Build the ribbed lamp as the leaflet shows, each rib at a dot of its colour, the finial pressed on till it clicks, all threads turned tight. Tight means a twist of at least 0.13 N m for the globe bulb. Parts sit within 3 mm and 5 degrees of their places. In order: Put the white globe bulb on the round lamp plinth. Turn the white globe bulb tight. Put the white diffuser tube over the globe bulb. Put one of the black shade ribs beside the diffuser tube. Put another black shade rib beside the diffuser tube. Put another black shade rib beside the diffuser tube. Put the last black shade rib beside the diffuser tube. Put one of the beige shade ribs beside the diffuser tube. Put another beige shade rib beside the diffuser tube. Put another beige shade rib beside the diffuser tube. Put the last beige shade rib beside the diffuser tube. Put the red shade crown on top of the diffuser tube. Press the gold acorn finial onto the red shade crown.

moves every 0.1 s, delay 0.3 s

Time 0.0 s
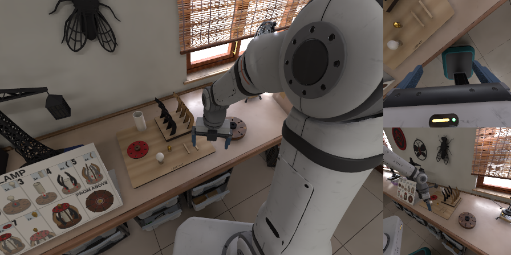C549 R515642352500600500600500491110e533519288 E506549

hold
B500500506
B500500521
B500500542
R499500499 B500500559
B501501567
R499500500 B501501562
B501501546
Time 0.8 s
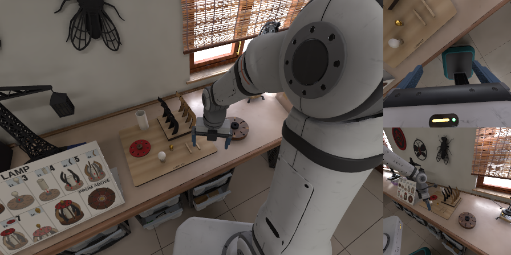C549 R515642352500600500600500491110e533519288 E506549

B505502527
R501500500 B515502515
R501501502 B526502508
B534501503
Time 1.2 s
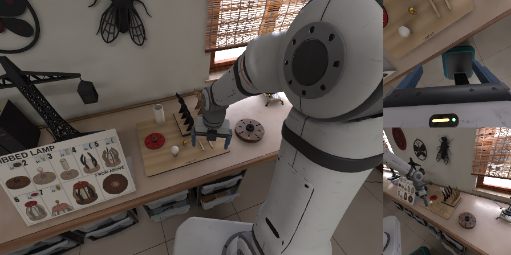C549 R514642353500600500600500491110e532519289 E506549

B538500500
B535500499
B527500499
B516500498
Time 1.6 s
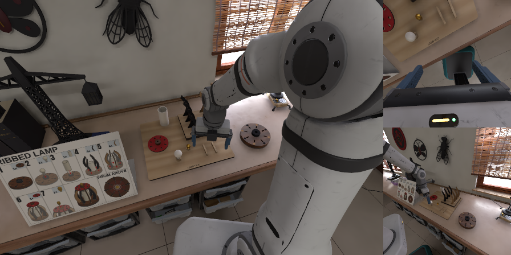C549 R515642352500600500600500491110e533519290 E506549

hold
hold
hold
hold
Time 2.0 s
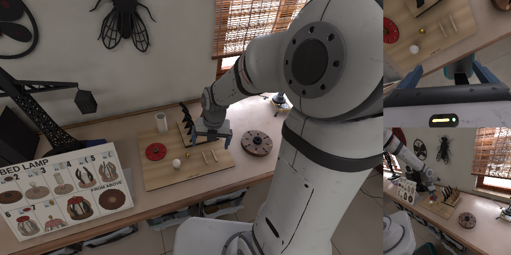C549 R515642352500600500600500491110e533519288 E506549

B500500500 E497502
E482510
E460522
E444531
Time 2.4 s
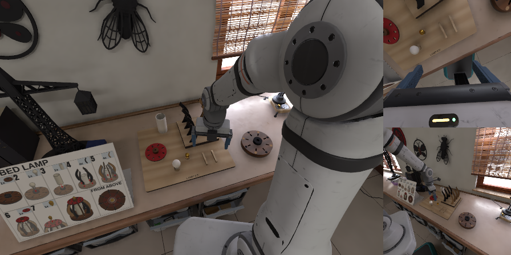C549 R515642352500600500600500491110e533519288 E506549

E449528
hold
hold
hold
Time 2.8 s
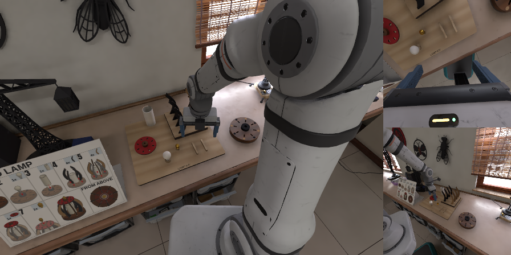C554 R493640355500600500600500509110e522517295 E496554

hold
hold
hold
hold
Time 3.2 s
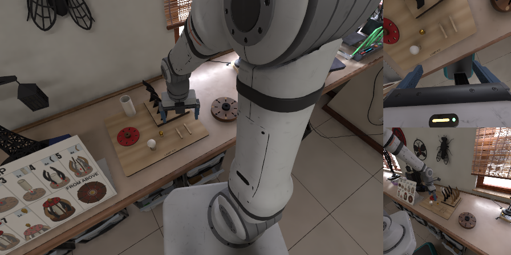C556 R486640354500600500599500514110e519517296 E493556

R491504499
R480510498500500500460
R469515497500500500460
R464518496500500500460
R459520495
R455522495500500501460
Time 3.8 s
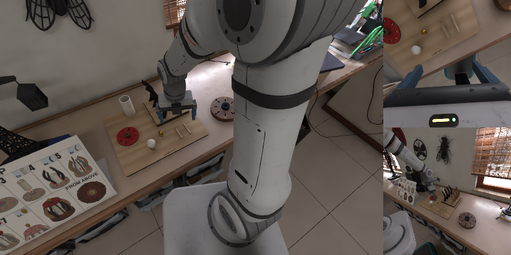C556 R481643354500600500599500514110e515518300 E493556

R456521496
R461520496
R468518496
R475517497
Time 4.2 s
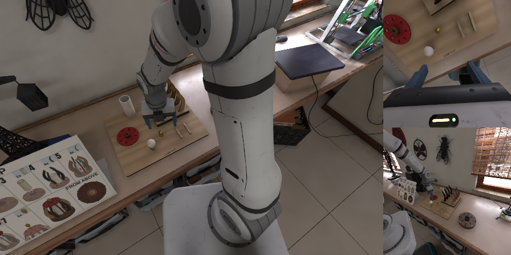C556 R464651352501600500599500514078e502523306 E493556

R485516498
R495515499
R499509500
R500503500
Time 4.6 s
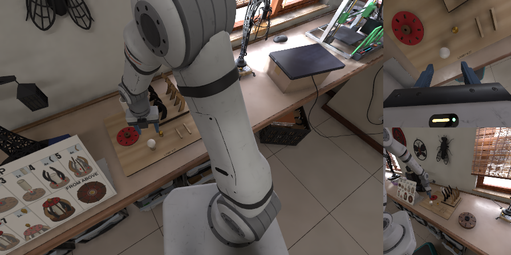C556 R451660350500600500599500514060e494528310 E493556

hold
hold
R501511501
R502523501
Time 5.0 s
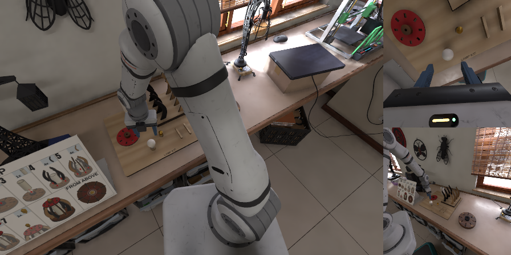C556 R451662350500600500599500514060e492529312 E493556

R501534502
R500538501
R500536500
R501531500
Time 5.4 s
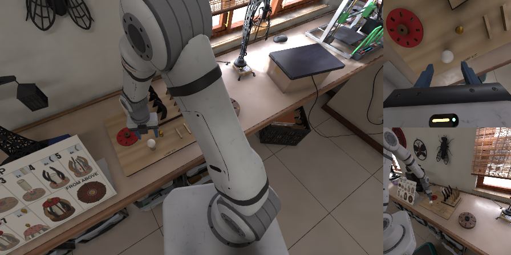C556 R451672351500600500599500514060e488534316 E493556

R501523500
R500517500
R500509500
R500503500
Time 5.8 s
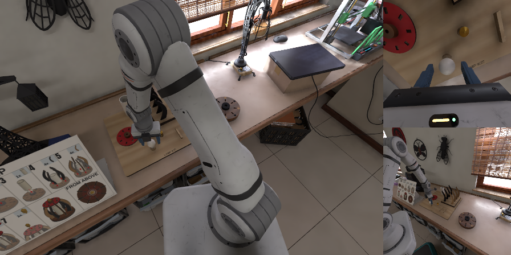C556 R451683351500600500599500514060e482541323 E493556

hold
R500499500500500500495
hold
R500500500
R500500500500500500495
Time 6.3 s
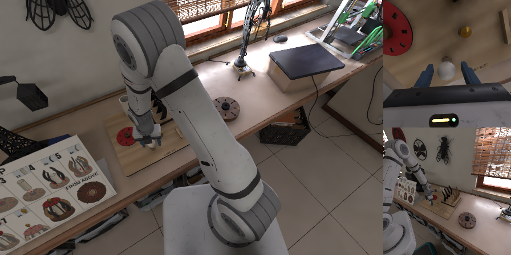C556 R451686351500600500599500514060e481543324 E493556

hold
R500500500500500500495
hold
R500500500500500500495
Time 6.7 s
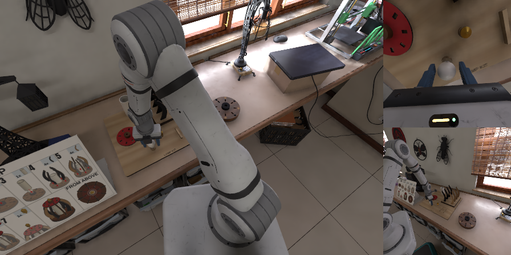C556 R451686351500600500599500514050e481543324 E493556

hold
R500499500500500500495
hold
R500500499500500500495
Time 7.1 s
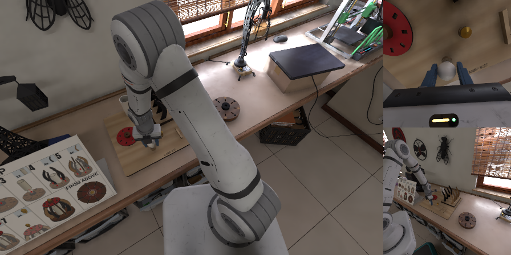C556 R451686351500600500599500514040e481543324 E493556

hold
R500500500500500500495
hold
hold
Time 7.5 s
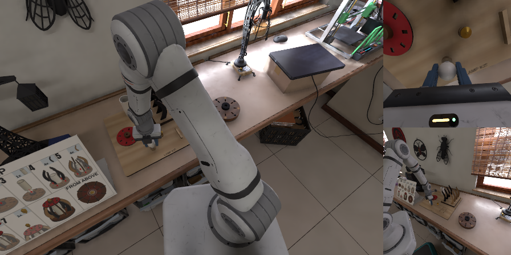C556 R451686351500600500599500514036e481543324 E493556

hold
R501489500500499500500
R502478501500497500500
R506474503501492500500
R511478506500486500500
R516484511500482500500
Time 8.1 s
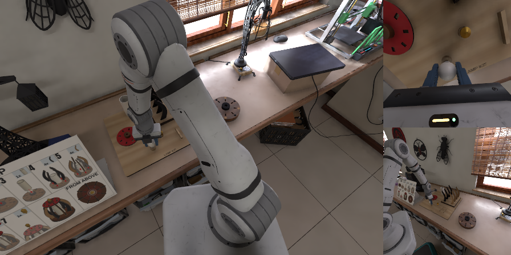C556 R452682351500600500599500516037e483540322 E493556

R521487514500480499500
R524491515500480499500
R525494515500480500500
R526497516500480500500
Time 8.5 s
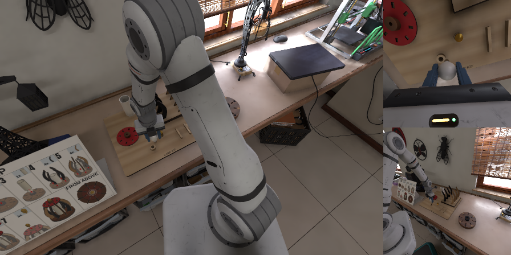C556 R459674356500600500591500542036e490535320 E493556

R526497516500480499500
R525496516500480499500
R525496516501480500500
R526496516501480500500
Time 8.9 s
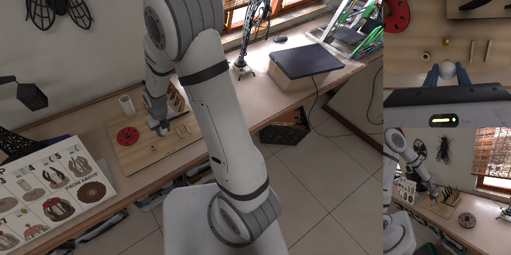C556 R469672362500600499575500566036e496534323 E493556

R526497516500480499500
R525496516500480499500
R525497516500480500500
R525496516500480500500
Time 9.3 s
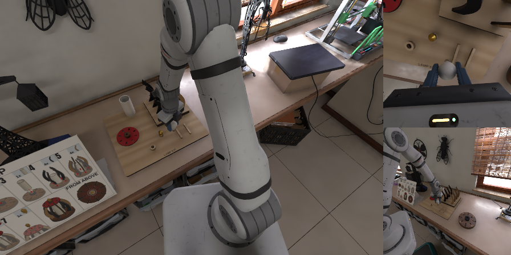C556 R480671369500600500553500585036e503533326 E493556

R525496516500480500500
R525496516500480499500
R525496516501480499500
R526497515500480500500
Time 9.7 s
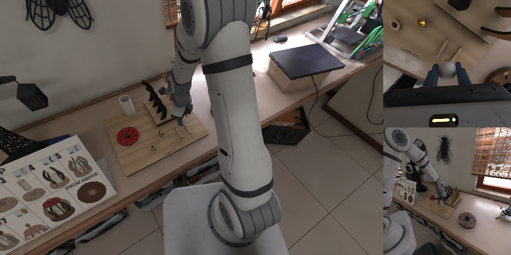C556 R489669375500600499530501595036e509533329 E493556

R526497515500480500500
R525496516500480500500
R525496516500480499500
R525496516500480499500
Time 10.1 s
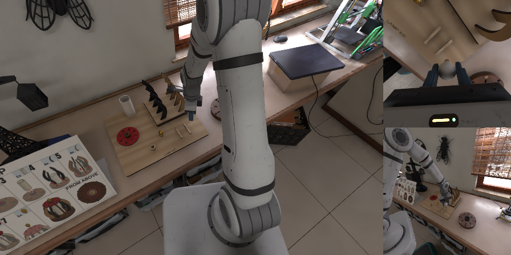C556 R499668382500600499501501600036e515533331 E493556

R526497516500480500500
R526497516501480500500
R525496516501480500500
R525496515500480500500
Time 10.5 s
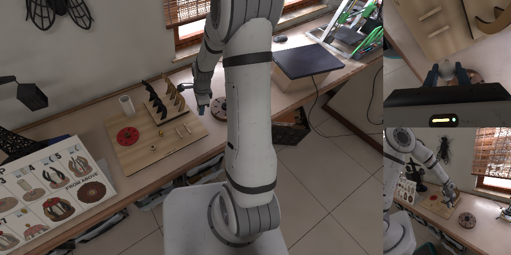C556 R510666389500600499472501596036e521534334 E493556

R525496516500480500500
R525497516500480499500
R525496516500480499500
R525496515500480500500
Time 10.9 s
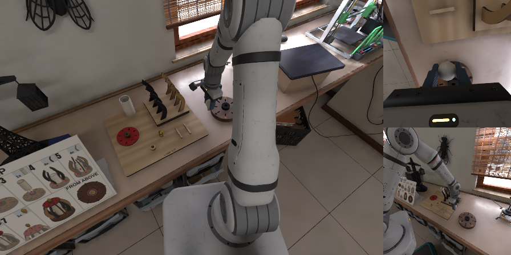C556 R520665395500600500446500584036e526535336 E493556

R526496515500480500500
R526497516500480500500
R525499516500480499500
R523503515500481500500
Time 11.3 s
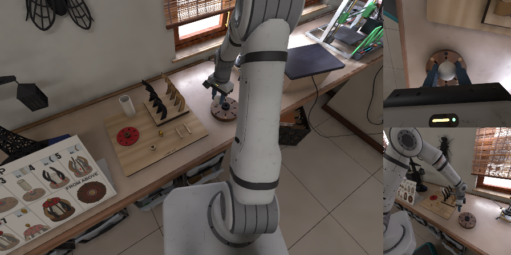C556 R532663403500600499422500562036e532537339 E493556

R520507512500483500500
R515511509501485500500
R510513506501488499500
R505516503500493500500
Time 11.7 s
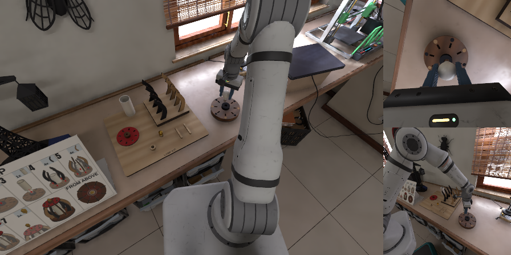C556 R540665408500600499409500542036e536541342 E493556

R501516501500497500500
R500511500
hold
hold
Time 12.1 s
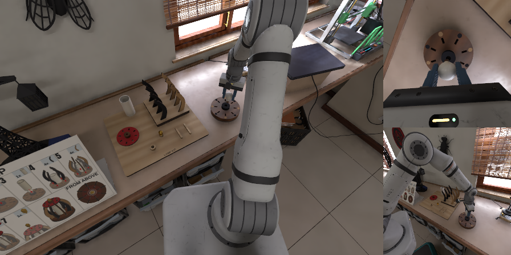C556 R543672410500600500405500531036e538545346 E493556

hold
R499500503
R499500505
R499500504
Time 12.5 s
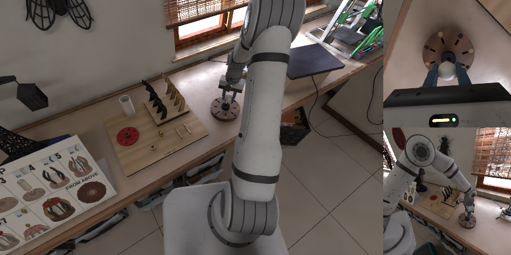C556 R543672410500600500405500531036e538546347 E493556

hold
hold
hold
R500501500
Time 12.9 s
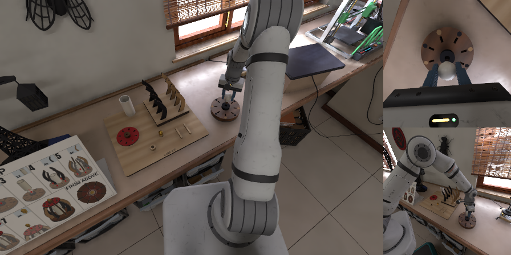C556 R542672412500600500405500531036e538546347 E493556

R500503500
R500505500
R500505500
R500505500
R500505500
R500506500
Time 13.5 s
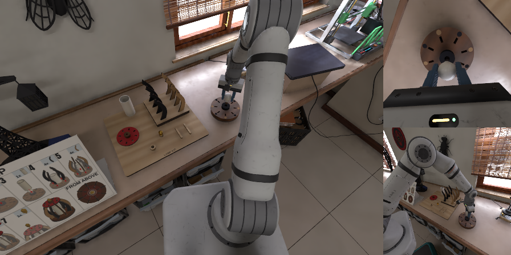C556 R542674412500600500405500531036e538547348 E493556

R500506500
R500505500
R500505500
R500505500
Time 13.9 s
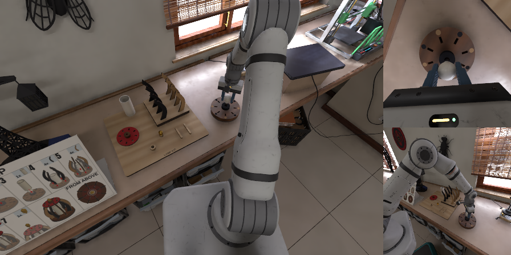C556 R542676412500600500405500531036e538549349 E493556

R500505500
R500506500
R500500500
hold
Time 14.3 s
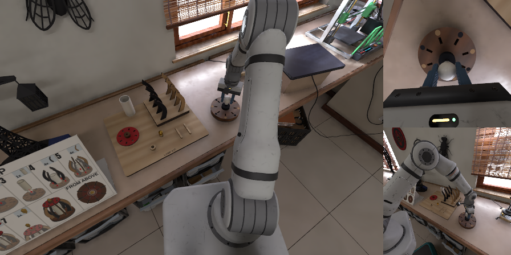C556 R542678412500600500405500531037e538550351 E493556

hold
hold
hold
hold
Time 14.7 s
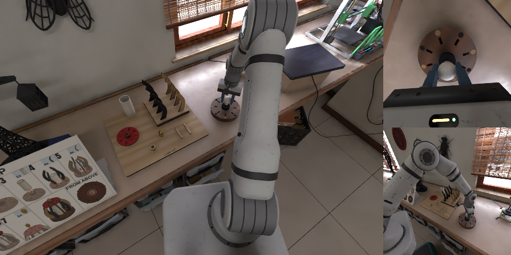C556 R542678412500600500405500531036e538550350 E493556

hold
R500500500500514500500
R500500500500532500500
R500500500500544500500
R500501500500548500500
R500501500500549500500
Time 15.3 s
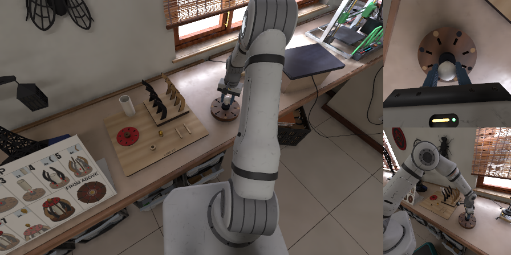C556 R542679412500600500413500550036e538550350 E493556

R500501500500548500500
R500501500501548500500
R500501500501548500500
R500501500500548500500
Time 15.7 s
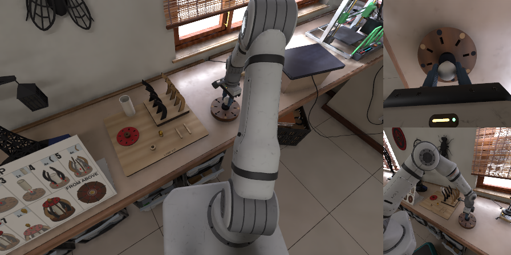C556 R542679412500600500473501596036e538550351 E493556

R500501500500545500500
R500501500501534500500
R500501500501523500500
R500501500500518500500
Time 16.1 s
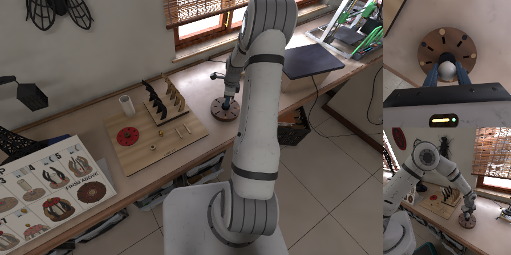C556 R542679412501600499532500595036e538550351 E493556

R500501500500516500500
R500501500500516500500
R500501500500516500500
R500500500500518500500
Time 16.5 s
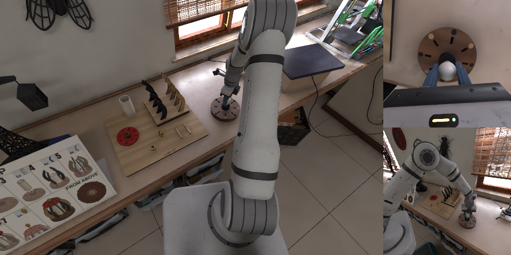C556 R542679412500600500558500582036e538550351 E493556

R500501500501529500500
R500501500501540500500
R500501500500546500500
R500501500500548500500
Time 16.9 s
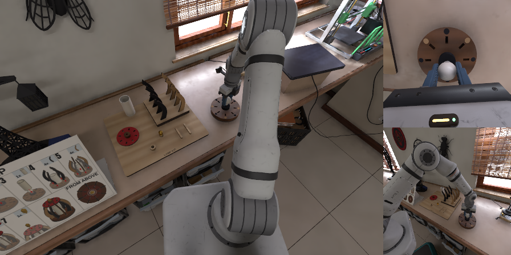C556 R542679412500600500584500554036e538550351 E493556

R500500500500549500500
R499501500500548500500
R499501500501548500500
R499501500501548500500
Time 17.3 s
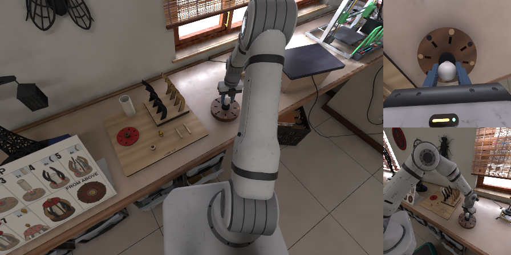C556 R542679412500600500600500497036e538550351 E493556

R499500500500548500500
R499500499500548500500
R499501500500548500500
R499501500500546500500
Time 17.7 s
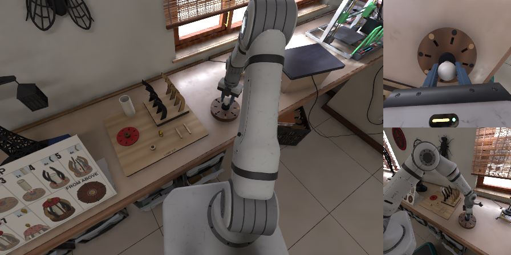C556 R542679412501600500569499428036e538550351 E493556

R499501500500536500500
R499501500500524500500
R499501500501517500500
R499501500501516500500
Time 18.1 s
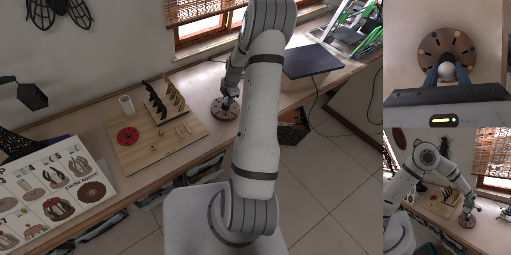C556 R542679412501600499518499402036e538550351 E493556

R499501500500516500500
R499501500500516500500
R499501500500517500500
R499500500501527500500
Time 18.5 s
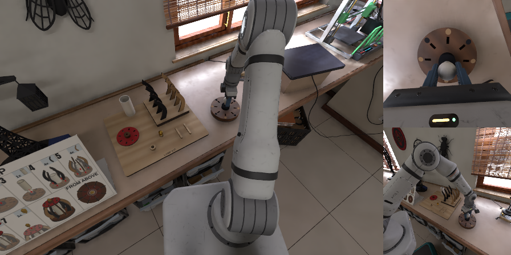C556 R542679412501600499495500400036e538550351 E493556

R499501500501539500500
R499501500501546500500
R499501500501548500500
R499501500501548500500
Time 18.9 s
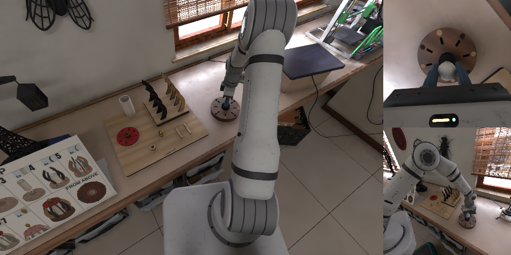C556 R542679412501600499452500412036e538550351 E493556

R499501500501548500500
R499500500501548500500
R499500500501535500500
R499500500500516500500
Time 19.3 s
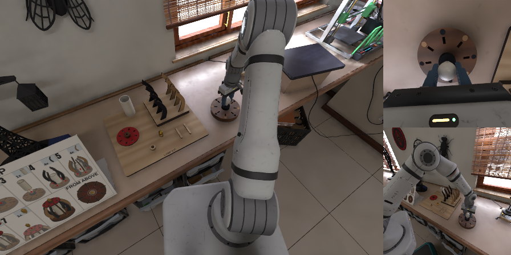C556 R542679412500600500411500455036e538550351 E493556

hold
hold
R499500500500500500511
hold
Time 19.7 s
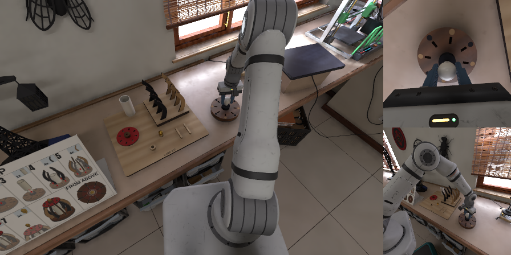C556 R542679412500600500401500485036e538550351 E493556

hold
hold
R501500500500493500500
R500500500500472500500
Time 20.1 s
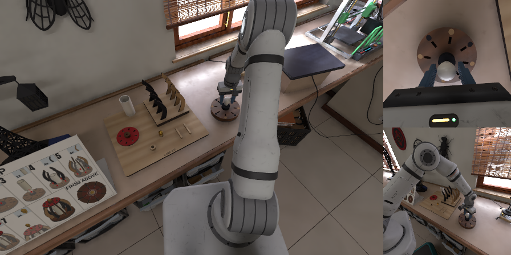C556 R542679412500600500401500485047e538550351 E493556

R500500500500452500500
R500500500500443500500
R500499500500442500500
R500499500500442500500
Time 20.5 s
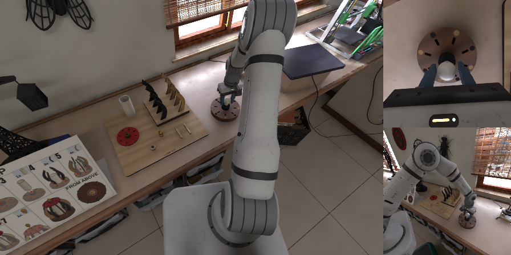C556 R542679412500600500413500451047e538550351 E493556

R500500500500442500500
R500500500499442500500
R500500500499442500500
R500500500500442500500
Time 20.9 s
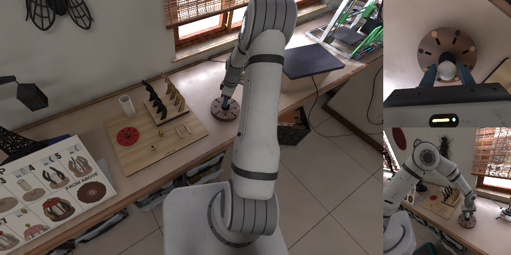C556 R542679412500600500477500403047e538550351 E493556

R500500499500442500500
R500499499500442500500
R500499500500442500500
R500500500500442500500
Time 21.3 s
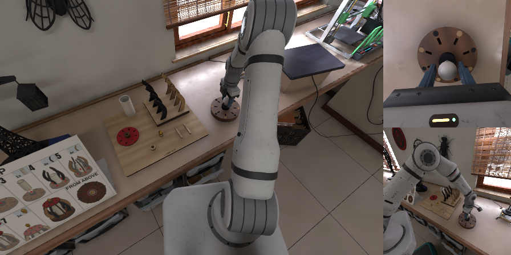C556 R542679412500600500557500418047e538550351 E493556

R501500500499442500500
R500500500499442500500
R500500500500442500500
R500500500500442500500
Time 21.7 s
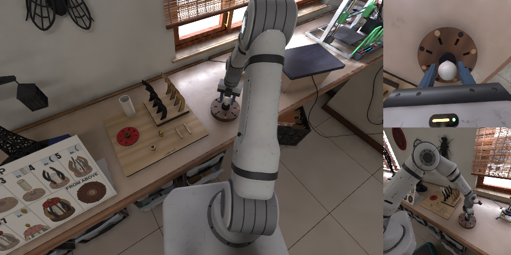C556 R542679412500600500599500487047e538550351 E493556

R500500500500443500500
R500500500500442500500
R500500499500442500500
R500499499500442499500
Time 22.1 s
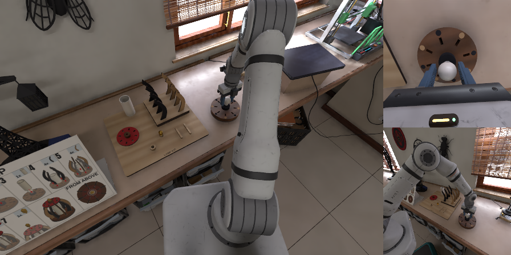C556 R542679412500600500570500572047e538551351 E493556

R500499500500442499500
R500500500500442500500
R500500500500442500500
R500500500500442500500
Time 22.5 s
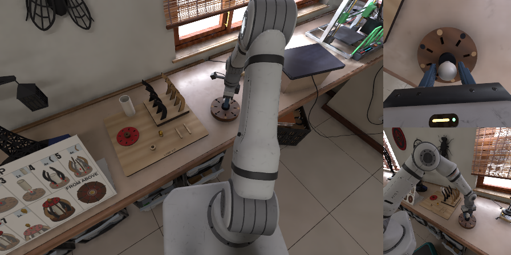C556 R542679412501600500504500600047e538550351 E493556

R500499500500442500500
R500500500499442500500
R500500500500449500500
R500500500500470500500
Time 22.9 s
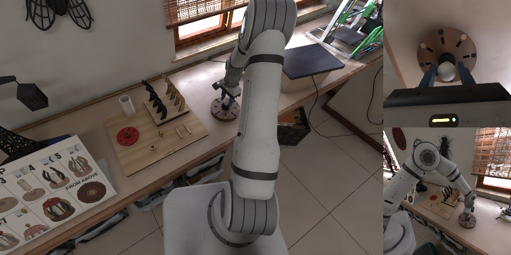C556 R542679412500600500429500570047e538550351 E493556

hold
R500500500500499500500
R500500500500500500495
hold
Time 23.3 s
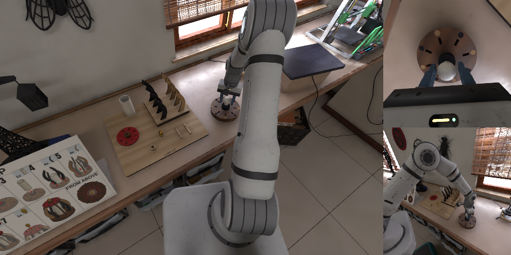C556 R542679412500600500405500530047e538550351 E493556

hold
R500499500500500500495
hold
R499500500500500500495
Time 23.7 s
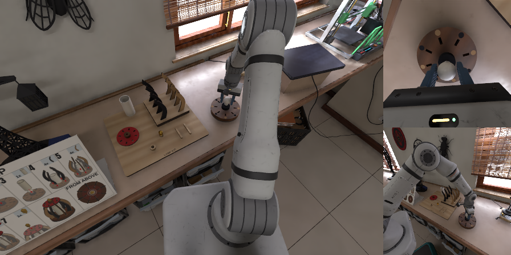C556 R542679412500600500404500530042e538550351 E493556

hold
hold
R499500500500507500500
R499500500500528500495
R499500500500547500500
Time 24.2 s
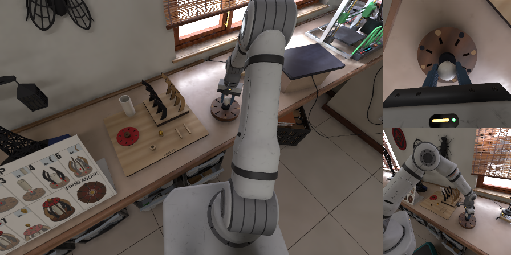C556 R542679412500600500404501530036e538551351 E493556

R499500500500557500500
R499500500501559500500
R499500500501559500500
R499500500500558500500
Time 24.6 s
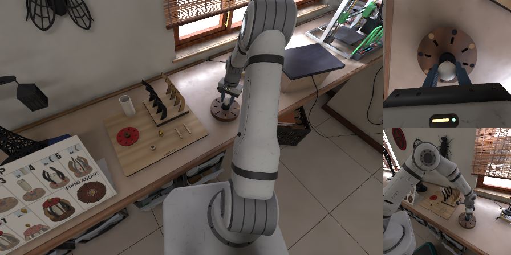C556 R542679412500600500427501568036e538551351 E493556

R499500500501558500500
R499500500501559500500
R499500500501559500500
R499500500501559500500
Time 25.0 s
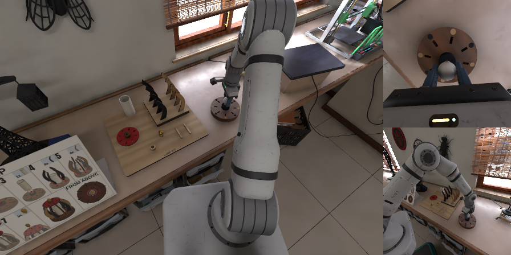C556 R542679412501600499501501600036e538551351 E493556

R499500500501559500500
R499500500501559500500
R499500500501559500500
R499500500501559500500
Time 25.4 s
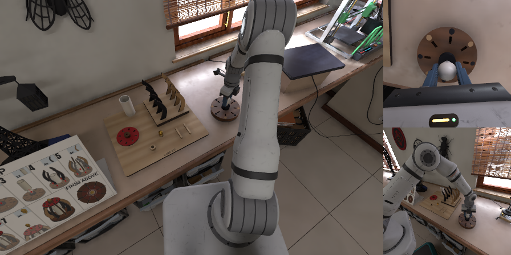C556 R542680412500600499575500566036e538551351 E493556

R499500500500559500500
R499500500500558500500
R499500500500558500500
R499500500500559500500
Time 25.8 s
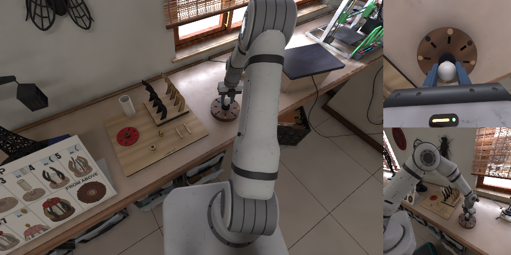C556 R542680412500600500599500489036e538551351 E493556

R500500500500559500500
R500500500501559500500
R500500500501559500500
R499500500500558500500
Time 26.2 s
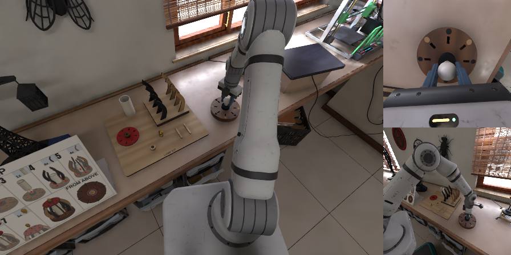C556 R542680412500600499550499413036e538551351 E493556

R499500500500558500500
R499500500501553500500
R500500500501540500500
R500500500500527500500
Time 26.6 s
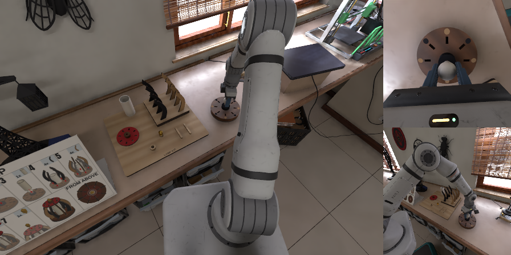C556 R542680412500600499479499402036e538551351 E493556

R500500500500520500500
R499500500501519500500
R499500500501519500500
R500500500500524500500
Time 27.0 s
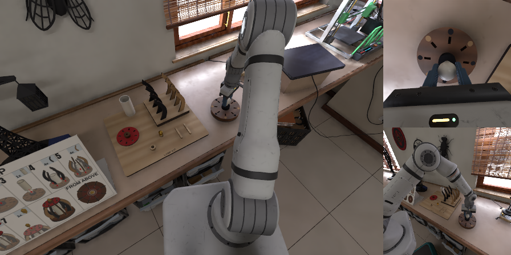C556 R542680412500600499432500426036e538551351 E493556

R500500500500537500500
R500500500500544500500
R499500500500529499500
R499500500500511499500
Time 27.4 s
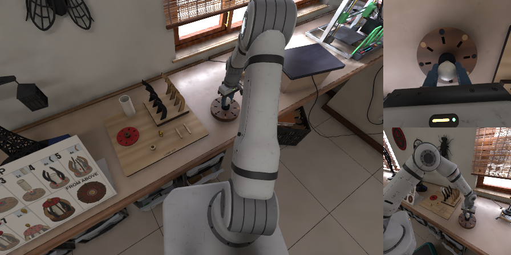C556 R542680412500600500412500452036e538551351 E493556

hold
hold
R500500500500500500500
hold
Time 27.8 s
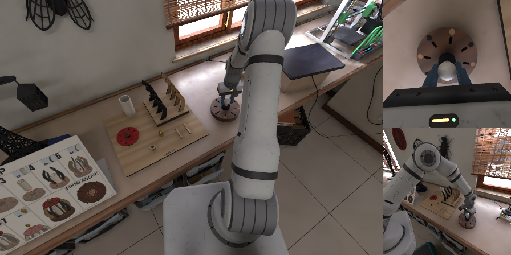C556 R542680412500600500401500485036e538551351 E493556

hold
hold
R500500500500500500511
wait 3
R500499500500495500500
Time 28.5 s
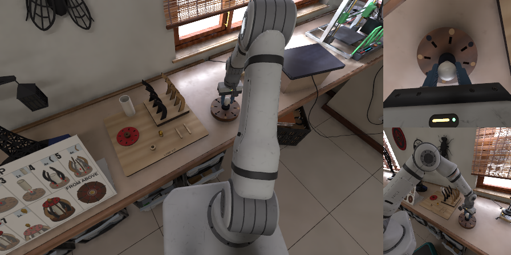C556 R542680412500600500401500486043e538551351 E493556

R500499500500476500500
R500500500500455500500
R500500499500444500500
R500500499500442500500
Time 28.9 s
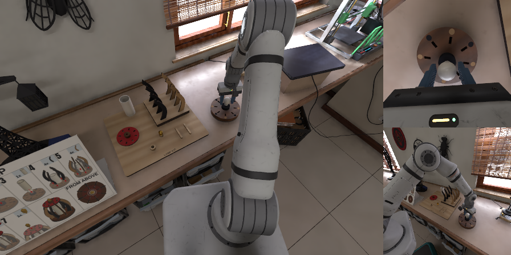C556 R542680412500600499402500480047e538551351 E493556

R500499500500442500500
R500500500500442500500
R500500500500442500500
R500500500499442500500
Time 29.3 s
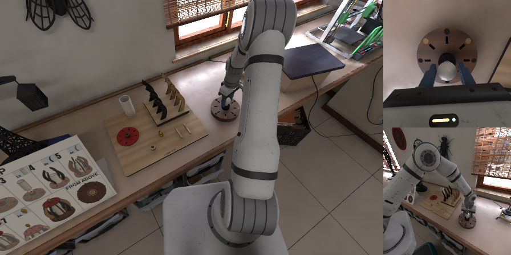C556 R542680412500600500454500411047e538551351 E493556

R500500500499442500500
R500500500500442500500
R500500499500442500500
R500499500500442500500
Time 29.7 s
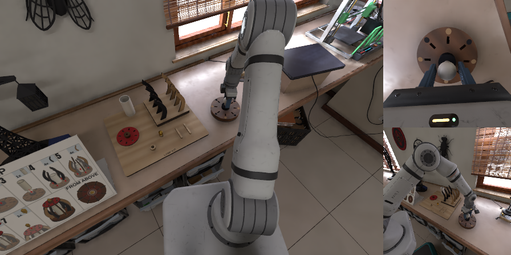C556 R542680412500600500525499403047e538551351 E493556

R500499500500442500500
R500500500500442500500
R500500499499442500500
R500500500499445499500
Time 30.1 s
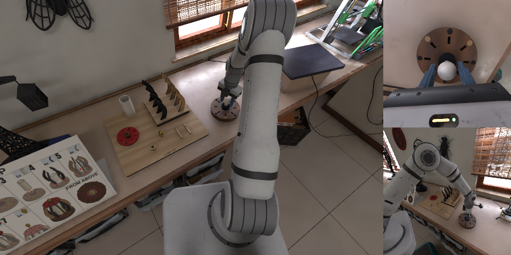C556 R542680412500600500588500453047e538551351 E493556

R500500500500457500500
R500500500500471500500
R500499500500479500500
R500499500500481500500
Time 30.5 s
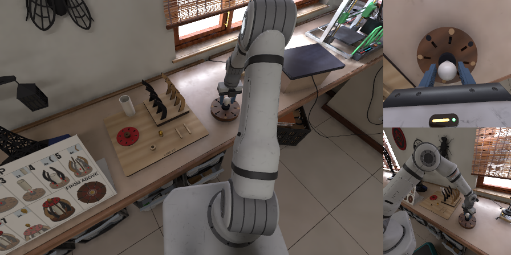C556 R542680412501600500595500531047e538551351 E493556

R500500500500481500500
R500500500500479500500
R500500500500466500500
R500500500500452500500
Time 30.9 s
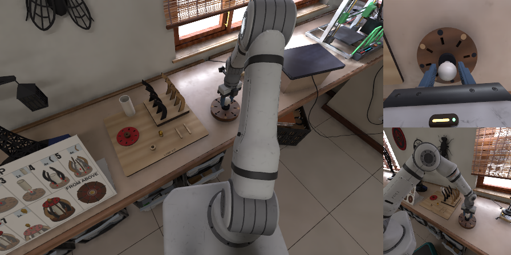C556 R542680412500600500579500562047e538551351 E493556

R500500499500444500500
R500500500500442500500
R500499500500442500500
R500499500500442500500
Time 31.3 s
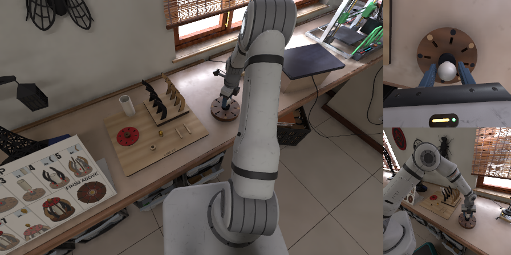C556 R542680412500600500538500592047e538551351 E493556

R500500499500442500500
R500500499500442500500
R500500500500442500500
R500500500500446500500
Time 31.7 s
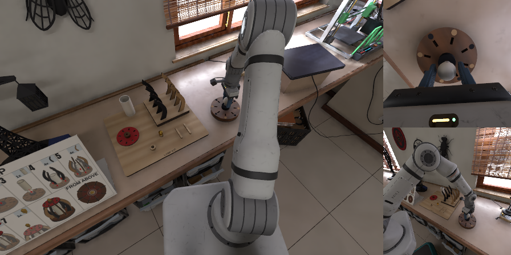C556 R542680412500600500457500590047e538551351 E493556

R500500500500465500500
R500500500500486500500
hold
R500499500500500500495
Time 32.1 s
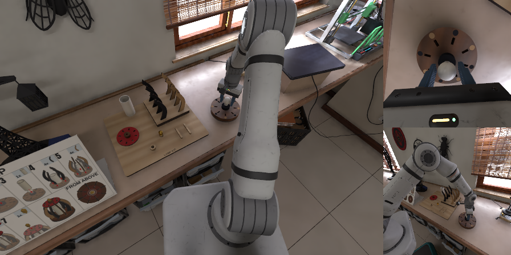C556 R542680412500600500406500534047e538551351 E493556

hold
hold
R500500500500500500495
hold
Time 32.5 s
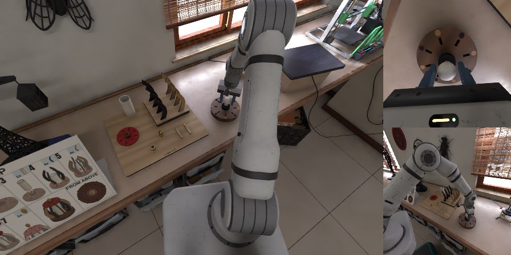C556 R542680412500600500404500529044e538551351 E493556

R500500500500500500495
hold
R499500500500500500495
hold
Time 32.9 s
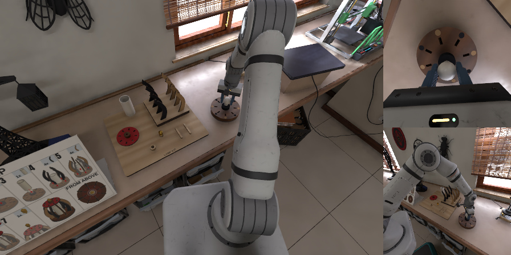C556 R542680412500600500404500529037e538551351 E493556

hold
R499500500500504500500
R499500500500524500500
R499500500500545500500
R499500500500556500500
R499500500500558500500
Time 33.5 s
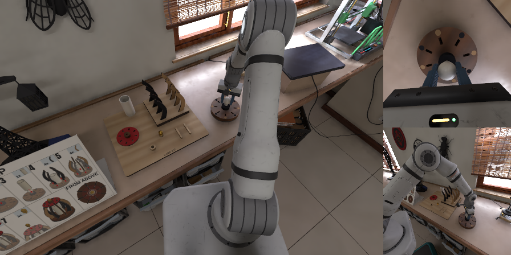C556 R542680412500600500406500534036e538551351 E493556

R499500500500558500500
R499500500500556500500
R499500500500543500500
R499500500500529500500
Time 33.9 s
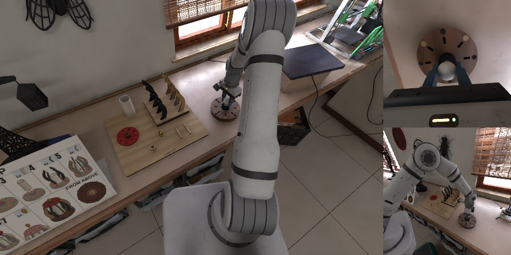C556 R542680412500600500457500590036e538551351 E493556

R499500500500522500500
R499500500500520500500
R499500500500520500500
R499500500500522500500
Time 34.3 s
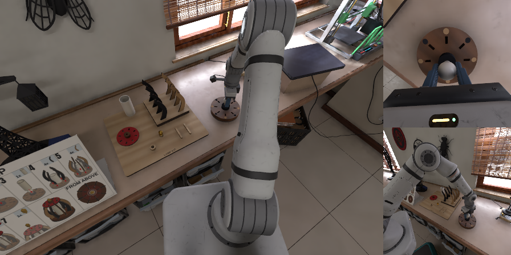C556 R542680412500600500511500599036e538551351 E493556

R499500500500535500500
R499500500501549500500
R499500500501557500500
R499500500500558500500
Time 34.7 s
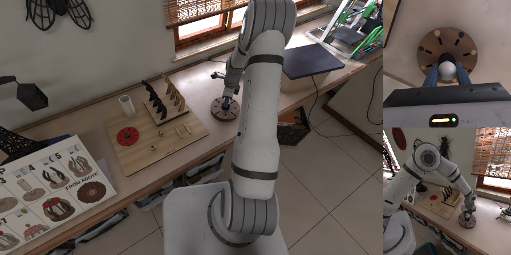C556 R542680412500600499541500591036e538551351 E493556

R499500500500559500500
R499500500500556500500
R499500500500543500500
R500500500500529500500
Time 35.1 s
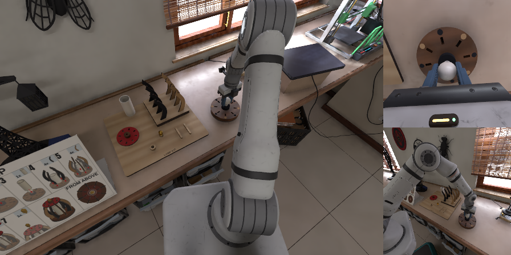C556 R542680412500600500594500535036e538551351 E493556

R500500500500522500500
R500500500500520500500
R500500500501519500500
R500500500501522500500
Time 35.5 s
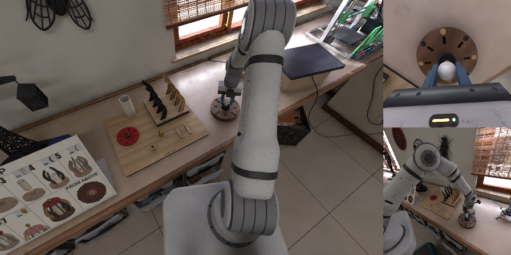C556 R542680412500600499597500476036e538551351 E493556

R500500500500535500500
R500500500500549500500
R500500500500556500500
R500500500500558500500
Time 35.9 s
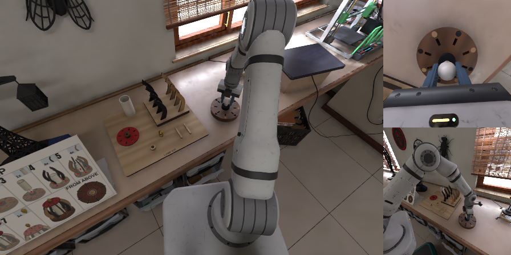C556 R542680412500600500582500443036e538551351 E493556

R500500500500558500500
R500500500500555500500
R500500500500542500500
R500500500500529500500
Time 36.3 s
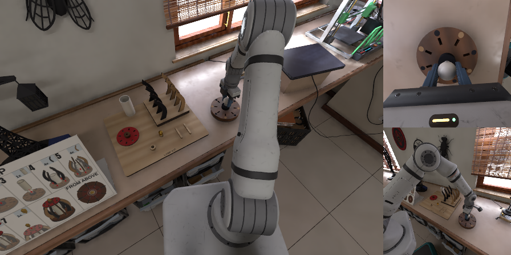C556 R542680412500600500515500401036e538551351 E493556

R500500500500521500500
R500500500500519500500
R500500500501519500500
R500500500501522500500
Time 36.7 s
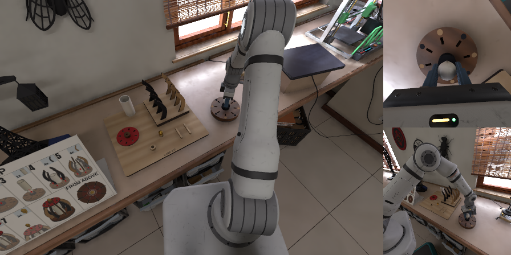C556 R542680412500600499467499406036e538551351 E493556

R500500500500535500500
R500500500500548500500
R500500500500556500500
R500500500500554500500
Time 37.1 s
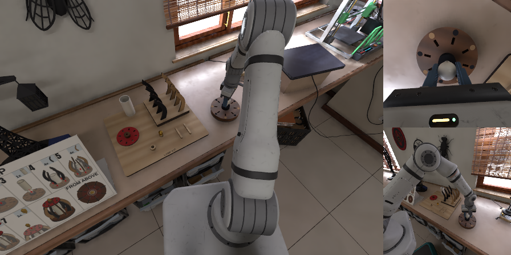C556 R542680412500600500442500418036e538551351 E493556

R500500500500535499500
R500500500500514499500
hold
hold
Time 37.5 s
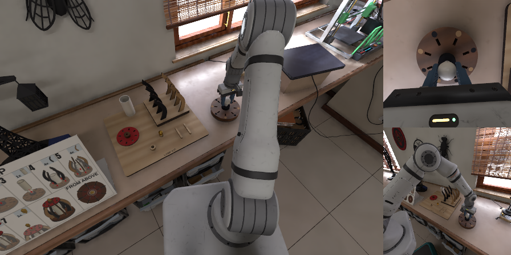C556 R542681412500600499402500479036e538551352 E493556

R500500500501500500511
hold
hold
hold
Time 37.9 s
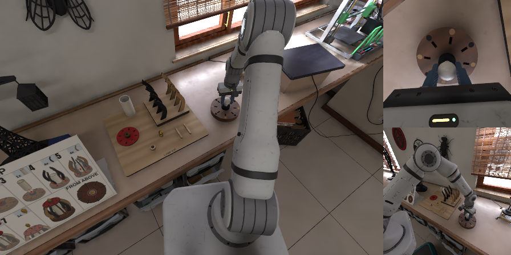C556 R542681412500600500401500484036e538551351 E493556

hold
hold
R500500500500496500500
R500500500499478500500
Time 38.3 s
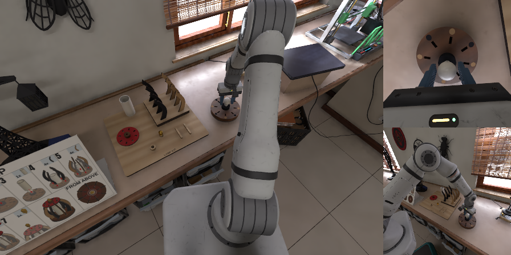C556 R542681412500600500401500484047e538551351 E493556

R500500499499458500500
R500499500500448500500
R500499500500446500500
R500499500500446500500
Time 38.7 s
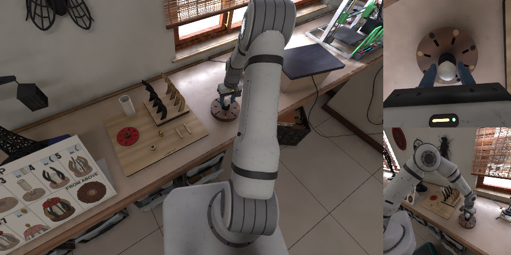C556 R542681412500600499410500456047e538551352 E493556

R500500500500446500500
R500500500500446500500
R500500499500446500500
R500500499500445500500
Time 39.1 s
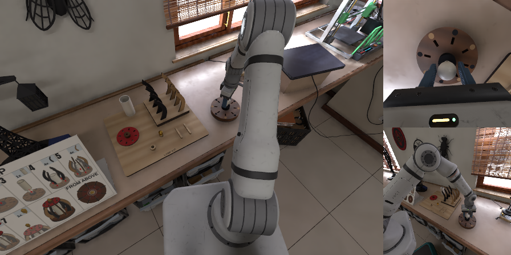C556 R542680412500600500467500406047e538551351 E493556

R500500500500449500500
R500500500499467500500
hold
R500500500500498500500
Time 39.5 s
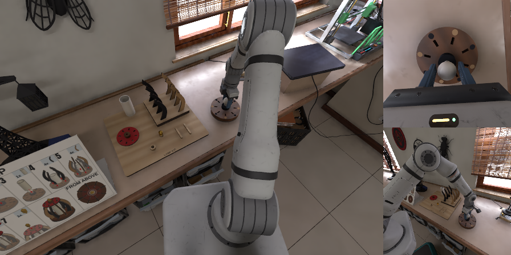C556 R542681412500600500541500409047e538551351 E493556

R500499500500500500460
R500499500500500500460
R500500500500500500460
R500500500500500500463
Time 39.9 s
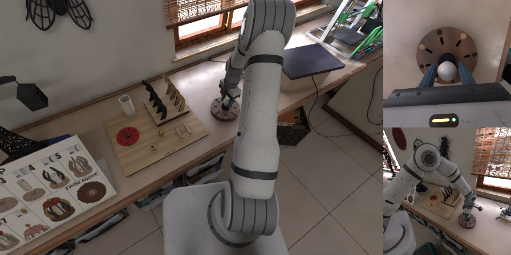C556 R542681412500600499552499414040e538551352 E493556

R500500500500504500500
R500500500500522500500
R500500500501538500500
R500500500501537500500
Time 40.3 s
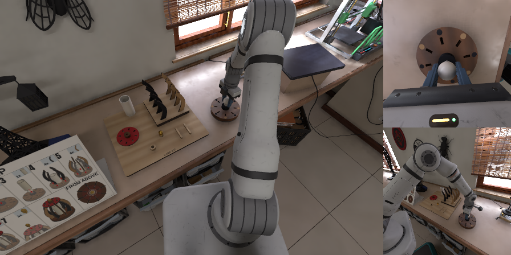C556 R542680412500600499550499414036e538551352 E493556

R500500500500526500500
R500500500500520500500
R500500500501518500500
R500500500500518500500
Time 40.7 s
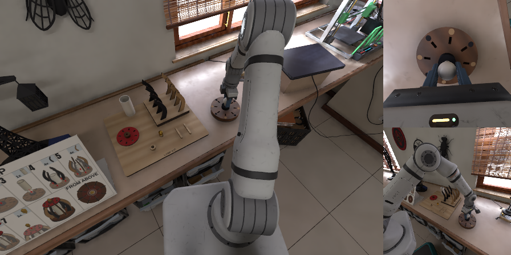C556 R542681412500600499503499400036e538551352 E493556

R500500500500518500500
R500500500501518500500
R500500500500518500500
R500500500500518500500
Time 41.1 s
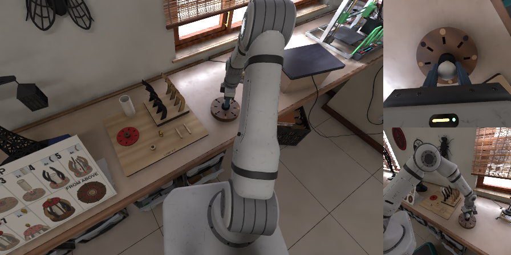C556 R542681412500600499480499402036e538551352 E493556

R500500500501518500500
R500500500501518500500
R500500500500518500500
R500500500500498500500
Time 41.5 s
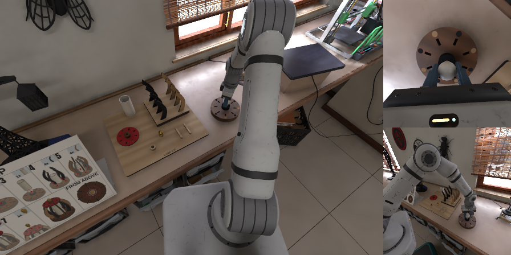C556 R542681412500600500452500412036e538551351 E493556

hold
hold
hold
hold
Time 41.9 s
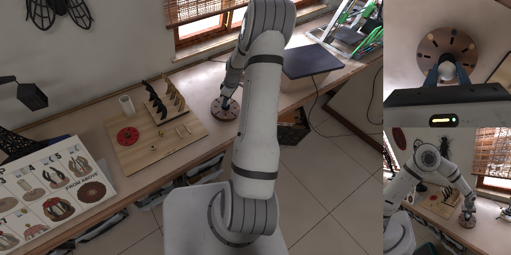C556 R542681412500600499451499413036e538551352 E493556

R500500500500506500500
R500500500500513500500
R500500500500515500500
R500500500500513500500
R500500500500508500500
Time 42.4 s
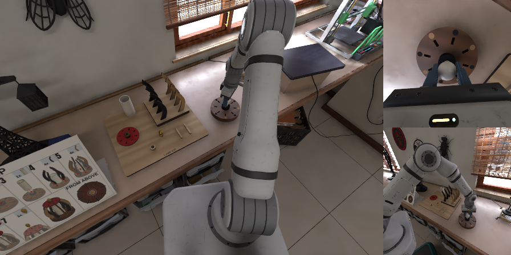C556 R542681412500600499446499416036e538551352 E493556

hold
hold
R500500500500501500516
hold
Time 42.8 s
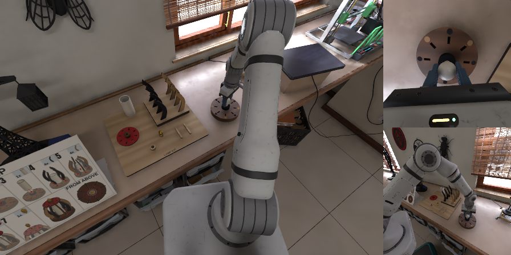C556 R542681412500600499435499424036e538551352 E493556

hold
hold
hold
hold
R500497500
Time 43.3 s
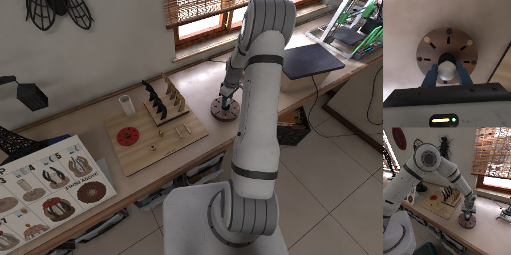C556 R542681412500600499434499425052e538551352 E493556

R500488499
R500477499
R498465499500499500500
R494458500500498500524
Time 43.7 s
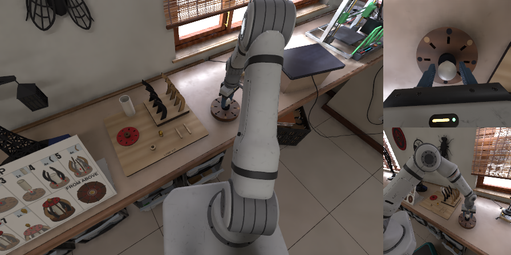C556 R542679412500600499434499425052e538550351 E493556

R484455499500496500500
R473456499500495500500
R462462498500494500500
R454470498500494500500
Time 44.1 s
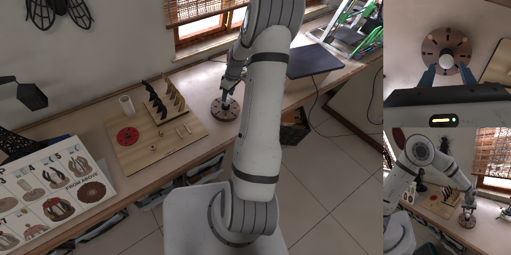C556 R540665412500600500435500424054e536542343 E493556

R450477498500495500500
R448480498500495500500
R447483498500494500500
R446485497500494501500
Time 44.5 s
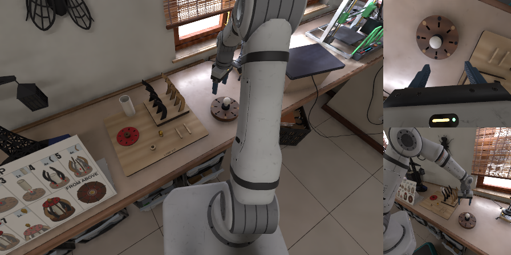C556 R524651411500600500442500418076e527535336 E493556

R446487498500494501500
R446488498499495500500
R445490498500495500500
R445492498500494501500
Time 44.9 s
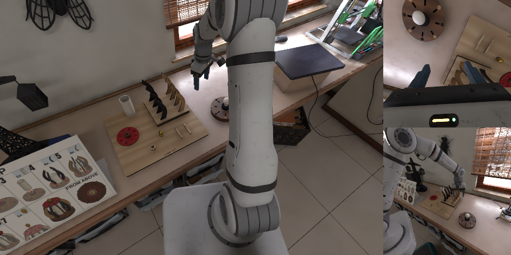C556 R499643409500600500450500413076e518534333 E493556

R445494497500494501500
R445496497500494500500
R444498497500495500500
R445499498500495501500
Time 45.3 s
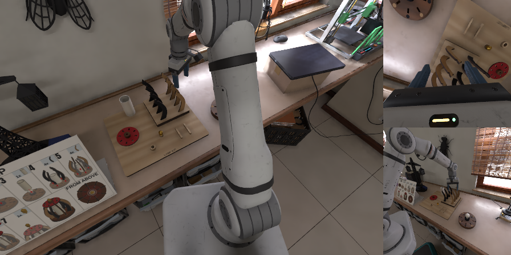C556 R479640408500600500456500410076e508536333 E493556

R445500498500494501500
R445502497500494500500
R444505497500494500500
R445507497500495501500
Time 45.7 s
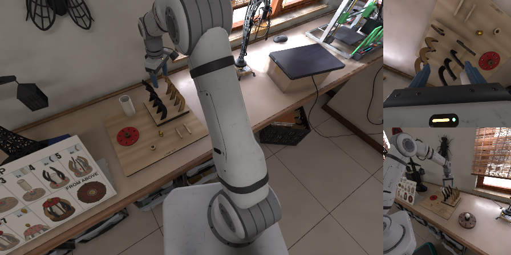C556 R454639407500600500464500407076e497542334 E493556

R446511498500494501500
R448515498500494501500
R455522498500495500500
R464528498501496500500
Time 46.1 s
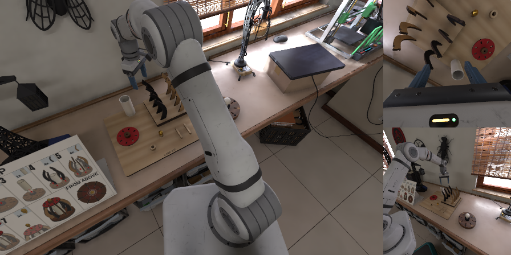C556 R433641405500600500471500404076e484551336 E493556

R477530499501496501500
R486529499500496501500
R494524500
R498519500
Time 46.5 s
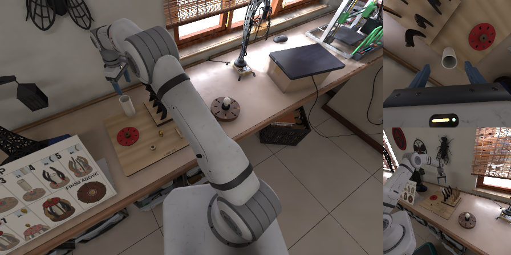C556 R416651404501600500478500402076e474564339 E493556

R500510500
hold
hold
hold
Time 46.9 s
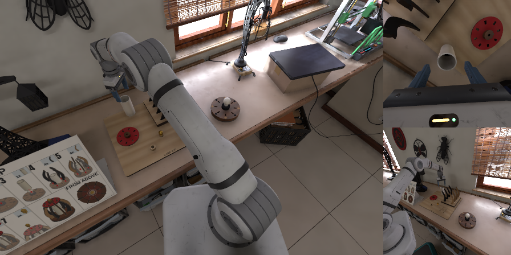C556 R414661404500600500481500402076e472568341 E493556

hold
R499509500
R497519500
R497525500
R499524500
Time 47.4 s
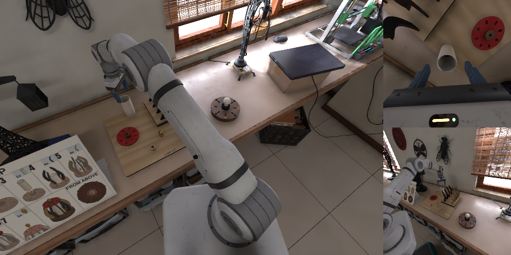C556 R413663405500600500481500402076e472569341 E493556

R500519500
R500515500
R500507500
hold
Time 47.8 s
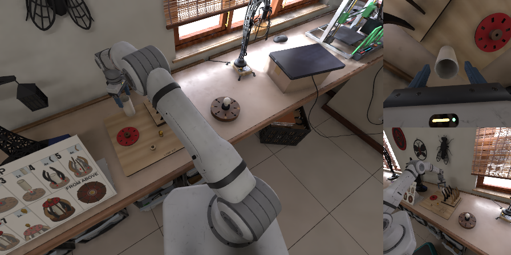C556 R413671404500600500481500402076e470574343 E493556

hold
R500500500500500500493
hold
hold
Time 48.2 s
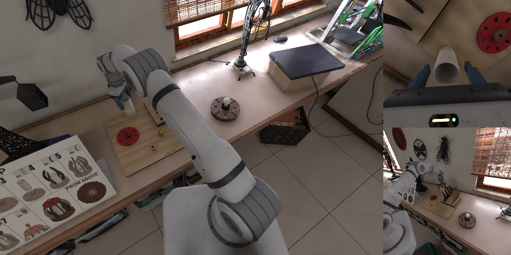C556 R413673404500600500481500402076e470575343 E493556

R500500499500500500493
hold
R500500500500500500493
hold
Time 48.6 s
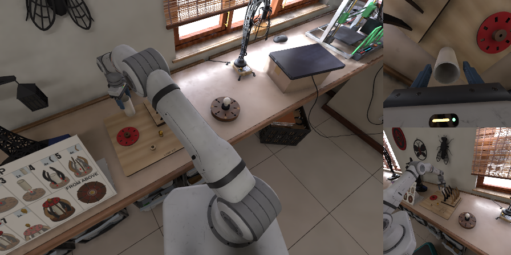C556 R413673404500600500481500402063e470575343 E493556

R500500500500500500493
hold
R500499500500500500493
hold
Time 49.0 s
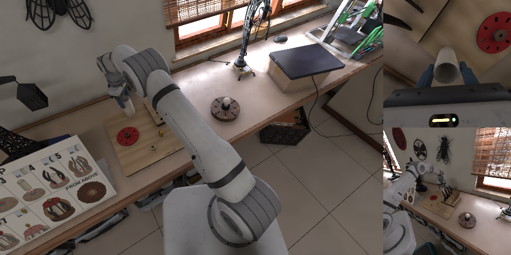C556 R413673404500600500481500402052e470575343 E493556

hold
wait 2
R500488499
R500475499
R500460500
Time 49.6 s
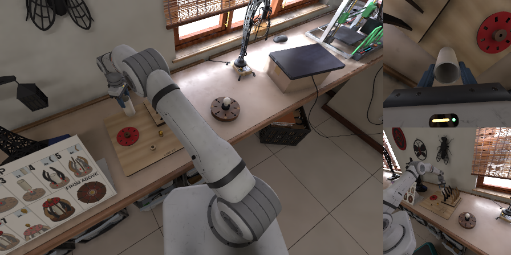C556 R413673405500600500481500402051e470575343 E493556

R502453500500501500500
R506447499500502500500
R512445497500504500500
R521446495500505500500
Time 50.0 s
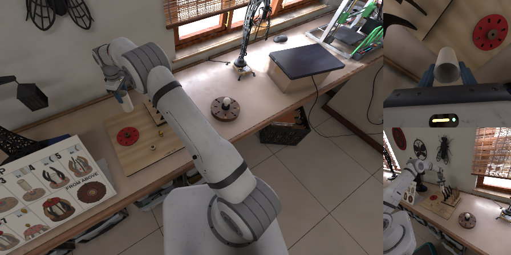C556 R413659404500600500480500402051e472568340 E493556

R529450493500505500500
R536455492500504500500
R541460490499504499500
R545465489499505499500
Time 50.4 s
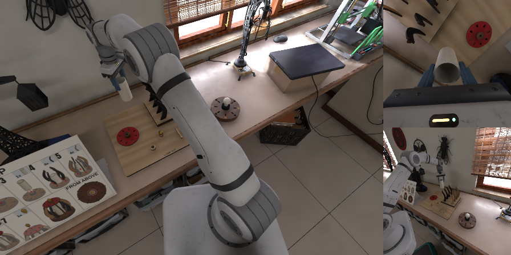C556 R421638403499600500474500403051e480553335 E493556

R548469489500505499500
R551473489500505500500
R553476489500504500500
R555481492499504500500
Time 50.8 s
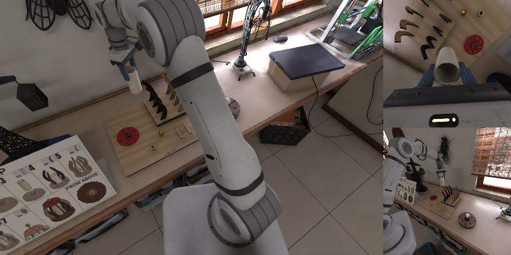C556 R442621398500600501467500406051e493538327 E493556

R556484494499505499500
R557490496500505499500
R558494498500504499500
R558499501500504500500
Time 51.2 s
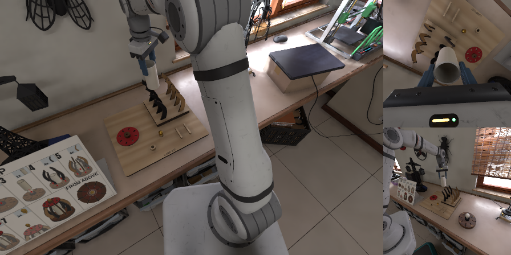C556 R464614395499600500461500408051e506528319 E493556

R558503504500505500500
R557509507500505499500
R556513509500505499500
R554517511500504499500
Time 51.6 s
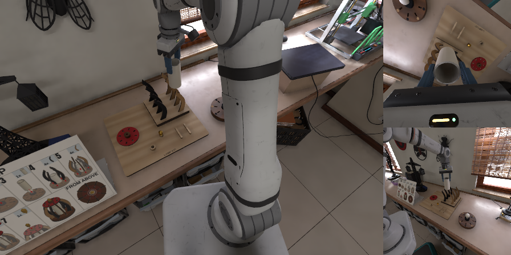C556 R485613396499600500456500410051e517523314 E493556

R554520512500504500500
R552523514500504500500
R551525515500505500500
R549526515500505499500
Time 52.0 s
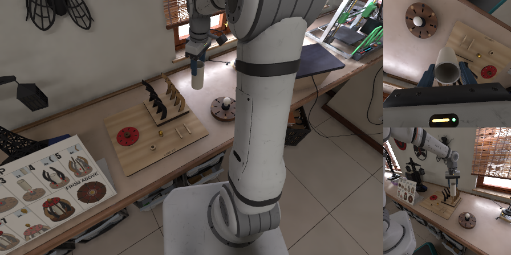C556 R508620401499600500450500413051e524524317 E493556

R549526515500505499500
R545526514500504499500
R540527513500504500500
R529528509500503500500
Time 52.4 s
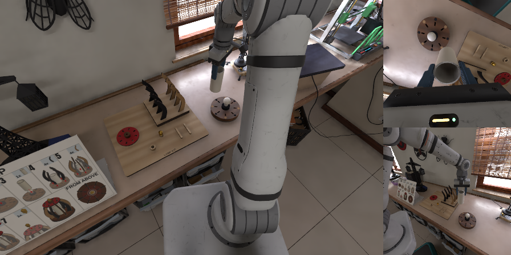C556 R531632408499600499443499418051e531528326 E493556

R519528506501503500500
R509525503
R503520501
R500510500
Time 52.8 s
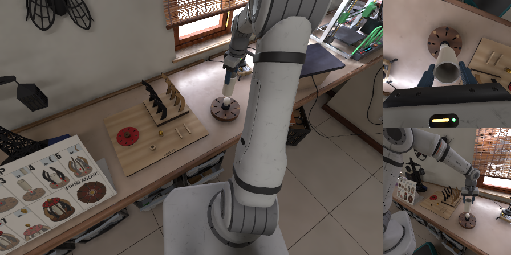C556 R542643411499600499440499420051e537534333 E493556

hold
hold
hold
R499511500
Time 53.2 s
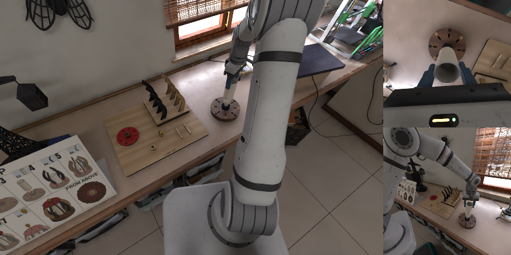C556 R542648412499600500440500420051e537536336 E493556

R499523500
R499529499
R500528500
R500522500
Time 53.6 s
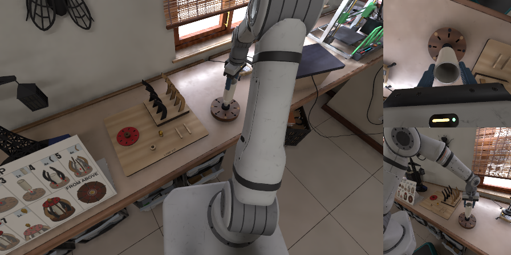C556 R542652412499600500440499420051e537537338 E493556

R500517500
R500508500
hold
hold
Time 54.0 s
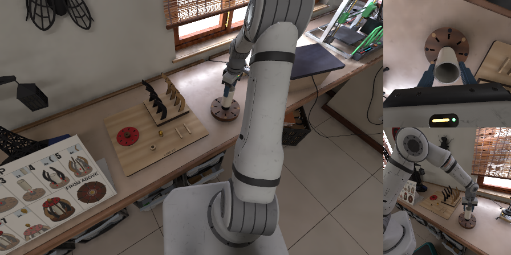C556 R542663412499600500440499420051e538541343 E493556

R500500499
R501501499
R501502500
R501503500
R500504500
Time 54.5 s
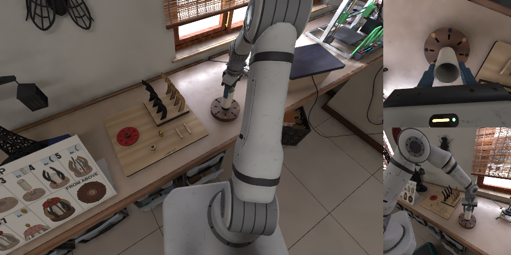C556 R542663411499600500440500420051e538542343 E493556

R500504499
R500504499
R500504500
R500505500
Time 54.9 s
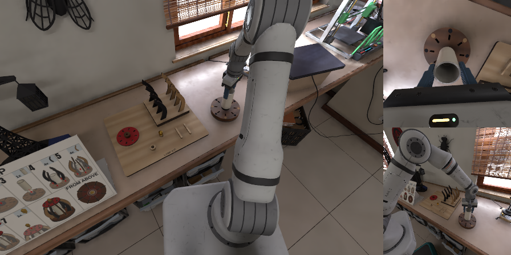C556 R542665412499600500440499420051e538543344 E493556

R500505500
R500505500
R500504500
R500504500
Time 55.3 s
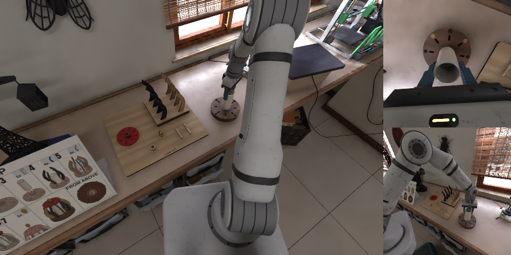C556 R542667411499600500440499420051e538544345 E493556

hold
R500499500
hold
hold
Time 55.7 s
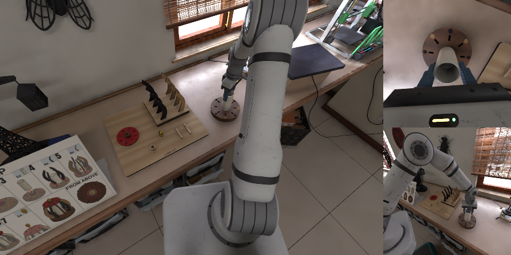C556 R542668412499600500440500420051e538544346 E493556

R500500499
hold
hold
R500500500500500500515
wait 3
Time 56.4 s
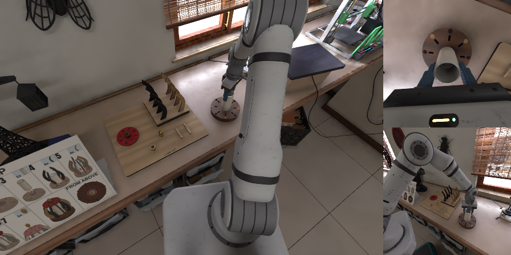C556 R542668412499600500440500420051e538544345 E493556

R500498500
R500489500
R499478499500499500500
R495468498500496500500
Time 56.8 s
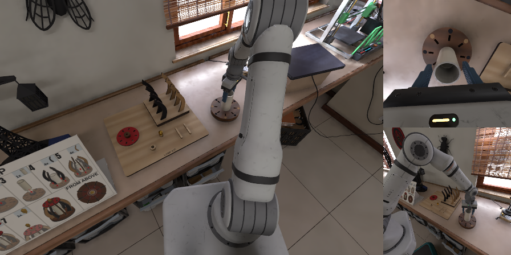C556 R542668412499600500440499420066e538544345 E493556

R489464497500492500493
R475469494500487499500
R462477490500484499500
R454485489500482500493
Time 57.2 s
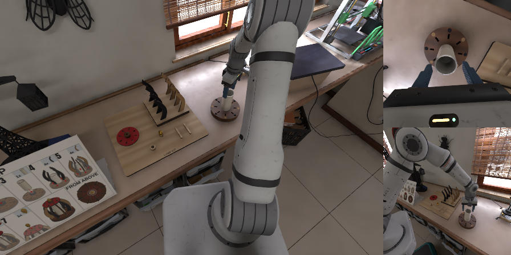C556 R540657411499600500444500417066e536538339 E493556

R452489489500482500500
R452491488499481500493
R451491488499481500500
R451491488500481501493
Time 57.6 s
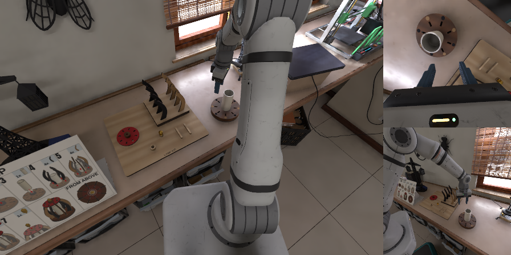C556 R520649406500600500469500405048e528533333 E493556

R452491488500482501500
R452491488500482500493
R451491488500482500500
R451491488500481501495
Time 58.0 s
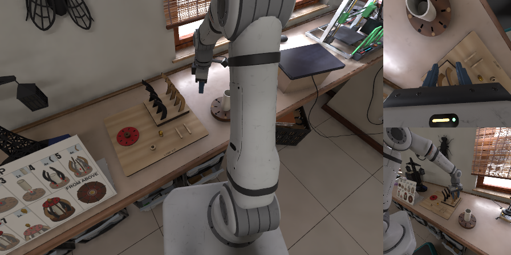C556 R500645401500600500496500400034e519531329 E493556

R452491488499481501500
R453492488499482500500
R453492489500482500500
R455494489500483500500
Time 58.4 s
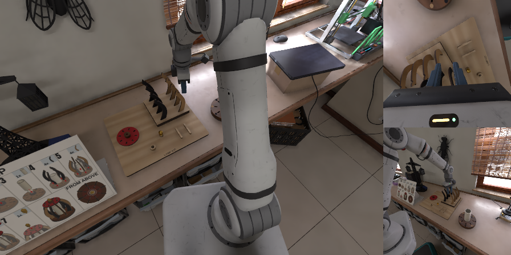C556 R483642396500600500520500402026e511530325 E493556

R460498490500485501500
R469508492500487501500
R479515495500489500500
R489518498500494500500
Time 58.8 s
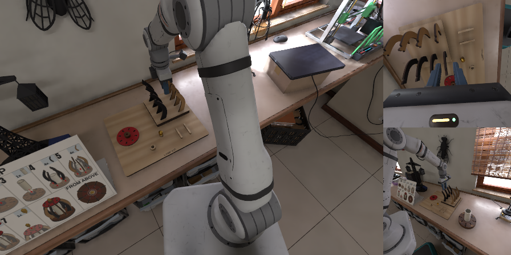C556 R463640391500600500545500411026e504531323 E493556

R496516499
R500510499
hold
R500500500500499500500
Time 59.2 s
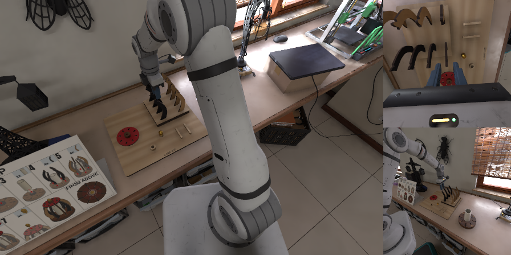C556 R459647390501600500552500414026e499534325 E493556

hold
hold
R499510501
R498520501
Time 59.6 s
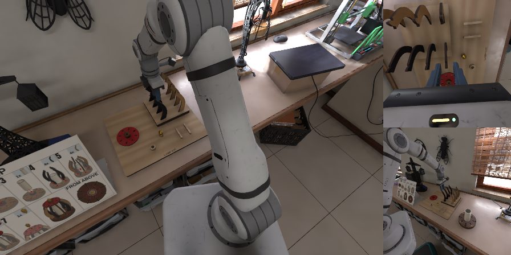C556 R459647390501600500552500415026e499534326 E493556

R498527501499500501500
R499527500
R500522499
R500516499
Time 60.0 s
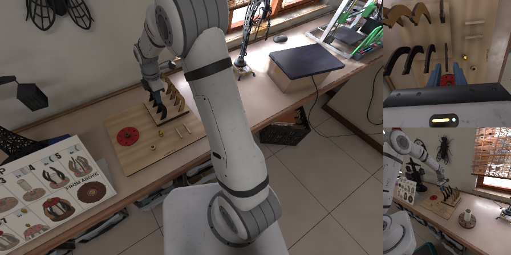C556 R458654390500600499552499415026e497537329 E493556

R500509500
hold
hold
R500499500500500500474
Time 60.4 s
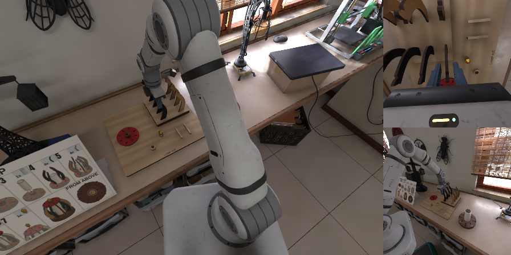C556 R458661390500600499552499415026e495541332 E493556

hold
hold
hold
hold
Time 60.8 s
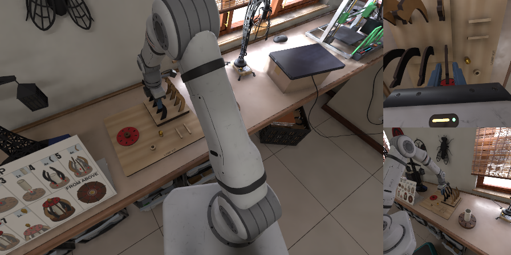C556 R458661390500600499552499415014e495541332 E493556

hold
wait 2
R500488499
R501476499
R506464499
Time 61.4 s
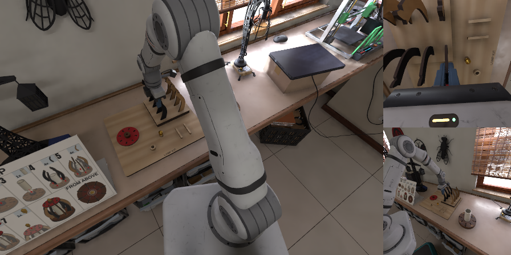C556 R458661390500600499552499415006e495541332 E493556

R514459499
R525457499500499500500
R534458498500498499500
R539459498500498499500
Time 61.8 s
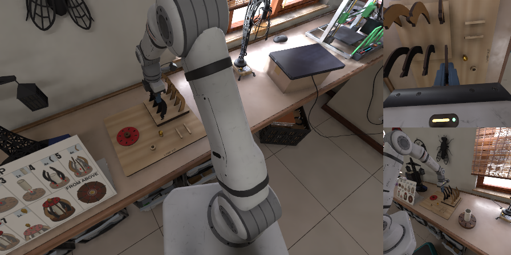C556 R461648390499600499552500415006e500534326 E493556

R540461498500498500500
R540461498500498500500
R541461498
R542462498499498499500
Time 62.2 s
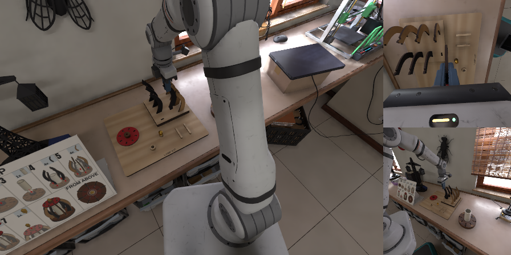C556 R478629389499600500555500417006e511526317 E493556

R543464500
R544466503500498499500
R546470506
R549476510500498500500
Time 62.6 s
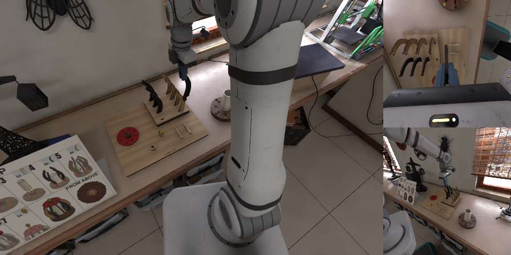C556 R493616389499600499557500418006e520520308 E493556

R551482515
R550491521500498499500
R549499525500498499500
R547508528
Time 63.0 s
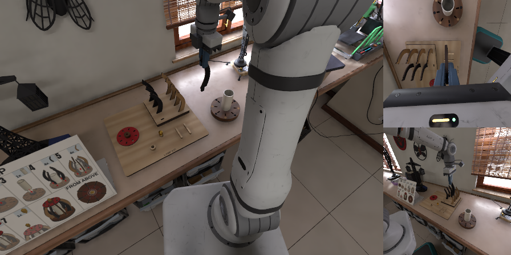C556 R515604394499600499559500419006e527519306 E493556

R545515530500499500500
R542522531500498499500
R539527529500498499500
R535534526501498500500
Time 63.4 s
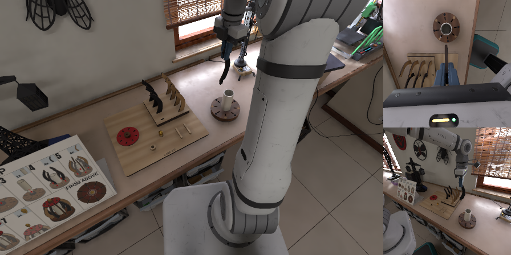C556 R534608406499600499561500421006e532523316 E493556

R530540522501498500500
R523547517
R515551512500499499500
R508550507
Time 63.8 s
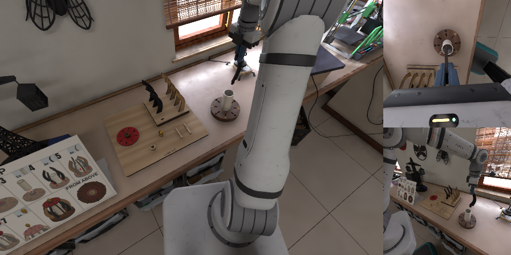C556 R547621416499600499563500422006e538531329 E493556

R503547503501499500500
R501541500
R500534500
R500526500
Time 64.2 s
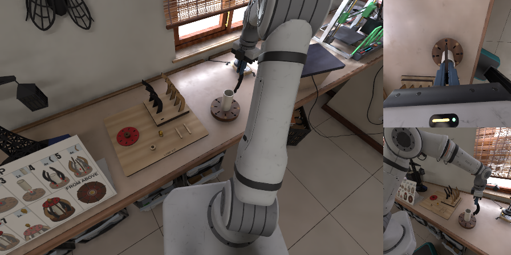C556 R551641419500600499564499423006e541538339 E493556

R500519500
R500510499
hold
hold
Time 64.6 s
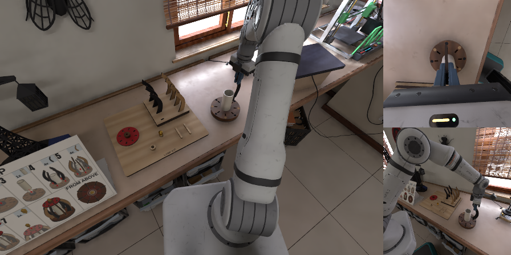C556 R552654419499600499564500423006e542543343 E493556

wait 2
R500501500
R500503500
R500504500
R500505500
R500505500
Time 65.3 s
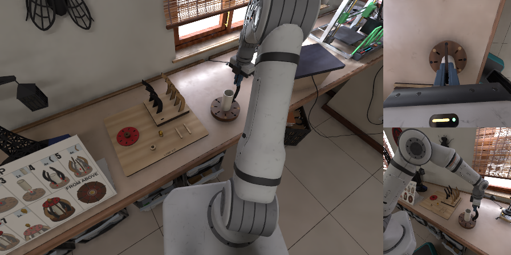C556 R551655419500600499564500423006e542543344 E493556

R500505500
R500505500
R500505500
R500505500
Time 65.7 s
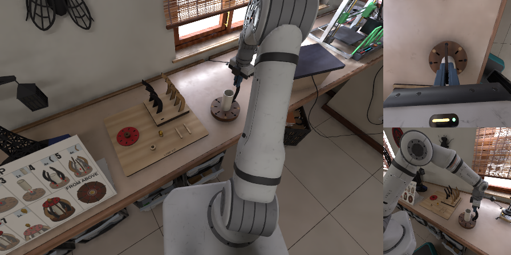C556 R551656419499600499564500423006e542544345 E493556

R500505499
R500505499
R500505500
R500505500
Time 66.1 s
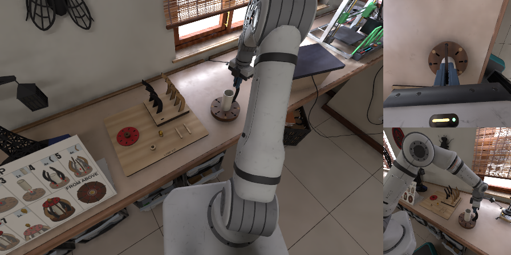C556 R551659419500600499564500423006e542545346 E493556

R500506500
R500504500
R500500500
hold
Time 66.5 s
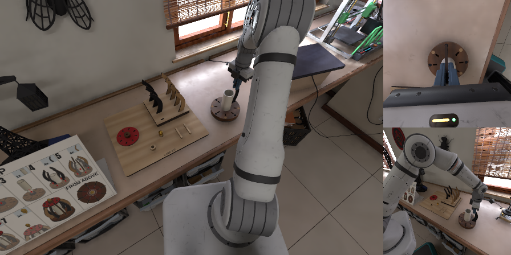C556 R551661419500600499564500423006e542546346 E493556

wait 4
R500500500500500500516
hold
hold
hold
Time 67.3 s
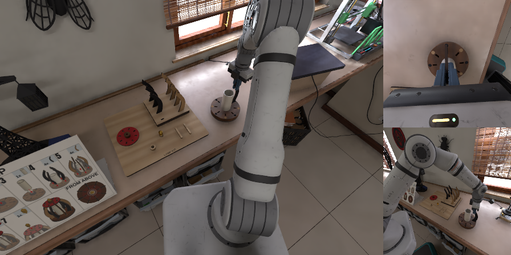C556 R551661419500600499564500423006e542546346 E493556

hold
R500492500
R500480500
R498467499
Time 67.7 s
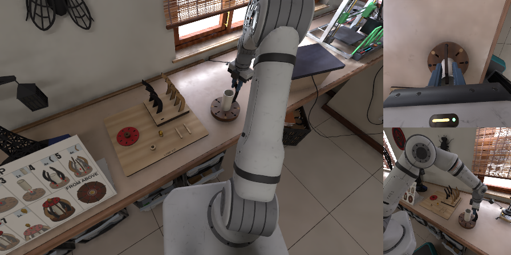C556 R551661419500600499564500423022e542546347 E493556

R495458498500500500504
R481461496500501500500
R462472493500502500500
R448485491499502500500
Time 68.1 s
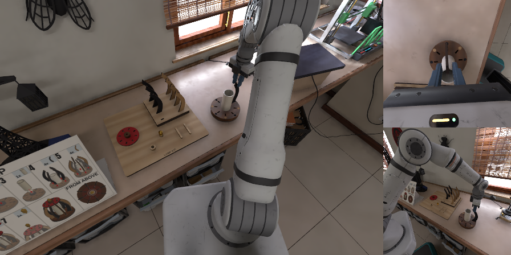C556 R550649419500600500564500423024e541541341 E493556

R443492490499502500500
R443496490500503500500
R443497490
R442497490500502500500
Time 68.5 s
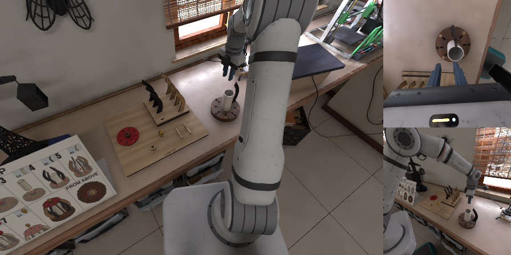C556 R532641416500600499562499422026e532535336 E493556

R442497490500503500500
R443497490500503501500
R443497490500502501500
R443497490500502501500
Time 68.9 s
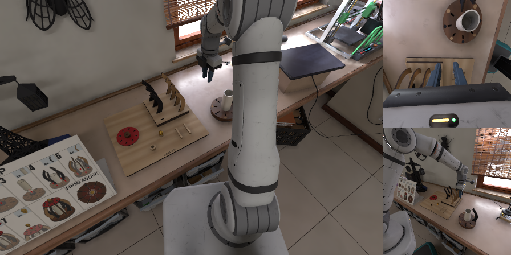C556 R508640411501600500559499419026e522533333 E493556

R442498489500502500500
R442498489500503500500
R443497490
R445498491500502501500
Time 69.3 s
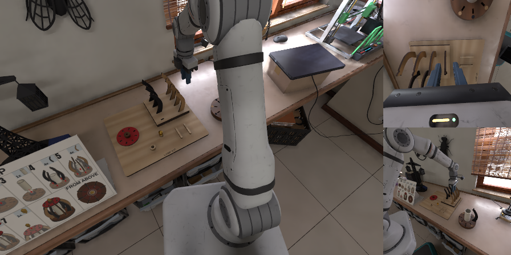C556 R484639407500600500556499417026e512534331 E493556

R448500491500502501500
R457507492500502501500
R467514494500502500500
R481520496
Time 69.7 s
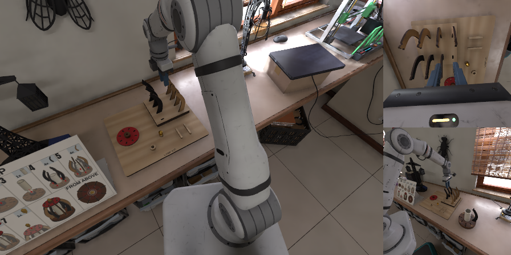C556 R461639402500600500554499416026e501537330 E493556

R491519499
R498514499
hold
R501501500
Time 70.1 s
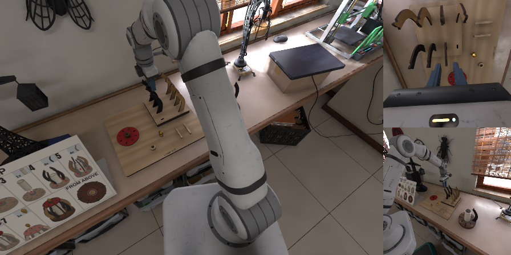C556 R452645400501600500552499415026e495541332 E493556

hold
hold
hold
R498510500
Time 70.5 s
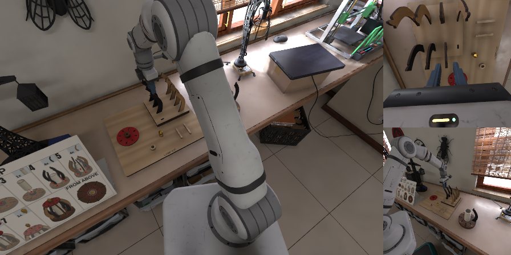C556 R452647400501600500552499415026e495541333 E493556

R498521500500500501500
R498528500
R499527501
R500523500
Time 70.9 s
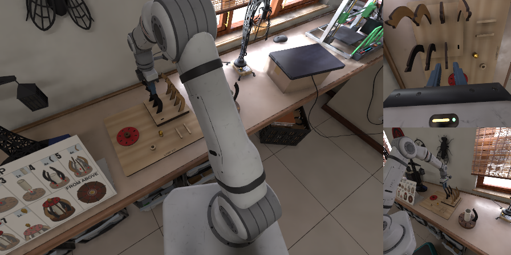C556 R451651400500600500552500415026e494543334 E493556

R500516500
R501508499
hold
R500500500
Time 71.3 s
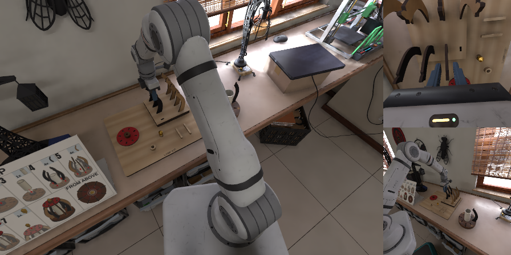C556 R451661401500600500552500415026e492547337 E493556

R499500501500500500474
R500500500
hold
hold
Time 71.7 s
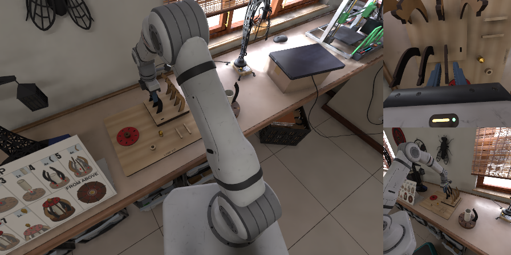C556 R451661401500600500552500415026e492548338 E493556

hold
hold
hold
hold
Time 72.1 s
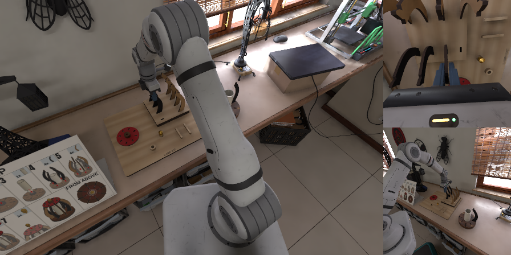C556 R451661400500600500552500415006e492547338 E493556

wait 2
R500488500
R500475500
R500462500
R500455500500499500500
R501450500500494500500
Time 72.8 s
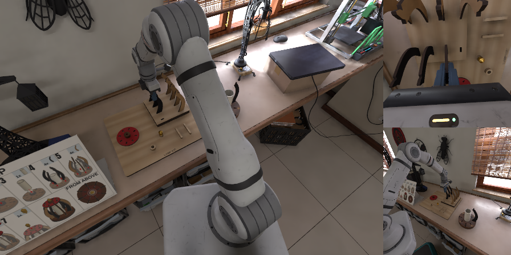C556 R451658400500600500552500415006e493545336 E493556

R504449501500488500500
R510451502500484499500
R516454504500482499500
R524459505500481500500
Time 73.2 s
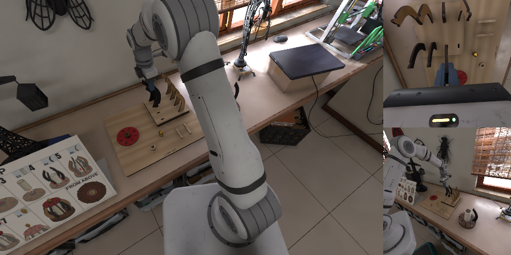C556 R452637401499600500559500419005e497538330 E493556

R531463507499480500500
R538470508499480500500
R541476510500481500500
R544482510500481499500
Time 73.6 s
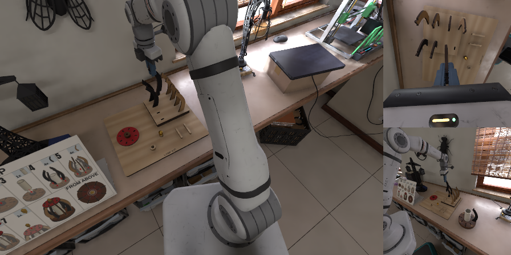C556 R459621403500600500576500435005e504532326 E493556

R546487510500481499500
R547493511500481499500
R548497511500480500500
R548502511500480500500
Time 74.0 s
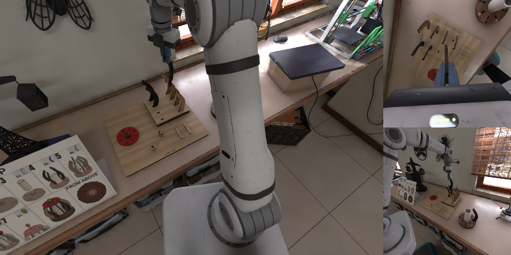C556 R476612407500600499591500459005e512529324 E493556

R548506511500481500500
R547511511500481499500
R546515510500480499500
R544520510500480499500
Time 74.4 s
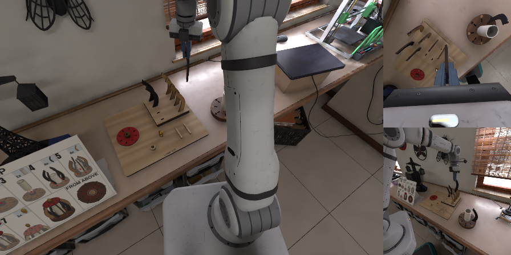C556 R496611412499600499599501487005e520529326 E493556

R542523509500481500500
R539528509500481500500
R536531508501480500500
R531536507501480500500
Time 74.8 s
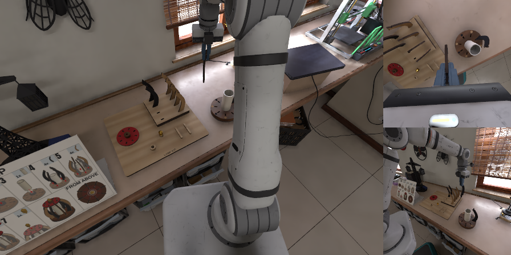C556 R517620417500600499598500518005e526531330 E493556

R526539506500481500500
R520541505500482499500
R513539504500483499500
R507534501501486500500
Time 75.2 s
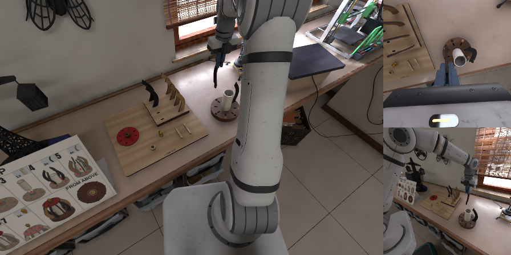C556 R529632420499600499591501542005e532536337 E493556

R504529500501489500500
R502524500500493500500
R501519500
R500511500
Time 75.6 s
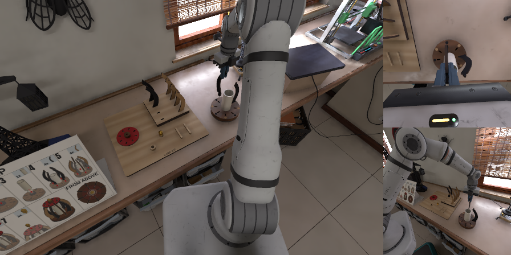C556 R534648421500600499579501561005e533541342 E493556

hold
hold
hold
hold
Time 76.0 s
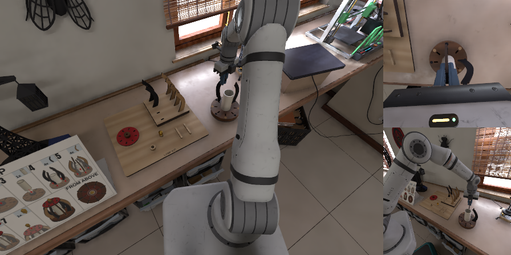C556 R535654421500600499576501564005e534543345 E493556

R500501500
R500502499
R501504499
R501505500
R500505500
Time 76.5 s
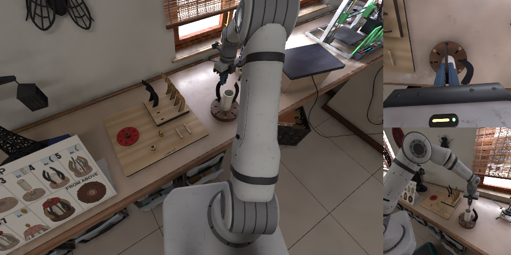C556 R534655421500600499577501564005e534543345 E493556

R500505500
R500505499
R500505500
R500505500
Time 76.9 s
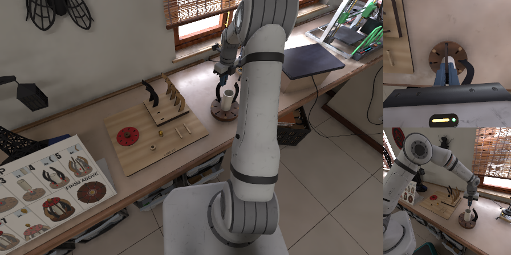C556 R535657421500600499577501564005e534544346 E493556

R500505500
R500505500
R500505500
R500505500
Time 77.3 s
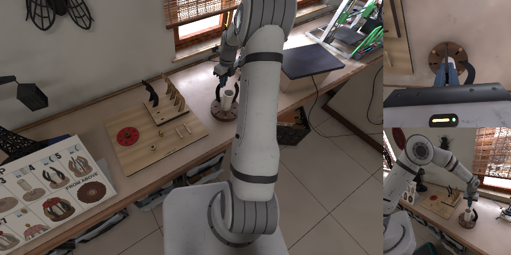C556 R535659421500600499577501564005e534545347 E493556

R500505500
R500504500
hold
hold
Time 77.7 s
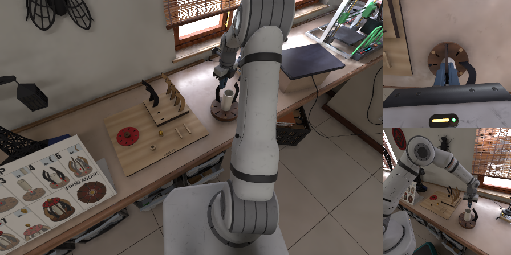C556 R535661421500600499577501564005e534546348 E493556

R500500500
hold
hold
hold
R500500500500500500517
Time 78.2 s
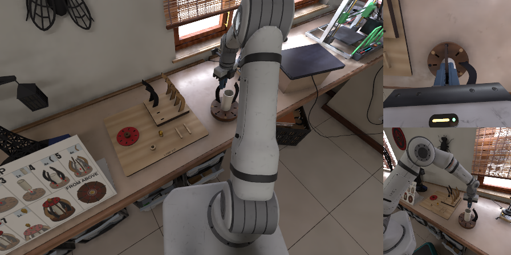C556 R535661421500600499577501564005e534546348 E493556

hold
hold
hold
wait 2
R500496500
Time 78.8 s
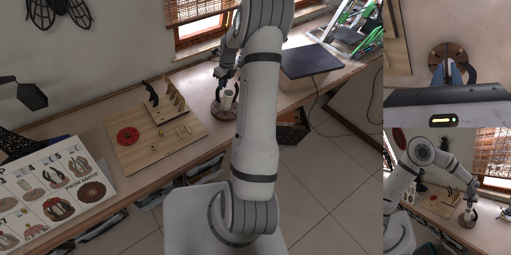C556 R535661421500600499577501564023e534546348 E493556

R500486500
R499474499500499500500
R497463499500497500500
R489460499500493500503
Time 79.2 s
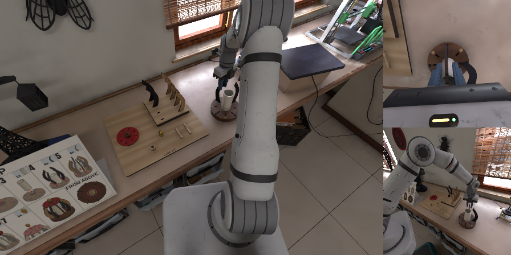C556 R535659421500600499577501564022e534545347 E493556

R475468498500486500500
R462480496500482500500
R456490495500480500500
R454495495500480500500
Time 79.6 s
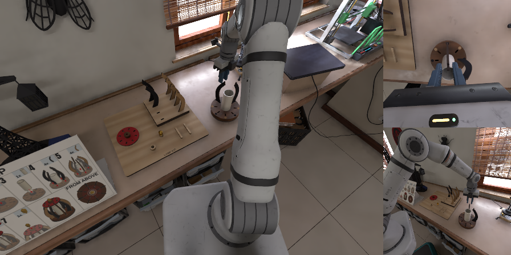C556 R532646421500600499572501570025e531539341 E493556

R454497496500480500500
R454497496500480500500
R454497495500480501500
R453497495500480501500
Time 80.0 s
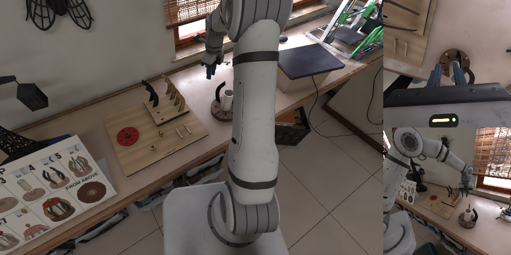C556 R513642418501600499549500587025e523538338 E493556

R453498495500480500500
R453498495500480500500
R454497496500481501500
R454497496500481501500
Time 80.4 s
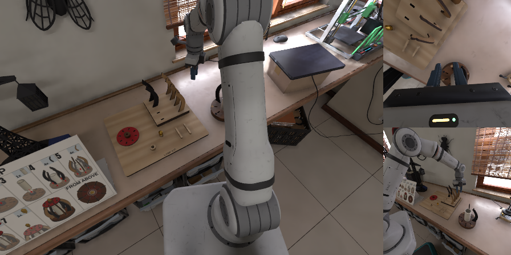C556 R492641416501600500518500598025e514538337 E493556

R454498495500480500500
R453498495500480500500
R453497495500480500500
R455498495500481501500
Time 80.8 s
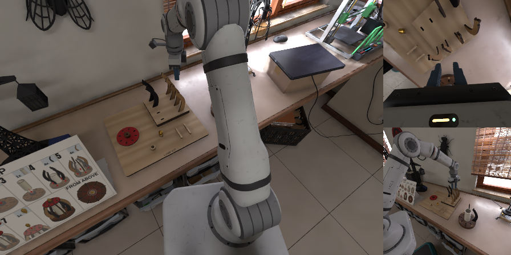C556 R475640414500600500494500600025e505541337 E493556

R457501496500482501500
R463506496500483500500
R472513497500485500500
R482517498500489501500
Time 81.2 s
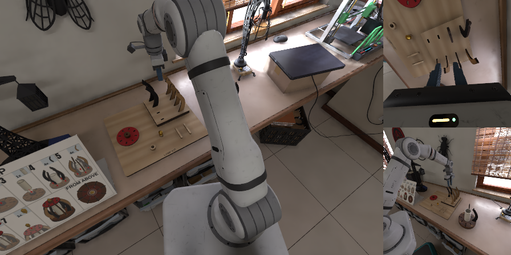C556 R454639412500600500463500593025e496545337 E493556

R492518500500494501500
R498515500
R500509500
hold
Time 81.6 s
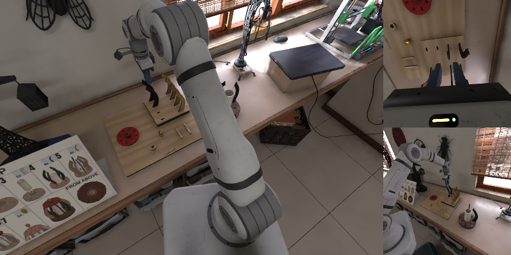C556 R445645411500600500448500586025e491550339 E493556

hold
R499509500
R499520501501500500500
R499527501
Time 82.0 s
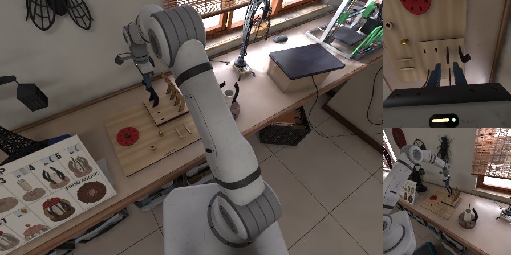C556 R445648411500600500448500585025e491550340 E493556

R500525501
R500520500
R500515500
R500508500
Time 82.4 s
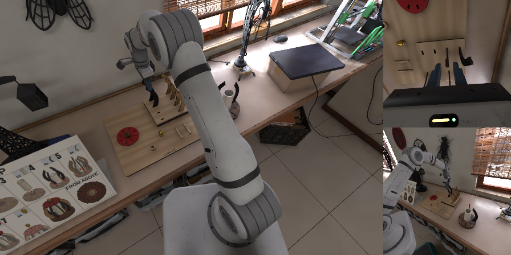C556 R445656411500600500448500585025e489554342 E493556

hold
hold
R500500499500500500475
hold
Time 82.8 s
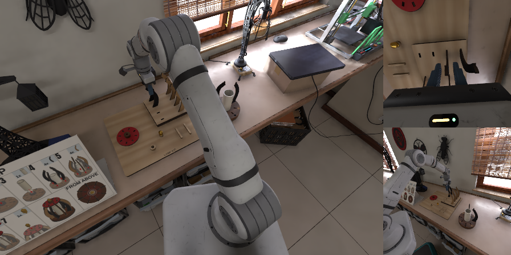C556 R445661411500600500448500585025e488556343 E493556

hold
hold
hold
hold
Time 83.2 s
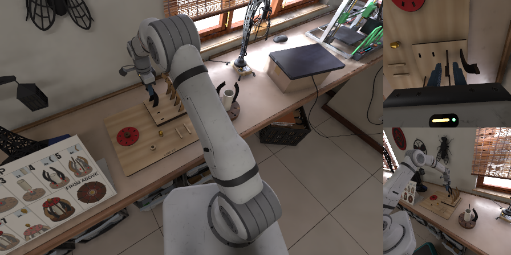C556 R445661411500600500448500585011e488556343 E493556

hold
hold
R500488500
R501477500500501500500
R503473497500506500500
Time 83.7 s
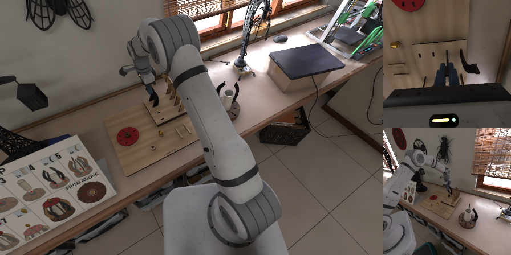C556 R445661411500600500448500585006e488556343 E493556

R506477494500512500500
R510482489500516500500
R514486486500519500500
R516491483500520500500
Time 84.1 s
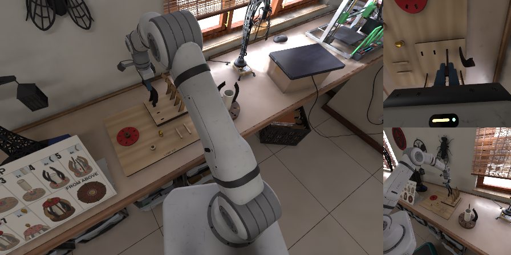C556 R446652410500600500455500589006e490551340 E493556

R517495482499519500500
R518497482499519500500
R518498482500519500500
R518499482500519500500
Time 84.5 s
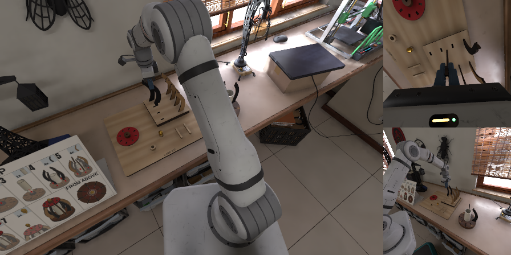C556 R452648404500600500481500598005e495543335 E493556

R518499481500519500500
R518499482499520500500
R518498481499520500500
R518498482500519500500
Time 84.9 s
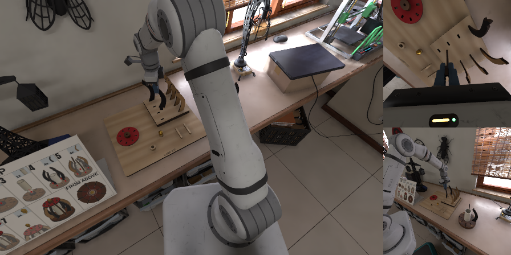C556 R459648397500600500505500600005e499537330 E493556

R518499482500519500500
R519499483500519500500
R520499484499519500500
R521498486499519500500
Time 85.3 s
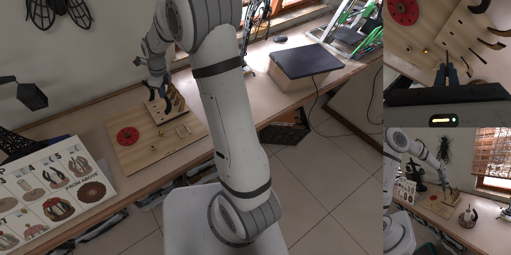C556 R467647390500600500533500594005e504532324 E493556

R522498487500520499500
R523499489500520499500
R524499491500519500500
R525498493500519500500
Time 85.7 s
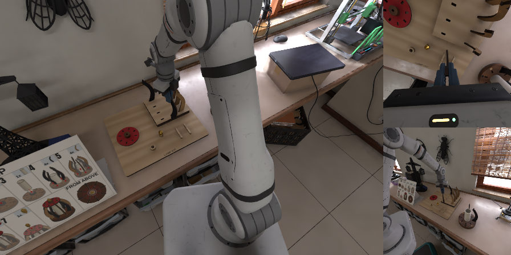C556 R475647384499600500558501581005e509528320 E493556

R525498495500519500500
R525499498500519500500
R525499500499519500500
R525499503499520500500
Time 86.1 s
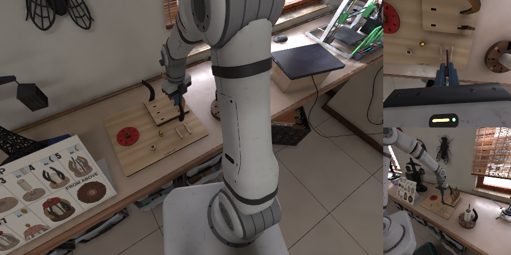C556 R486646380500600500581500559005e514525317 E493556

R525498505500520499500
R525498507500519499500
R524498508500519500500
R523499510500519500500
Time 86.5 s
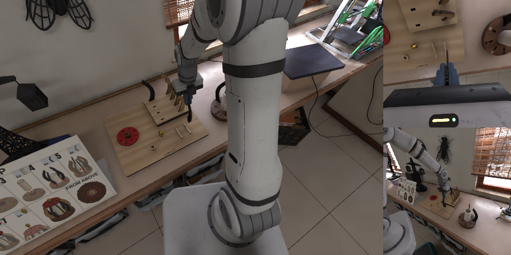C556 R495646381499600499593501537005e518524316 E493556

R523499512500519500500
R522499513500519499500
R522499514500520499500
R521499514500520500500
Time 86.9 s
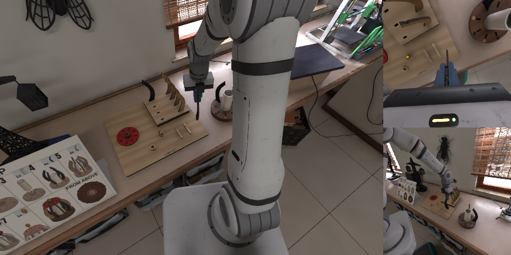C556 R505645385500600499599500510005e522524318 E493556

R521499514500519500500
R521499514500519500500
R521499515500519500500
R521499514500519500500
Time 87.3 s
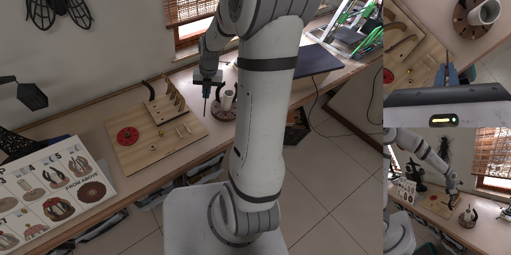C556 R514645391500600499598500482005e525526322 E493556

R521499514501519499500
R520500514501519499500
R520503514500519500500
R518507513500518500500
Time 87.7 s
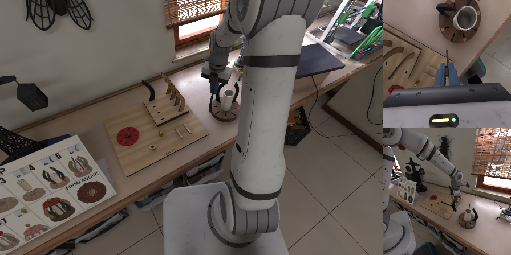C556 R523645397499600499590500456005e529528325 E493556

R516510511500517500500
R511511507500515500500
R507513504500512500500
R503515502
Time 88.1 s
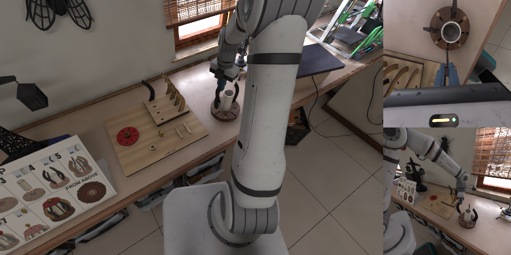C556 R531647402500600499575500434005e532531330 E493556

R501515501501502499500
R500510500
R500504500500500500500
hold
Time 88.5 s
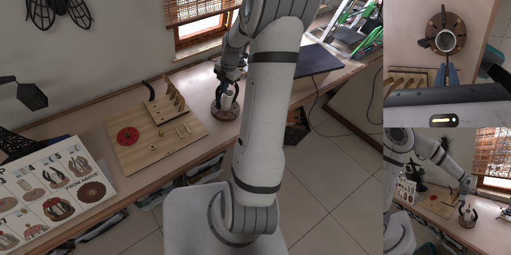C556 R533652404500600499565500424005e533534334 E493556

hold
hold
R499501499
R499503498
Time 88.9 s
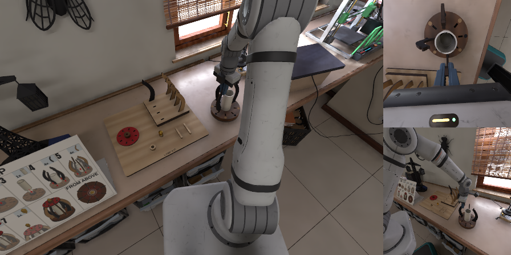C556 R533654404500600499565499424005e533534335 E493556

R499505499
R499505499
R500505500
R500505500
R500505500
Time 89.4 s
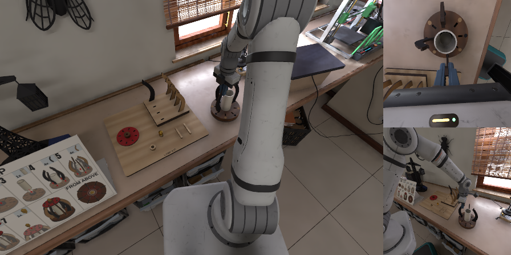C556 R533656404500600499565499424005e533535335 E493556

R500506500
R500506500
R500505500
R500504500
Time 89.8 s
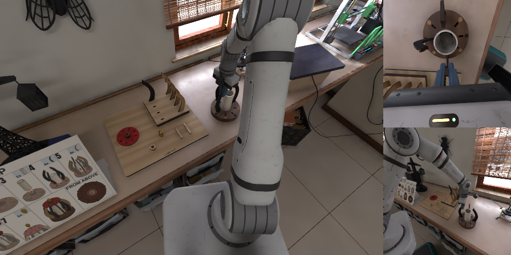C556 R533658404500600499565500424005e533536336 E493556

R500505500
R500505500
R500505500
hold
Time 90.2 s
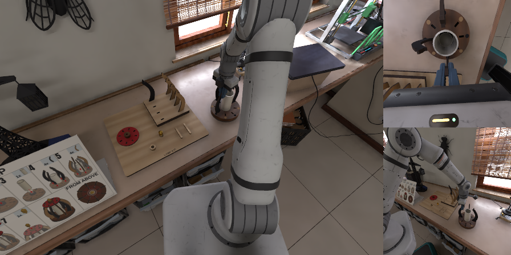C556 R533660404500600499565499424005e533537338 E493556

hold
R500500500
hold
hold
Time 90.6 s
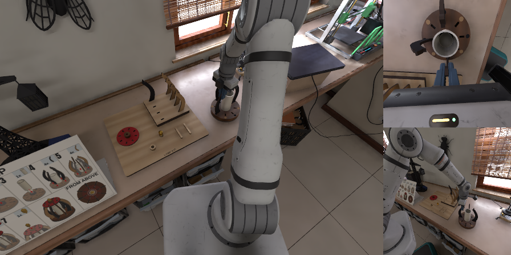C556 R533661404500600499565499424005e533537338 E493556

hold
R500500500500500500517
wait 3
R500496500
R500486499
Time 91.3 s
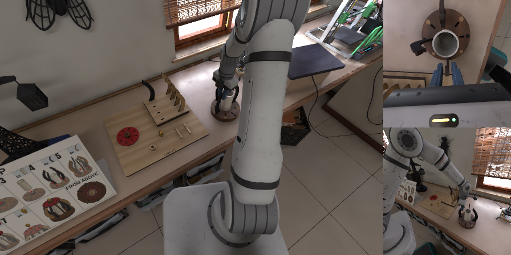C556 R533661404500600499565499424022e533537338 E493556

R499475499
R497463500
R489460502500501500503
R472467506500502500500
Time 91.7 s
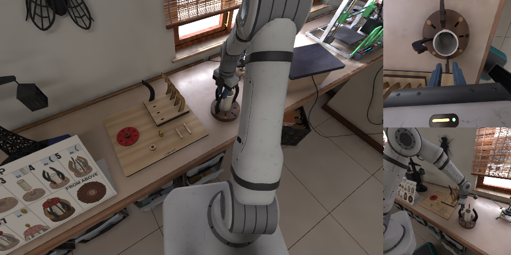C556 R533656404500600499565500424022e533535335 E493556

R456479509500503500500
R447490511
R445495511500502500500
R445497511500503501500
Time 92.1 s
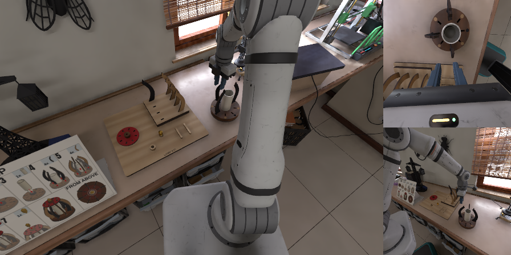C556 R522643406500600500563500422025e528531330 E493556

R445497511500503501500
R445497511
R445498511500502500500
R445498511500503500500
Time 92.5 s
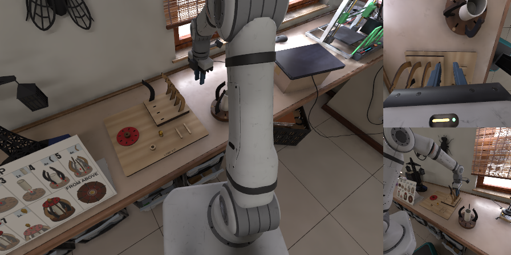C556 R500641410500600499560499420025e518534333 E493556

R445497511500503501500
R445497511501502501500
R445497511501502501500
R445497511500502500500
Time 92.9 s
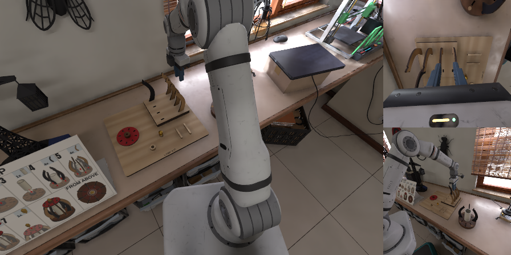C556 R477640415500600499557499418025e507540337 E493556

R447498511500503500500
R450501510
R457505508500502501500
R468513507
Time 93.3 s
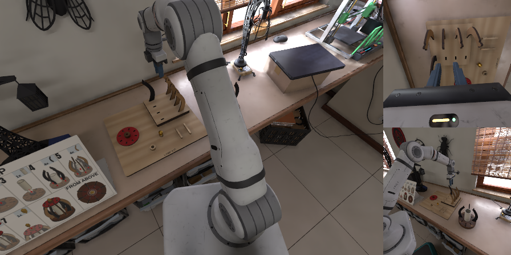C556 R454639419501600499554499416025e496550342 E493556

R479518505
R490519502501501500500
R496515500
hold
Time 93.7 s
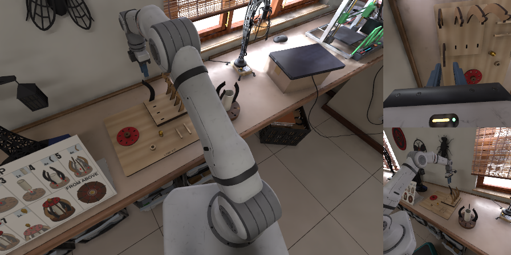C556 R440643422500600499553499415025e487560346 E493556

hold
hold
R501500500
R500504500
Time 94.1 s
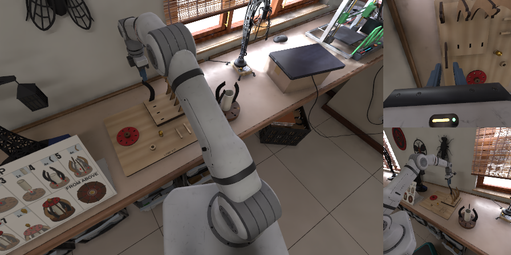C556 R439647422500600500552500414025e486562347 E493556

R499513500
R499522500499499501500
R500526500
R500525501
R500520500
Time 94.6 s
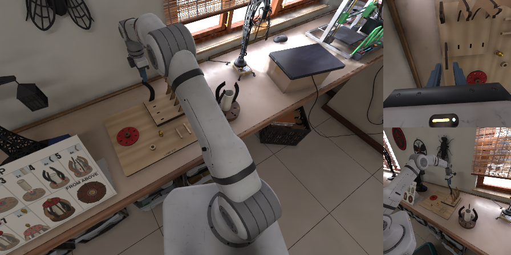C556 R438652422500600500552500415025e486564348 E493556

R500514499
hold
R500501500
R500499500501500500475
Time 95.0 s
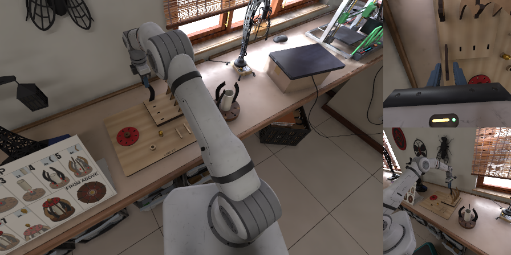C556 R438661422500600499553499415025e485568350 E493556

hold
R500499500
hold
hold
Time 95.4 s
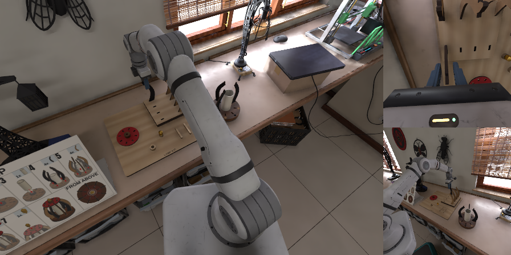C556 R439661422500600500553500415020e485567349 E493556

hold
hold
hold
R500488500
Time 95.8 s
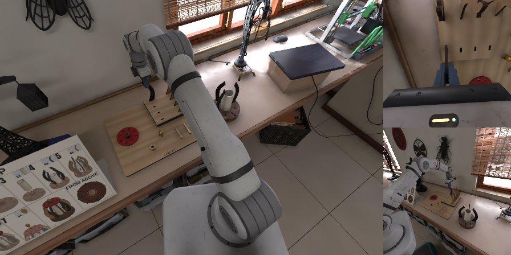C556 R438661422500600500553500415006e485567349 E493556

R500476499500501500500
R504463496500505500500
R509457491500509500500
R518455483500512500500
R525459475500514500500
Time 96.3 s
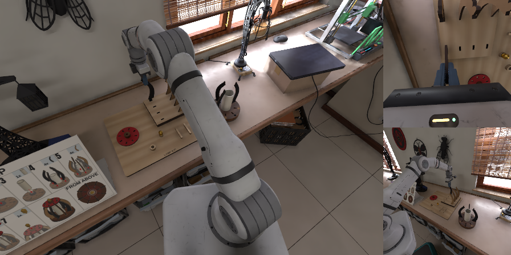C556 R439653421500600500550500414006e486563347 E493556

R531465469499515500500
R535470466499515499500
R537474464499515499500
R538476463500515500500
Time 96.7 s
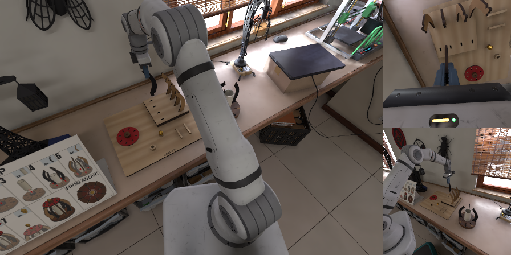C556 R448636412499600500533501406006e494546337 E493556

R539478464500515500500
R541479466499515499500
R544480469499515499500
R546481472499515500500
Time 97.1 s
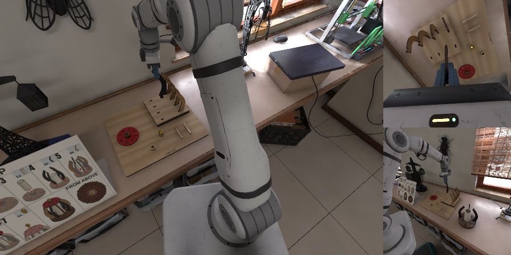C556 R464626398499600501512501401006e505530323 E493556

R550482477499515500500
R552484483499515499500
R555487491500515499500
R556490497500515499500
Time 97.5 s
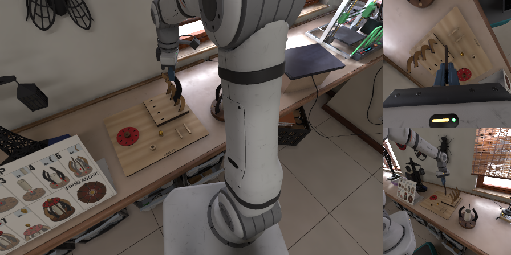C556 R486617386499600500487500401006e517521309 E493556

R557494504500515500500
R556496511500515499500
R556500517500515499500
R554503521500515499500
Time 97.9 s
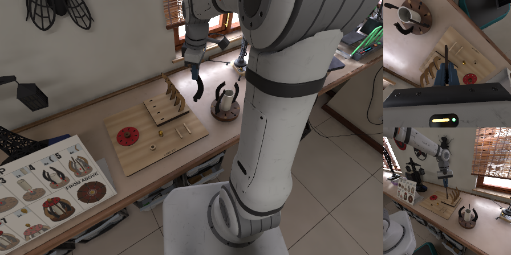C556 R509614385499600500466500406006e525518302 E493556

R553508522500515500500
R552512522500515499500
R550520521500515499500
R545528519500515499500
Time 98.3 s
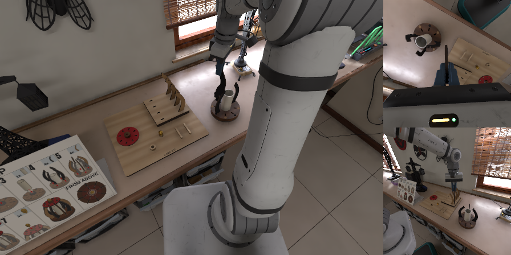C556 R528615392499600500449500414006e531519307 E493556

R536539516500515500500
R526547512500515500500
R515550507500511499500
R507548503501507499500
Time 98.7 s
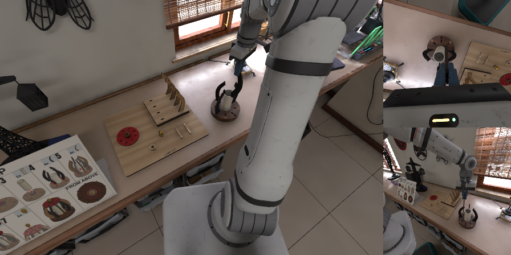C556 R546626400499600500432499427006e537524318 E493556

R501542501
R500536500
R500527500500500500500
R500520500
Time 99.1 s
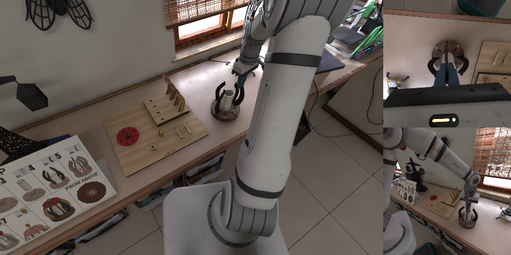C556 R550647402500600500424500436006e540530329 E493556

R500510500
hold
hold
hold
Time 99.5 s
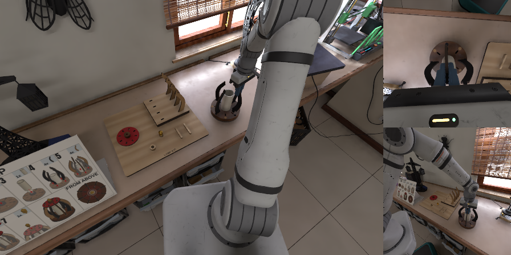C556 R550654402500600500423500436006e541534333 E493556

R500500500
hold
R499502500
R499503500
R499504500
R499505500
R500505500
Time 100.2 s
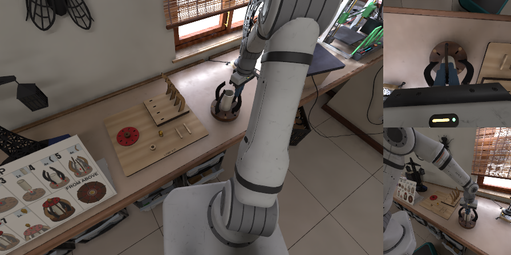C556 R550655402500600500424500436006e541534334 E493556

R500505500
R500505500
R500505499
R500505500
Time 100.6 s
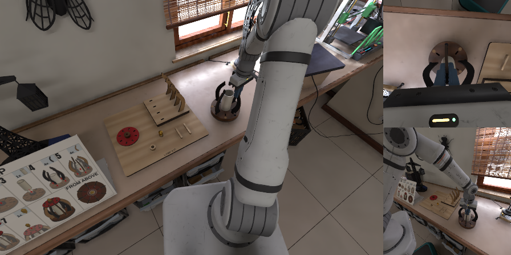C556 R550657402500600500424500436006e541535335 E493556

R500505500
R500506500
R500505500
R500505500
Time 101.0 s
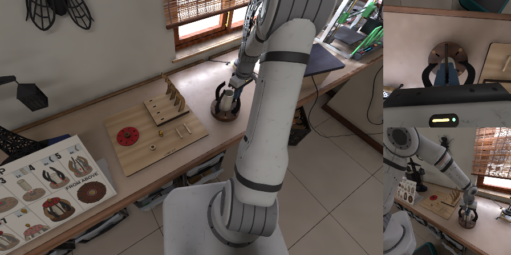C556 R550659402500600500424500436006e541536336 E493556

R500504500
R500503499
R500500500
hold
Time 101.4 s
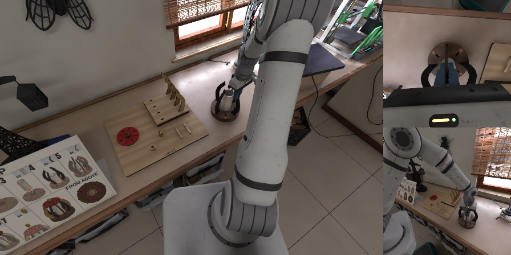C556 R550661402500600500424500436006e541537337 E493556

hold
hold
hold
hold
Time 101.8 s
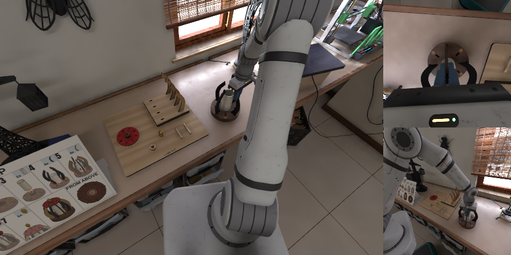C556 R550661402500600500424500436006e541537337 E493556

R500500499500500500516
hold
hold
hold
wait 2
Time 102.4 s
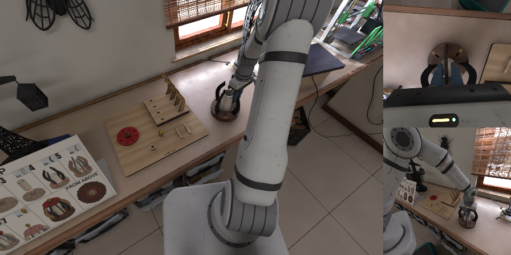C556 R550661402500600500424500436022e541537337 E493556

R500494500
R500483500
R499471500500499500500
R498462500500497500500
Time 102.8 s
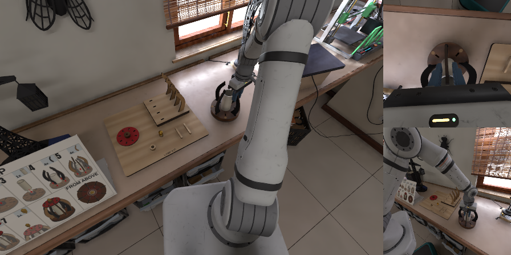C556 R550660402500600500424500436022e541536336 E493556

R492463500500492500504
R481470501500486500500
R471481501500482500500
R466489501500480500500
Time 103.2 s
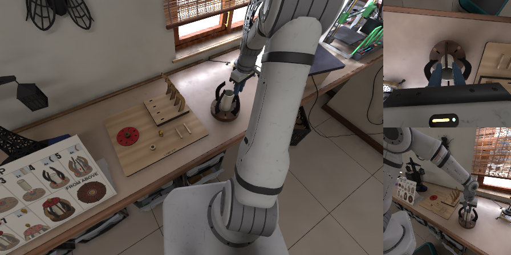C556 R549647402500600500427500432023e539531329 E493556

R465494501499480500500
R464496501499480500500
R463497501500480500500
R463497501500480501500
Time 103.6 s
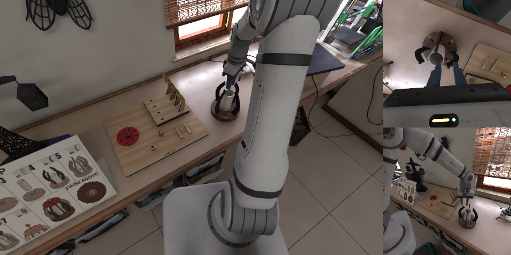C556 R534641403500600500451500413026e533529327 E493556

R463497501500480501500
R463498501500480500500
R463498501500481500500
R463497501500481500500
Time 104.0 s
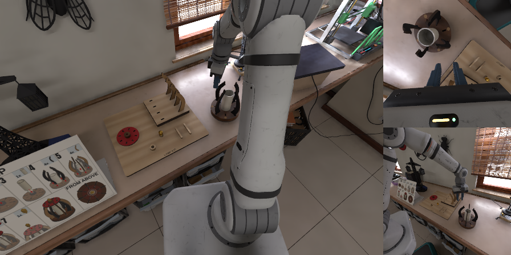C556 R520640403500600500475500403026e527529327 E493556

R464497501500480501500
R464497501500480501500
R464498501500480500500
R463498501500480500500
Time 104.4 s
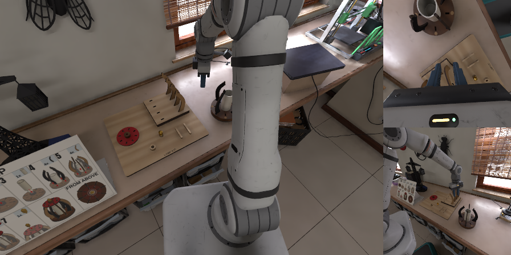C556 R505639403500600500503500400026e521529327 E493556

R464500501500481500500
R467503500500482500500
R472507500500484500500
R480513501500486501500
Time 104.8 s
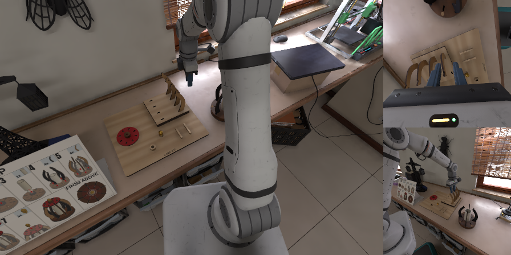C556 R488638403501600500535500406026e514531328 E493556

R488516501500489501500
R495517500
R498514499500498500500
R500507500
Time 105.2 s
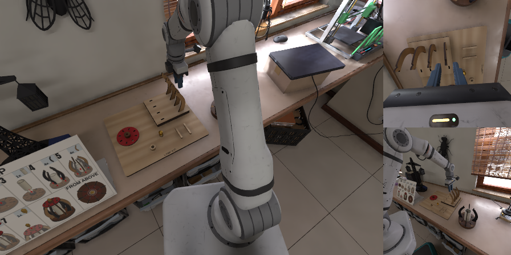C556 R481644403500600500551500414026e510534331 E493556

hold
hold
hold
R500511500
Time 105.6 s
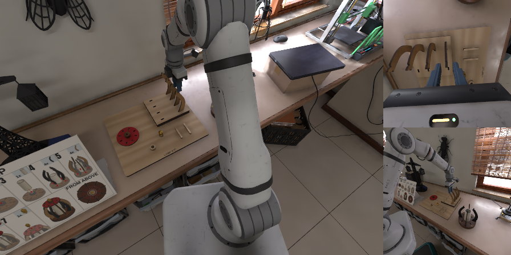C556 R480647403500600500552500415026e509535332 E493556

R499522501
R499528501
R499527500500499500500
R500522499
R500517500
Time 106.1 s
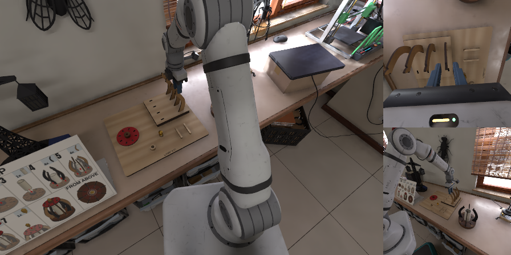C556 R480654404500600500552500415026e508538335 E493556

R500508500
hold
hold
R500500500500500500474
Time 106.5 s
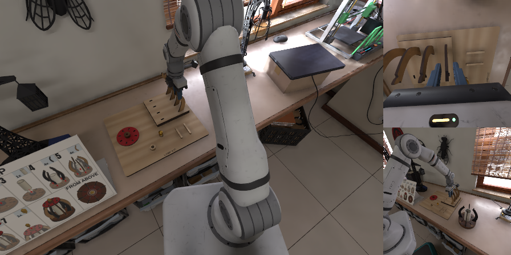C556 R480661404500600500553500415026e506542339 E493556

hold
hold
hold
hold
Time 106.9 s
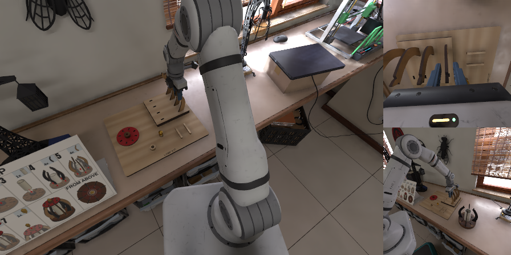C556 R480661404500600500553500415022e506542339 E493556

hold
hold
hold
R500488500
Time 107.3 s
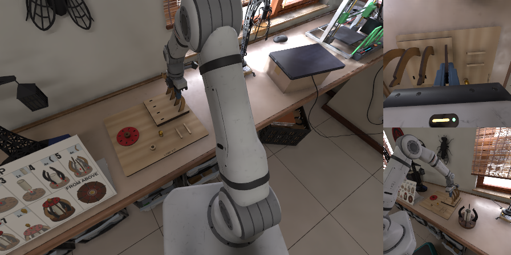C556 R480661404500600500553500415006e506542339 E493556

R501475500500501500500
R503461500500504500500
R506454500500506500500
R513449501500508500500
R521448501500509500500
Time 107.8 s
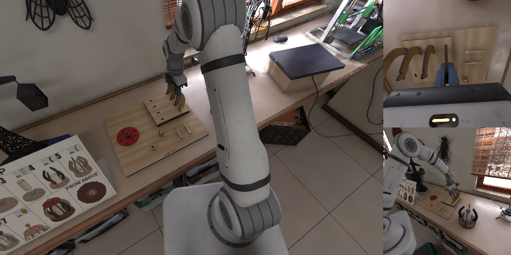C556 R481650404500600500550500413005e508538335 E493556

R531452502500510500500
R539458503500510500500
R545465504499510500500
R550470504499510500500
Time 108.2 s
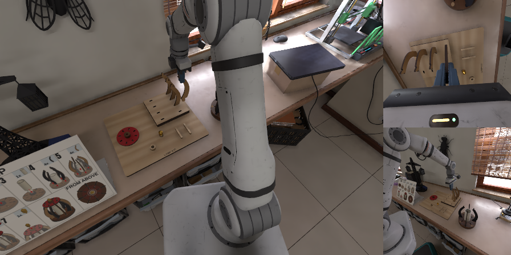C556 R489632404500600500539500408005e515530326 E493556

R553475504500510499500
R554477504500510499500
R553478504500510499500
R553478505500510500500
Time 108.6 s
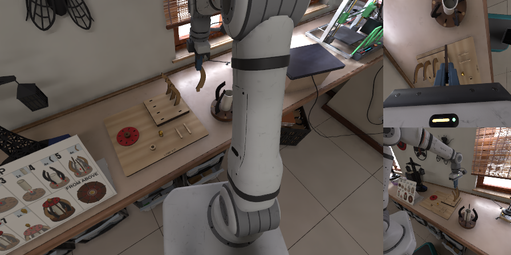C556 R509619406499600500526500403005e524526321 E493556

R554479504500510500500
R555482504500510499500
R554495504500510499500
R551510504500510499500
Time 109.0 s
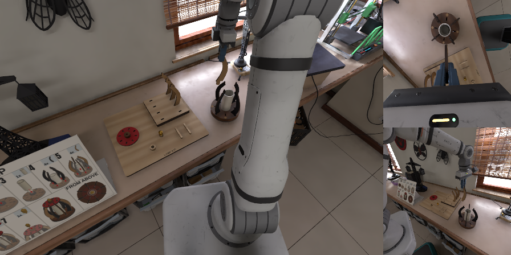C556 R531610408499600500511500401005e532525319 E493556

R539531503500510500500
R525546502500509500500
R511555501500507499500
R504556501
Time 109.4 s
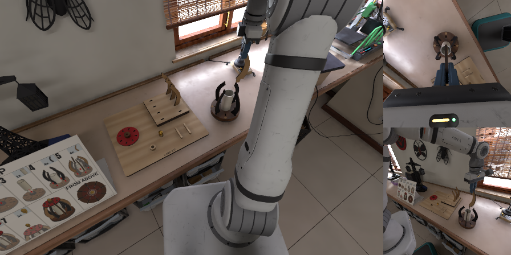C556 R551613410499600500497500400005e539527323 E493556

R500554500501501500500
R500551499
R500543499
R500536500
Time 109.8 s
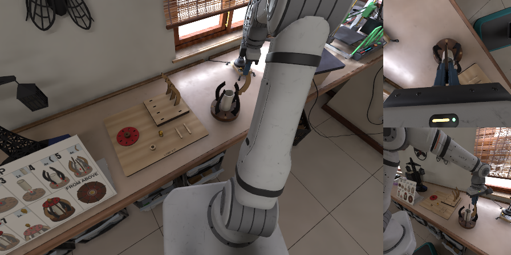C556 R554639410500600500490500400005e542532331 E493556

R499527500
R499520500
R500511500
hold
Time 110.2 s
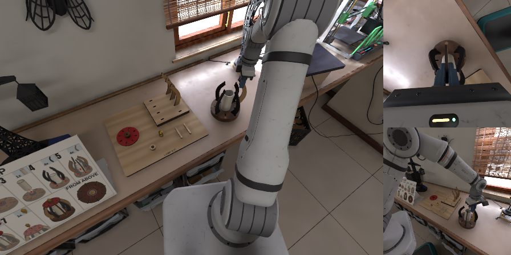C556 R554652410500600500490500400005e543537337 E493556

hold
hold
hold
hold
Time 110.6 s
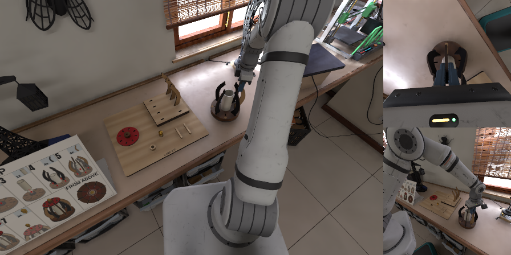C556 R554655410500600500490500400005e543538338 E493556

R500501500
R500502500
R500504500
R500505500
R500505500
R500505500
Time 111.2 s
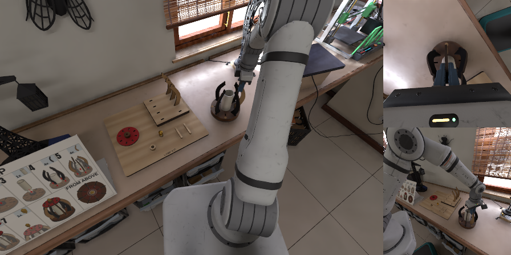C556 R554655411500600500490500400005e543539339 E493556

R499506500
R500500500
hold
hold
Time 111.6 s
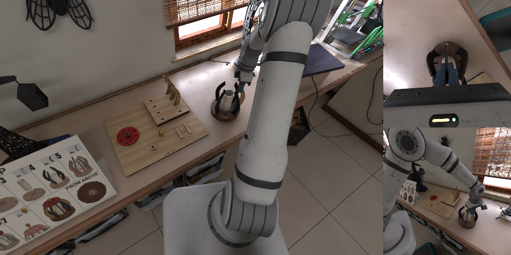C556 R554658411500600500490500400005e543539340 E493556

hold
hold
hold
hold
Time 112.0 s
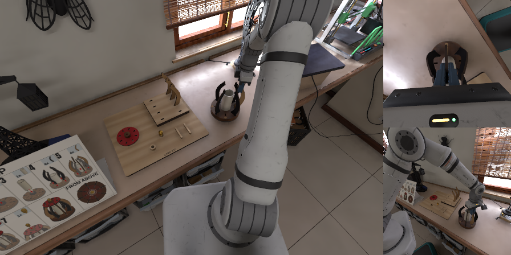C556 R554656411500600500490500400006e543539339 E493556

R499500499
R499500498
hold
hold
R500500499499500500500
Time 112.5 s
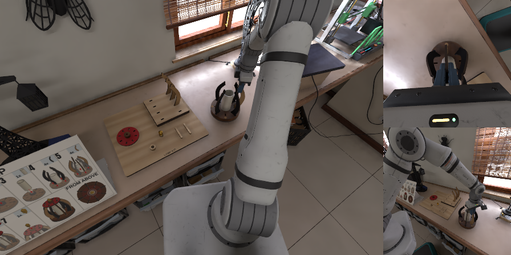C556 R554657410500600500490500400005e543539339 E493556

R500501499
R500502499
R500503500
R500504500
R500505501
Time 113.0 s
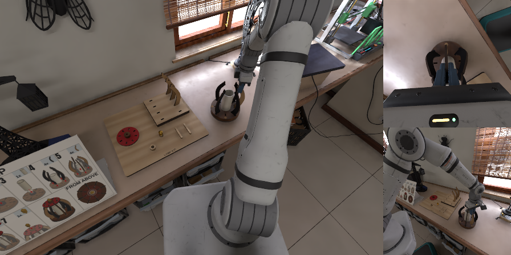C556 R554657410500600500491500400005e543539339 E493556

R500505500
R500505500
R500505500
R500505500
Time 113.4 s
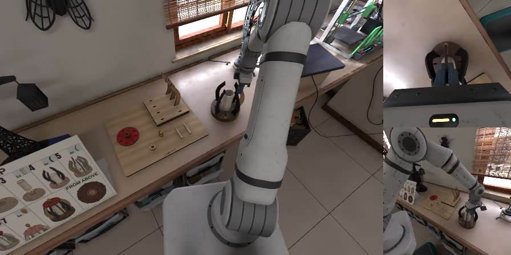C556 R554659410500600500491500400005e543540340 E493556

R500505500
R500505500
hold
hold
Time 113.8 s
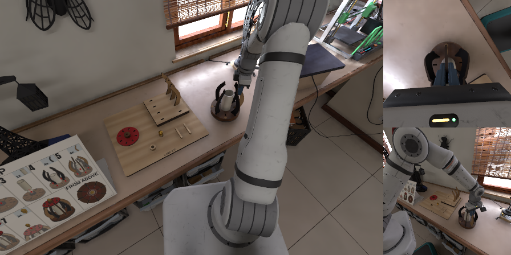C556 R554661411500600500490500400005e543541341 E493556

R500500500
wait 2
R500500500
R500500500500500500517
hold
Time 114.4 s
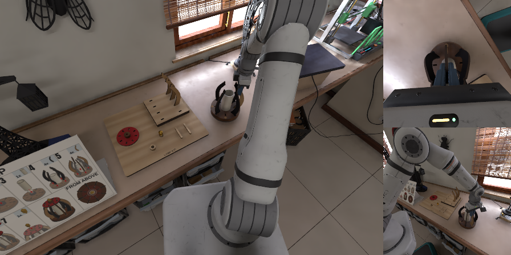C556 R554661411500600500490500400005e543541342 E493556

hold
hold
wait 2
R500499500
R500491500
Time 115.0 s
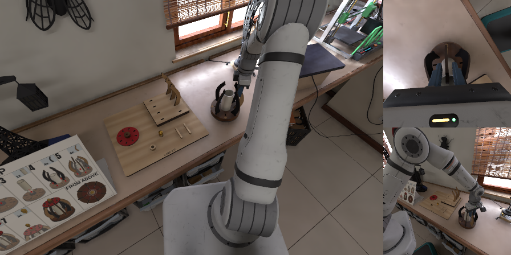C556 R554661411500600500491500400022e543541342 E493556

R500481499
R499469499
R496461500500498500503
R481463501500494500500
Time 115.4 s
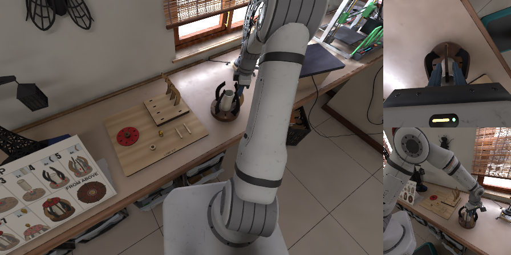C556 R554659410500600500491500400022e543540340 E493556

R464472502500490500500
R451484503500489500500
R447492503500489500500
R446496503500488500500
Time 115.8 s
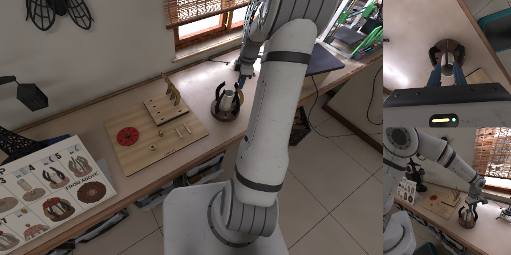C556 R549645411500600500496500400025e538534334 E493556

R446497503500488500500
R445497503500488501500
R446497503499488501500
R446496503499488500500
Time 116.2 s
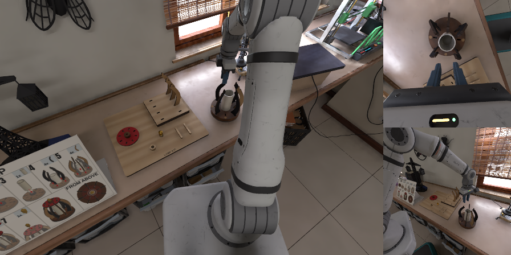C556 R524641412501600500515500401025e529533333 E493556

R446497503500489500500
R446497503500489501500
R447497503500489501500
R450499503500489500500
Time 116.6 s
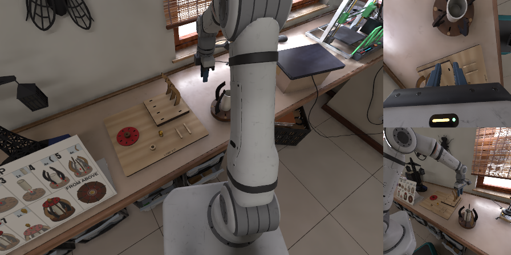C556 R502640413501600499531499405025e519535334 E493556

R454502503500490500500
R465510502500491501500
R476517501500493501500
R487519500500496501500
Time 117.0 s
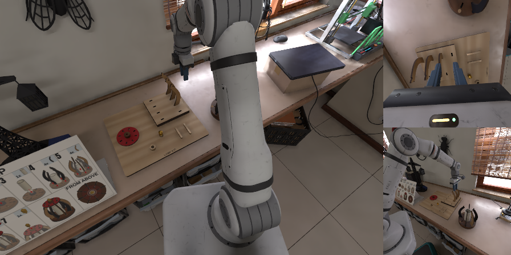C556 R483639414501600499544499410025e509539336 E493556

R495517500
R499511500
hold
hold
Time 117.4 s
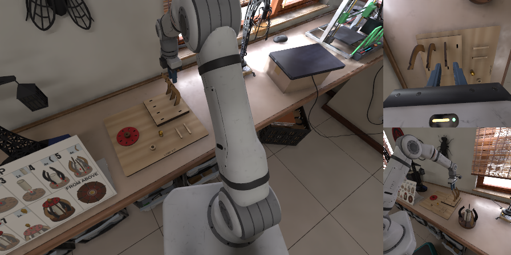C556 R474646414500600499552499414025e505543339 E493556

hold
R500509501501499500500
R499520501501499499500
R499526500
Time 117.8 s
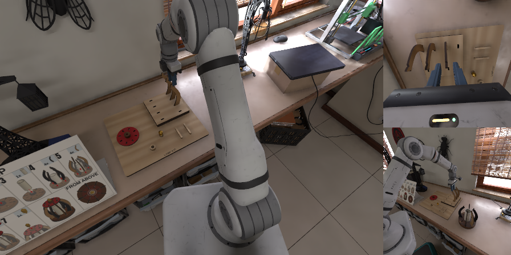C556 R474648414500600499552499414025e505543340 E493556

R499526500
R500521500
R500515500
R500508500
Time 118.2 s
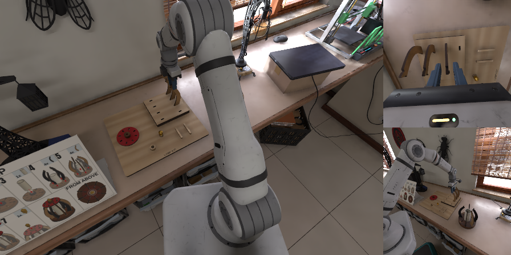C556 R474657414501600500552500415025e504547343 E493556

hold
hold
R500499500500500500475
hold
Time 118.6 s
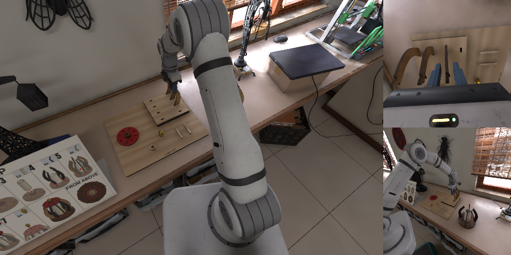C556 R474661414501600500552500415025e503549344 E493556

hold
hold
hold
hold
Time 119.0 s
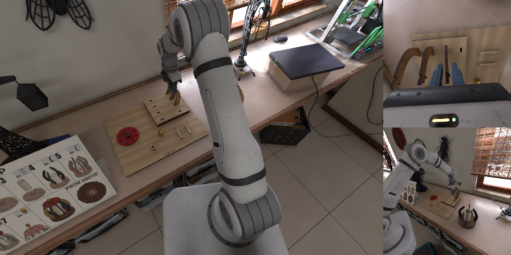C556 R474661414501600500552500415006e503549344 E493556

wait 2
R501488499
R502475499500499500500
R509463500500494500500
R518459502500490500500
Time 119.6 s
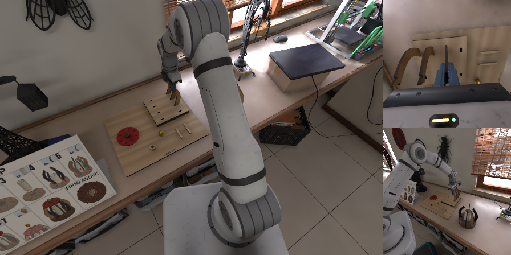C556 R474661414501600500552500415006e503548344 E493556

R531459504500486500500
R541462505499485500500
R547465505499484500500
R548466506500484500500
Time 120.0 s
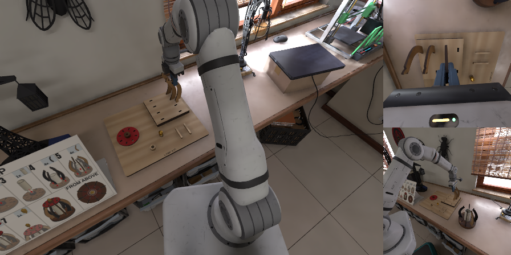C556 R479646415500600501560500420005e509541338 E493556

R548466506500484500500
R547466505500484499500
R547467506500484499500
R548467506500484499500
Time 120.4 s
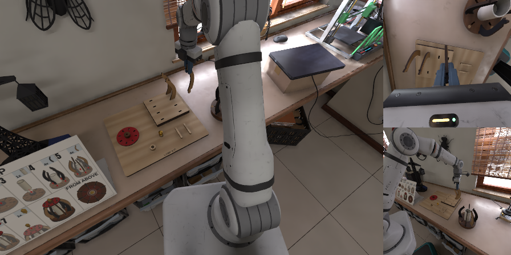C556 R498631417500600500577501437005e519535334 E493556

R549468505500484500500
R549470505500484500500
R551479506500484499500
R551493507500484499500
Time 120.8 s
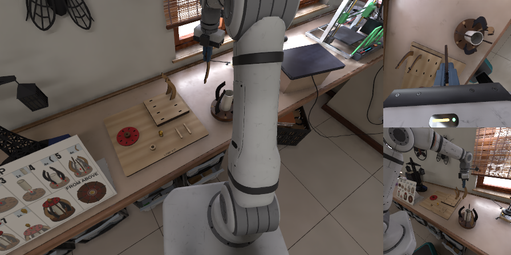C556 R520616421500600500591500459005e528532331 E493556

R541518505500484500500
R528540503500485500500
R513554502500489499500
R504557501500494499500
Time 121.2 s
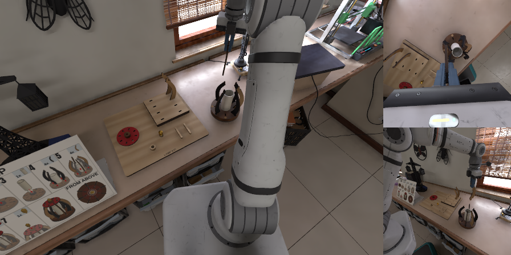C556 R540613423499600500598501481005e535533333 E493556

R500554500
R500550499
R500543500
R500537500
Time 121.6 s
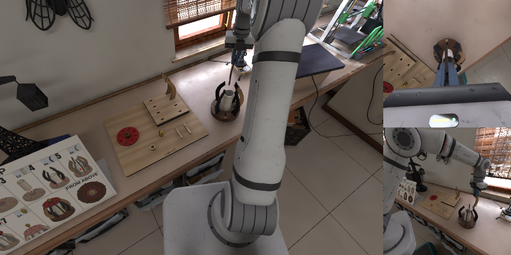C556 R543633424500600500600500492005e537538339 E493556

R499527500
R499520499
R500510499
hold
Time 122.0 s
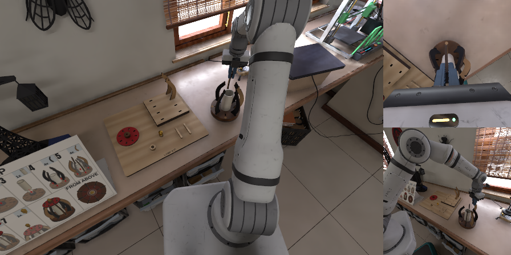C556 R543652424500600500600500491005e538544345 E493556

R500499500
hold
R500500501
R500501501
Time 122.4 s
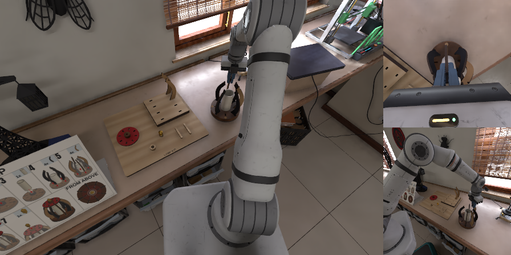C556 R543654424500600500600500491005e538545346 E493556

R500503501
R500504500
R500505500
R500505500
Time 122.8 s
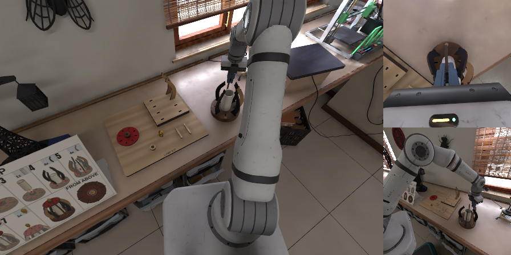C556 R543655424500600500600500491005e538545346 E493556

R500505500
R500505500
R500506500
R500506500
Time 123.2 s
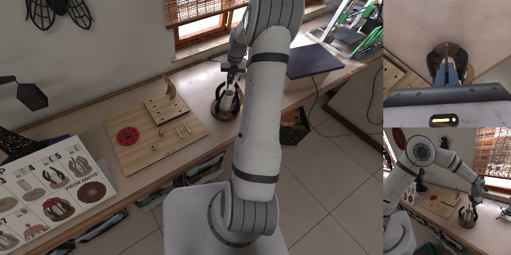C556 R543657424500600500600500491006e538546347 E493556

R500505500
R500505500
R500505500
R500505500
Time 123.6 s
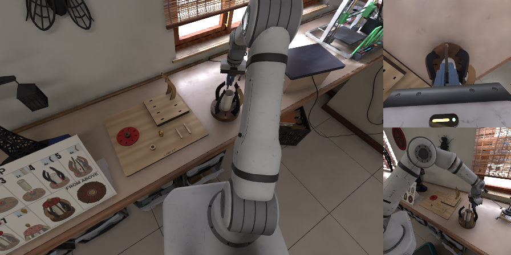C556 R543659424500600500600500491005e538547348 E493556

R500504500
R500503500
hold
R500500500
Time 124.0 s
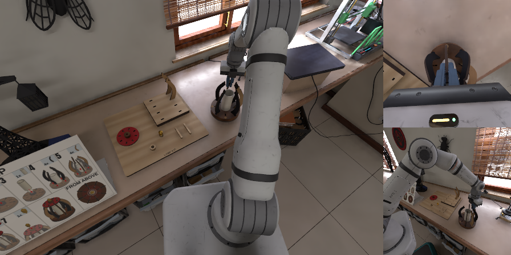C556 R543661424500600500600500491005e538548349 E493556

hold
hold
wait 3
R500500500500500500517
hold
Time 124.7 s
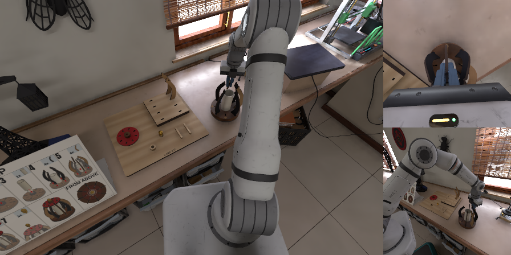C556 R543661424500600500600500491005e538548349 E493556

hold
hold
hold
hold
R500495499
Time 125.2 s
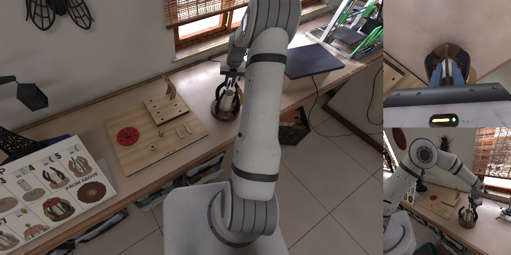C556 R543661424500600500600500491022e538548349 E493556

R500484499
R499470500500501500500
R496459500500503500500
R485459500500507500503
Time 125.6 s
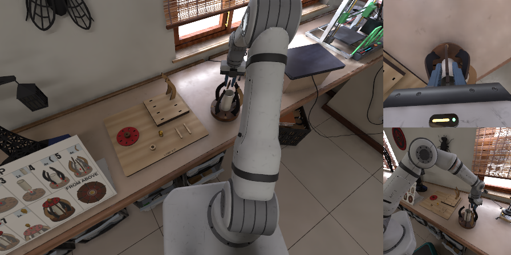C556 R543657424500600500600500491022e538547347 E493556

R467469501500513500500
R451481501500518500500
R444490501500519500500
R443494501500519501500
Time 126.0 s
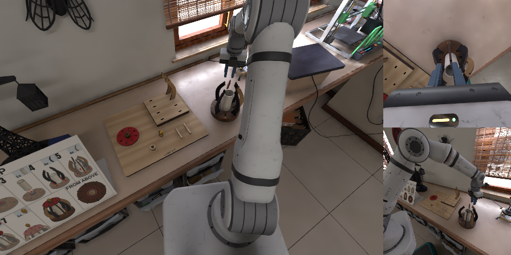C556 R534642424500600500598500478026e534541342 E493556

R443497501500519501500
R442497501500519501500
R442497501500519500500
R442496502500519500500
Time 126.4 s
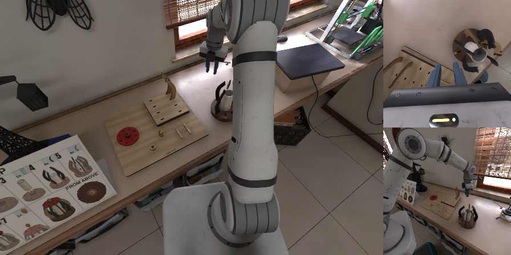C556 R513640424500600500589500455025e524540341 E493556

R442497502500519501500
R444497501500519501500
R448499500500518501500
R455504500500516500500
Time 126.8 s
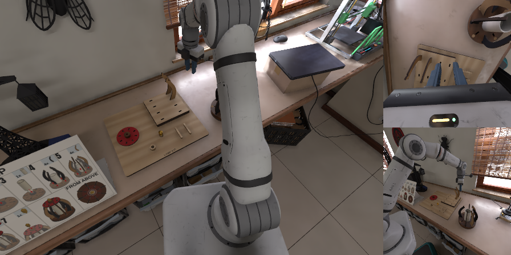C556 R489639425500600500574500432025e513543342 E493556

R465513501500513500500
R478519501500510501500
R490520501500505501500
R497515500
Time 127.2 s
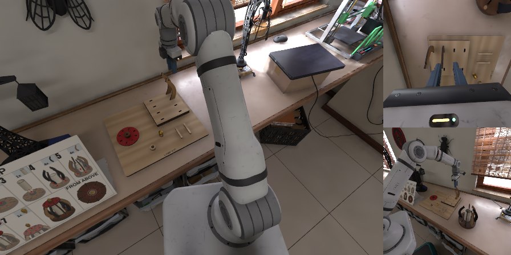C556 R470641424501600500556499417025e503549344 E493556

R499508499500500500500
hold
hold
R501499500
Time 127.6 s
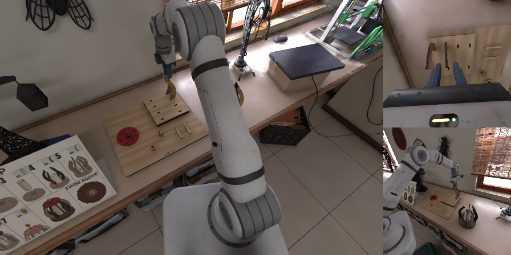C556 R467647425500600500552500415025e501552346 E493556

hold
hold
R501499500
hold
hold
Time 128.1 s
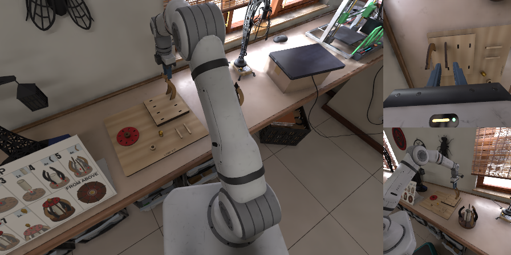C556 R468647425500600500552500415025e501552346 E493556

hold
R498510500
R497521500
R497528500
R499527501
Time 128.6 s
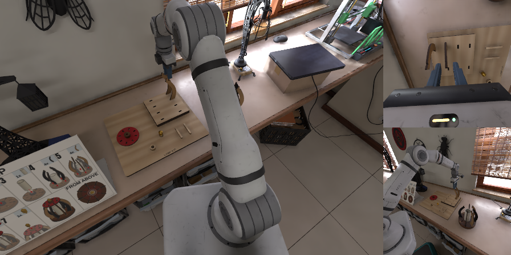C556 R467648425500600500552500415025e501552347 E493556

R500522500
R501516500
R500509500
hold
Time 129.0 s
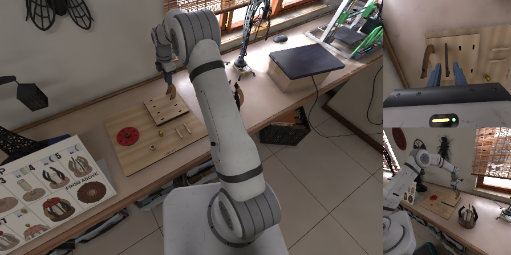C556 R467659425500600500552499415025e500557350 E493556

hold
R500499499500500500475
hold
hold
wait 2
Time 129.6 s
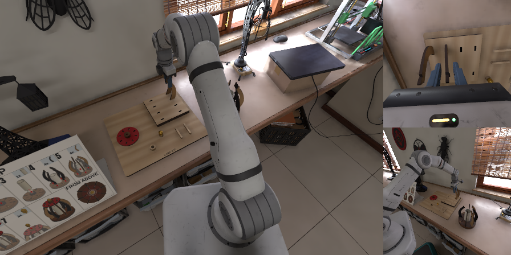C556 R467661425500600500552500415025e500558350 E493556

hold
hold
hold
hold
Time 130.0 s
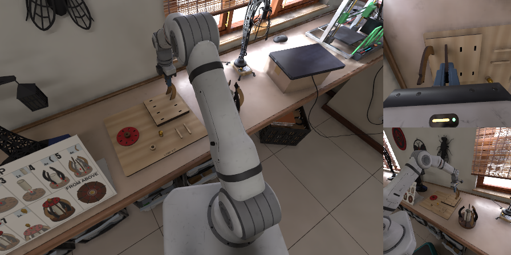C556 R467661425500600500552500415006e500558350 E493556

hold
R500488500
R501477500500499500500
R503474499500493500500
R506480498500487500500
R509484498500483500500
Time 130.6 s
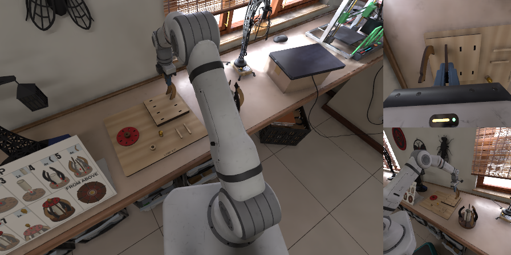C556 R467655425500600500553500415006e500556349 E493556

R513487497500481500500
R517490497500480500500
R518493497499480500500
R519496496499481500500
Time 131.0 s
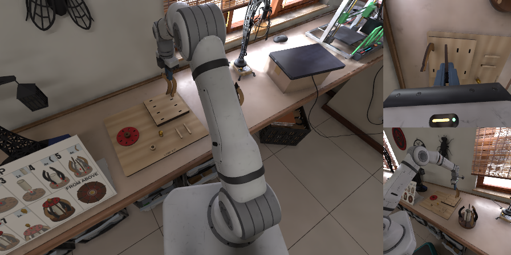C556 R471650424500600500570500429006e503551346 E493556

R519497496500481500500
R519498496500480500500
R519498496500480499500
R519499496500480499500
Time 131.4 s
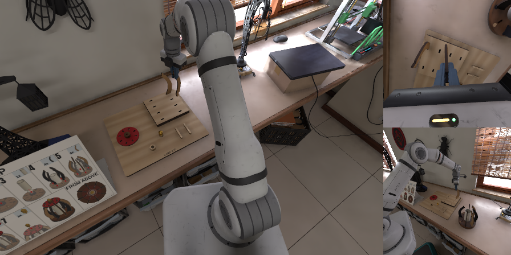C556 R478648423500600499587500451006e507547345 E493556

R520498496500480500500
R520498496500480500500
R519498496500481500500
R519499495500481500500
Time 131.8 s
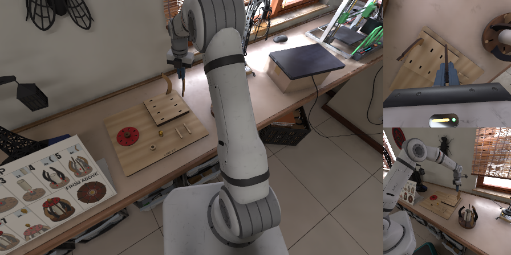C556 R486647421500600499598500479006e511545343 E493556

R519499496500480500500
R519498496500480500500
R519498496500480500500
R519499496500480500500
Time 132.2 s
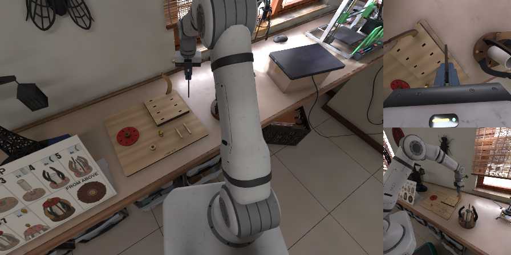C556 R495646420500600500599500511006e515542342 E493556

R520499496500480500500
R520498496500480499500
R519498496500480499500
R519498496500481500500
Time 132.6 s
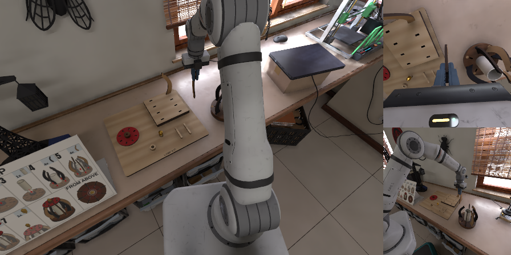C556 R503646418500600500592501539006e519540340 E493556

R519499495500481500500
R519498496500480500500
R519498496500480500500
R519499496500480500500
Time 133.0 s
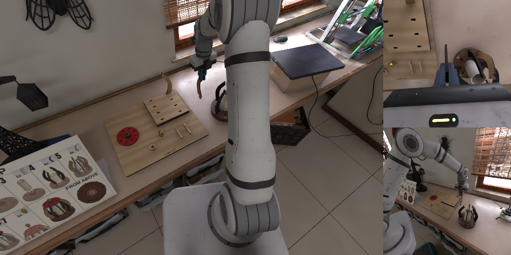C556 R511645416500600500578500563006e522538339 E493556

R520499496500480500500
R519499496500480500500
R519500496500481500500
R519502496500481500500
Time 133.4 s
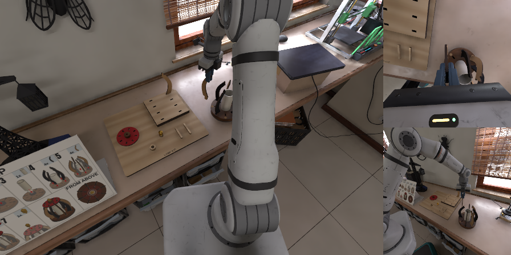C556 R519645415500600500556501583006e526536337 E493556

R519503496500480499500
R516506496500481499500
R513509497500483500500
R509511498500485500500
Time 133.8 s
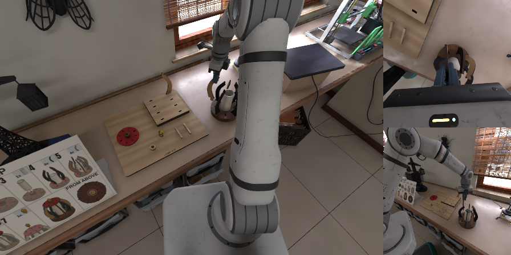C556 R527646413500600500530500595006e530536336 E493556

R506512499500488500500
R502513499500493500500
R501515499
R500511500
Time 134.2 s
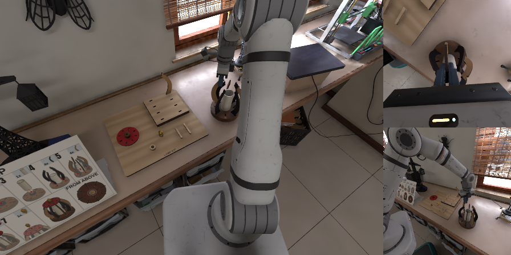C556 R530650413500600499512501599006e531537338 E493556

hold
hold
hold
hold
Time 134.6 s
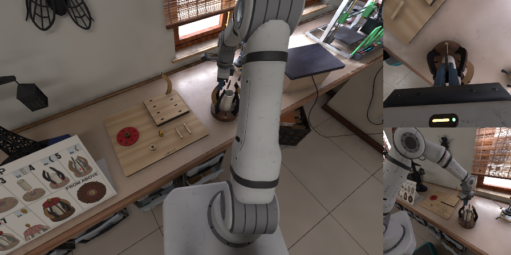C556 R530654413500600499510501599006e532539340 E493556

hold
R501501499
R501503500
R501504500
R500505500
R500505499
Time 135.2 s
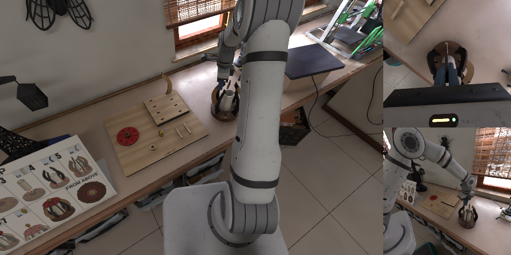C556 R531655413500600499510501599006e532539340 E493556

R500505500
R500500500
hold
hold
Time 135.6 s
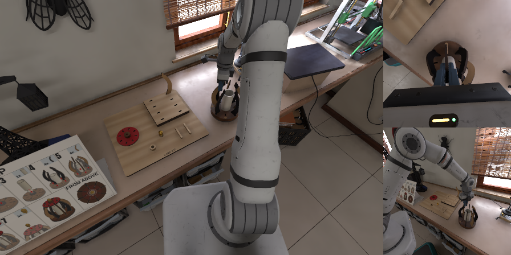C556 R531656413500600499510501599006e532539341 E493556

hold
hold
hold
hold
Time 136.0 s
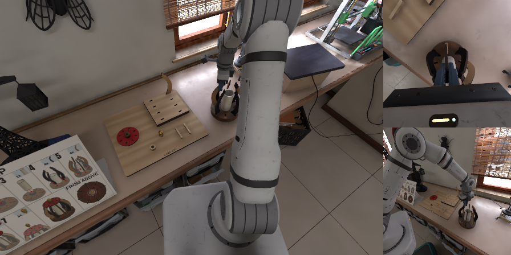C556 R531656413500600499510501599006e532539341 E493556

hold
R500500501
hold
R500500501
hold
R500501501
hold
R500502500
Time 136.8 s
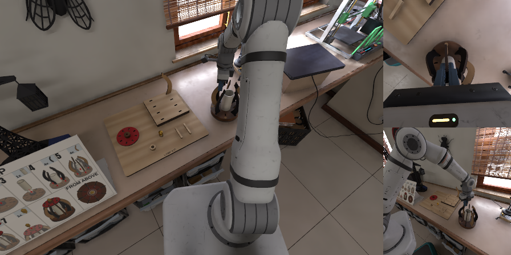C556 R531656413500600499510501599006e532540341 E493556

R500503499
R500505499
R500505499
R500505499
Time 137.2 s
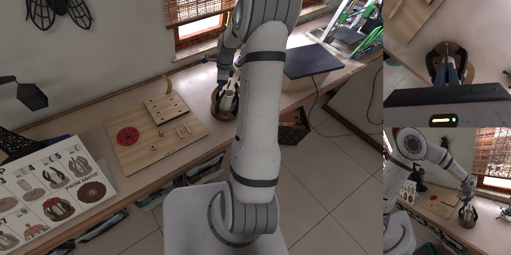C556 R531658413500600499510501599006e532540341 E493556

R500505499
R500505500
R500505500
R500505500
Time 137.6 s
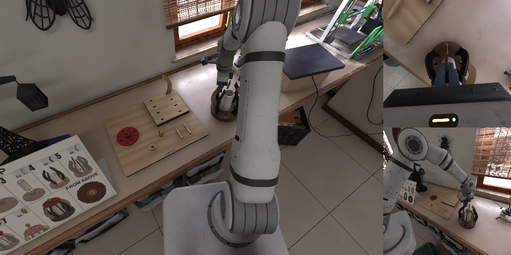C556 R531660413500600500510500599006e532541342 E493556

hold
hold
R500500500
hold
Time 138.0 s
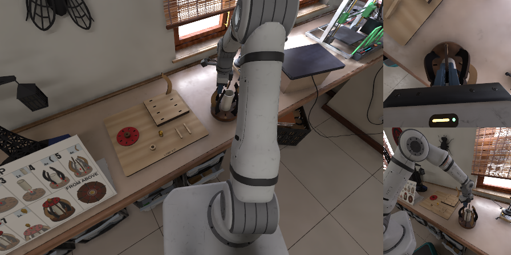C556 R531661413500600500510501599006e532541343 E493556

hold
hold
R500500500500500500516
hold
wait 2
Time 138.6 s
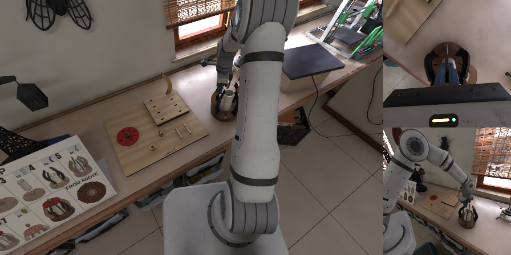C556 R531661413500600499510501599006e532541343 E493556

hold
hold
R500497500
R500487500
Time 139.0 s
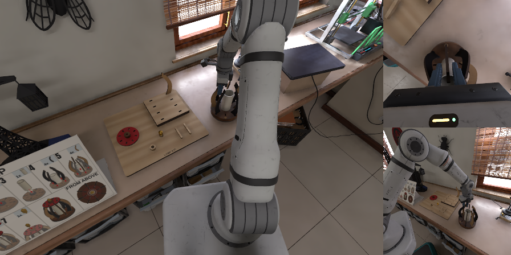C556 R531661413500600499510501599022e532541343 E493556

R499476500500499500500
R497464500500498500500
R490460502500496500504
R474465509500492500500
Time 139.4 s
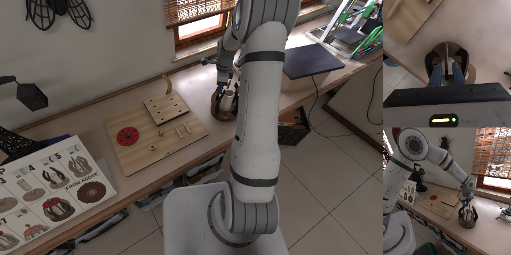C556 R531656413500600499510501600022e532539341 E493556

R458477514500488500500
R449488517500486500500
R447494518500487500500
R446496518500487500500
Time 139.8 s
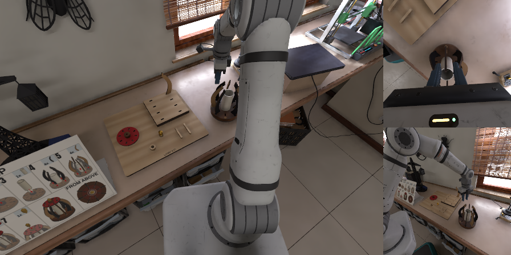C556 R521642416500600500499500600026e527536337 E493556

R446497518500487500500
R446497518500487501500
R447497518500487501500
R447497518501486501500
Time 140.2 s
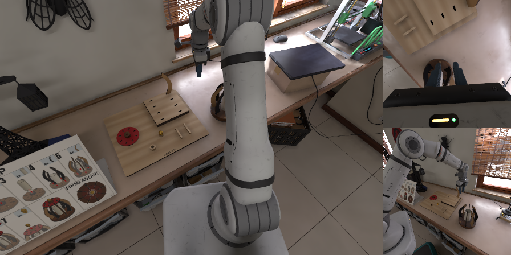C556 R498640423501600499480501598026e517542342 E493556

R447497517501487500500
R451498516500488500500
R457503514500489500500
R467512511500490501500
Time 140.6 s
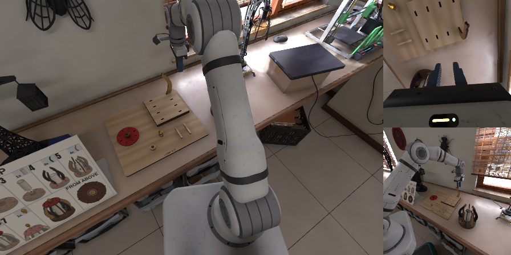C556 R476639430500600500462500592026e506551347 E493556

R478518507501492501500
R489519504
R496516502
R500509500500500500500
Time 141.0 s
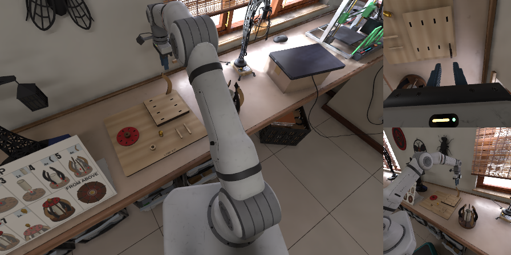C556 R461644435500600500448500585026e498562352 E493556

hold
hold
hold
R500510502
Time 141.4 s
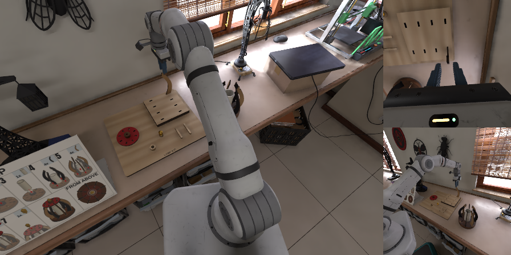C556 R461647435500600500448500585026e497564353 E493556

R499520503
R499527502
R500525501
R501521499
R500515500
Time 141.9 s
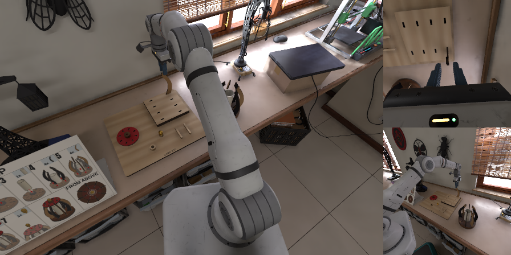C556 R461653436500600500448500585026e497567355 E493556

R500508500
R500503500
hold
R500500500500500500474
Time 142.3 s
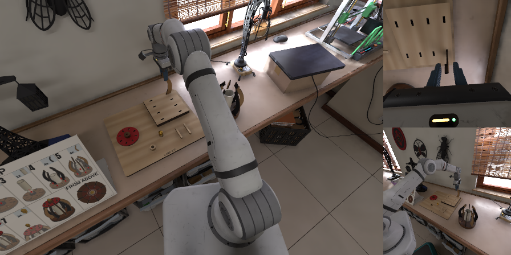C556 R461661436500600500448500585026e496570356 E493556

hold
hold
hold
hold
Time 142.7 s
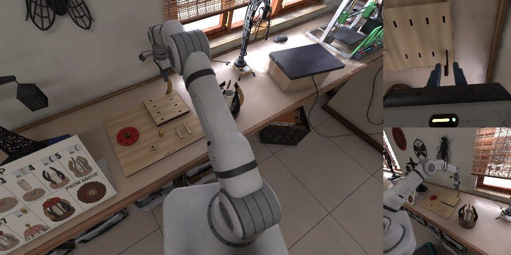C556 R461661436500600500448500585022e496570357 E493556

hold
hold
hold
R500488499
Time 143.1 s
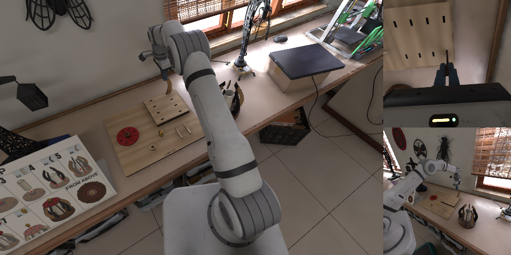C556 R461661436500600500448500585006e496570357 E493556

R501477499500501501500
R504470498500506501500
R508471496500512500500
R514473493500516499500
R520475490499518500500
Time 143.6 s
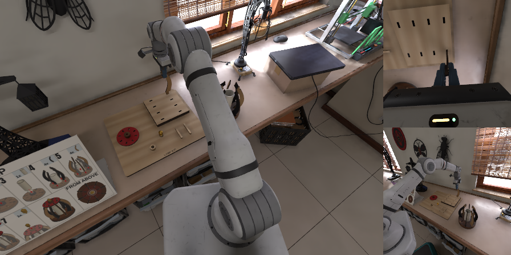C556 R462652436499600500453500588006e497566355 E493556

R524478489499519500500
R526481488500519500500
R527482487500519500500
R528482487500519500500
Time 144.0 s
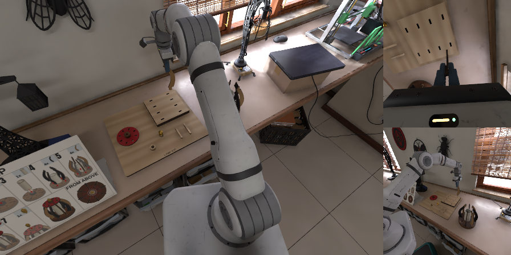C556 R468644432499600500474500597006e502556350 E493556

R528483487499520500500
R527484487499519499500
R527483487499519499500
R527482487500519500500
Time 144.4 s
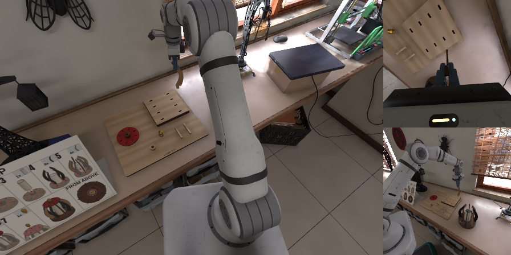C556 R481636426499600500505500600006e509546344 E493556

R527483487500519500500
R527483487500519500500
R527483488499519500500
R528483488499519500500
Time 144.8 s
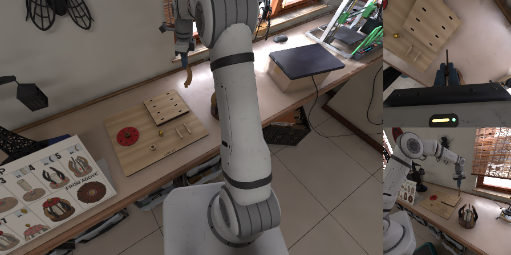C556 R491629422499600500529500596006e515539338 E493556

R528483487500519499500
R527483487500519499500
R527483487500519500500
R527484487499520500500
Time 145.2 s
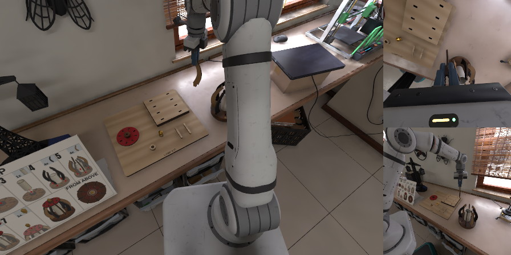C556 R504622416500600500557500582006e520533331 E493556

R527483487499520500500
R527483487500519500500
R528484487500519500500
R528485487500519500500
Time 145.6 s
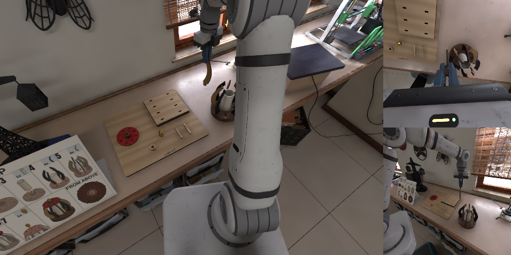C556 R515615411499600499578501563006e526528325 E493556

R529487487499519499500
R530491486499519499500
R530497486500519500500
R529505486500519500500
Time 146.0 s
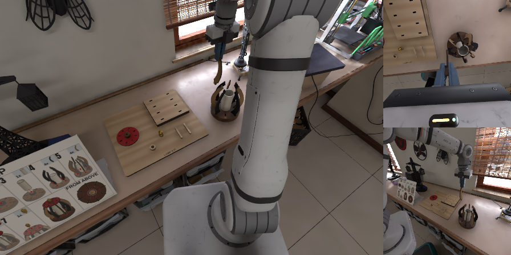C556 R527609406500600499592501539006e530524318 E493556

R525514489500519500500
R519523491500519499500
R512530494500519499500
R507534497500518500500
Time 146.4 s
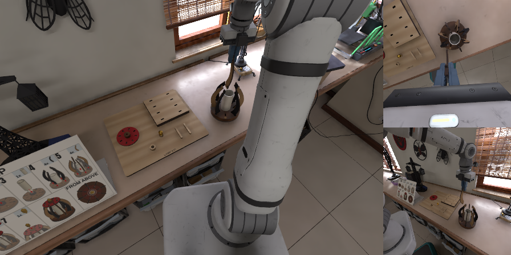C556 R538611402499600500599501516006e534522314 E493556

R503542499500512500500
R501549500500505500500
R500551500
R500548500
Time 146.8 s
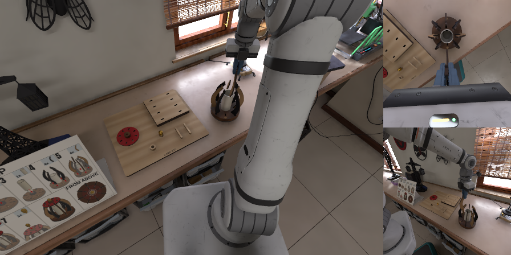C556 R541626400500600500600500492006e535524318 E493556

R500541500
R499534500
R499526500
R500519499
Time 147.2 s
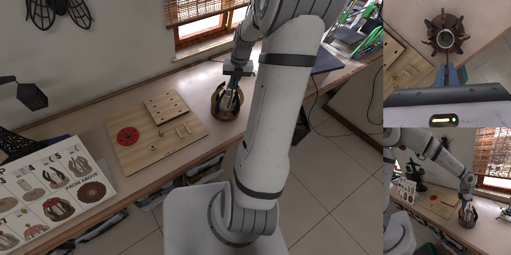C556 R541646400500600499600500491006e536529327 E493556

R500510500
hold
hold
hold
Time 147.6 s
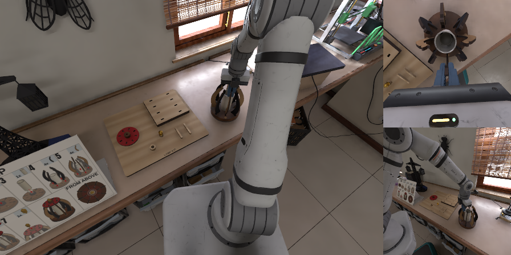C556 R541654400500600499600500491006e537532332 E493556

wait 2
R501501499
R501503498
R500505499
R500505499
R500505500
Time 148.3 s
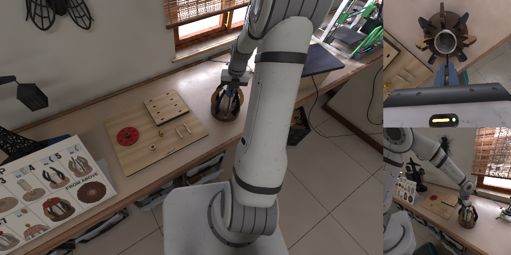C556 R541655400500600500600500491006e537533332 E493556

R500505500
R500506500
R500506500
R500505500
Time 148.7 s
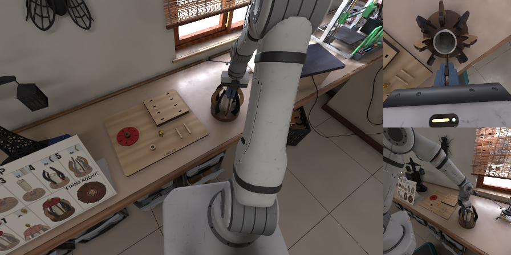C556 R541657400500600499600500491006e537533333 E493556

R500505499
R500505500
R500505500
R500505500
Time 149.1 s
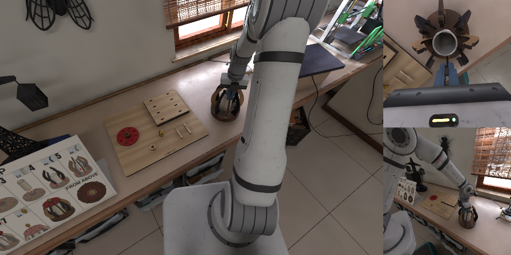C556 R541659400500600499600500491006e537535335 E493556

R500505499
hold
R500500500
hold
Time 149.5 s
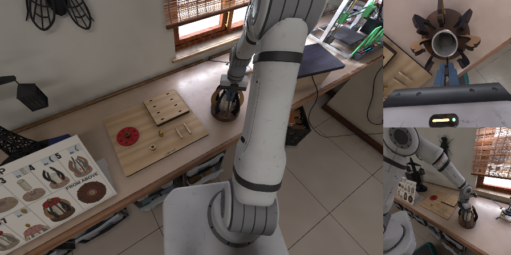C556 R541661400500600500600500491006e537535336 E493556

hold
hold
hold
hold
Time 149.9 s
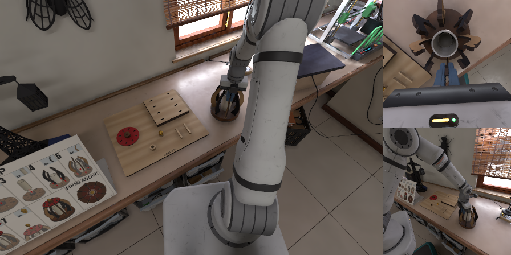C556 R541661400500600500600500491006e537535336 E493556

R500500500500500500516
hold
hold
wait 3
R500496499
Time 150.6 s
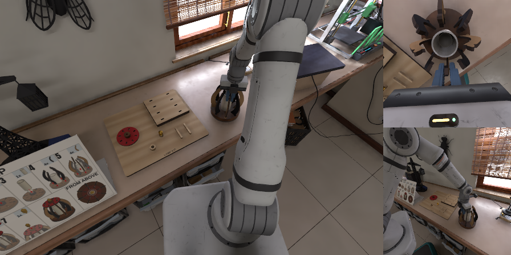C556 R541661400500600499600500491020e537535336 E493556

R500486499
R499473499
R497462499500501500500
R489459497500501500530
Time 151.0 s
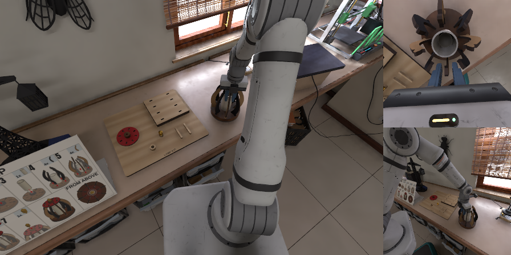C556 R541660399500600499600500491022e537534334 E493556

R472468493500502500500
R456480489500503500500
R446492487500503500500
R445498486500503500500
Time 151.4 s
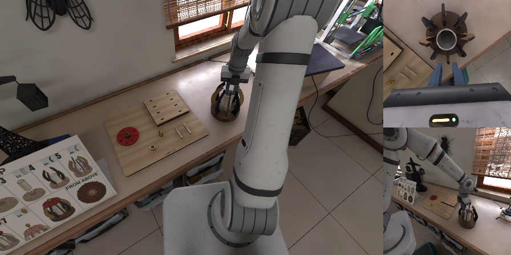C556 R538645399500600500600500490023e534528325 E493556

R445501486499503501500
R444502486500503501500
R444504486500503501500
R444505486500503500500
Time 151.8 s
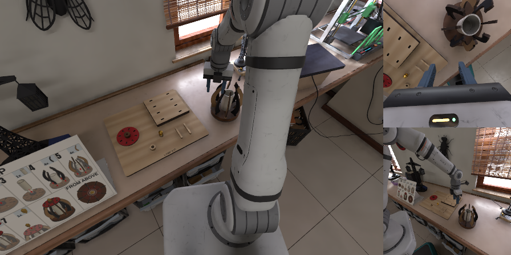C556 R517642393500600500599500486052e525525321 E493556

R445507486500503500500
R445509486500503501500
R446511486500503501500
R446513486
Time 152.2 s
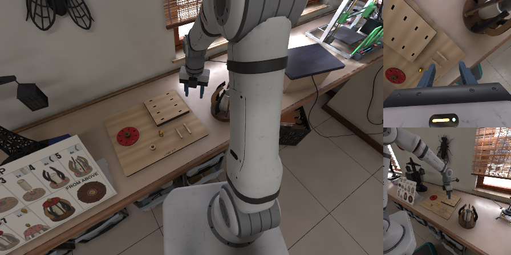C556 R494644387501600500598499481052e515526319 E493556

R446515487500502501500
R447516487500503501500
R448518487500503501500
R448520487500503501500
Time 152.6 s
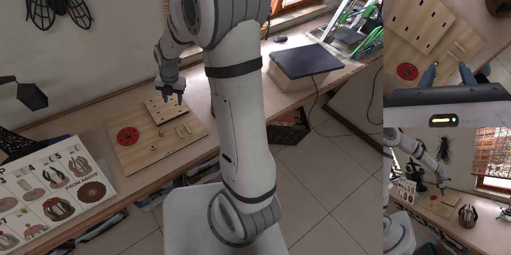C556 R468649380500600500597500477052e504529320 E493556

R448522487500503500500
R449523487500503500500
R449523487500503501500
R451524487500503501500
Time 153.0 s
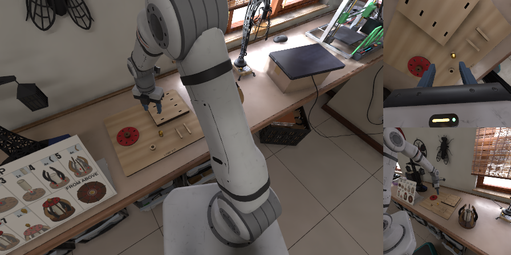C556 R447658374500600500596500473052e491536322 E493556

R455524488500503501500
R462526490
R473527493500502501500
R483526496
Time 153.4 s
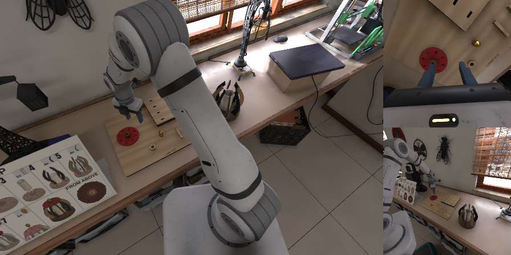C556 R427668369500600500595500469052e477545324 E493556

R491522498500501500500
R497517500
R500509500
hold
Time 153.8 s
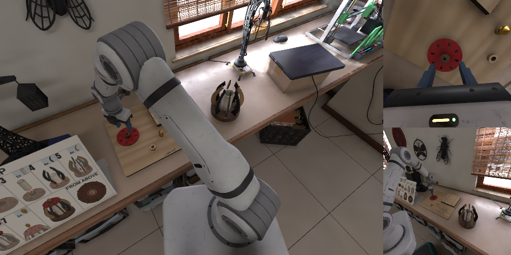C556 R419677366500600500594500467052e470554325 E493556

hold
R500508500
R499517500
R499522500
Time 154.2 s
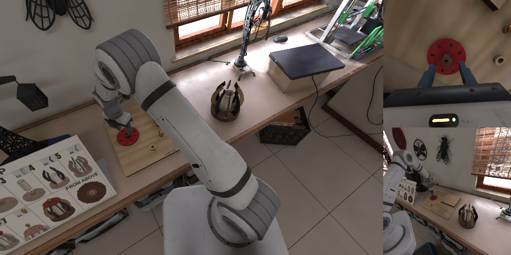C556 R418681366500600500594500466052e469555326 E493556

R499521500
R500517500
R500512500
R500506500
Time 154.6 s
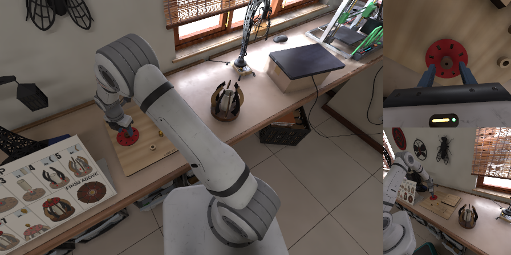C556 R418688366500600500594500466052e466560328 E493556

R500502500
hold
R500500500500500501460
R500500500500500500460
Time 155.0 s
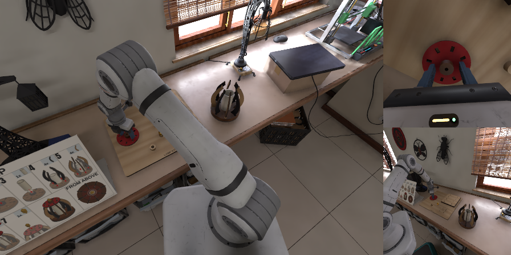C556 R418692366500600500594500466052e465562329 E493556

R500499500500500500460
R500499500500500500460
R500499500500500500460
hold
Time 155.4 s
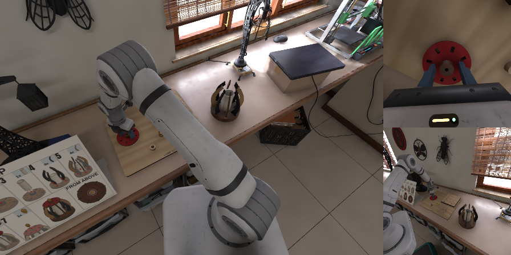C556 R418692366500600500594500467041e465562329 E493556

R500500500
hold
hold
hold
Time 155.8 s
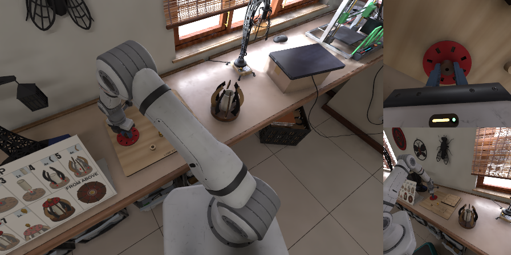C556 R418692367500600500594500467027e465562329 E493556

R502489500
R505477501
R515467505500501500500
R527466509
R537467513500502500500
R543469515
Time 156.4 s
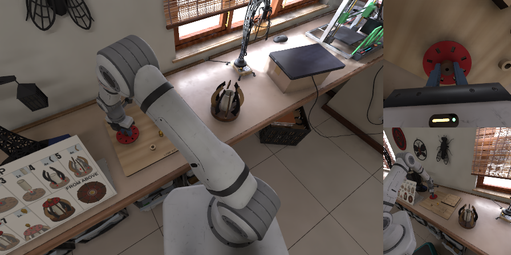C556 R421684367500600500594500466027e469557328 E493556

R546470516500501500500
R547471516500502499500
R547472516
R547472516500502499500
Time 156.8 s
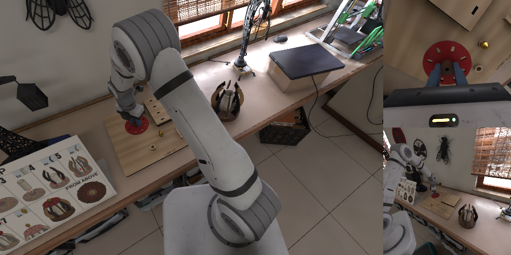C556 R440669374499600500593501464027e482545327 E493556

R548473517
R549475517500501500500
R550477517500502500500
R550478517
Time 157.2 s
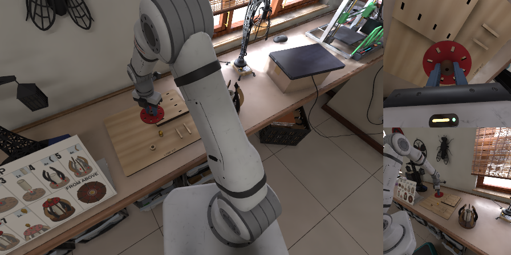C556 R459658381500600500592500462027e495536326 E493556

R550479517500502499500
R551480518
R552482518500501499500
R552484518500502500500
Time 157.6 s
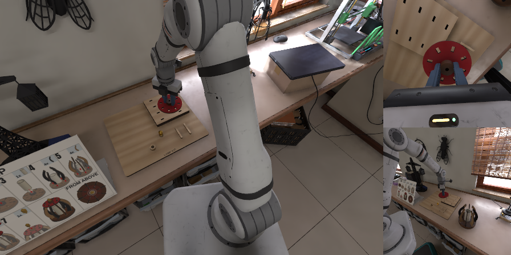C556 R477650388499600500591501460027e508531325 E493556

R552485518
R552486518500502499500
R553488518
R553490519500502499500
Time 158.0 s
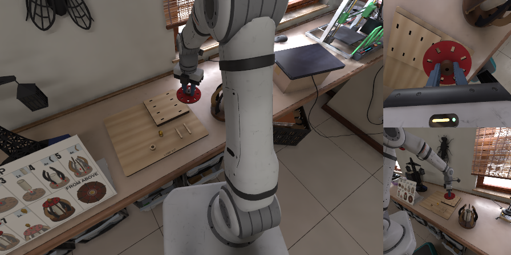C556 R501642397499600500591501457027e519528324 E493556

R554492519
R553493518500501500500
R550495517500501500500
R545499515500502499500
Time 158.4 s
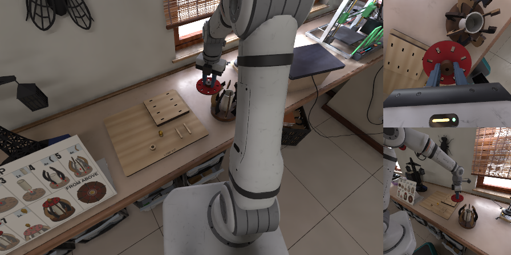C556 R523639405499600500590500456027e528529327 E493556

R535508512
R525516509
R513520505
R505517502
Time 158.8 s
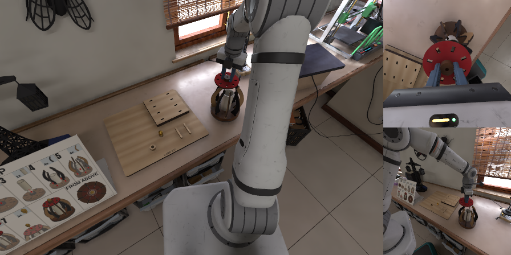C556 R539639410500600499589500454027e535532331 E493556

R500510499
R499503499
hold
hold
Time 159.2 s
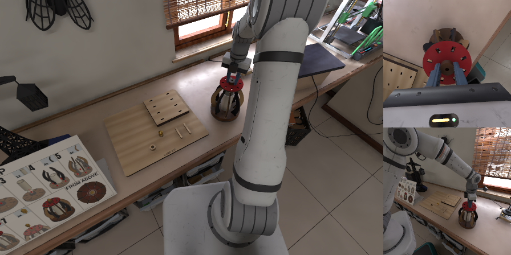C556 R543646412500600500589500454027e537535335 E493556

hold
hold
hold
R499500500
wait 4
R500501500
R500503500
R500504500
R500505500
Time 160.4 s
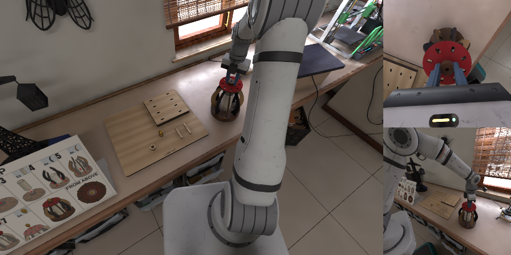C556 R542646412500600500589500454027e537535335 E493556

R500505499
R500505499
R500505500
R500505500
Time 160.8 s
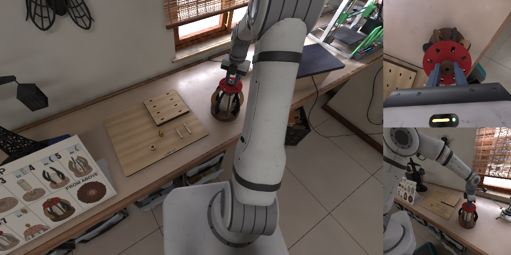C556 R542648412500600500589500454027e537536336 E493556

R500505500
R500505500
R500505500
R500504500
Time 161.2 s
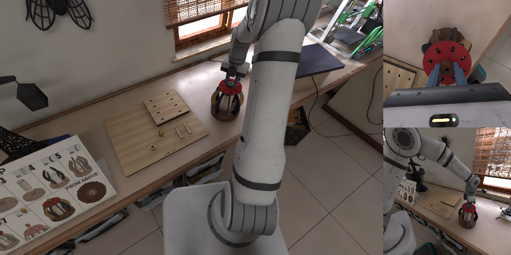C556 R542650412500600500589500454027e537537337 E493556

R500500500
hold
R500500500
hold
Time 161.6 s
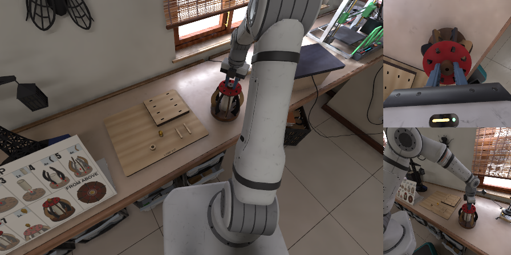C556 R542652412500600500589500454027e537537338 E493556

hold
hold
R500500500500500500510
hold
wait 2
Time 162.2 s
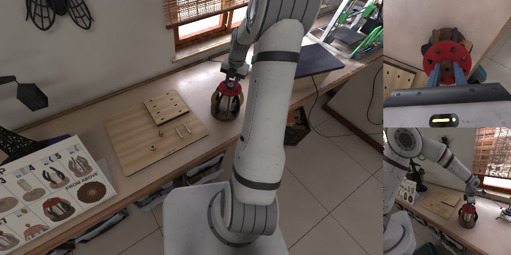C556 R542652412500600500589500454027e537537338 E493556

R500499499
R500491499
R500481499
R492474496
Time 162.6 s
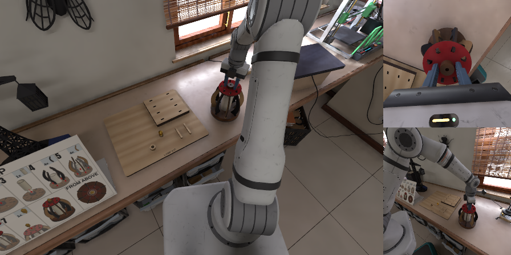C556 R542652412500600500589500454037e537537338 E493556

R480474490
R466485483
R457500478
R452511476
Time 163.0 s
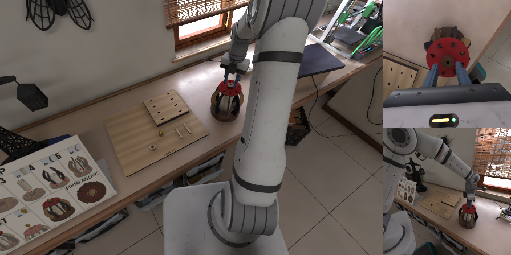C556 R537642409500600500589500454037e535533332 E493556

R451513476
R451514475
R451513475
R451513476
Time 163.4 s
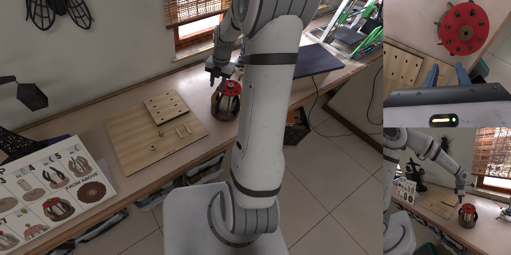C556 R520645400500600500589500454037e527529327 E493556

R451513476
R451514476
R452514475
R452514476
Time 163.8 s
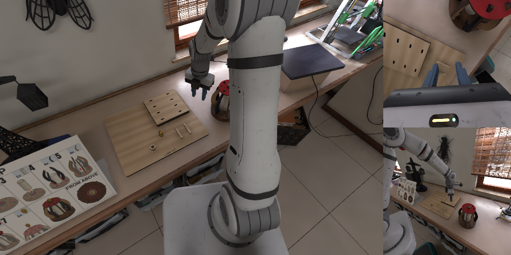C556 R500651390501600500589499454037e518528324 E493556

R452514476
R452516476
R453519476
R459525480500500501500
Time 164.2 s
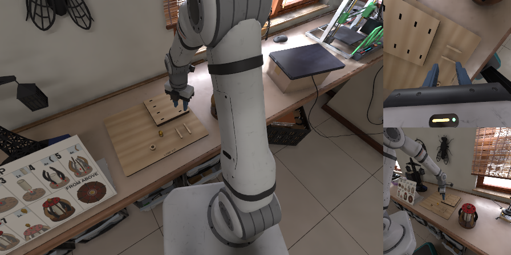C556 R480656379501600500589499454037e508530323 E493556

R467530484
R477533489
R486531493
R494526497
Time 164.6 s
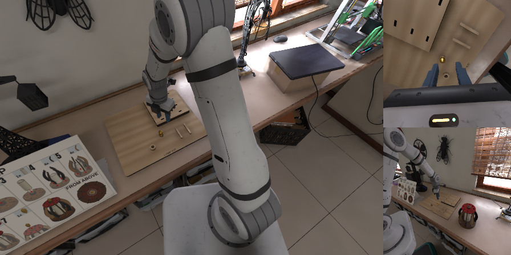C556 R463667371501600500589500454037e496535324 E493556

R498521499
R499513499
R499505500
hold
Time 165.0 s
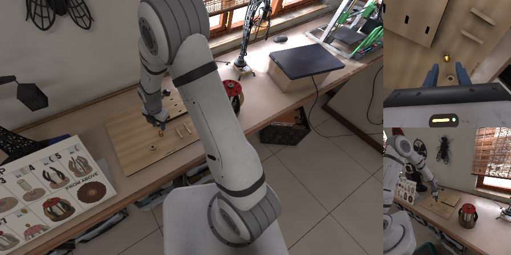C556 R459679369500600500589500454037e490541329 E493556

hold
R501508500
R502516500
R501520500
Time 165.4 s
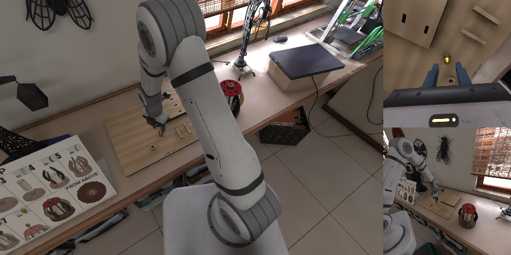C556 R459679369500600500589500454037e489542330 E493556

R500519500
R500516500
R500512500
R500506500
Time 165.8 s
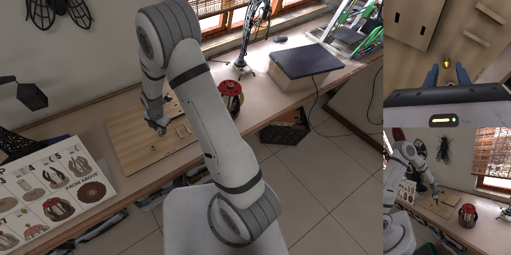C556 R459687369500600500589500454037e487546333 E493556

hold
hold
R500500500500501500463
hold
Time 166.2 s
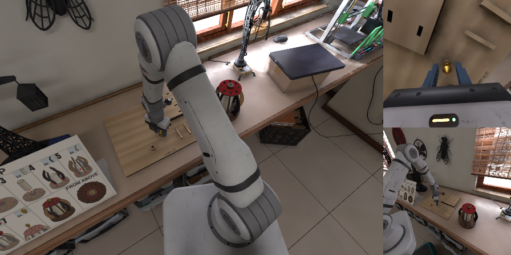C556 R459690369500600500589500454037e486549335 E493556

R500500500500500500500
hold
hold
hold
hold
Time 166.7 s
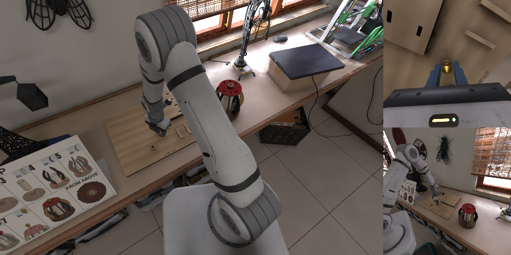C556 R459690369500600500588500453020e486549335 E493556

hold
R501488500
R503476501500501500500
R511467505500503500500
R522465510500505500500
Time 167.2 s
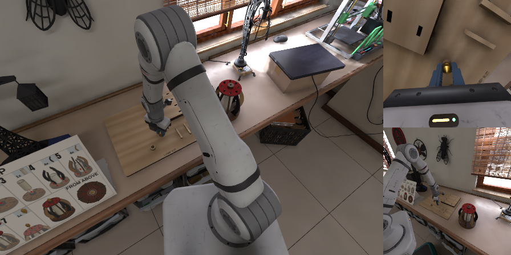C556 R459689369500600500588500453019e487548334 E493556

R533467517500507500500
R541470520500507500500
R545473522500507500500
R545474523500508499500
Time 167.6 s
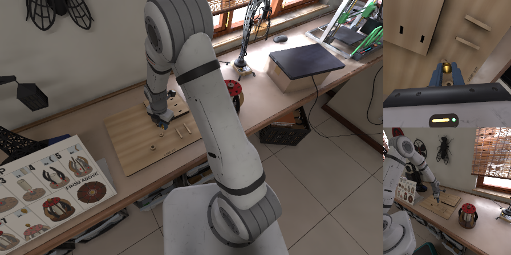C556 R469673374499600500584501446019e496539330 E493556

R545475523500508499500
R545475523500507499500
R546475522500507500500
R546475522500507500500
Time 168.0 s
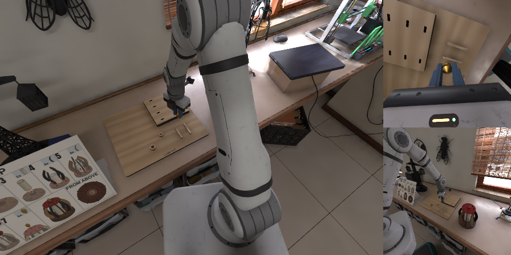C556 R488663384499600500578500438019e509533329 E493556

R546475522500508499500
R545475523500508499500
R545475523501507499500
R546475523501507500500
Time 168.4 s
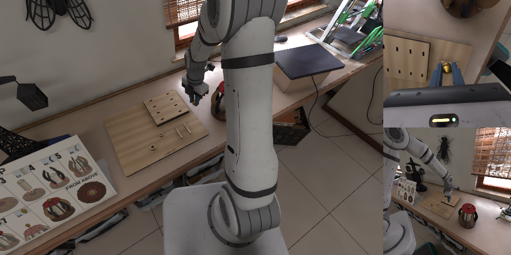C556 R504654392499600500572500431019e520530327 E493556

R546474522500507500500
R545475522500508499500
R542478521500507499500
R539483519500506500500
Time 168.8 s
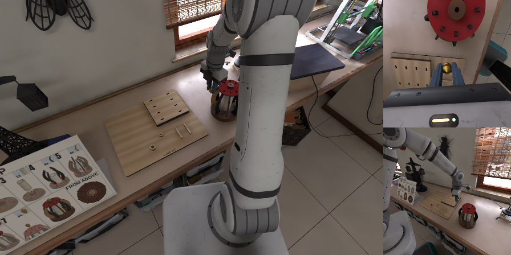C556 R523643402499600500564501423019e529529327 E493556

R532495516500505500500
R524508512500505499500
R513515506
R505516502
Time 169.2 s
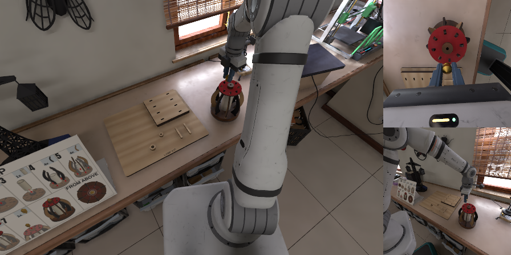C556 R540637411499600500556501417019e535531330 E493556

R500510500
hold
hold
hold
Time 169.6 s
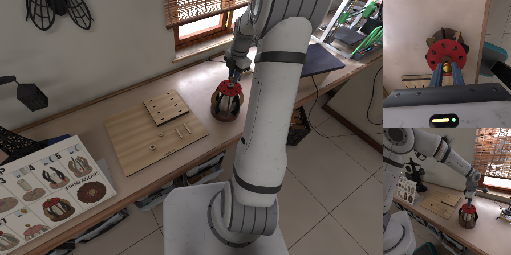C556 R543642412500600500555500417019e537533333 E493556

R500501500
R499503501
R499504501
R499504500
R500504499
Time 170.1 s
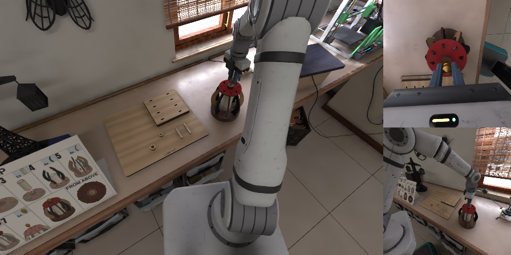C556 R542643412500600500555500417019e537534334 E493556

R500505499
R500505500
R500505500
R500505500
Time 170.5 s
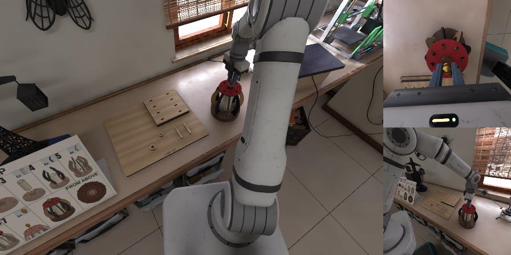C556 R542645412500600500555500417019e537534335 E493556

R500505500
R500504500
R500500500
hold
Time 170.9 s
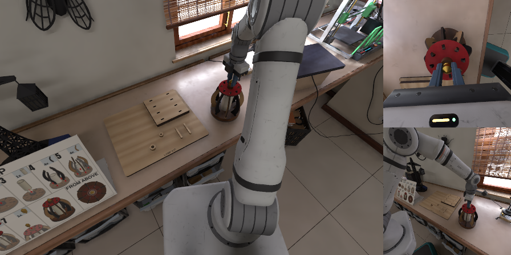C556 R542647412500600500555500417019e537535336 E493556

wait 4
R500502499
R500503499
R500505500
R500507500
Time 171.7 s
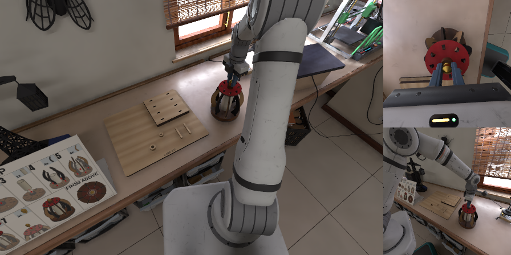C556 R542647412500600500555500417019e537535336 E493556

R500508499
R500509499
R500509500
hold
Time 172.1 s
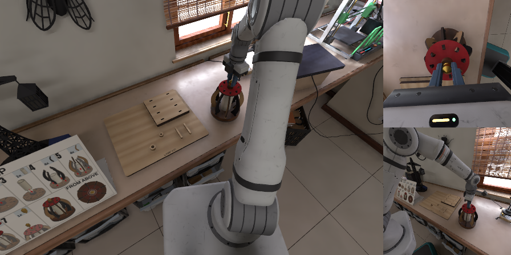C556 R542647412500600501555501417019e537535336 E493556

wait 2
R500507499
R500504499
R500502499
R500500500
hold
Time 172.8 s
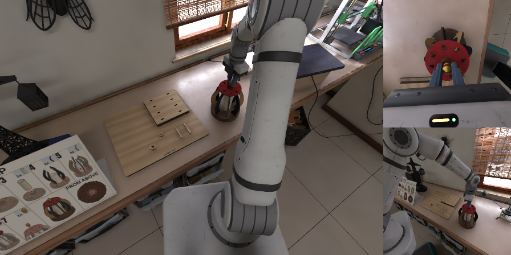C556 R542647412500600501555501417019e537535336 E493556

hold
R500500499
hold
R500500500500500501517
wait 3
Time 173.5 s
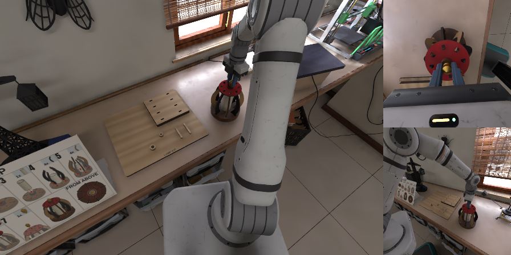C556 R542647412500600501555501417019e537535336 E493556

hold
hold
R500498499
R500488499
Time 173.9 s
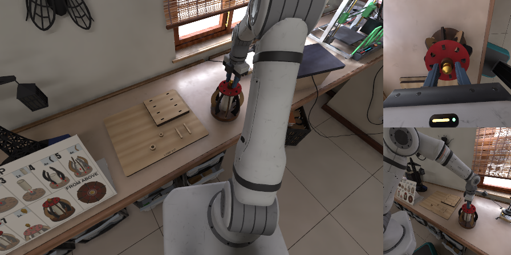C556 R542647412499600501555501417036e537535336 E493556

R500476499
R500463498
R499456495
R499457485
R498463474500500500534
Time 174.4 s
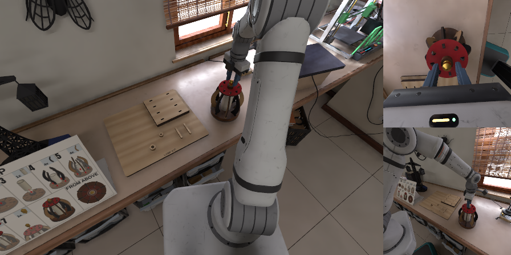C556 R542639411499600501555501417036e537532331 E493556

R497473469
R497482469
R497489475
R498493481
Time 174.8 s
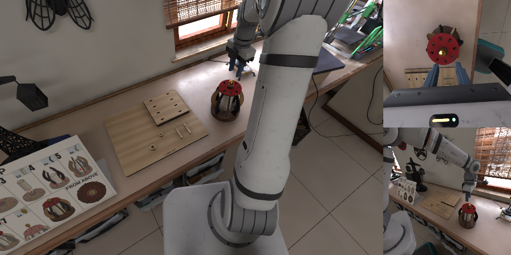C556 R542624404499600501555501417042e535524318 E493556

R499496490
hold
hold
hold
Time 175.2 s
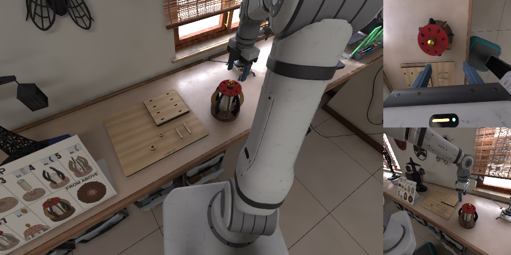C556 R541620394499600501555501417070e535520311 E493556

R500500499
hold
hold
hold
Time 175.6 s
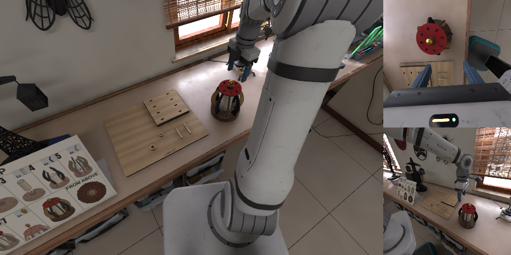C556 R541620394499600501555501417070e535521311 E493556

hold
hold
hold
hold
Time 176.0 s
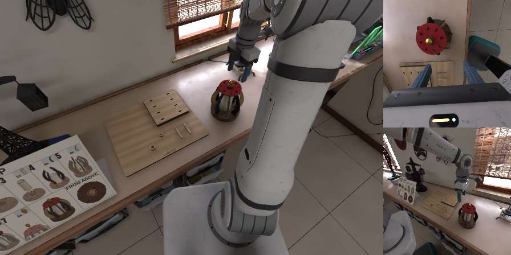C556 R541620394499600501555501417070e535520310 E493556

hold
hold
hold
hold
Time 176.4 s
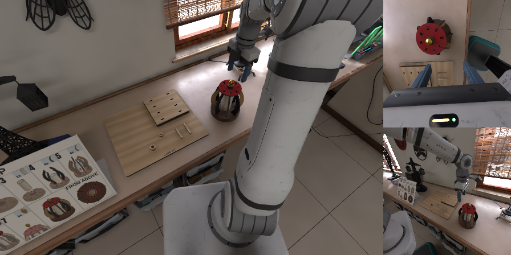C556 R541620394499600501555501417070e535520310 E493556

done
